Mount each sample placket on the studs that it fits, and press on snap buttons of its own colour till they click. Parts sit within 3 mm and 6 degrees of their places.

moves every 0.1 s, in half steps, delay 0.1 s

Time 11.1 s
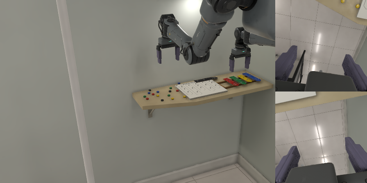C524 R641671677500600500595500532094e670606591 L535641648500600500595500532094e556601561

hold
B500499503
B500498510
B500496519
B500493528
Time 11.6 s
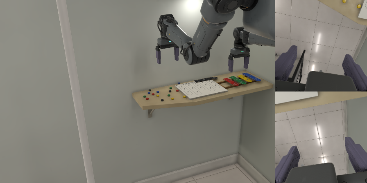C524 R639671677500600500594500534094e670606592 L533641646500600500594500534094e556601560

B499491538
B499489546
B500487553
B500486560
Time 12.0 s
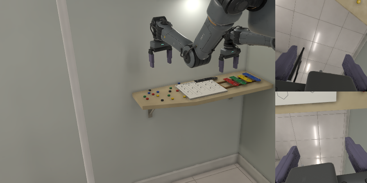C524 R623671678500600500589500545094e665606597 L522641634500600500589500545094e556601553

B500485566
B500483571
B500482574
B500482577
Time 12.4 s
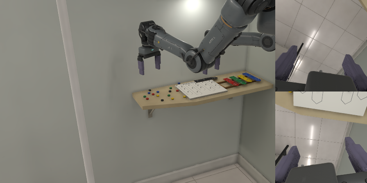C524 R596671676500600500578500563094e654606605 L507641612500600500578500563094e557601540

B500482578
B500482578
B500482577
B501482575
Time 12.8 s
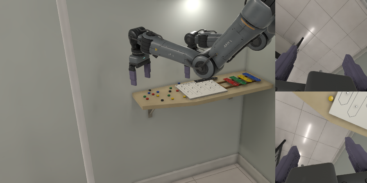C524 R567671666500600500560500580094e641606611 L495641582500600501560500580094e561601524

B501483572
B500484568
B499486562
B500487555
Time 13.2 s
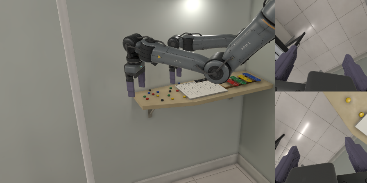C524 R543671651500600500541500591094e626606614 L491641554500600500541500591094e569601512

B500489548
B500490540
B499492532
B500495523
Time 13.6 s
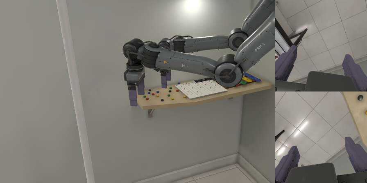C524 R530671639500600500528500596094e617606614 L492641535500600500528500596094e575601504

B500497513
hold
hold
hold
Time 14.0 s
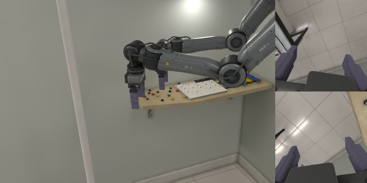C524 R527671636500600500525500597094e614606614 L493641531500600500525500597094e578601502

hold
R500502500 L500502500
R500506500e500506500 L500506500e500506500
R500516500e500518500 L500516500e500518500
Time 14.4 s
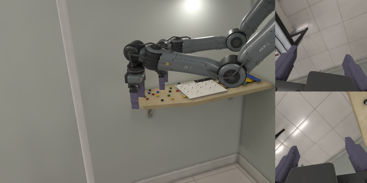C524 R527672636500600500525500597094e614606614 L493641531500600500525500597094e578601502

R500526500e500528500 L500526500e500528500
R500536500e500536500 L500536500e500536500
R500544500e500540500 L500544500e500540500
R500550500e500540500 L500552500e502542498
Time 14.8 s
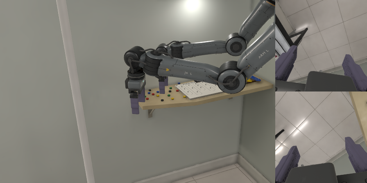C524 R527679636500600500525500597094e614612614 L493648531500600500525500597094e578607502

R500548500e500540500 L502548500e502542498
R500542500e500540500 L502542500e500540500
R500538500e500540500 L500538500e500540500
R500540500e500540500 L500540500e500540500
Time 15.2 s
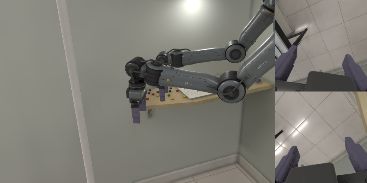C524 R527689636500600500525500597094e614621614 L493659531500600500525500597094e578616502

R500538500e500540500 L500538500e500540500
R500538500e500540500 L500538500e500540500
R500538500e500540500 L498538500e500540500
R500540500e500540500 L500540500e500540500
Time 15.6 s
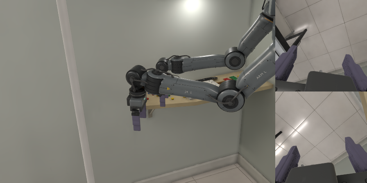C524 R527698636500600500525500597094e614630614 L493667531500600500525500597094e578625502

R500542500e500540500 L500542500e500540500
R500538500e500540500 L500538500e500540500
R500538500e500540500 L500538500e500540500
R500540500e500540500 L500540500e500540500
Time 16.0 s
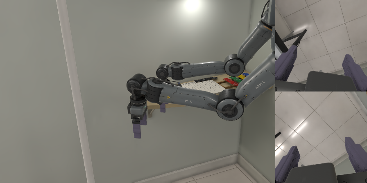C524 R527707636500600500525500597094e614639614 L493676531500600500525500597094e578634502

R500540500e500540500 L500540500e500540500
R500540500e500540500 L500540500e500540500
R500540500e500540500 L500540500e500540500
R500538500e500540500 L500538500e500540502
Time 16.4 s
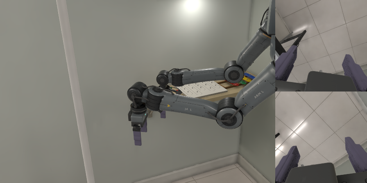C524 R527716636500600500525500597094e614648614 L493685531500600500525500597094e578643502

R500538500e500540500 L500538500e500540502
R500538500e500540500 L500538500e500540500
R500532500e500540500 L500532500e500540500
R500524500e502538500 L500524500e500534502
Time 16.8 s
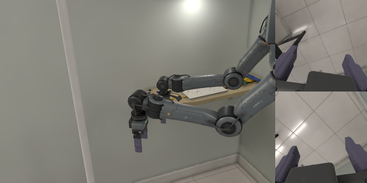C524 R527724636500600500525500597094e614657614 L493694531500600500525500597094e578652502

R500514500e502522500 L500514500e500520502
hold
hold
hold
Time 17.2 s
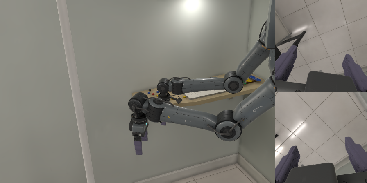C524 R527727636500600500525500597094e614662614 L493696531500600500525500597094e578657502

L500502500
hold
R500496500
R500486500
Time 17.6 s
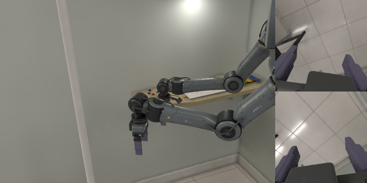C524 R527727636500600500525500597094e614662614 L493696531500600500525500597094e578656502

R502468500
R503442505
R505438507
R503466505
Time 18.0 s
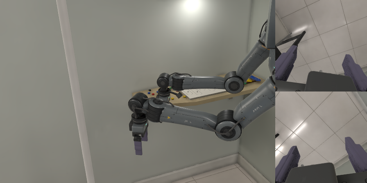C524 R527717637500600500525500597094e615663614 L493696531500600500525500597094e578656502

hold
hold
R498500500e488494500
Re484490499
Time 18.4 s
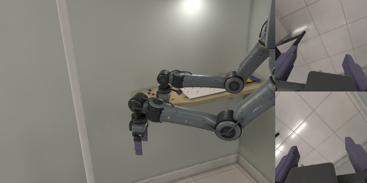C524 R528715637500600500525500597094e615663614 L493696531500600500525500597094e578656502

hold
Re486490499
Re482488498
R500498500500500500460e482488498
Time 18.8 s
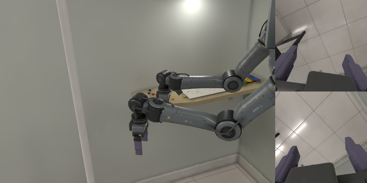C524 R527715637500600500525500597094e612661614 L493697531500600500525500597094e578656502

R508480512500500500460e497496514
R519458528502500502460e516506534
R532464545504496503500
R538482554502488502464
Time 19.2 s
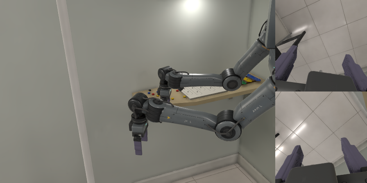C524 R530709641498600501524500597071e612660617 L493697531500600500525500597094e578656502

R546494566501486504500
R552500578501488504500
R559502585504488501500
R559500585504488501500
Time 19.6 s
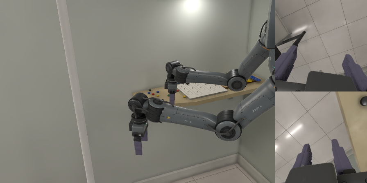C524 R541707657495600502515499599043e621664624 L493696531500600500525500597094e578656502

R559500585502488500500
R561502585502488500500
R559500585502488498500
R559500583503488496500
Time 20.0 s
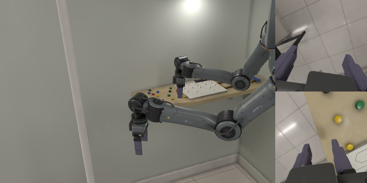C524 R554707676495600503505497600043e629666628 L493696531500600500525500597094e578656502

R559500585502488498500
R561500585500488498500
R561500583499488496500
R559500583499488496500
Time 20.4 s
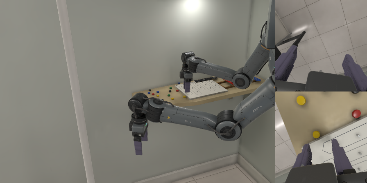C524 R568707695497600503495497600043e633666633 L493697531500600500525500597094e578657502

R559500583499488496500
R559500583499488496500
R559500583498488498500
R561500583498488498500
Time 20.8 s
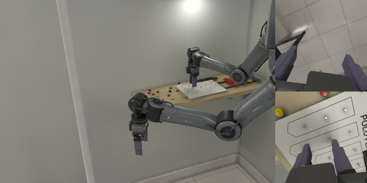C524 R581708714499600501486499599043e634663640 L493697531500600500525500597094e578657502

R561498585498488498500
R559498585500488500500
R555500580502488500500
R553502572500488500500
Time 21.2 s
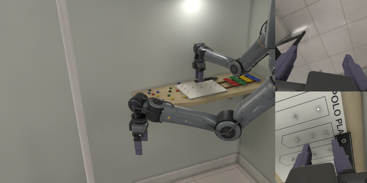C524 R594707733500600500476500597043e634657650 L493696531500600500525500597094e578657502

R545502562500490500500
R535502552502492500500
R525506538
R518510524e496476522
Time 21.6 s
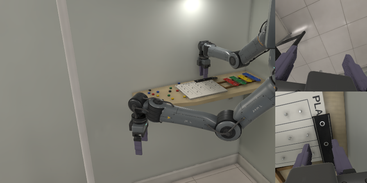C524 R604708745500600500469500595043e635649660 L493697531500600500525500597094e578657502

R510508512
hold
hold
hold
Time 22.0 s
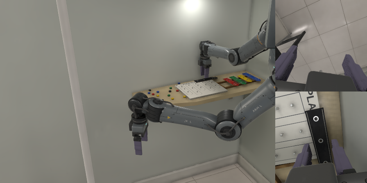C524 R605709748500600500469500595043e634645663 L493697531500600500525500597094e578656502

hold
R496512499
R494524499
R496528499
R500524500500500500492
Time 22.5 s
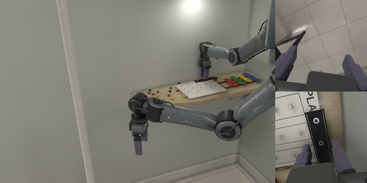C524 R605712748500600500469500595043e634645663 L493697531500600500525500597094e578656502

R500516500
hold
R500502500
hold
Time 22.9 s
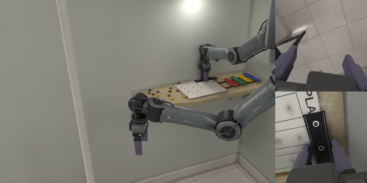C524 R605716748500600500469500595040e633644664 L493697531500600500525500597094e578656502

hold
hold
hold
R500490500
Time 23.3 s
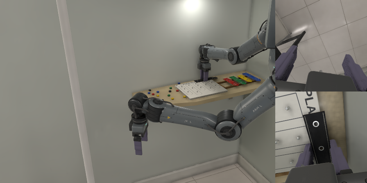C524 R605716748500600500469500595036e633644664 L493697531500600500525500597094e578656502

R500476500
R500460500
R498454498
R493464493498502500500
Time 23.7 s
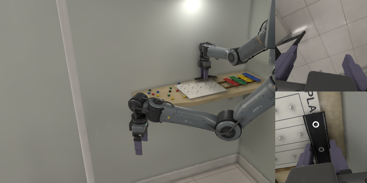C524 R605711748500600500469500595035e634645663 L493697531500600500525500597094e578656502

R487478485498506500500
R483488480500520500500
R484494478500536500500
R477498471500552500500
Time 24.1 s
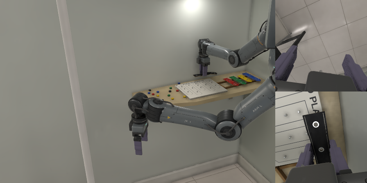C524 R602705745500600500477500597035e634648661 L493697531500600500525500597094e578656502

R469498463500564500500
R464500456500570500500
R461500451498570500500
R459500449498570500500
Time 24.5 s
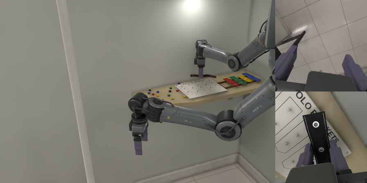C524 R596704737500600500523500597035e632651656 L493696531500600500525500597094e578656502

R459500451500572500500
R462502454500572500500e484500491
R467502459500570500500
R475500471500564500500
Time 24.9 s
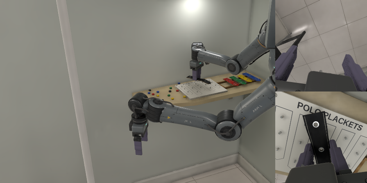C524 R587705726500600500571500571035e629653652 L493697531500600500525500597094e578656502

R482502478498556500500
R483502480500538500500
R482502480500522500500
R484508478
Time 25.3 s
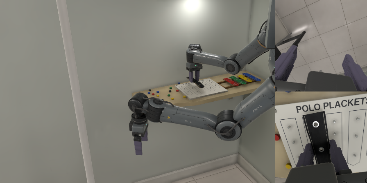C524 R582705720500600501593500536035e626652651 L493697531500600500525500597094e578656502

R485512483498502500500
R492508490
R498502498
hold
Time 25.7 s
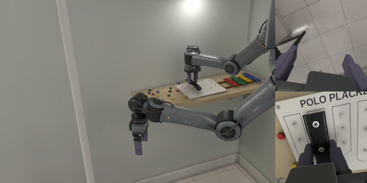C524 R579706716500600500595500531035e624653650 L493696531500600500525500597094e578656502

hold
R500502500
R502506500
R502514500
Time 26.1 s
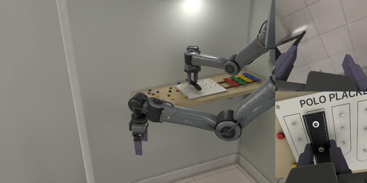C524 R579707716500600500595500532035e625653650 L493697531500600500525500597094e578656502

R502522500
R500524500
R498524500
R500524500
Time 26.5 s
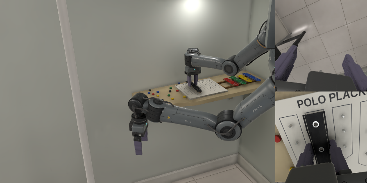C524 R580711716500600500595500532035e623653648 L493697531500600500525500597094e578656502

R500522500500500500508
R500514500
R500506500
hold
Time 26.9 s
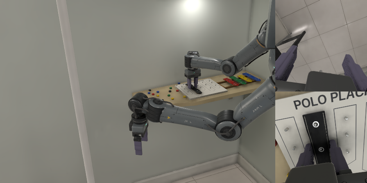C524 R579715716500600500595500532035e620653646 L493697531500600500525500597094e578656502

hold
hold
hold
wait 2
Re518514493
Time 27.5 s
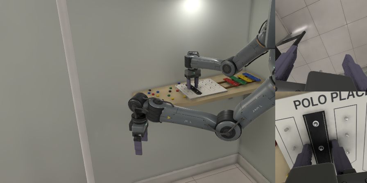C524 R579716716500600500595500532043e620653646 L493697531500600500525500597094e578656502

Re529524489
Re527522489
Re522518490
Re520516490
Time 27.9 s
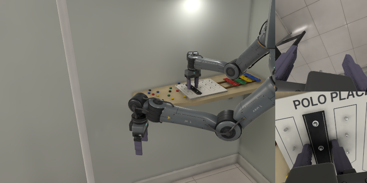C524 R580716716500600500595500532043e625657644 L493697531500600500525500597094e578656502

Re518514491
hold
Re512510492
hold
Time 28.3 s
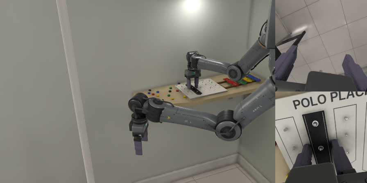C524 R579716716500600500595500532043e629659643 L493697531500600500525500597094e578656502

Re511506496
hold
hold
hold
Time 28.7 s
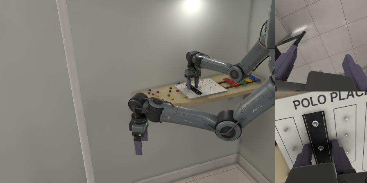C524 R580716716500600500595500531043e631661642 L493697531500600500525500597094e578656502

Re505498507
hold
Re504494513
R500494500
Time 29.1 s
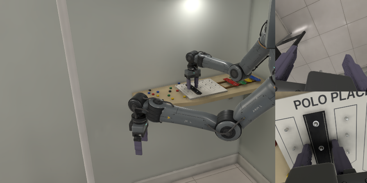C524 R579716716500600500595500532043e632660643 L493697531500600500525500597094e578656502

R500482500
R506472501
R520466504
R542470512
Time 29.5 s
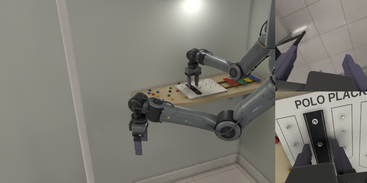C524 R581711717500600500595500532043e631660644 L493696531500600500525500597094e578656502

R570482518500498500500
R587492521502496500500
R595498525504498501500
R595502525
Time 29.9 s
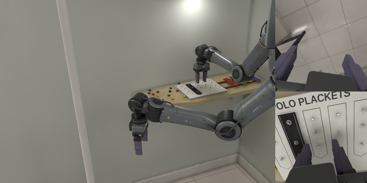C524 R597707721499600501594500533043e635662642 L493697531500600500525500597094e578656502

R595502525502498500500
R597500525e524504505
R597500525502498500500e524500511
R597500527
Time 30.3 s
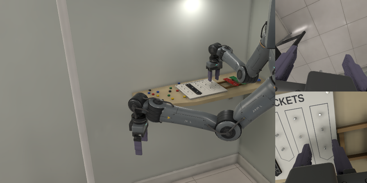C524 R618708727498600502594501534043e642665641 L493697531500600500525500597094e578656502

R597500525500498498500
R591500522
R582502520498498498500
R560506516496498497500
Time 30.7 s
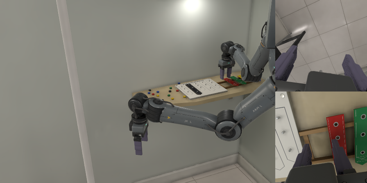C524 R639708732499600503593500536043e648664644 L493697531500600500525500597094e578656502

R535510509496500499500
R518508504
hold
hold
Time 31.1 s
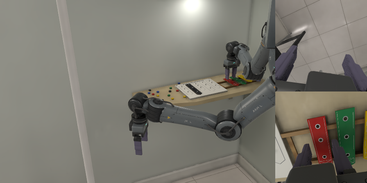C524 R646709734499600500593501536043e652663647 L493697531500600500525500597094e578656502

hold
R498514502498498498500
R498526502
R500528500
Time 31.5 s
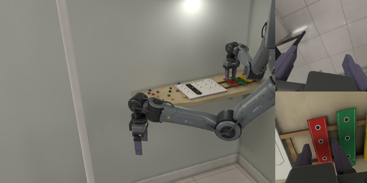C524 R646712734500600500593500537043e652663647 L493697531500600500525500597094e578656502

R500524500500500500491
R500516500
R500506500
hold
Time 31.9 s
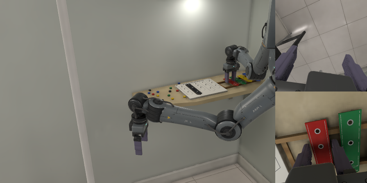C524 R646716734501600500593500537043e655663647 L493697531500600500525500597094e578656502

hold
hold
hold
hold
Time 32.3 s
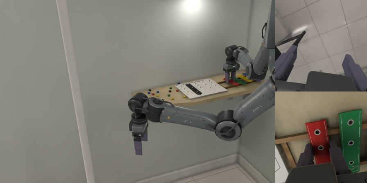C524 R646716734500600500593500537034e655663647 L493697531500600500525500597094e578656502

R500490500
R498478500
R494470501502500500500
R485470501
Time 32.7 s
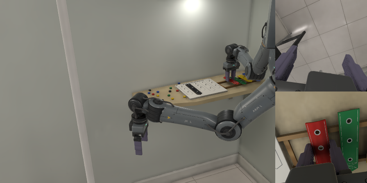C524 R646713734500600500593500537034e654663647 L493697531500600500525500597094e578656502

R462476498502502500500
R436486495502504500500
R418494494500504500500
R409500494498504500500
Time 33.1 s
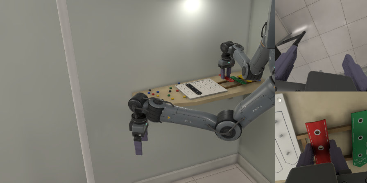C524 R635708733500600502594499535034e649663646 L493697531500600500525500597094e578656502

R414502493498506500500
R426504493498504500500
R452510497498502502500
R474512499
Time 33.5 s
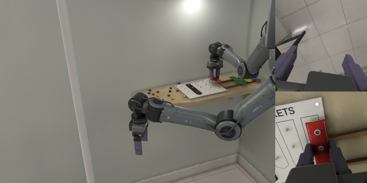C524 R618709732501600500595499532034e644661648 L493696531500600500525500597094e578656502

R490508498500500500500
hold
R500500500
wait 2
R500502502
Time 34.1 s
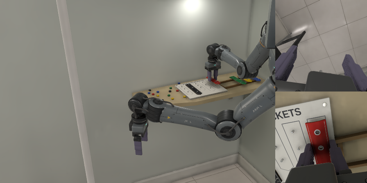C524 R615710732501600500595500532034e643661648 L493697531500600500525500597094e578656502

R500506502
R500510502
R500516500
R500518500
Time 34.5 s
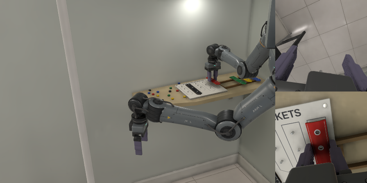C524 R615712732501600500595500532034e644661649 L493697531500600500525500597094e578656502

R500518500500500500508
R500512500
hold
R500502500
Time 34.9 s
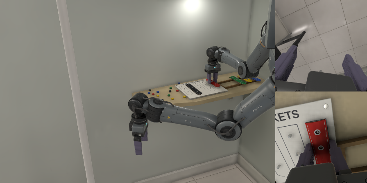C524 R615715732501600500595500532034e645661649 L493697531500600500525500597094e578656502

hold
hold
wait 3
R500490500
R502478500
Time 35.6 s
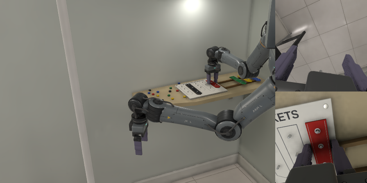C524 R615716732501600500595500532042e645661649 L493697531500600500525500597094e578656502

R512468502
R526464505
R549474508502498500500
R573486510504496501500
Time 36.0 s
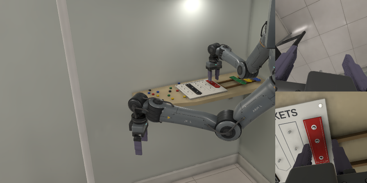C524 R618709733500600500595500532042e644661648 L493696531500600500525500597094e578656502

R589496514
R595500515500498500500
R597500517500496500500
R595500515
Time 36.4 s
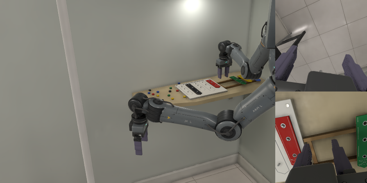C524 R637707735500600501594500534042e649662648 L493697531500600500525500597094e578656502

R585502513498498500500
R573506510498498500500
R549508508498498500500
R528510503
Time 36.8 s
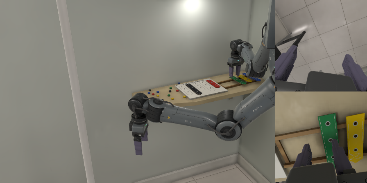C524 R656708738499600501593500536042e656661651 L493697531500600500525500597094e578656502

R510506502
hold
hold
hold
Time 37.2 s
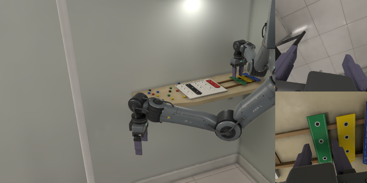C524 R659709739499600500593501536042e658660652 L493697531500600500525500597094e578656502

R500512500e507498505
R500524500500500498500
R502528500
R502526498500500500492
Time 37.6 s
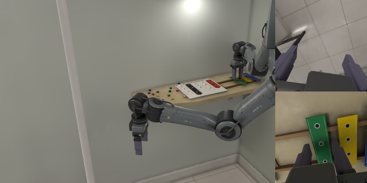C524 R659713739500600500593500536042e659660652 L493697531500600500525500597094e578656502

R500516500
hold
R500502502
hold
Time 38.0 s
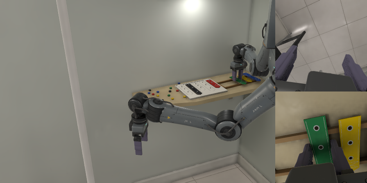C524 R660716739500600500593500536036e661660652 L493696531500600500525500597094e578656502

hold
hold
hold
R498488498
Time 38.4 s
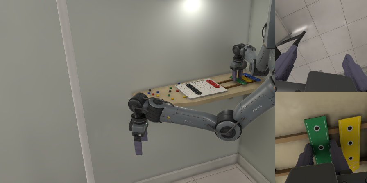C524 R660716739500600500593500536036e661660652 L493697531500600500525500597094e578656502

R498474498
R492466498
R480466496
R453476489502500500500
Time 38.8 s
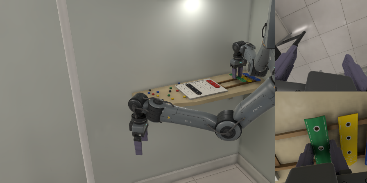C524 R658710739500600500593500536035e659660652 L493697531500600500525500597094e578656502

R424488481504502501500
R407496475504502501500
R399498474
R397500473502502500500
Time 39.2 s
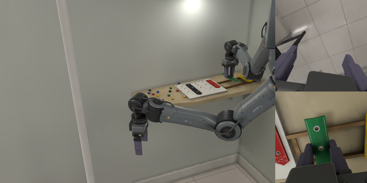C524 R641707734500600503593499536035e651663647 L493697531500600500525500597094e578656502

R395500473
R395500473500502502500
R397500473
R397500473498502502500
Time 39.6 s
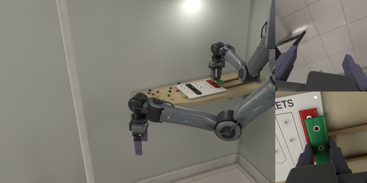C524 R618707728499600503594499534035e644664643 L493697531500600500525500597094e578656502

R398500472
R398500472496502499500
R398500472
R397500473498500500500
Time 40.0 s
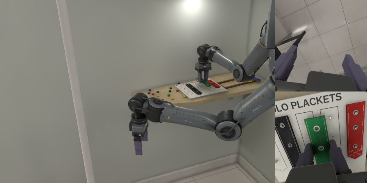C524 R595707722500600501595500533035e637662643 L493697531500600500525500597094e578656502

R397500473498502500500
R405502475
R417504477
R442510484
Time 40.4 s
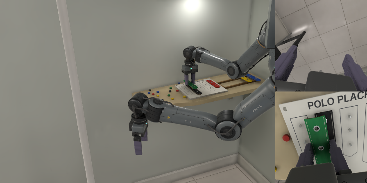C524 R573708716501600500595499532035e628658645 L493696531500600500525500597094e578656502

R469512492
R489508496
hold
hold
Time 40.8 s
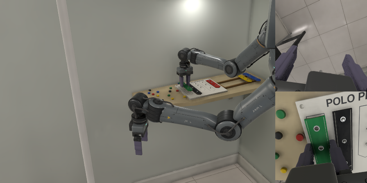C524 R566710714501600500595499532035e625655646 L493697531500600500525500597094e578656502

hold
R500504500
R500508500
R500512500
R500518500
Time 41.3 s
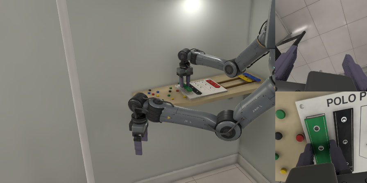C524 R566711714500600500595500532035e625655646 L493697531500600500525500597094e578656502

R500522500
R500520500500500500508
R500512500
R500506500
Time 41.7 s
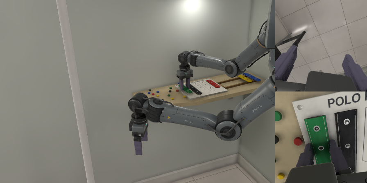C524 R566715714500600500595500532034e625655647 L493697531500600500525500597094e578656502

hold
hold
hold
hold
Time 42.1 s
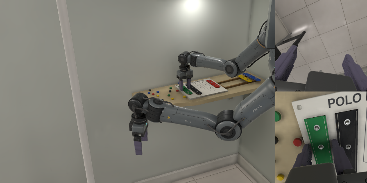C524 R566715714500600500595500532043e625655647 L493697531500600500525500597094e578656502

hold
R500488500
R502474500
R515466505
R533466509
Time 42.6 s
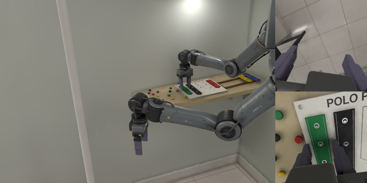C524 R567712714500600500595500532043e625655646 L493696531500600500525500597094e578656502

R562478516
R587490523
R598498528500500500500
R600500528502500500500
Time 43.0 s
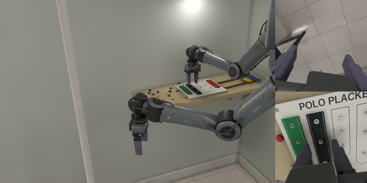C524 R582707719500600500595500532043e630659644 L493697531500600500525500597094e578656502

R602500528504498501500e533514496
R602500528e531510498
R602500530502500500500e533510500
R600500528502500500500
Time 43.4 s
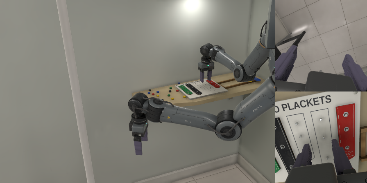C524 R605707725499600502595500533043e638663643 L493696531500600500525500597094e578656502

R600500528
R602500528500498498500
R602500528
R602500528
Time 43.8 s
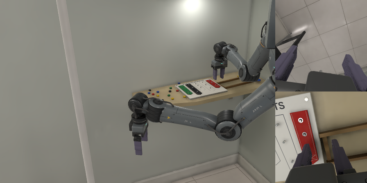C524 R628707731499600503594500534043e645664644 L493697531500600500525500597094e578657502

R600500528498500498500
R600500528
R601500526496498499500
R601500526
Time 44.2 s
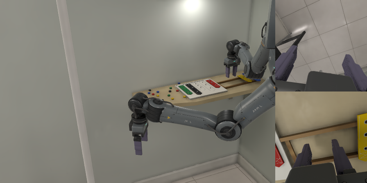C524 R651708738500600502594500534043e653662649 L493696531500600500525500597094e578657502

R593500527498500500500
R581504522
R556508515
R533510509
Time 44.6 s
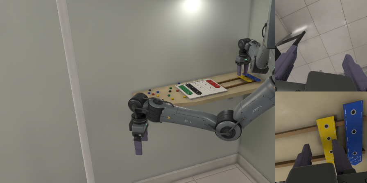C524 R670708743499600500594501534043e663657656 L493697531500600500525500597094e578657502

R514506503
hold
hold
R500516500500496498500
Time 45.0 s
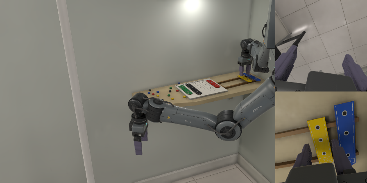C524 R673709744500600500594500534043e666656657 L493697531500600500525500597094e578657502

R500528502500494498500
R500530500
R500524500500500500491
R498516500
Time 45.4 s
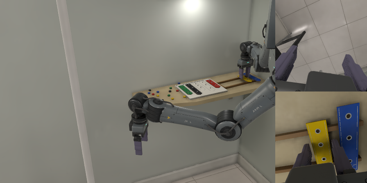C524 R673715744500600500593500537043e667656657 L493697531500600500525500597094e578657502

hold
R500502502
hold
hold
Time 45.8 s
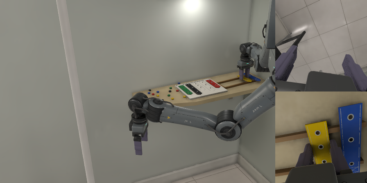C524 R673716744501600500593499537036e668656657 L493697531500600500525500597094e578656502

hold
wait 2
R500488498
R498476498
R486470497
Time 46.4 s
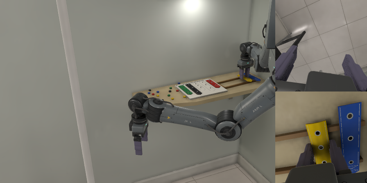C524 R673714744500600500593500537034e668656657 L493697531500600500525500597094e578657502

R474472495
R480484496
hold
hold
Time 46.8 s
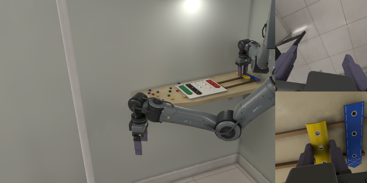C524 R669710743501600500593500537034e664657656 L493696531500600500525500597094e578657502

hold
hold
R496498499
R490494498
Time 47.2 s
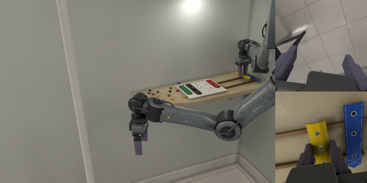C524 R669710743501600500593500537034e664657656 L493696531500600500525500597094e578657502

R469494492
R445498487500502500500
R420502480
R405500477
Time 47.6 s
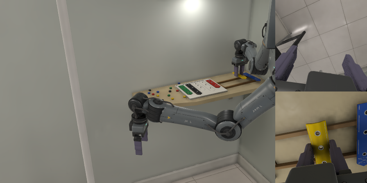C524 R660709741501600500593499536034e660659654 L493697531500600500525500597094e578657502

R397500475500502500500
R394500477
R394500477502502502500
R395500475
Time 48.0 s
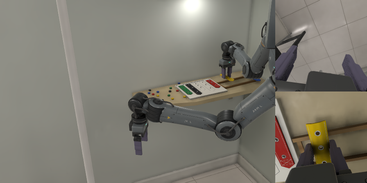C524 R637709736501600500594499535034e651662649 L493697531500600500525500597094e578657502

R395502475500502500500
R395502475498504500500
R395500475
R397500475500502502500
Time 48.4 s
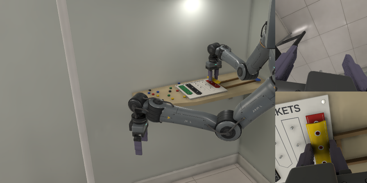C524 R613709730501600500594499533034e643662646 L493697531500600500525500597094e578657502

R403502477
R414506481
R442510486
R467510493
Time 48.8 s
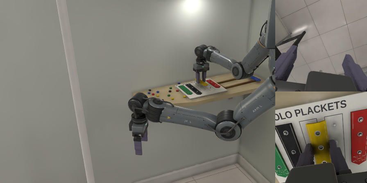C524 R593710725500600500595500532034e636660647 L493696531500600500525500597094e578657502

R486508497
hold
R500500500500502500500
hold
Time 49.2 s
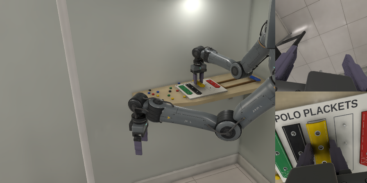C524 R590711725500600500595500532034e635659647 L493697531500600500525500597094e578657502

hold
R502504500
R502506500500498500500
R502510498
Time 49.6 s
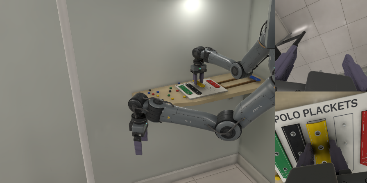C524 R590712724500600500595500531034e635659647 L493697531500600500525500597094e578657502

R500514498
R500516500
R500514502500500500509
R500510500
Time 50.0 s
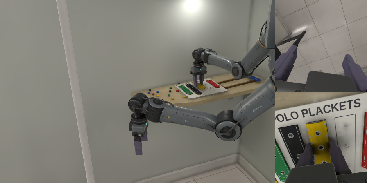C524 R591715724500600500595500532034e635659647 L493697531500600500525500597094e578657502

hold
R500502500
hold
hold
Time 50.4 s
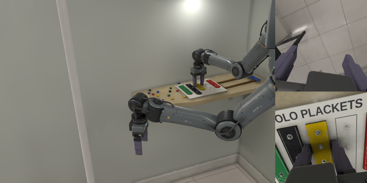C524 R591716724500600500595500532043e636659647 L493697531500600500525500597094e578657502

hold
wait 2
R500486500
R502474500
R516466503
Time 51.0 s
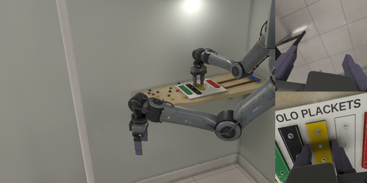C524 R591713724500600500595500532043e635659647 L493697531500600500525500597094e578657502

R535466509
R562476516
R586490521500498500500
R599498524502498500500
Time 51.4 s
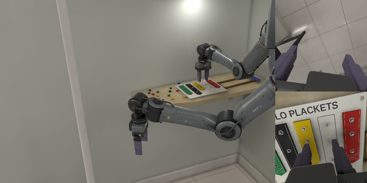C524 R601707727500600500595500532043e637660646 L493696531500600500525500597094e578657502

R603500527
R603500527502498500500
R603500527
R603500527
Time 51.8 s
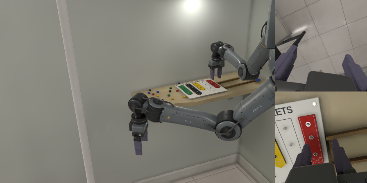C524 R624707733499600502594500534043e644662646 L493696531500600500525500597094e578657502

R603500527498498500500
R601498526
R601498526498498498500e538482532
R603500525
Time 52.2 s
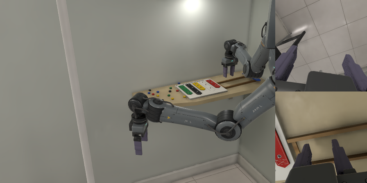C524 R647707739499600501594501535043e652661650 L493696531500600500525500597094e578657502

R603500527
R601500526
R601500524498498500500
R595502523
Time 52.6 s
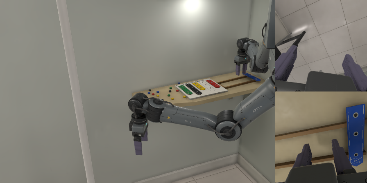C524 R670707744500600500593500536043e662657657 L493696531500600500525500597094e578657502

R581504522
R556508515
R531510506
R514506503
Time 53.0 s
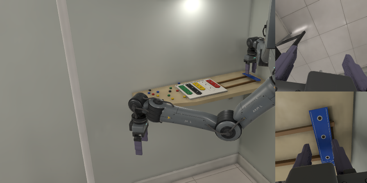C524 R685709748500600499593501536043e673650662 L493697531500600500525500597094e578657502

R504502501
hold
hold
R498514502502498500500
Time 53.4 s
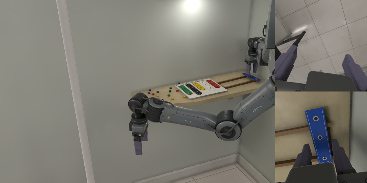C524 R686709749500600499593501536043e674649663 L493697531500600500525500597094e578657502

R497528504
R498530502
R500524502500500498491
R500516502
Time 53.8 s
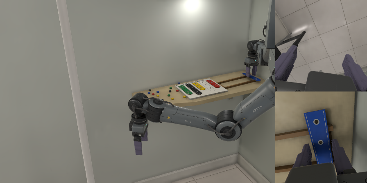C524 R686714749500600500593500537043e675649663 L493697531500600500525500597094e578657502

R500506500500500500500
R500502500
hold
hold
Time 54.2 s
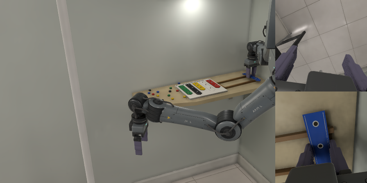C524 R686716749500600500593500537034e676649663 L493697531500600500525500597094e578657502

hold
hold
hold
R500486500
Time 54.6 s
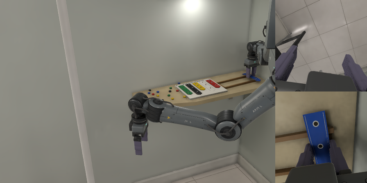C524 R686716749500600500593500537034e676649663 L493697531500600500525500597094e578657502

R498472500
R493466496
R483464495
R456474487
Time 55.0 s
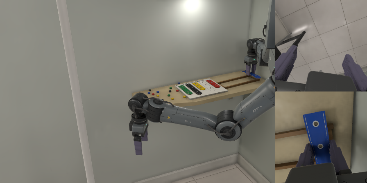C524 R685710749500600500593500537034e674650662 L493697531500600500525500597094e578657502

R427486477500502500500
R406496469
R396500467500502500500
R396502469
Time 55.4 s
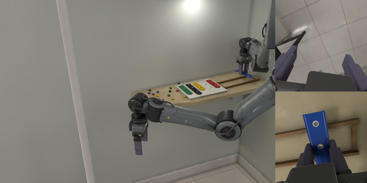C524 R668707744500600501593499536034e664656657 L493697531500600500525500597094e578657502

R396502469500502502500
R396500469502502502500
R396500469502502500500
R396500469502502500500
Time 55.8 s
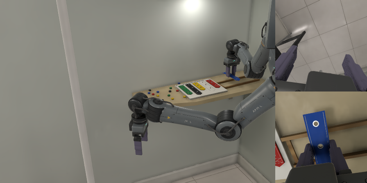C524 R645707737500600502594500535034e653662650 L493697531500600500525500597094e578657502

R396500469502502502500
R396500469502502502500
R396502469
R404504471498502500500
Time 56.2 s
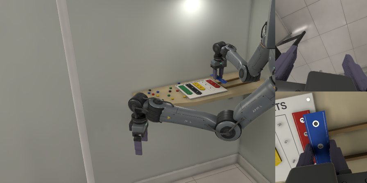C524 R621707730499600503594499533034e645664644 L493697531500600500525500597094e578657502

R415506475
R442508482496502501500
R467512489496500501500
R487508495498500500500
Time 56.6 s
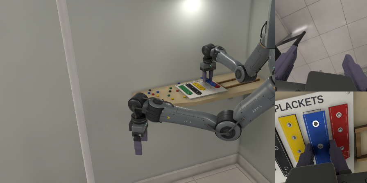C524 R605709725500600501595500532034e640663643 L493696531500600500525500597094e578657502

hold
hold
R502502500
R504506501
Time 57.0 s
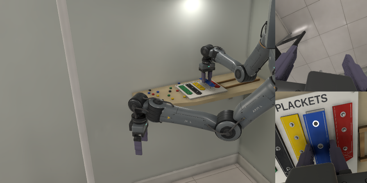C524 R604709724500600500595500532034e639663643 L493697531500600500525500597094e578657502

R502514500
R502520502
R502524500
R500524500500498500508
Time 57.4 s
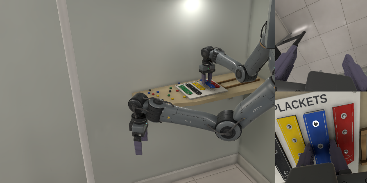C524 R604713725500600500595500532034e640663643 L493697531500600500525500597094e578657502

R500516500
R500506500500500500500
hold
hold
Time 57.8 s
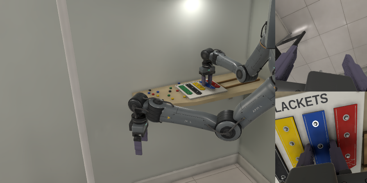C524 R604716724500600500595500532038e641663643 L493697531500600500525500597094e578657502

hold
hold
hold
R498488502507500504500
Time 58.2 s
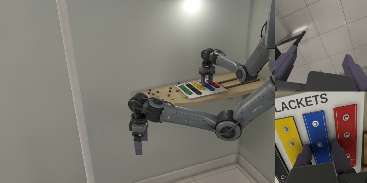C524 R604716724500600500595500532042e641664643 L493697531500600500525500597094e578657502

R494476501513500507500
R485476491511500506500
R477480483509498504486
R475486483506482501500
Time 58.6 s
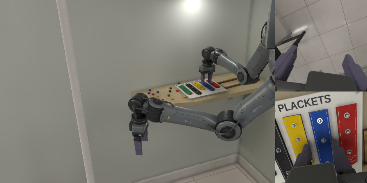C524 R602711723496600508595501532042e641666639 L493697531500600500525500597094e578657502

R477494483504464499500
R465498473505446497500
R447498459505434495500
R433500448505430495500e474498487
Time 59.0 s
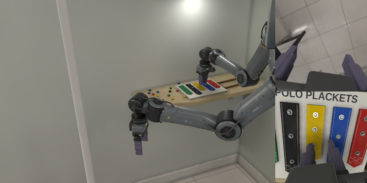C524 R595710718494599511579498561028e640667636 L493697531500600500525500597094e578657502

R428500443503426495500
R428500443503424495500
R428500443503424495500
R432500444503426495500
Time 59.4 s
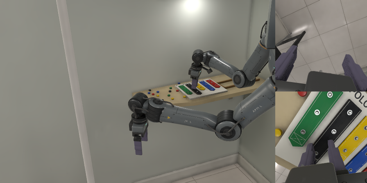C524 R579710705493599510533493594028e634666633 L493697531500600500525500597094e578657502

R437500449503428495500
R452502462503434496500
R468504475501446496500
R476506479497466493500
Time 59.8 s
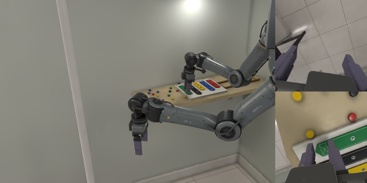C524 R567710695491599509480490597028e628665631 L493696531500600500525500597094e578657502

R476510477494484491500
R480516478490496490500
R487520485488500489500
R495514493493500493500
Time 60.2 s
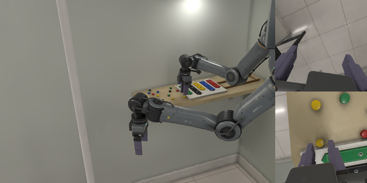C524 R562713690498600502468497595028e624662633 L493696531500600500525500597094e578657502

hold
hold
R500508500498502500500
R500516500
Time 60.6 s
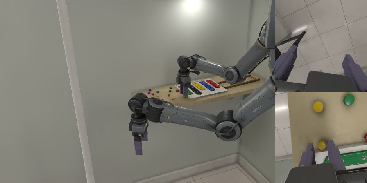C524 R562714690500600500468500595028e623661635 L493697531500600500525500597094e578657502

R500518500
R502518500500500502472
R500512500
hold
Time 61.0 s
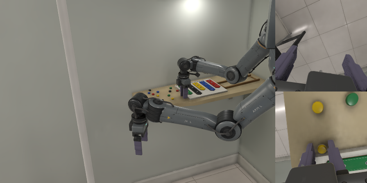C524 R562718690500600499469501595028e624661636 L493697531500600500525500597094e578657502

R498500500
hold
hold
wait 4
Re505506493
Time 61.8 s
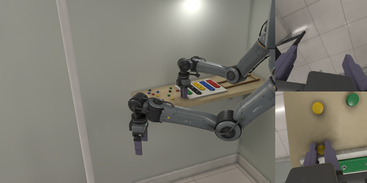C524 R561718690500600499469501595016e625661636 L493697531500600500525500597094e578657502

R500496500
R500484498e499506484
R503472505e493504484
R509464516502500500500
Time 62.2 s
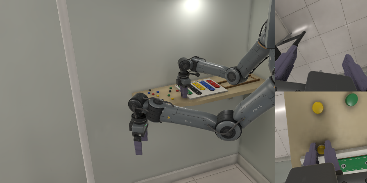C524 R561717690499600499469501595016e625662634 L493697531500600500525500597094e578656502

R513464525502504500500
R512478523502516500500
R514492523500532500500
R522498533498550500500e519506508
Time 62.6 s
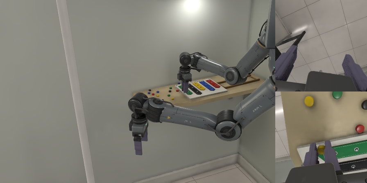C524 R564710694499600501474499597016e623662633 L493697531500600500525500597094e578656502

R529496549498564500500e524506513
R538498565500572500500
R542500574500574500500
R542498574500576498500
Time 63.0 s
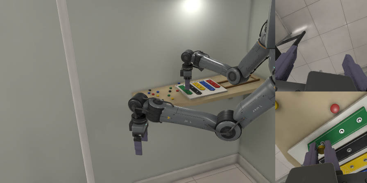C524 R570709704499600499520501598016e627662637 L493697531500600500525500597094e578656502

R543498572500576498500
R541500571502574500500
R538500565502572500500
R529500549500568500500
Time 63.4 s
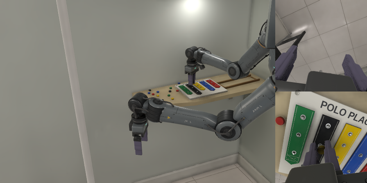C524 R580709721499600500571501570016e630658646 L493696531500600500525500597094e578656502

R520502533500556500500
R515502527502536500500
R515504525502518498500
R513506525500508500500
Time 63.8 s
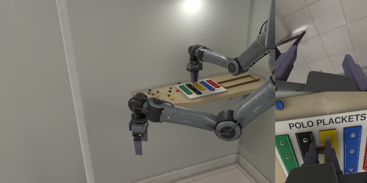C524 R585710730499600500594501535016e631655651 L493697531500600500525500597094e578656502

R511508518
R506504509
hold
hold
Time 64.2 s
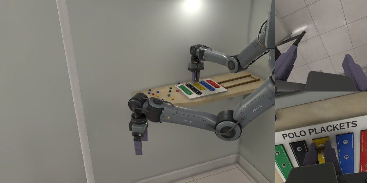C524 R587711734499600500595501531016e631653654 L493697531500600500525500597094e578656502

hold
R500508498500500498500
R501516496
R501518496
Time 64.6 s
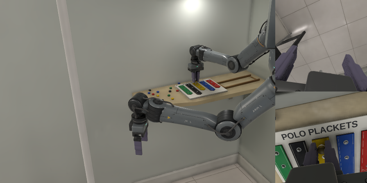C524 R587712734500600500595500531016e631653654 L493697531500600500525500597094e578656502

R503520495
R506532489
R510546482
R510552480
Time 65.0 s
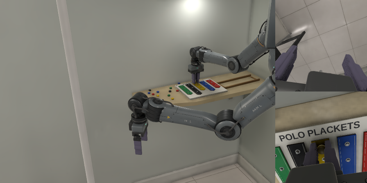C524 R587714733499600501595501531016e632653653 L493696532500600500525500597094e578656502

R510552480498498498500
R507536485
R504518493
R500506498
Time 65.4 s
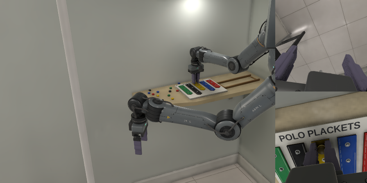C524 R587714733499600501595500532016e632654653 L493697532500600500525500597094e578656502

R500498500
R500496500
hold
hold
hold
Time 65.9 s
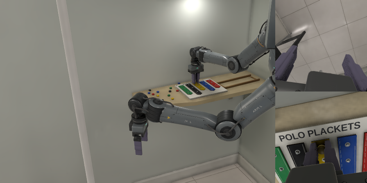C524 R587714733499600500595500532016e631653654 L493696531500600500525500597094e578657502

R500496500500500498512
hold
hold
hold
hold
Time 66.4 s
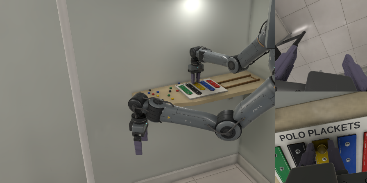C524 R587714733500600501595500532028e631653654 L493696531500600500525500597094e578656502

hold
R500496500
R500488500
R493484503
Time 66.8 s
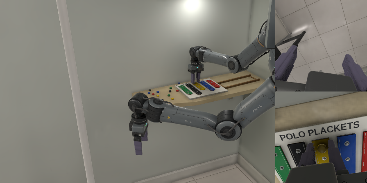C524 R587713733500600501595500532028e631653654 L493697531500600500525500597094e578656502

R483486505
R471488511505500503500
R464494515517500505500
R451498519525500509500
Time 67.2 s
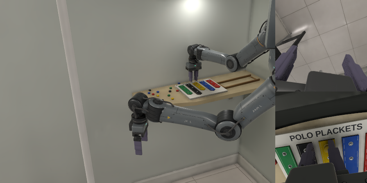C524 R583710735499600504595500532028e630651655 L493696531500600500525500597094e578656502

R436500524529500510500
R431498527531500510500
R440498525531500510500
R453502519525500509500
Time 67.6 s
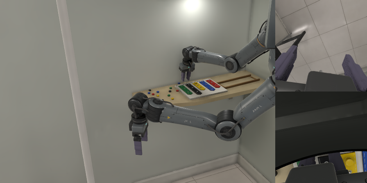C524 R569709741492596526595500532028e628651654 L493696531500600500525500597094e578656502

R463508513517500505500
R471512511
R480516508
R489514504
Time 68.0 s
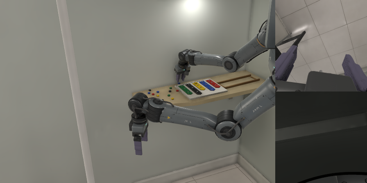C524 R561712743489593536595499532028e625650654 L493696531500600500525500597094e578656502

hold
hold
R500500500
hold
R500504502504500503500
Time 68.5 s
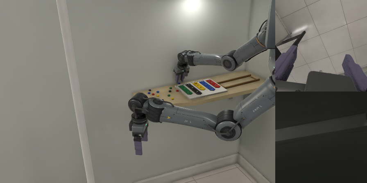C524 R561713744489593536595499532028e623648655 L493697531500600500525500597094e578656502

R500510502509500504500
R500516498509502504500
R500518498
R500514502502500500500
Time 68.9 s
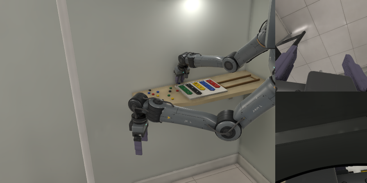C524 R561715744487591540595500531028e625650653 L493697531500600500525500597094e578656502

R499506504
hold
hold
R500500500500500500472
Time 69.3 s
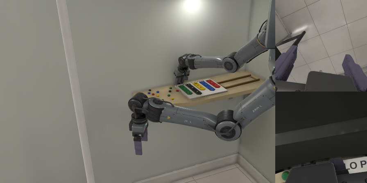C524 R560717744487590541595500531028e625650653 L493697531500600500525500597094e578656502

hold
hold
hold
hold
hold
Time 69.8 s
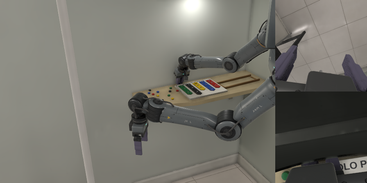C524 R560717744487590541595500531017e625650653 L493697531500600500525500597094e578656502

hold
hold
R500488500
R502474498
R517464497
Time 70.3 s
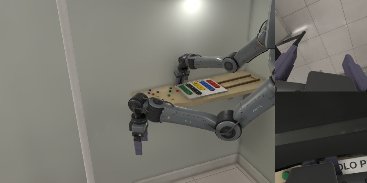C524 R560716744486590541595500531016e625650653 L493697531500600500525500597094e578656502

R536462493
R564474486
R587488483
R602498481
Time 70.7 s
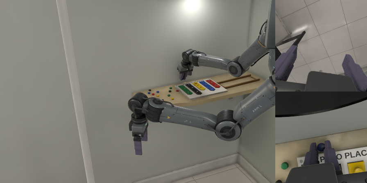C524 R568708742486590541595500531016e633657649 L493696531500600500525500597094e578656502

R605502482
R599504483
R587504485
R559508489
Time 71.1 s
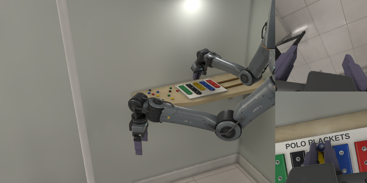C524 R591708738486590541595500531016e646667639 L493697531500600500525500597094e578656502

R532510494
R513506498
hold
hold
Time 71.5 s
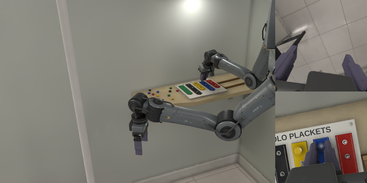C524 R600710737486590541595500531016e650669635 L493697531500600500525500597094e578656502

R498508500
R498514500
R501518496
R503520495
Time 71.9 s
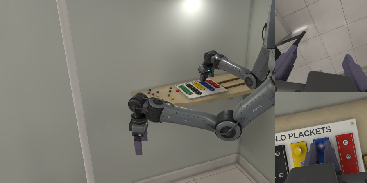C524 R600711737487590541595500531016e650669635 L493697531500600500525500597094e578656502

R504530489
R508544481
R508550479
hold
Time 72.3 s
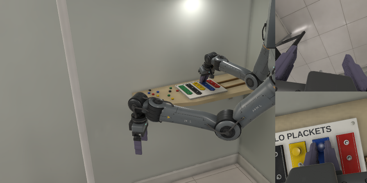C524 R600713736485589544595500531016e652670632 L493696532500600501525500597094e578656502

R505534487
R501516494
R500506498
R500498500
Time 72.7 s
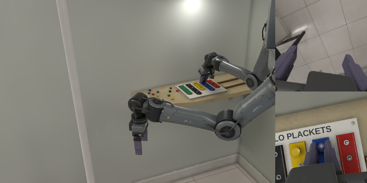C524 R600713737486589543595500531016e651670633 L493697532500600500525500597094e578657502

R500496500
hold
hold
R500494500500500500512
hold
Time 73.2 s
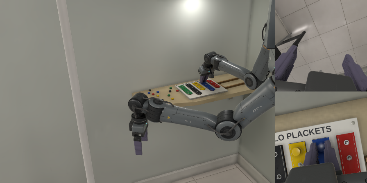C524 R600713736487590541595500531016e650669634 L493696531500600500525500597094e578657502

hold
hold
hold
hold
hold
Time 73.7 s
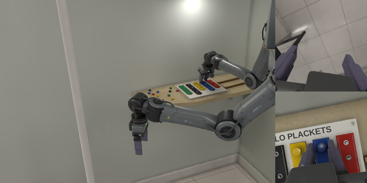C524 R600712737487590541595500531028e650669634 L493696531500600500525500597094e578656502

R500488500
R500474500
R500466500
R500468500
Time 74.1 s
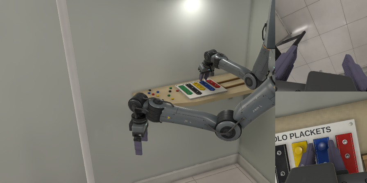C524 R600708736487590541595500531028e650669635 L493697531500600500525500597094e578656502

R500482500
hold
R500500500
hold
B501500500
B506504500
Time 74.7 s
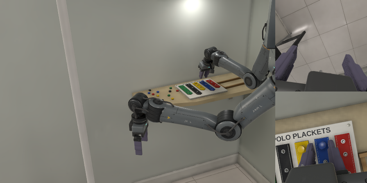C524 R600705737487590541595500531028e650669635 L493697531500600500525500597094e578656502

B515510500
B526516500
B536522500
B543528500
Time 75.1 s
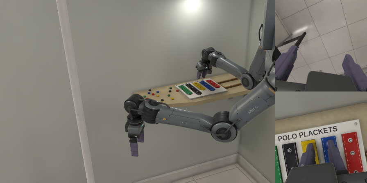C524 R594705734487590541595500531028e643669633 L487697529500600500525500597094e571657500

B548531500
B551533501
B552533501
B550532500
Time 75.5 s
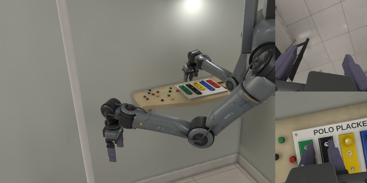C524 R569705726486590541595500531028e619669625 L463697521500600500525500597094e547656492

B546529500
B540525500
B532520500
B522514500
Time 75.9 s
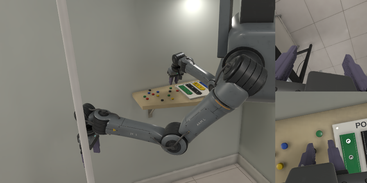C524 R545705719486590541595500531028e596669617 L439696513500600500525500597094e524656484

B511507500
hold
hold
hold
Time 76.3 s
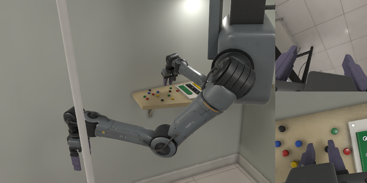C524 R538705716487590541595500531028e589669615 L432696511500600500525500597094e517656482

hold
hold
hold
R500500500
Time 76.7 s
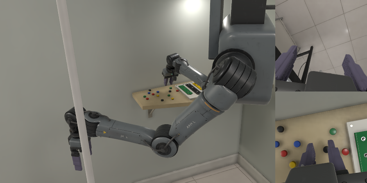C524 R539705717486590541595500531028e589669615 L432696511500600500525500597094e517656482

hold
hold
hold
R503504507494500499500
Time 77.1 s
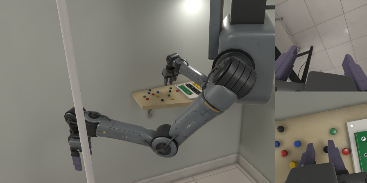C524 R539705717486590541595500531028e589669615 L432697511500600500525500597094e517656482

R507506514487500495500
R512508523477500491500
R517512530471500490500
R517514528467500489500
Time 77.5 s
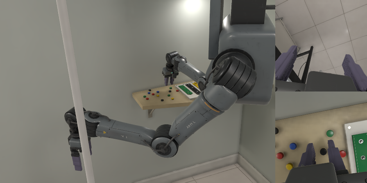C524 R541707720491595529595500531028e585666621 L432697511500600500525500597094e517656482

R514512521467500489500
R511512518477500491500
R509514514487500495500
R507520507492500498500
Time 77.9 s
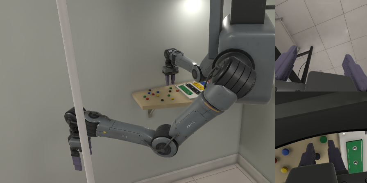C524 R544710725497600509595500532028e579655635 L432696511500600500525500597094e517656482

R503522507
R501514504
hold
hold
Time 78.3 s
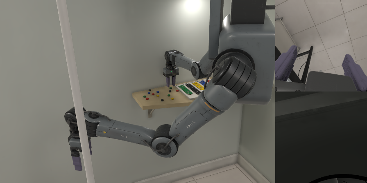C524 R544714726498600506595500532028e578652639 L432697511500600500525500597094e517656482

hold
R500510500
R500518500
R500520498
R500516500500500498472
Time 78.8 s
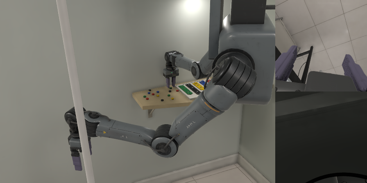C524 R544716726498600506595500532028e578652639 L432697511500600500525500597094e517656482

R500512500
hold
R500502500
hold
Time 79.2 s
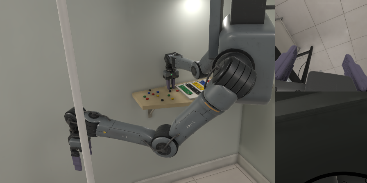C524 R544718726498600507595499532018e578652639 L432696511500600500525500597094e517656482

hold
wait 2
R500492500
R500480500
R506466499
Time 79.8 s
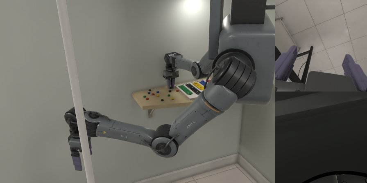C524 R544717726498600507595499532017e578652639 L432697511500600500525500597094e517656482

R519460498
R540470496
R556484493
R565496490
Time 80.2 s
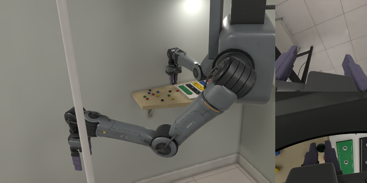C524 R551710726498600507595500531017e580654637 L432696511500600500525500597094e517656482

R563502492500500500500
R544508494
R525510499
R510506500
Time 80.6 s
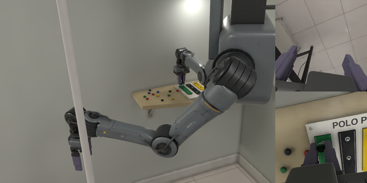C524 R562711724498600507595500532017e586659633 L432697511500600500525500597094e517656482

hold
hold
R498506500
R500512502
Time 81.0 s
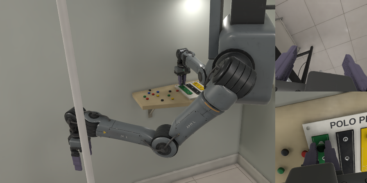C524 R563711724498600507595500532017e586659633 L432697511500600500525500597094e517656482

R500516498
R501518494
R502530488
R504544480
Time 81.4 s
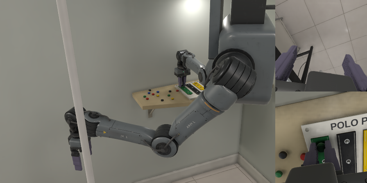C524 R563714724498600507595499532017e587659632 L432696511500600500525500597094e517656482

R504550478
hold
R501532484
R500516492
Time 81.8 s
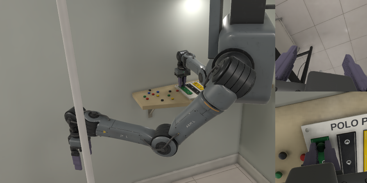C524 R563714724498600509595500531017e587660631 L432697512500600501525500597094e517656482

R498504498
R498496500
R498494500
hold
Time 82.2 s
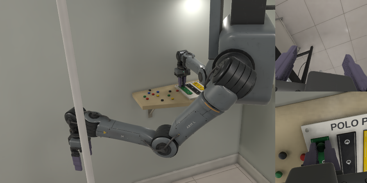C524 R563714724498600507595499532017e587659633 L432697511500600500525500597094e517657482

hold
hold
R498494500500500500511
hold
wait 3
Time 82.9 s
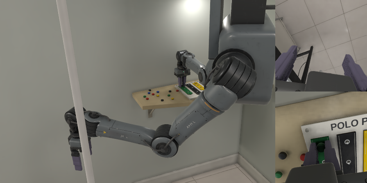C524 R563714724499600507595499532019e587659632 L432696511500600500525500597094e517656482

hold
R500496500
R502488500
R495482495
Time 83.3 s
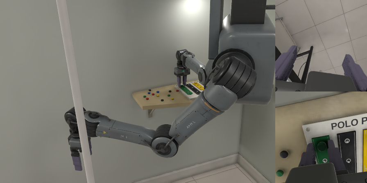C524 R563713724498600507595499532028e586659633 L432697511500600500525500597094e517656482

R481484482
R464490464
R449498447
R440500435
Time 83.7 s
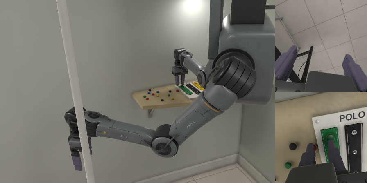C524 R557709719498600507595499532028e585661629 L432697511500600500525500597094e517656482

R434500430
R436504434498500502500
R444512442
R458516457
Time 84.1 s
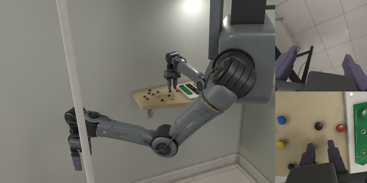C524 R543710704498600507595500531028e582666619 L432696511500600500525500597094e517656482

R476520475
R492516490
hold
hold
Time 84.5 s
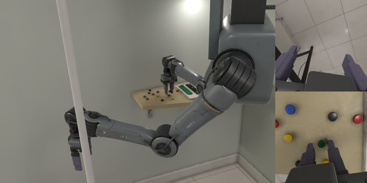C524 R539714699498600506595500532028e582668615 L432696511500600500525500597094e517656482

hold
R498508500
R500516500
R500520500502500500500
R500518500502500500472
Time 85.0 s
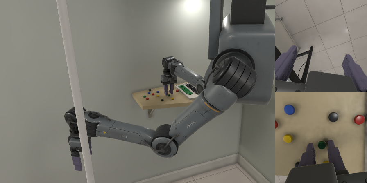C524 R538715699498600506595500532028e582668615 L432697511500600500525500597094e517656482

R500512498
R500506500
hold
hold
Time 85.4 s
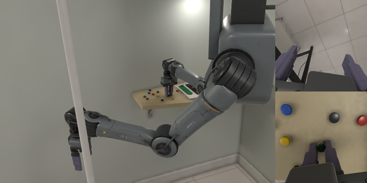C524 R538718699498600507595500532017e582668615 L432697511500600500525500597094e517656482

hold
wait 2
R500490500
R502480500
R509468506
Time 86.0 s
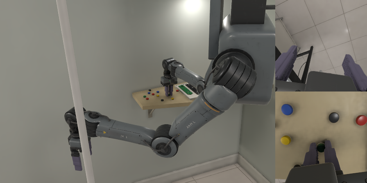C524 R539717699498600507595500532017e582668615 L432697511500600500525500597094e517656482

R520460512
R540468524
R560482534
R575492541
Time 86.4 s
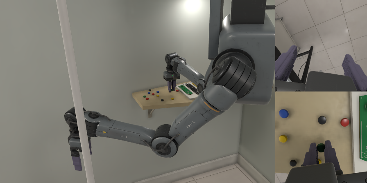C524 R545710703497600507595500532017e583668616 L432696511500600500525500597094e517656482

R579498544
R573502543
R562504537
R542508523
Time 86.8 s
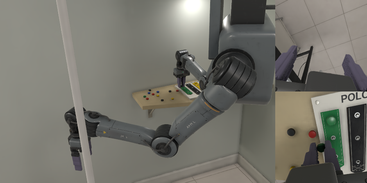C524 R562709712497600507595500531017e586666621 L432697511500600500525500597094e517656482

R522510513
R507506505
hold
R500500500
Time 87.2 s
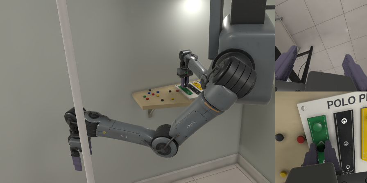C524 R566711715498600507595500532017e588665623 L432697511500600500525500597094e517656482

hold
hold
R500506500
R500514498
R501518496
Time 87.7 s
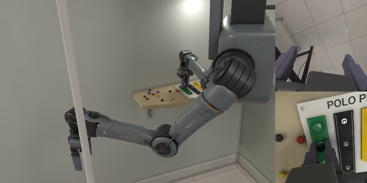C524 R566712715498600507595500532017e588665623 L432697511500600500525500597094e517656482

R501518494
R502528488
R506540481
R504546478
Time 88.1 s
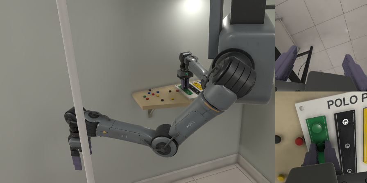C524 R566714714497600508595500531017e588666622 L432696512500600500525500597094e517656482

R504546478
R503532484
R502516492
R501506496
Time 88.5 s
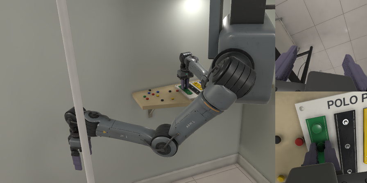C524 R566714715497600509595500531017e589666621 L432697512500600500525500597094e517656482

R500498498
R500496498
hold
hold
R500494498498500500511
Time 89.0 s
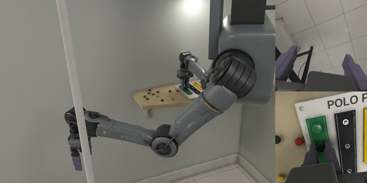C524 R566714715498600507595500531017e588666623 L432696511500600500525500597094e517657482

hold
hold
hold
hold
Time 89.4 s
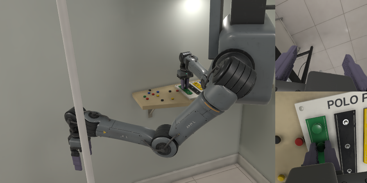C524 R566714715498600507595500531018e588665623 L432696511500600500525500597094e517656482

R500498500
R500500502
R500492502
R498484500
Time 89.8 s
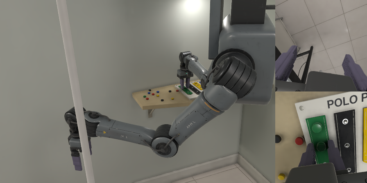C524 R566713714498600506595500531028e588665623 L432696511500600500525500597094e517656482

R484482497
R465488491
R440494486502500500500
R420498482504500501500
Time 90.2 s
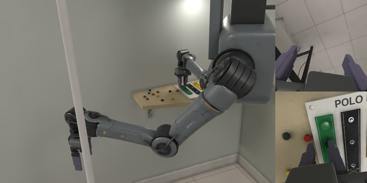C524 R561710713498600507595500531028e587665623 L432697511500600500525500597094e517656482

R408500480
R404500479502500502500
R404498479504500503500
R404500479
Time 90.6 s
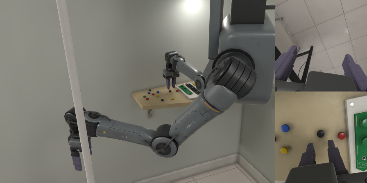C524 R540710709497600509595500531028e581664622 L432696511500600500525500597094e517656482

R404500479502500500500
R404498481
R404500479504500503500
R406502479
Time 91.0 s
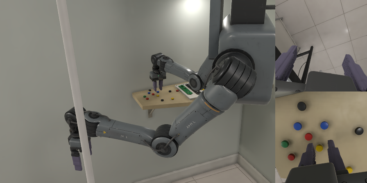C524 R519709704497599511595500531028e573661624 L432697511500600500525500597094e517656482

R414508481
R427512486502500500500
R455516491
R481518494
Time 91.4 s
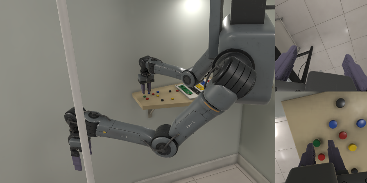C524 R501712700496599513595500531028e564656626 L432696511500600500525500597094e517656482

R495512497
hold
hold
hold
R500508500
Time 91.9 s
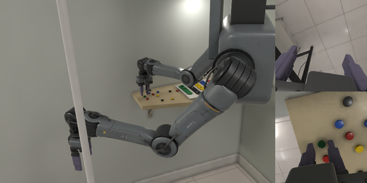C524 R500714700496599513595500531028e563655626 L432696511500600500525500597094e517656482

R500516500502498502500
R500518500
R502518500500500500472
R500512500
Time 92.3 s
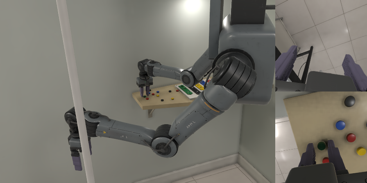C524 R500716700495599513595501532028e563656625 L432697511500600500525500597094e517656482

hold
R500502500
hold
hold
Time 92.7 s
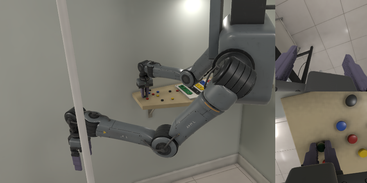C524 R500718700495599513595500532017e563655625 L432697511500600500525500597094e517656482

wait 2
R500490500
R502476500
R514464501
R530460502
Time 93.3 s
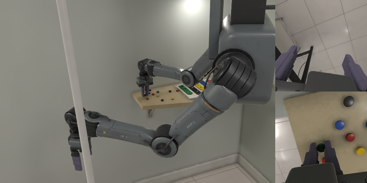C524 R500714700495599513595500532017e563656625 L432697511500600500525500597094e517656482

R557472501
R581486502
R597496503
R601500504
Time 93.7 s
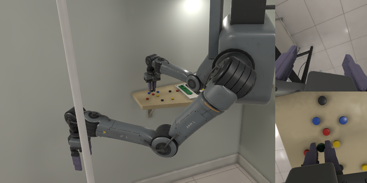C524 R514709700495599513595501532017e571661622 L432696511500600500525500597094e517656482

R601500506
R601500506
R601502504
R599502503
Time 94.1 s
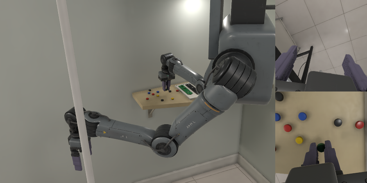C524 R537709701495599513595501532017e581667616 L432696511500600500525500597094e517656482

R599500503
R599500503
R591502504
R579506503
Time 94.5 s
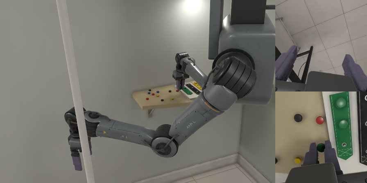C524 R560709702495599513595501532017e588671610 L432697511500600500525500597094e517656482

R555508503
R530508502
R512506500
hold
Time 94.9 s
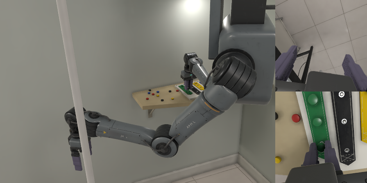C524 R570710703495599513595501532017e590672608 L432697511500600500525500597094e517656482

hold
hold
R500506502500502500500
R498514502
R498518498
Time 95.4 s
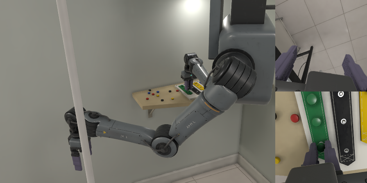C524 R570711703495599513595500531017e591672608 L432697511500600500525500597094e517656482

R501518494
R502526490
R503536486
R504542482
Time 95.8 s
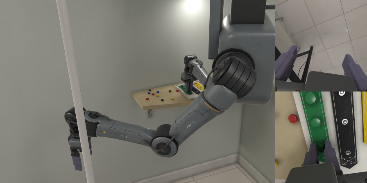C524 R570714703495599514595500531017e591672607 L432696512500600500525500597094e517656482

hold
R502528488
R499516494
R498506498
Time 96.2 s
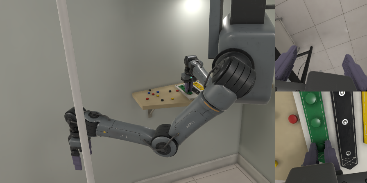C524 R570714703495599515595500531017e591672606 L432697512500600500525500597094e517656482

R498496500
hold
R500494500
hold
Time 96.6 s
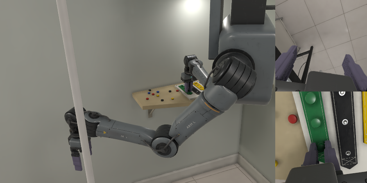C524 R570714703496599514595500531017e591672608 L432697511500600500525500597094e517657482

hold
R498494500500500500511
hold
hold
hold
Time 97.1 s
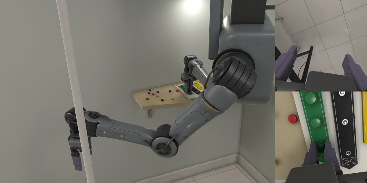C524 R570714703496599514595500531017e591672607 L432696511500600500525500597094e517656482

hold
hold
hold
R500492502
R498486502
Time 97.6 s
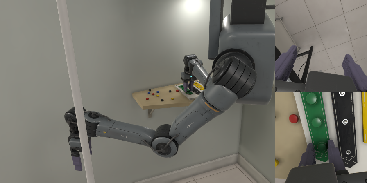C524 R570713703495599513595500531028e591672608 L432697511500600500525500597094e517656482

R486484507
R471488513496500499500
R449492520492500498500
R431496527491500496500
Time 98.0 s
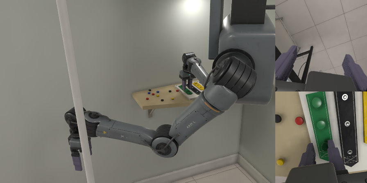C524 R567710704496599512595500531028e590671611 L432697511500600500525500597094e517656482

R423500530489500496500
R421502529487500495500
R431506527491500496500
R447512522494500499500
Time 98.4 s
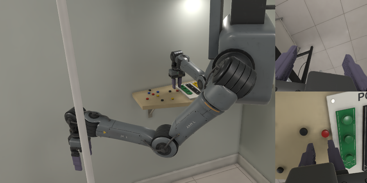C524 R550710710499600503595500531028e583664624 L432697511500600500525500597094e517656482

R467518512496500499500
R483518505
R494512501
hold
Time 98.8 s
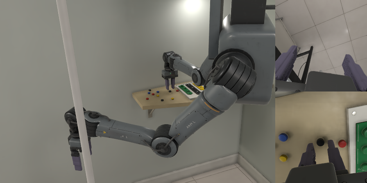C524 R542713714501600500595499531028e578658631 L432696511500600500525500597094e517656482

hold
hold
R502508502
R502516502500498502500
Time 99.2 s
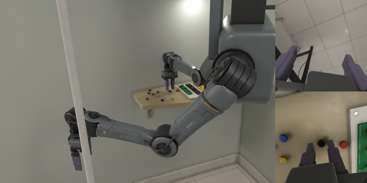C524 R542714714500600500595500531028e578658630 L432697511500600500525500597094e517656482

R500518502
R498518500500500500472
R500512500
hold
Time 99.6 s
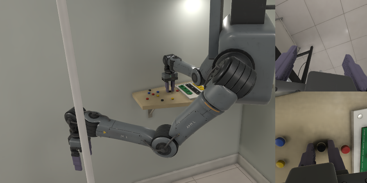C524 R542718714500600500595500532028e578658631 L432696511500600500525500597094e517656482

hold
R500502500
hold
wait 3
R500490498
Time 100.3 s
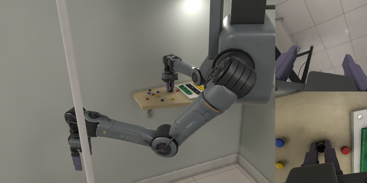C524 R542718714500600500595500531017e578658631 L432697511500600500525500597094e517656482

R502476500
R511464506
R526460511
R553470523
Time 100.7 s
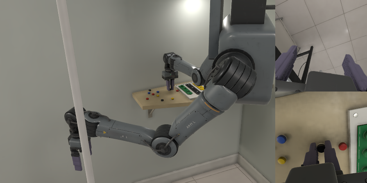C524 R543713714500600500595500532017e578658631 L432696511500600500525500597094e517656482

R575486531
R588494538
R590498538
R584502537
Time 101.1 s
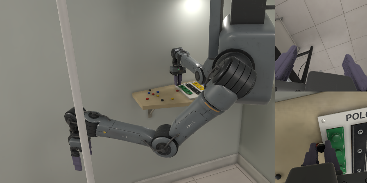C524 R558709721499600500595501531017e583657634 L432697511500600500525500597094e517656482

R573506531
R549506522
R528508512
R511508504
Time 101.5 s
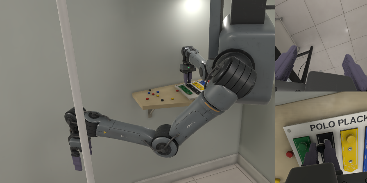C524 R574710728499600500595501531017e589655638 L432697511500600500525500597094e517656482

hold
hold
R500498500
R500500500
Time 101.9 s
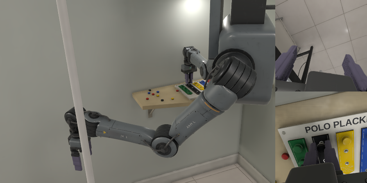C524 R575711728500600500595500532017e590654639 L432697511500600500525500597094e517656482

R500506500
R500512500
R500516498
R501520494
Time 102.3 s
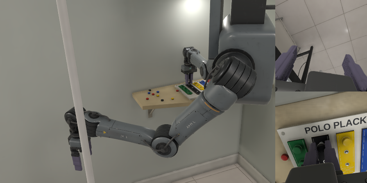C524 R575712728500600500595500531017e590654639 L432697511500600500525500597094e517656482

R502530488
R504544480
R503550476
R503548476
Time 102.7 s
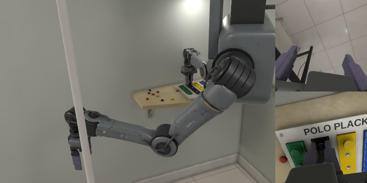C524 R575714728499600501595500531017e590655637 L432696512500600501525500597094e517656482

R501532484
R502516492
R501504496
R500496498
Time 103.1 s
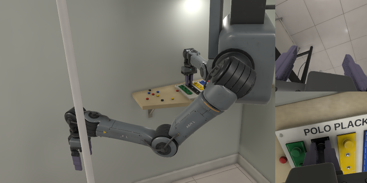C524 R575714728499600501595500532017e590655638 L432697512500600500525500597094e517657482

R500494500
hold
hold
hold
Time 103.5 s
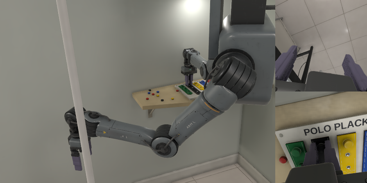C524 R575714728500600500595500532017e590654639 L432696511500600500525500597094e517657482

R500494500500500500511
hold
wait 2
R500494500
hold
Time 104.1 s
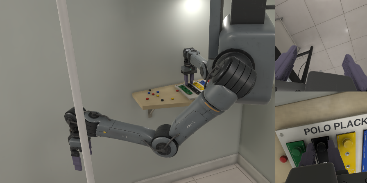C524 R575713728500600500595500532028e590654639 L432696511500600500525500597094e517656482

R500496500
R500486500
R490482490
R473484474
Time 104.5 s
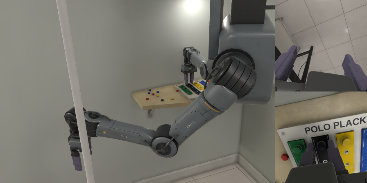C524 R575711728500600500595500532028e590654639 L432697511500600500525500597094e517656482

R454492456502500500500
R436498440
R425502428502500500500
R421500425504500503500
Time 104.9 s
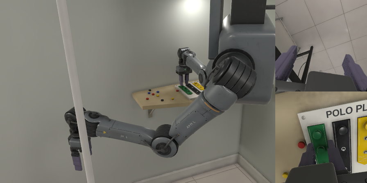C524 R563709717500600502595500532028e587660630 L432697511500600500525500597094e517656482

R421500425
R421502427502500500500
R421500427504500501500
R423500426504500503500
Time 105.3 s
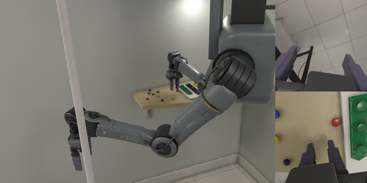C524 R546709701499600505595500532028e584667618 L432696511500600500525500597094e517656482

R425504428
R429510435502500500500
R447516451
R471520472
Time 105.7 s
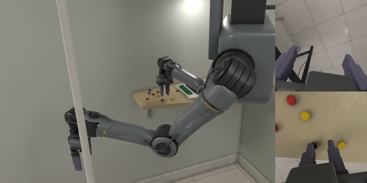C524 R529711685498600507595500532028e583670609 L432696511500600500525500597094e517656482

R488516487
R496508497
hold
hold
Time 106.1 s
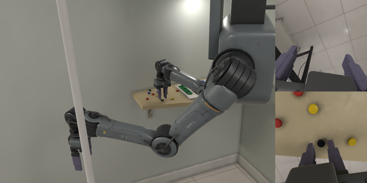C524 R527714683498600507595500532028e583671608 L432697511500600500525500597094e517656482

hold
R500508500
R500516502
R500520502
R500518502500500502472
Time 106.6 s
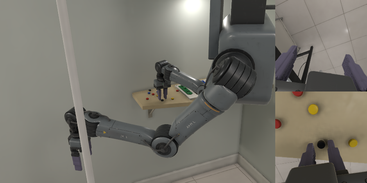C524 R527715683498600507595500532028e582671607 L432697511500600500525500597094e517656482

R500512500
hold
hold
hold
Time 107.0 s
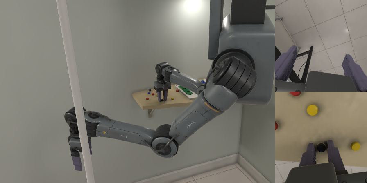C524 R527718683497600506595501532019e582671607 L432697511500600500525500597094e517656482

hold
hold
hold
R500488500
R502474502
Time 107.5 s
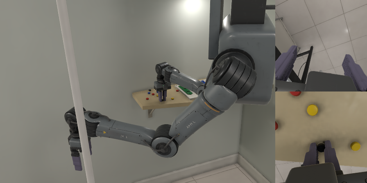C524 R527718683497600506595501532017e582671607 L432697511500600500525500597094e517656482

R513464509
R529460518
R553472533
R574486547
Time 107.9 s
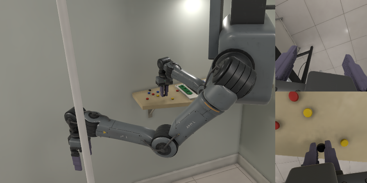C524 R531710686497600507595501532017e583671608 L432696511500600500525500597094e517656482

R585496554
R587500554
R589500556
R589500556500500498500
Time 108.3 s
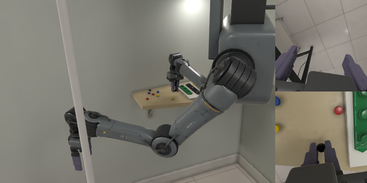C524 R550709698497600506595501532017e585670611 L432697511500600500525500597094e517656482

R589500556
R587500556
R580500550
R569504544
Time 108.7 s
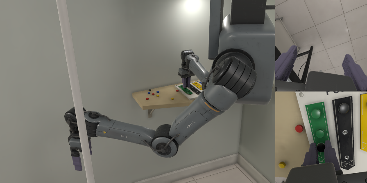C524 R570709710497600506595501532017e589668618 L432697511500600500525500597094e517656482

R549508530
R529508518
R513506507
hold
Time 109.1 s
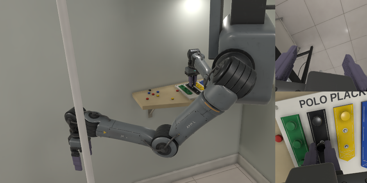C524 R579711716497600506595501532017e591665623 L432697511500600500525500597094e517656482

hold
hold
R498508500
R498514500
R498516498
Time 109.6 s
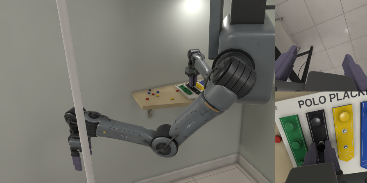C524 R579711716497600506595500532017e592665623 L432697511500600500525500597094e517656482

R501520494
R502528488
R502540482
R502546480
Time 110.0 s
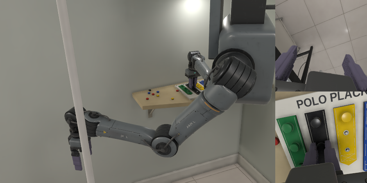C524 R579714716497600508595500532017e592666622 L432696512500600500525500597094e517656482

hold
R501530486
R500516492
R499504496
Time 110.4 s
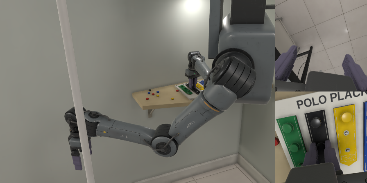C524 R579714716497600508595500531017e592666621 L432697512500600500525500597094e517656482

R498496500
R500494500
R500494500500500502500
hold
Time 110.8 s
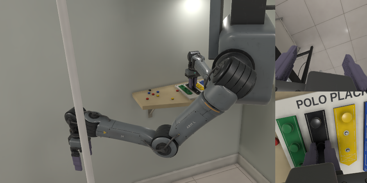C524 R579714716497600507595500532017e592666623 L432697511500600500525500597094e517657482

hold
R498494500500500500511
hold
hold
hold
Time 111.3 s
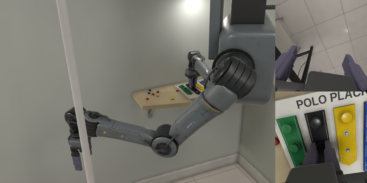C524 R579714716497600507595501531017e592666623 L432696511500600500525500597094e517656482

hold
hold
hold
R500492500
R498482502
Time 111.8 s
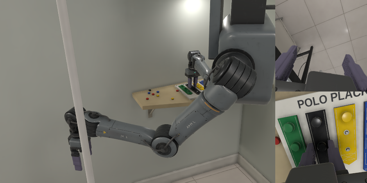C524 R579713716497600507595501531028e591666623 L432697511500600500525500597094e517656482

R481482502
R458488504502500500500
R433494507508500502500
R416498510512500502500
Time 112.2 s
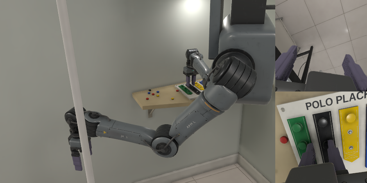C524 R575710717497600507595501531028e590665624 L432697511500600500525500597094e517656482

R404500510511500504500
R396498512511500504500
R393498513511500504500
R394498512511500504500
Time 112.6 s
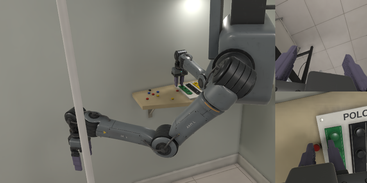C524 R554710719494599516595500531028e584664624 L432697511500600500525500597094e517656482

R394500512511500504500e474482519
R396500512511500504500e471478521
R400498513513500505500
R402500511513500505500
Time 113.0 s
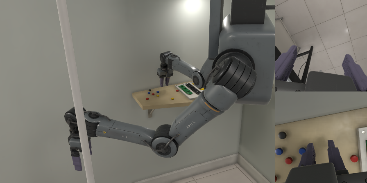C524 R530709722492597524595500531028e578660629 L432697511500600500525500597094e517656482

R417504508509498504500
R433510507507498504500
R456516506
R477518502
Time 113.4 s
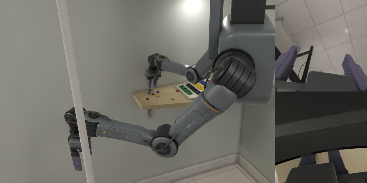C524 R511711724489594532595500532028e569654632 L432696511500600500525500597094e517656482

R492512500
hold
hold
R500508500
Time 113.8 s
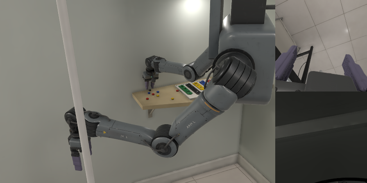C524 R508713724489594532595500532028e567652633 L432697511500600500525500597094e517656482

R500516500500502500500
R500518500
R500516500502500500472
R500510500
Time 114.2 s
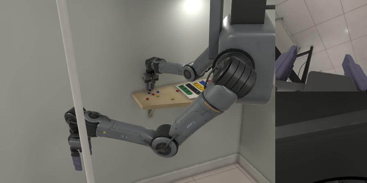C524 R508716724489594532595500531028e567651634 L432697511500600500525500597094e517656482

R500506498
hold
hold
hold
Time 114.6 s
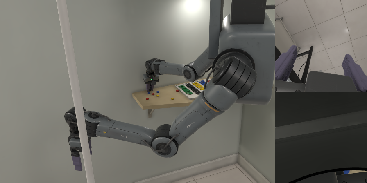C524 R508717724489594533595500531017e567652633 L432697511500600500525500597094e517656482

hold
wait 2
R500486500
R504472501
R519464496
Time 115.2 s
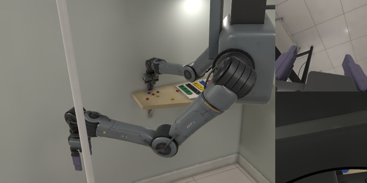C524 R508715724489594533595500531016e567652633 L432697511500600500525500597094e517656482

R539462489
R567474481498500500500
R589490473
R602498469
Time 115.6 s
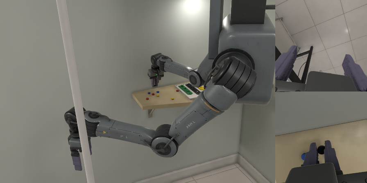C524 R519708721489594533595500531016e574658629 L432696511500600500525500597094e517656482

R606502468
R606502470
R606502470
R606502470
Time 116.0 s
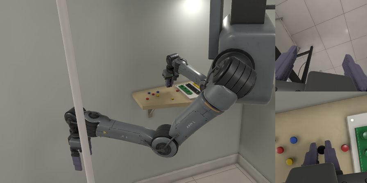C524 R543708714489594533595500531017e586668616 L432697511500600500525500597094e517656482

R606502470
R604500470
R602500471
R597504472
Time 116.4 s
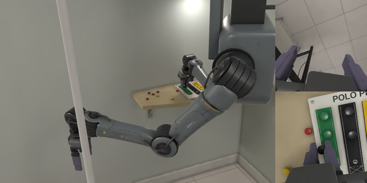C524 R567708707489594533595500531017e591673603 L432697511500600500525500597094e517656482

R587506474
R560508483
R535508491
R515506497
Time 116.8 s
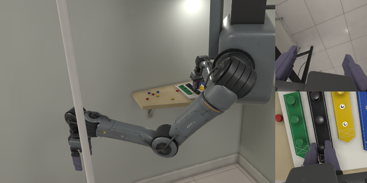C524 R583710702489594532595500531017e589674596 L432697511500600500525500597094e517656482

hold
hold
hold
R498506500502500500500
R498514498
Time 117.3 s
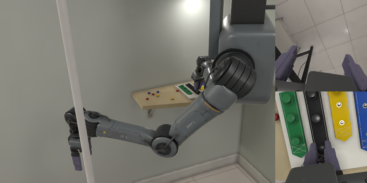C524 R584710702489594532595500531017e589674595 L432697511500600500525500597094e517656482

R499518496
R501518496
R502524492
R501534486
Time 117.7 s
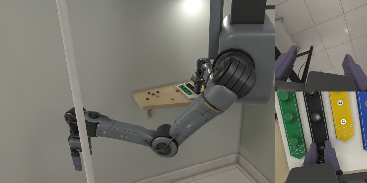C524 R584713702489593534595500531016e590675594 L432697511500600500525500597094e517656482

R501538484
hold
R500528488
R499516494
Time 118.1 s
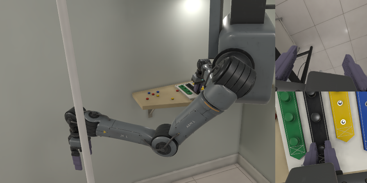C524 R584713702489593536595499531016e590675592 L432697512500600500525500597094e517656482

R498506498
R498498500
R500496502
hold
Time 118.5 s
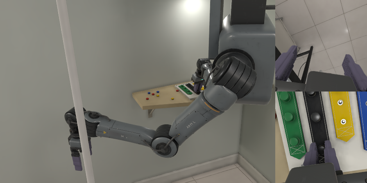C524 R584713702489594533595500531016e590675594 L432697511500600500525500597094e517657482

R500498500
hold
R500498500
R500494500
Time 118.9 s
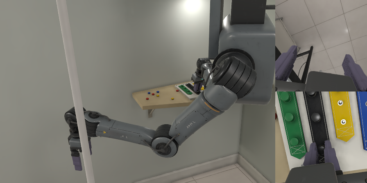C524 R584713702489594533595500531016e590675594 L432696511500600500525500597094e517656482

R500490502
R500488500
R500490500
R500496500500498500500
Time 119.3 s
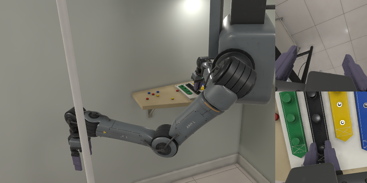C524 R584710702489594533595500531016e589674595 L432696511500600500525500597094e517656482

hold
hold
R500508498500502500500
R500516498
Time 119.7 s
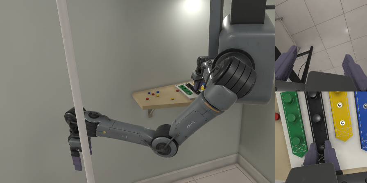C524 R584710702489594533595500532016e589674595 L432696511500600500525500597094e517656482

R501518496
R501518494
R500526490
R501536484
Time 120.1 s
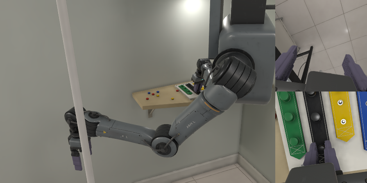C524 R584713702489593534595500531016e590675593 L432696511500600500525500597094e517656482

R502542480496500499500
R502544480
hold
R502542480
R501530486
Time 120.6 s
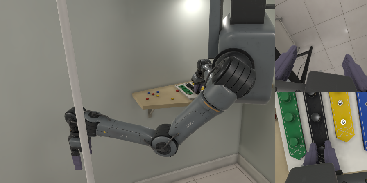C524 R584713702489593536595499531016e590675591 L432697512500600501525500597094e517656482

R500516492
R501506496
R500500498
R500498498
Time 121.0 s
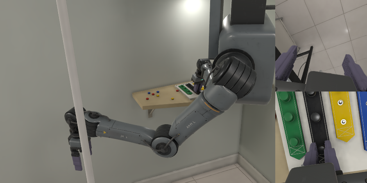C524 R584713702489594534595500531016e590675594 L432697511500600500525500597094e517657482

hold
hold
R500498498500500500512
hold
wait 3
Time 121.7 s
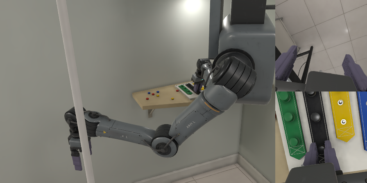C524 R584713702489594534595500531016e590675594 L432696511500600500525500597094e517656482

hold
R500494502
R500486502
R490482500
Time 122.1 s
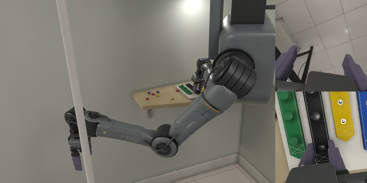C524 R584713702489594533595500531028e590675594 L432696511500600500525500597094e517656482

R474486499498500500500
R455490499495500497500
R439496498489500496500
R425500497485500495500
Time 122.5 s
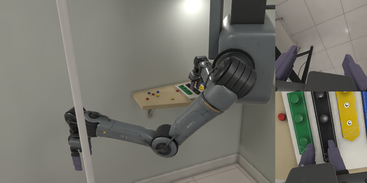C524 R578709702490594532595499531028e591674596 L432697511500600500525500597094e517656482

R409500498485500495500
R400500499484500497500
R396500498484500497500
R396500498485500495500
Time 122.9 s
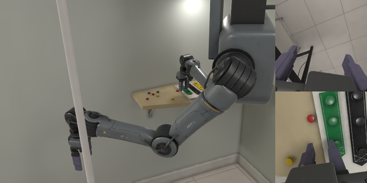C524 R559709701494598520595500531028e591672605 L432697511500600500525500597094e517656482

R399500496485500495500
R403500497484500497500
R411502497482500496500
R425504497487500495500
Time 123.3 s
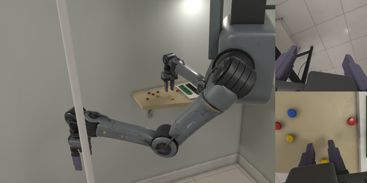C524 R537710700498600508595499531028e581667617 L432697511500600500525500597094e517656482

R439508498491500496500
R456516497
R474520499
R488518500
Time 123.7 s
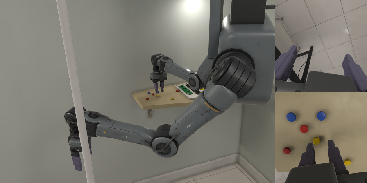C524 R523712700501600500595499531028e572660624 L432696511500600500525500597094e517656482

hold
hold
hold
hold
R498508500498498502500
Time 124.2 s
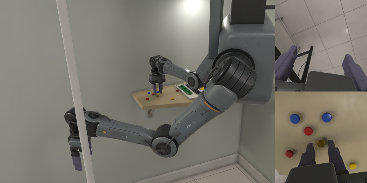C524 R521714700501600500595499531028e571660624 L432697511500600500525500597094e517656482

R498516500
R498520500
R500518498500500500472
R500512500
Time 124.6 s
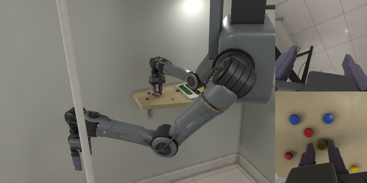C524 R521717700500600499595500532028e570660625 L432696511500600500525500597094e517656482

hold
hold
hold
hold
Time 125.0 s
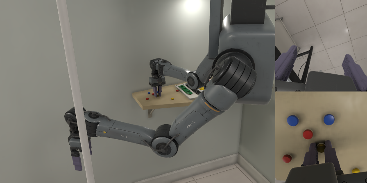C524 R521718700500600500595500532017e570660625 L432697511500600500525500597094e517656482

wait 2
R500488500
R502476500
R515464505
R532460513
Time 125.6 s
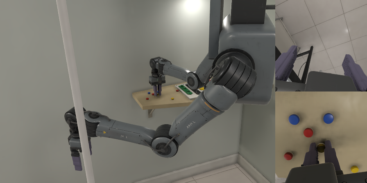C524 R521716700500600500595500532017e571660624 L432697511500600500525500597094e517656482

R559472522
R582486530
R595496533
R597498536
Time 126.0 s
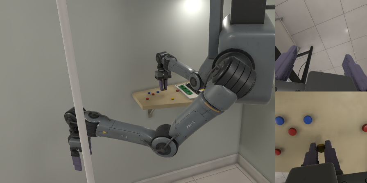C524 R533709704500600499595501532017e575661625 L432696511500600500525500597094e517656482

R597500536
R599500536
R599500536
R599500536
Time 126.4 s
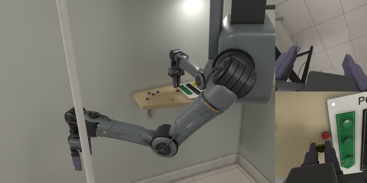C524 R555709712499600499595501532017e583662627 L432696511500600500525500597094e517656482

R597500536
R597500534
R589502532
R578504528
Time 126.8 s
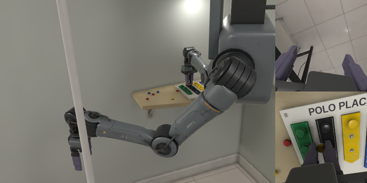C524 R577709720499600499595501532017e590660631 L432696511500600500525500597094e517656482

R555506519
R530510512
R511506504
R502502500
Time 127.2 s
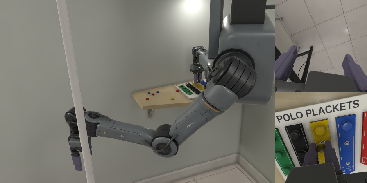C524 R590711725500600499595501532017e595658635 L432697511500600500525500597094e517656482

hold
hold
R500506500
R500514500
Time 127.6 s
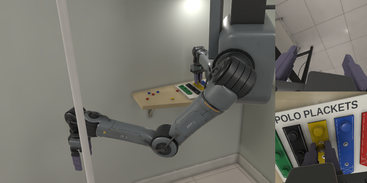C524 R590711725500600500595500532017e595658635 L432697511500600500525500597094e517656482

R500518498
R501518494
R501530486
R502544478
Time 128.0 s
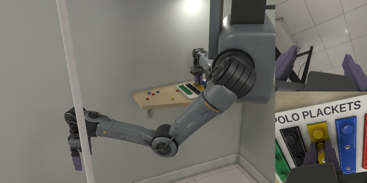C524 R590714725500600500595500532017e596658634 L432696511500600500525500597094e517656482

R501550476
R501552474
hold
R501548476
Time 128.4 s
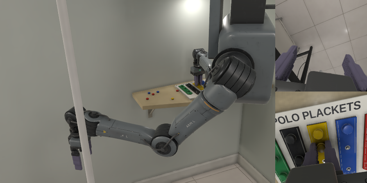C524 R590714725499600502595500532017e596659633 L432697512500600501525500597094e517656482

R501532484
R502516492
R501506496
R500498498
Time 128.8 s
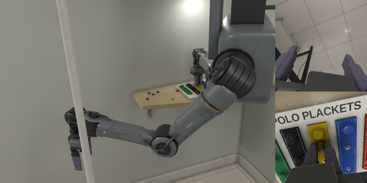C524 R590714725500600500595500532017e596659634 L432697511500600500525500597094e517657482

R500496498
hold
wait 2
R500496498500500500511
hold
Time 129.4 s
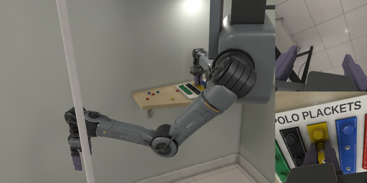C524 R590714725500600500595500532017e596658635 L432696511500600500525500597094e517656482

hold
hold
R500498500
hold
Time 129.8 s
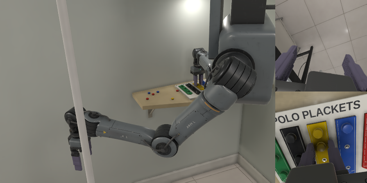C524 R590714725500600500595500532028e596658635 L432696511500600500525500597094e517656482

R500496500
R500486500
R491482492
R475482481
R456488463502500500500
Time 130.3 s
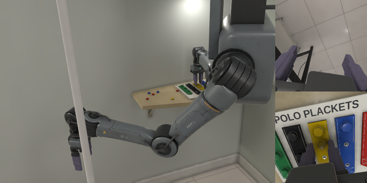C524 R590711724500600500595500532028e595659634 L432697511500600500525500597094e517656482

R439494449505500503500
R427500439505500503500
R423502436506500501500
R421502435506500501500
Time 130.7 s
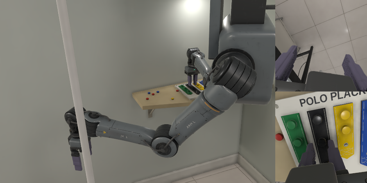C524 R577709714498600503595501532028e591665623 L432697511500600500525500597094e517656482

R421500435505500503500
R421500435507500504500
R423502436507500504500
R427506439505500503500
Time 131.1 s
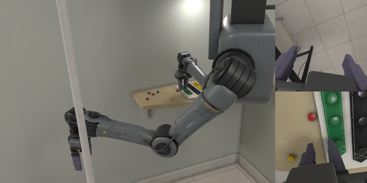C524 R559709699497600509595500532028e588671610 L432696511500600500525500597094e517656482

R433510446506500501500
R449514459
R472518476
R489516492500500502500
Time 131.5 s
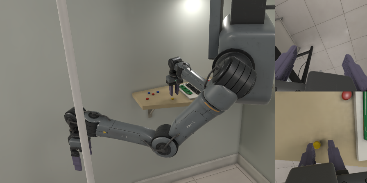C524 R545711687496599513595499532028e590673602 L432696511500600500525500597094e517656482

R496508497
hold
hold
hold
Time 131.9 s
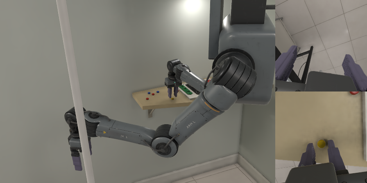C524 R543714686495599513595500531028e590673601 L432696511500600500525500597094e517656482

R502508502
R502516502
R500518500
R500518500500500500472
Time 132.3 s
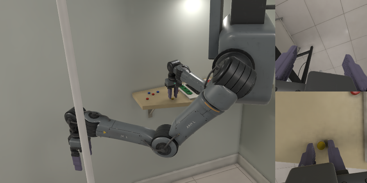C524 R543716686495599513595500532028e590673601 L432697511500600500525500597094e517656482

R500512500
R500506500
hold
R500500500
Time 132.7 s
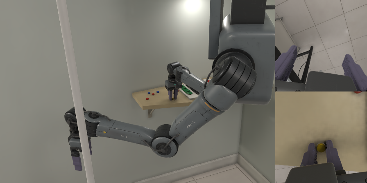C524 R543718686495599513595500531017e590674601 L432697511500600500525500597094e517656482

hold
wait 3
R500488500
R502476502
R511466508
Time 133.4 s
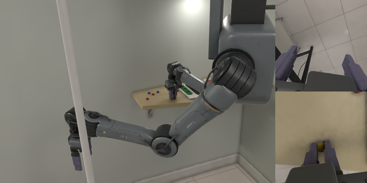C524 R543717686495599513595500532017e590674601 L432697511500600500525500597094e517656482

R524462515
R548470528
R569484540
R582494549500500498500
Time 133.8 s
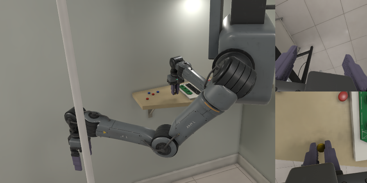C524 R549710690495599513595501532017e590673602 L432696511500600500525500597094e517656482

R586500552
R586500552
R586500550
R586500552
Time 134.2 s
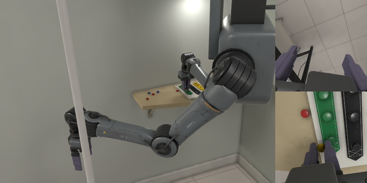C524 R568709701496599513595500532017e590672607 L432697511500600500525500597094e517656482

R584500551
R578500548
R568504540
R546508525
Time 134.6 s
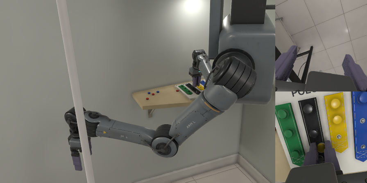C524 R586709712496599513595500532017e593669616 L432697511500600500525500597094e517656482

R526508515
R511506506
hold
hold
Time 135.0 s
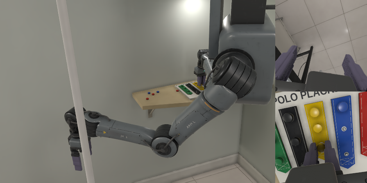C524 R593711716496599513595500532017e595668619 L432697511500600500525500597094e517656482

hold
R498508500500500502500
R498516498
R499518496
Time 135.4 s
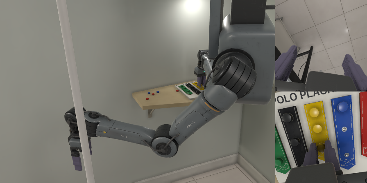C524 R593712716495599513595501532017e595668619 L432697511500600500525500597094e517656482

R499518494
R500530488
R500542480
R500548478
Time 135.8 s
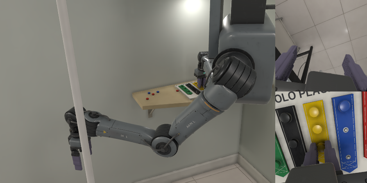C524 R593714716495599515595500532017e595668618 L432696512500600500525500597094e517656482

R501550476
hold
R500546478
R499532484
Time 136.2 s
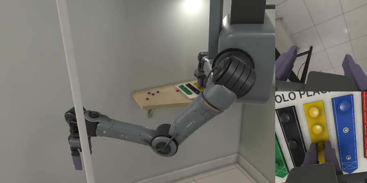C524 R593714716495599516595500532017e594669616 L432697512500600501525500597094e517656482

R500516492
R499506496
R500500498
R500498498
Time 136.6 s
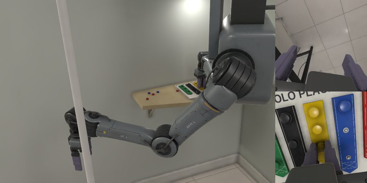C524 R593714716495599514595500532017e595668618 L432697511500600500525500597094e517657482

hold
hold
R500498498498500500512
hold
hold
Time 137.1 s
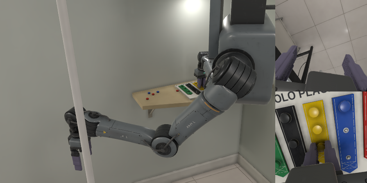C524 R593714716495599513595501532017e595668619 L432696511500600500525500597094e517656482

hold
hold
hold
R498498502
R498490502
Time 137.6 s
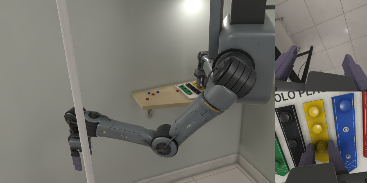C524 R593714716495599513595501532029e595668619 L432696511500600500525500597094e517656482

R496484499
R482482500
R459486500
R433492499498500500500
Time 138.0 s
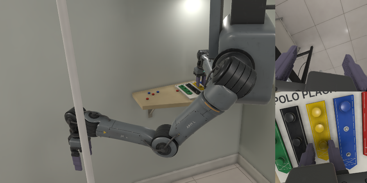C524 R591711716495599513595500532029e594668619 L432697511500600500525500597094e517656482

R413496497
R403498497496500499500
R400500499
R400500501498500500500
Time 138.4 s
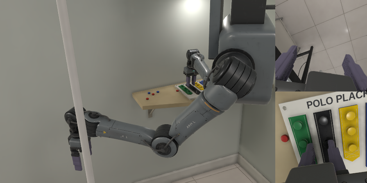C524 R573710715496599511595500532029e590666621 L432697511500600500525500597094e517656482

R398500498498500500500
R399500496498500500500
R399500496498500500500
R400500499496500499500
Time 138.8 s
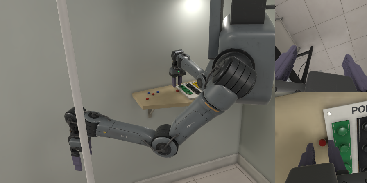C524 R551710715497600509595500532029e583663625 L432697511500600500525500597094e517656482

R402500499
R409506498498500500500
R423514497
R451516499
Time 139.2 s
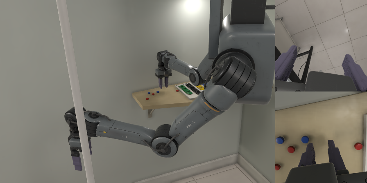C524 R529710715498600507595500531029e573656631 L432696511500600500525500597094e517656482

R476518499
hold
R498504500
hold
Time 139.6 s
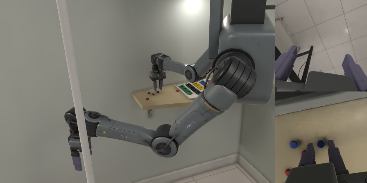C524 R522714714498600507595500531029e569653633 L432697511500600500525500597094e517656482

hold
R500508500
R500516500498500500500
R500518500
R500516500500500502471
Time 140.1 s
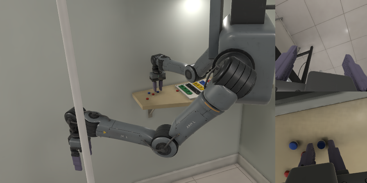C524 R522716714498600506595500531029e569653633 L432697511500600500525500597094e517656482

R500512500
R500508500
hold
hold
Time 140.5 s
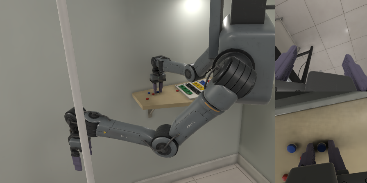C524 R522718714497600506595501531029e568653633 L432697511500600500525500597094e517656482

hold
hold
hold
R502488500
R504474499
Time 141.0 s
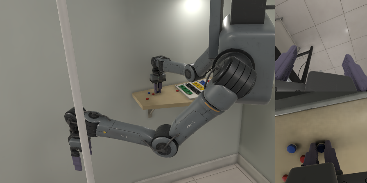C524 R522718714497600506595501531017e568653633 L432697511500600500525500597094e517656482

R514464501
R530462504
R557472509
R581486512
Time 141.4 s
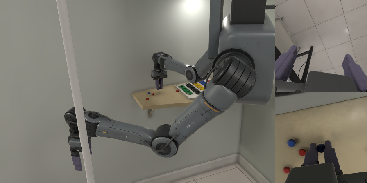C524 R525711715497600506595501531017e571655632 L432696511500600500525500597094e517656482

R595496513
R599500514
R601500516
R601500516500500498500
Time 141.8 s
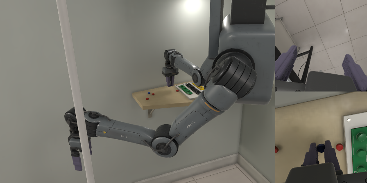C524 R545709718497600506595501532017e579659630 L432697511500600500525500597094e517656482

R601500514
R601500514
R601500516
R601500516
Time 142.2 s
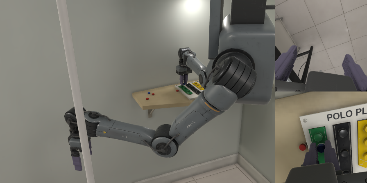C524 R568709721497600506595501532017e588661629 L432697511500600500525500597094e517656482

R599500516
R599500516
R591502514
R579504512
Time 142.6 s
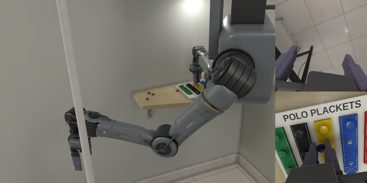C524 R590709725497600506595501532017e595661631 L432697511500600500525500597094e517656482

R556508507
R530510504
R512506502
hold
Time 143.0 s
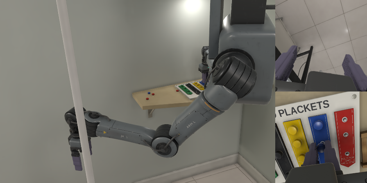C524 R603711726497600506595501532017e599660633 L432697511500600500525500597094e517656482

hold
hold
R498508500
R498516498
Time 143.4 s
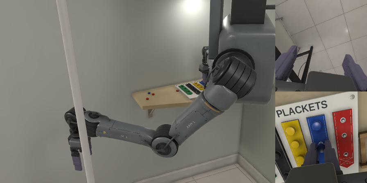C524 R604711727498600506595500532017e600660633 L432697511500600500525500597094e517656482

R499518496
R499520494
R498532487
R498546477
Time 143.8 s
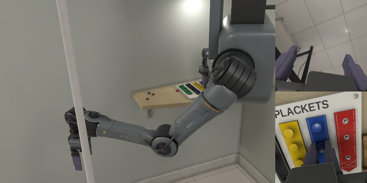C524 R603714726497600507595500532017e600660632 L432696512500600500525500597094e517656482

R499552475
R499552473
R499554473
R499550475494500501500
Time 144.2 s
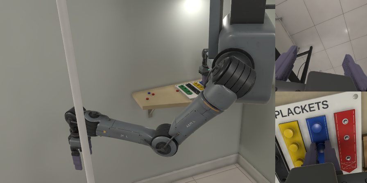C524 R603714727497600509595500531017e600661630 L432697512500600501525500597094e517656482

R499534484
R500516492
R499506496
R500500498
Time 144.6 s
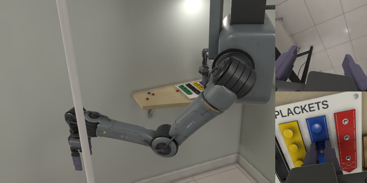C524 R603714727497600507595501531017e600660632 L432697511500600500525500597094e517657482

R500498498
hold
hold
R500498498498500500512
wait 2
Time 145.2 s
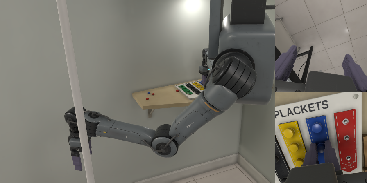C524 R603714727497600506595501531017e600660633 L432696511500600500525500597094e517656482

hold
hold
R500498500
R500496502
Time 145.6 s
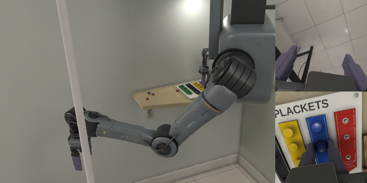C524 R603714726497600506595501531029e600660633 L432696511500600500525500597094e517656482

R500490500
R496484499
R478482498
R454486493
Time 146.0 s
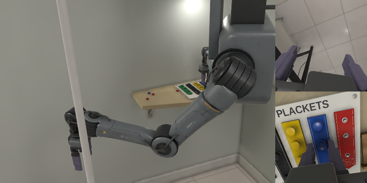C524 R603711726497600506595501531029e599660633 L432697511500600500525500597094e517656482

R429492490502500500500
R409498484
R399500484502500500500
R397500486504500503500
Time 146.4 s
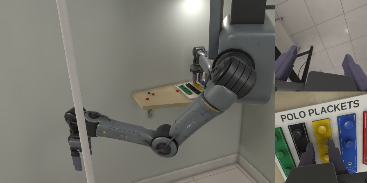C524 R586710724497600507595500531029e594661630 L432697511500600500525500597094e517656482

R397500486
R397500484502500500500
R399500484502500500500
R399500484
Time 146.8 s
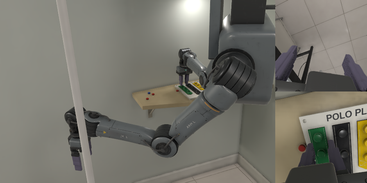C524 R562710720497600509595500531029e587662628 L432696511500600500525500597094e517656482

R397500486502500500500
R397500486504500501500
R397500484
R397502484502500502500
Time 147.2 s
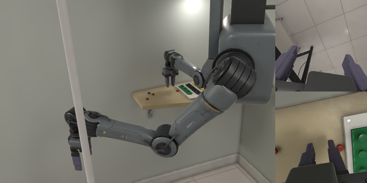C524 R540710717497599511595500531029e580660628 L432696511500600500525500597094e517656482

R399500486
R401500486502498500500
R407504486504500501500e463474513
R419512488
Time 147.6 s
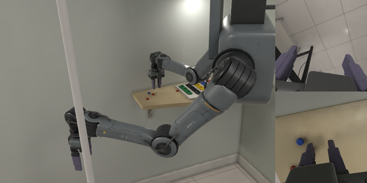C524 R517710713496599512595500532029e570655630 L432696511500600500525500597094e517656482

R449518492
R474518495
R492512498
hold
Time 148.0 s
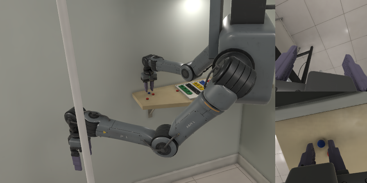C524 R507713712496599513595500531029e564651633 L432697511500600500525500597094e517656482

hold
R502508500500498502500
R502518498
R502520498
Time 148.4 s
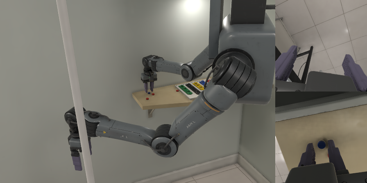C524 R507715712495599513595501532029e564651633 L432696511500600500525500597094e517656482

R500516500500500500471
R500510502
R500506502
hold
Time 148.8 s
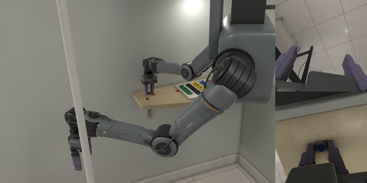C524 R507718712495599513595501532029e563650633 L432696511500600500525500597094e517656482

hold
hold
hold
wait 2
R500486500
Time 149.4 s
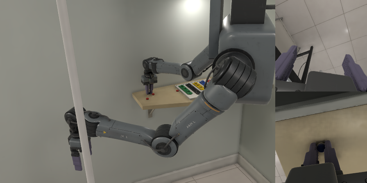C524 R507718712495599513595501532017e563650633 L432697511500600500525500597094e517656482

R502472500
R516464499
R537462499
R567474499
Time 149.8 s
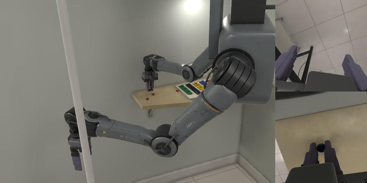C524 R510712712495599513595501532017e565652632 L432696511500600500525500597094e517656482

R591488502
R606496501
R608500501
R606502501
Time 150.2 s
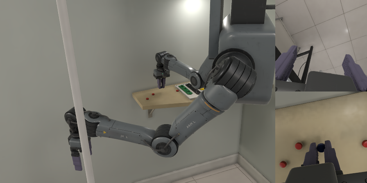C524 R530709712495599513595501532017e575660626 L432697511500600500525500597094e517656482

R606500499
R608500501
R608502501
R606500501
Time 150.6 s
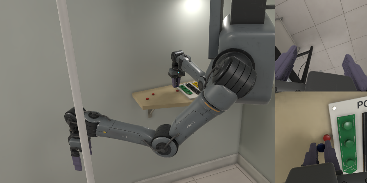C524 R554709712495599513595501532017e584666620 L432697511500600500525500597094e517656482

R606500499
R606500501
R606502501500502500500
R606500501
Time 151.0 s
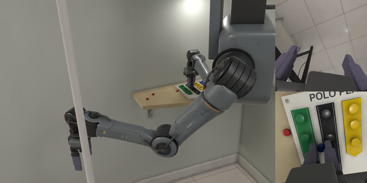C524 R578709712495599513595501532017e590668616 L432697511500600500525500597094e517656482

R606500499
R600502501
R587504501500500498500
R561506500
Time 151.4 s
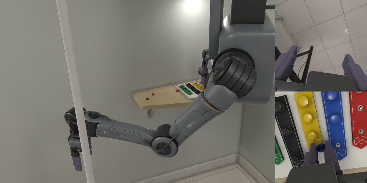C524 R601709712494599513595501532017e594669616 L432697511500600500525500597094e517656482

R535510499
R514506501
R504502501
hold
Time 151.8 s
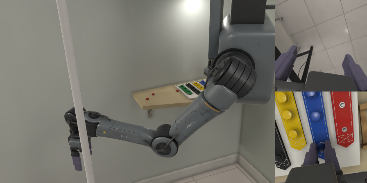C524 R608711712495599513595500532017e597669617 L432697511500600500525500597094e517656482

hold
R498506500
R498514502
R500516498
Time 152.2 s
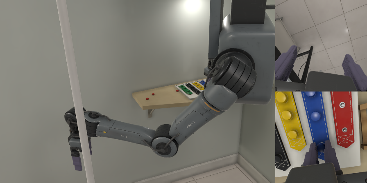C524 R608712712495599513595500531017e597669616 L432697511500600500525500597094e517656482

R501518494
R498528489
R498540481
R498546479
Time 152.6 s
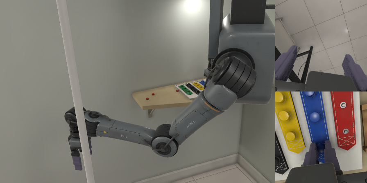C524 R608714712495599515595500531017e597669615 L432696512500600500525500597094e517656482

R496548477
hold
R498544477
R499530485
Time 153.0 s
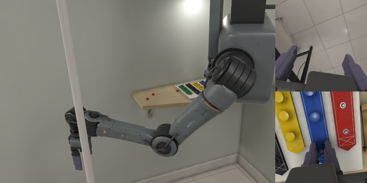C524 R608714712495599516595499531017e597670614 L432697512500600501525500597094e517656482

R498516491
R499506496
R498498498
R500496500
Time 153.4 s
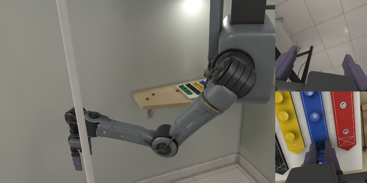C524 R608714712495599514595500531017e597669616 L432697511500600500525500597094e517657482

hold
hold
hold
R500496500500500500512
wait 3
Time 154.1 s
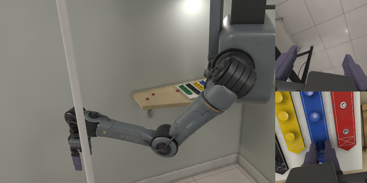C524 R608714712495599513595500531017e597669616 L432696511500600500525500597094e517656482

hold
hold
R498498498
R498488498
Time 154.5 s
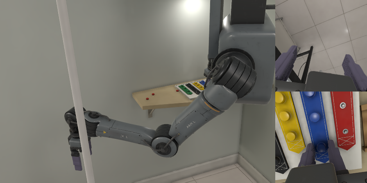C524 R608713712495599513595500531029e597669616 L432696511500600500525500597094e517656482

R488482500
R469484500
R445488497
R422496495
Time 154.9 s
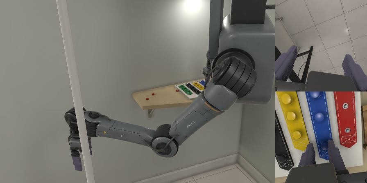C524 R605710712495599514595500531029e596669616 L432697511500600500525500597094e517656482

R405500493
R400500492
R399500494
R399500494
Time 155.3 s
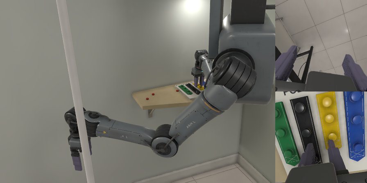C524 R585709711495599513595500531029e592669614 L432696511500600500525500597094e517656482

R399500494
R397500494
R399500494
R399500494
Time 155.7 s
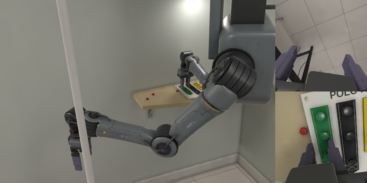C524 R562710709496599513595500531029e588669616 L432697511500600500525500597094e517656482

R399498494
R399500494
R399500494
R399500494
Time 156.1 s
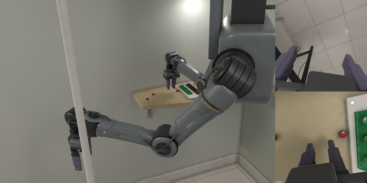C524 R540710708496599513595500531029e582666620 L432697511500600500525500597094e517656482

R403502495
R413508495
R436514495
R464518497
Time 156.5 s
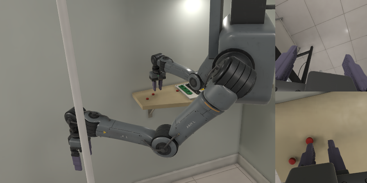C524 R518710707496599513595500531029e572660625 L432696511500600500525500597094e517656482

R486516499
hold
hold
hold
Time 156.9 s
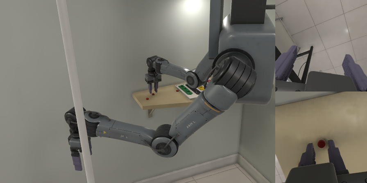C524 R514713706495599513595500531029e570658626 L432697511500600500525500597094e517656482

hold
R500510500
R500518500
R500520500
R500516500498500500471
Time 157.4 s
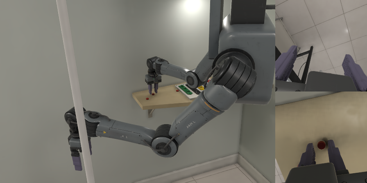C524 R514715706495599513595500531029e569658626 L432697511500600500525500597094e517656482

R500512500
hold
hold
hold
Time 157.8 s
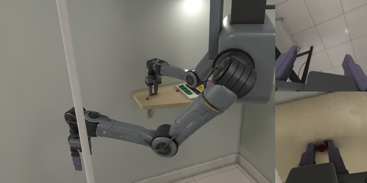C524 R513718707495599513595500531022e569658626 L432696511500600500525500597094e517656482

R500502500
hold
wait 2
R500490500
R502476500
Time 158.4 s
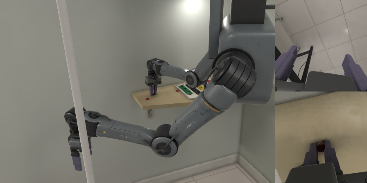C524 R513718707495599513595500531017e569658626 L432697511500600500525500597094e517656482

R513464505
R529462510
R553472519
R578484528
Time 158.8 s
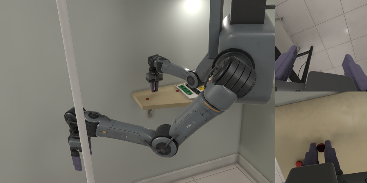C524 R517711707495599513595501531017e571659626 L432696511500600500525500597094e517656482

R592494530
R595500533
R595500533
R595500533
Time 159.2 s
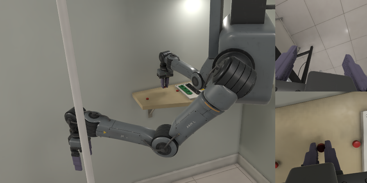C524 R536709714495599512595501531017e578661626 L432697511500600500525500597094e517656482

R595500533
R595500533
R595500533
R595500533
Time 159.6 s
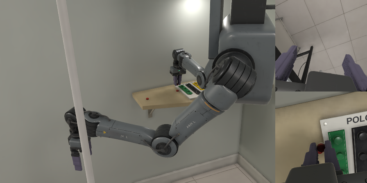C524 R557709721495599512595501531017e585662628 L432696511500600500525500597094e517656482

R595500533502500498500
R596500531
R596500531
R595500533
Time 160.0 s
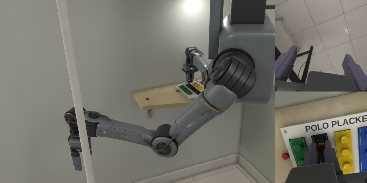C524 R579709729495599513595500531017e591660632 L432697511500600500525500597094e517656482

R595498535
R593498533
R586502529
R575504525
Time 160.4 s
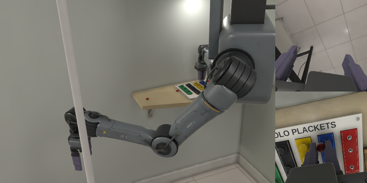C524 R600709736495599513595500532017e599655639 L432697511500600500525500597094e517656482

R551506518
R529508510
R512506502
hold
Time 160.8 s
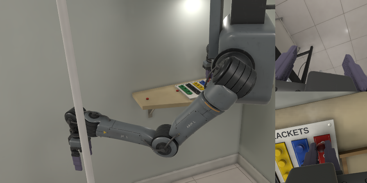C524 R612710741496599513595500532017e605650644 L432697511500600500525500597094e517656482

R500500500
hold
R500502500
R500508502498500500500
R500514502498500502500
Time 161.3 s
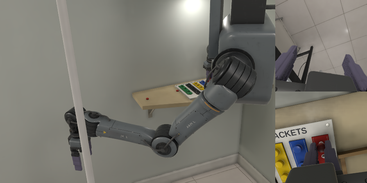C524 R613711740496599513595500531017e605650644 L432697511500600500525500597094e517656482

R500514500
R499518494
R499534485
R498550477
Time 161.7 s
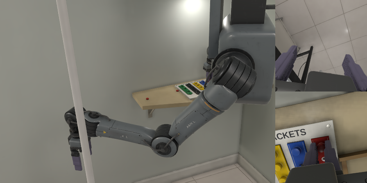C524 R612714741495599513595501531017e605649644 L432696511500600500525500597094e517656482

R499558475
R497560473
hold
R499554475
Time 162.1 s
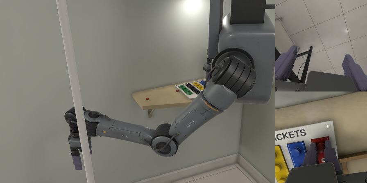C524 R612714741495599515595500532017e605651642 L432697512500600501525500597094e517656482

R499534484
R500516492
R501504496
R502498500
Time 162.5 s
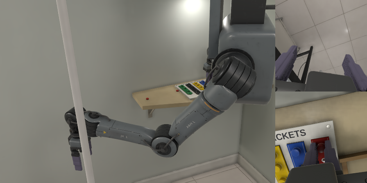C524 R612714741495599514595501532017e605650644 L432697511500600500525500597094e517656482

R502496500
hold
hold
R502496500498500500511
hold
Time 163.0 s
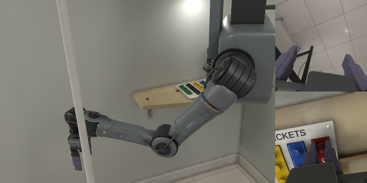C524 R612714741495599513595501532017e606649645 L432696511500600500525500597094e517656482

hold
hold
hold
hold
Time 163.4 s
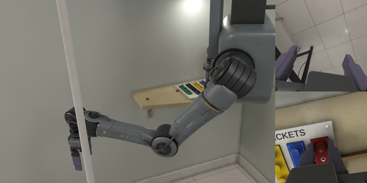C524 R613713741495599512595501532028e606648645 L432696511500600500525500597094e517656482

R498496500
R500486500
R489482494
R470484486
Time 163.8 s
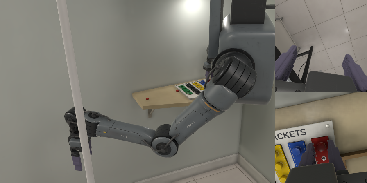C524 R613712741495599512595501532028e605648645 L432696511500600500525500597094e517656482

R448492475
R427496467498500500500
R412500460496500499500
R407500457496500497500
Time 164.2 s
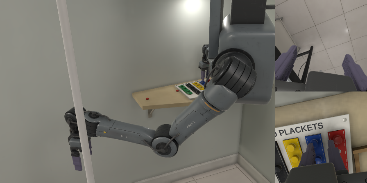C524 R602710736495599511595501532028e600654639 L432697511500600500525500597094e517656482

R407500457496500499500
R406502459496500499500
R406502459496500499500
R407500457496500499500
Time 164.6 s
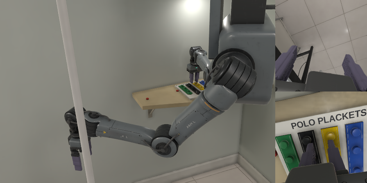C524 R581710726497600509595500532028e592660632 L432697511500600500525500597094e517656482

R407500457496500499500
R407502457
R406500459496500499500
R407500457
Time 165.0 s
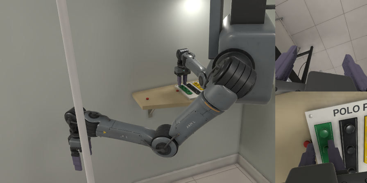C524 R560710717498600507595500532028e586663626 L432697511500600500525500597094e517656482

R407500457496500499500
R407502457
R406500459496500499500
R406500459
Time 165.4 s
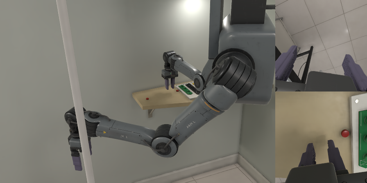C524 R539710707499600504595500532028e579663624 L432697511500600500525500597094e517656482

R407500457496500501500
R407500455
R410504460496500499500
R419510466
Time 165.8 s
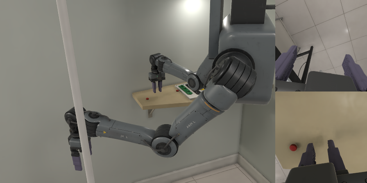C524 R518710697499600501595500531028e570661623 L432697511500600500525500597094e517656482

R440514474498498500500
R467520483
R487518493
hold
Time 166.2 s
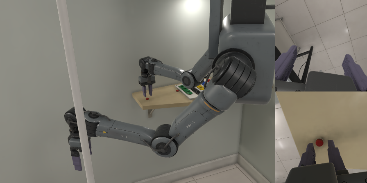C524 R504713691500600500595500532028e563657623 L432696511500600500525500597094e517656482

R500502500
hold
hold
R500508500500502500500
R500516500
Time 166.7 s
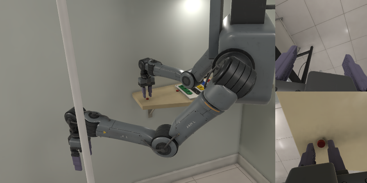C524 R504714691500600499595500532028e563657623 L432697511500600500525500597094e517656482

R500518498
R500518498502500500472
R500512500
R500506500500500500500
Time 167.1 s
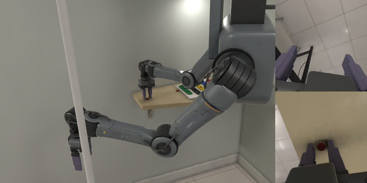C524 R504718691500600500595500531028e563657622 L432696511500600500525500597094e517656482

hold
hold
hold
hold
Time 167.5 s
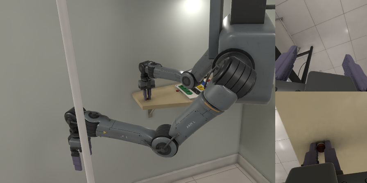C524 R504718691500600500595500531017e563657622 L432697511500600500525500597094e517656482

hold
R500488500
R502474500
R513464505
R530462512
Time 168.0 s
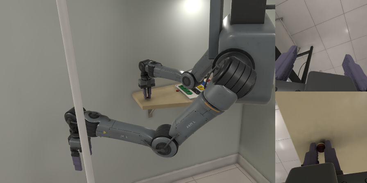C524 R504716691500600500595500531017e563657622 L432697511500600500525500597094e517656482

R557472521
R582486530
R593496535
R597500536
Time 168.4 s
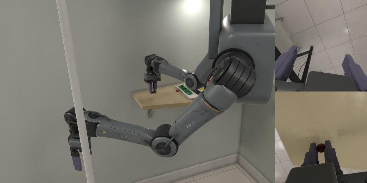C524 R516709695499600500595500531017e569660622 L432696511500600500525500597094e517656482

R597500538
R597500538
R597500536
R597500536
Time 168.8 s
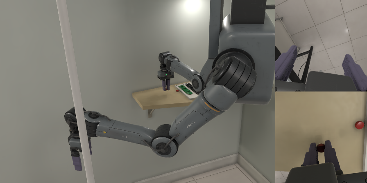C524 R537709704499600500595501531017e578663623 L432696511500600500525500597094e517656482

R597500536
R597500538
R595500537
R595500535
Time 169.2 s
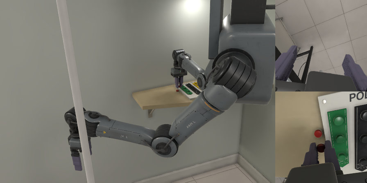C524 R559709712499600500595501531017e585663625 L432697511500600500525500597094e517656482

R597500536
R597500536
R597500538
R597500538
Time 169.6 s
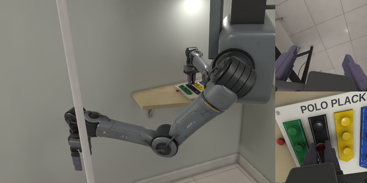C524 R581709720499600500595501531017e592661630 L432697511500600500525500597094e517656482

R597500536
R595500535
R587500534
R576502529
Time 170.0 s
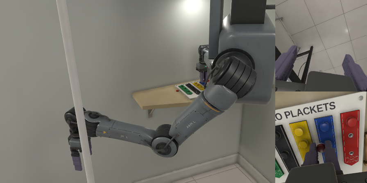C524 R602710728499600500595501531017e600656638 L432697511500600500525500597094e517656482

R553506519
R531510510
R511508504
hold
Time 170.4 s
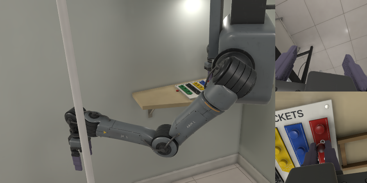C524 R615711732500600500595500531017e606651643 L432697511500600500525500597094e517656482

hold
hold
R500508498
R500516498500498500500
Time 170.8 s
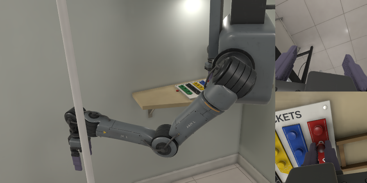C524 R615711733500600500595500531017e606650643 L432697511500600500525500597094e517656482

R501518496
R499518494
R499534485e508508491
R499550475e509512487
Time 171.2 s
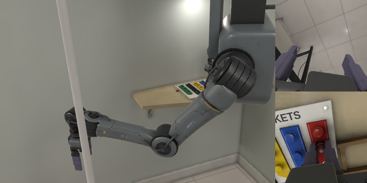C524 R615714733500600501595500532017e606651642 L432696512500600500525500597094e517656482

R497554473e502512488
R498556471e502510492
hold
R497552473
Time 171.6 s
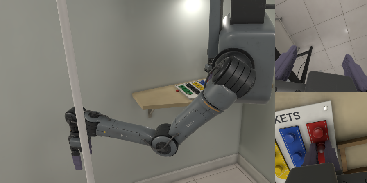C524 R615715733500600503595499532017e607652641 L432697512500600501525499597094e517656482

R498534481
R500516490
R501506494
R501498496496500499500
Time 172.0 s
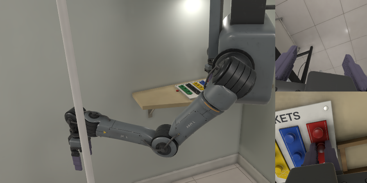C524 R615715733500600501595500532017e607651642 L432697511500600500525500597094e517657482

R500496498
hold
hold
hold
R500496498498500500511
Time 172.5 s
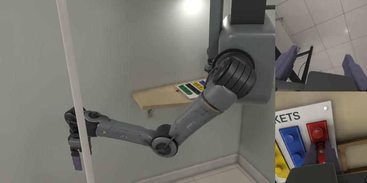C524 R615715733500600501595500532017e607650643 L432696511500600500525500597094e517656482

hold
hold
hold
hold
R500500500
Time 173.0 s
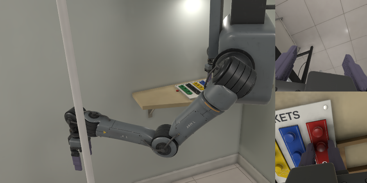C524 R615714732500600500595500532028e607650643 L432696511500600500525500597094e517656482

R500494500
R498484500
R491480496
R477484493
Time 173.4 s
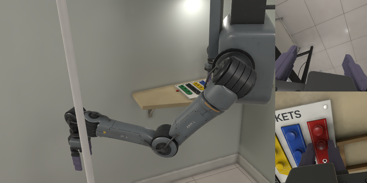C524 R615712732500600500595500532028e607650643 L432697511500600500525500597094e517656482

R467490489500512500500
R467496489500530500500
R458498488500546500500
R434498481500558500500
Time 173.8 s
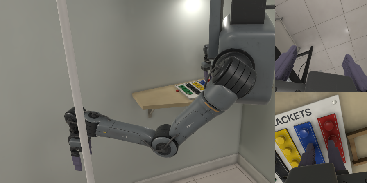C524 R608710730500600500599500517028e603653640 L432697511500600500525500597094e517656482

R412500472500568502500
R398502470500574502500
R396502469498576500500
R396500469500576500500
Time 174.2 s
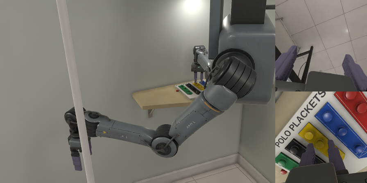C524 R588710724500600500593500464028e595658635 L432696511500600500525500597094e517656482

R398500470500576500500
R402502470498574500500
R419502476500568500500
R444502483500560500500
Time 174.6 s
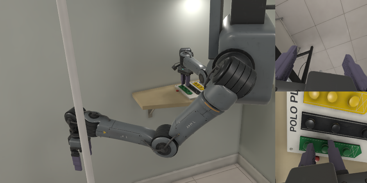C524 R566710718500600500558500419028e587660631 L432696511500600500525500597094e517656482

R462504488500546502500
R463508491500526502500
R467514489500510500500
R475520491
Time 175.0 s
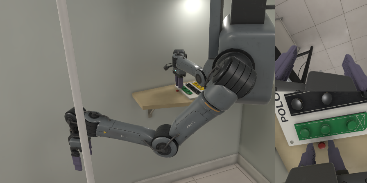C524 R556711715500600500532500405028e583659631 L432697511500600500525500597094e517656482

R487518495500500500500
hold
hold
hold
R500500500
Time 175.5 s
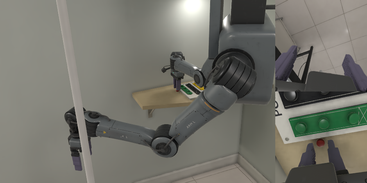C524 R554714714500600500532500405028e580659630 L432697511500600500525500597094e517656482

R500504500
R500512502
R500518502
R498518502
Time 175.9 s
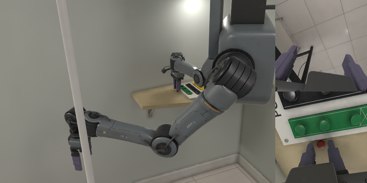C524 R554716714500600500532500405028e580659630 L432697511500600500525500597094e517656482

R498516500500500500472
R500508500
R502504500
hold
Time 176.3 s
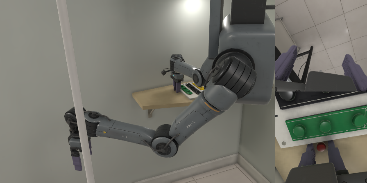C524 R554718714500600500532500405028e579659630 L432697511500600500525500597094e517656482

R500500500
hold
hold
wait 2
R500488500
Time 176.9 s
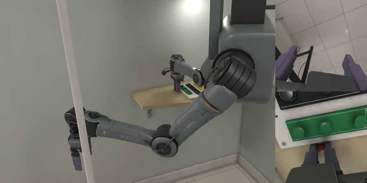C524 R554718714500600500532500405017e579659630 L432697511500600500525500597094e517656482

R502476500
R512464502
R522462502
R526472503500492500500
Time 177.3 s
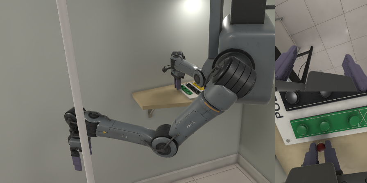C524 R555712714500600500532500405017e581659630 L432696511500600500525500597094e517656482

R526486503500482500500
R536494503500468500500
R552498504500454500500
R572498506500442500500
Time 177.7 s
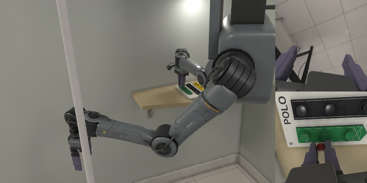C524 R563709715500600500549500413017e585660630 L432696511500600500525500597094e517656482

R590500510500436500500
R600500512500432498500
R602500510500430498500
R600500510500430500500
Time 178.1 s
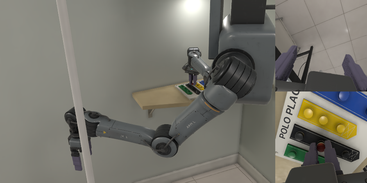C524 R583709717500600500585500448017e593662628 L432697511500600500525500597094e517656482

R600502510500432500500
R596500511500432498500
R588500509500434498500
R564500507500442500500
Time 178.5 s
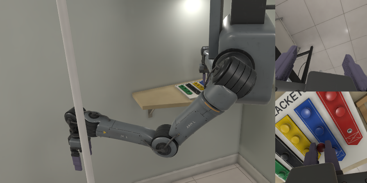C524 R605709719500600500600500498017e600662629 L432697511500600500525500597094e517656482

R542502504500452500500
R534502503500468498500
R534502503500484498500
R530506504500494500500
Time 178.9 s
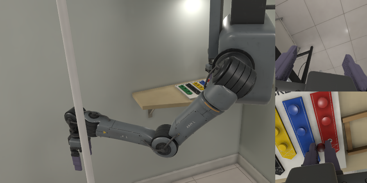C524 R615710720501600500596499530017e604661631 L432696511500600500525500597094e517656482

R522510502
R512506500
hold
hold
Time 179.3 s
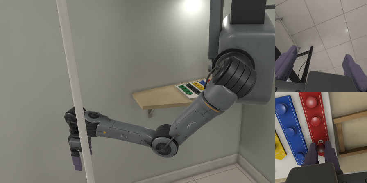C524 R619711721500600500595500531017e606660631 L432697511500600500525500597094e517656482

hold
R500508502500498500500
R500514502498498502500
R498516500
R497518495
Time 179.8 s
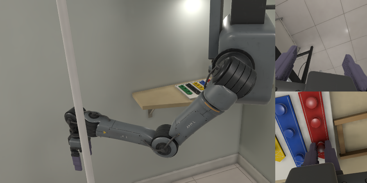C524 R619713721500600499595500532017e606660632 L432697511500600500525500597094e517656482

R498532487
R498544481
R496550477
R496552477
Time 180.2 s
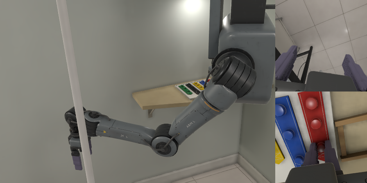C524 R619714721500600501595500532017e606660631 L432697512500600501525500597094e517656482

hold
R496548477
R497532485
R499516494
R500506498
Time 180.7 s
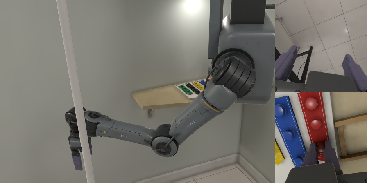C524 R619714721500600501595500532017e606661631 L432697512500600500525500597094e517656482

R500498500
hold
R500496500
hold
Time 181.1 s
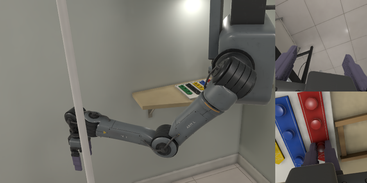C524 R619714721500600500595500532017e606660632 L432696511500600500525500597094e517657482

hold
R500496500500500500511
hold
hold
hold
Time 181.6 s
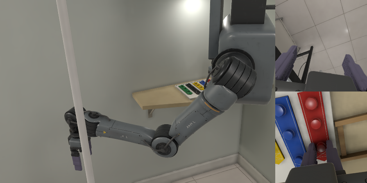C524 R619714721500600500595500532028e606660632 L432696511500600500525500597094e517656482

hold
hold
R500502500
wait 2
R500496500
R500486500
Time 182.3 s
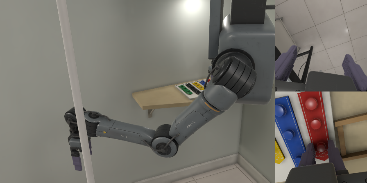C524 R619714721500600500595500532028e606660632 L432696511500600500525500597094e517656482

R500474500
R500460498
R499454496502500500532
R499458496511500498500
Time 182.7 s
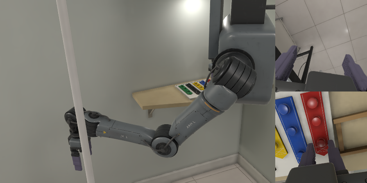C524 R619708721500600500595500532028e605660632 L432696511500600500525500597094e517656482

R499462496519500498500
R499460494525500497500
R499460494525500495500
R501468494519500496500e501520465
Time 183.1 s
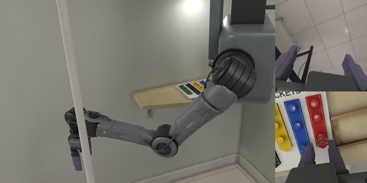C524 R619699720502599513595494531036e603664626 L432697511500600500525500597094e517656482

R500480498513500498500e502512478
hold
hold
R500500500
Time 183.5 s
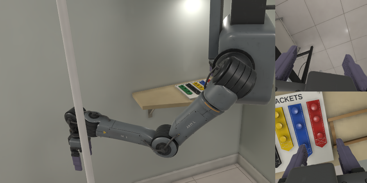C524 R619694719504597524595489530060e603667621 L432696511500600500525500597094e517656482

hold
hold
hold
hold
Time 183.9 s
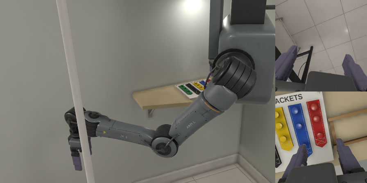C524 R619694719504597523595489530060e603667621 L432696511500600500525500597094e517656482

hold
hold
hold
hold
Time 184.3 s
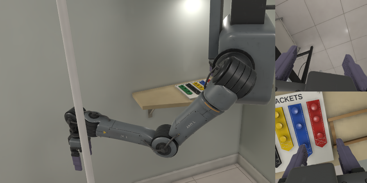C524 R619694719504597523595489530060e603667621 L432697511500600500525500597094e517656482

done
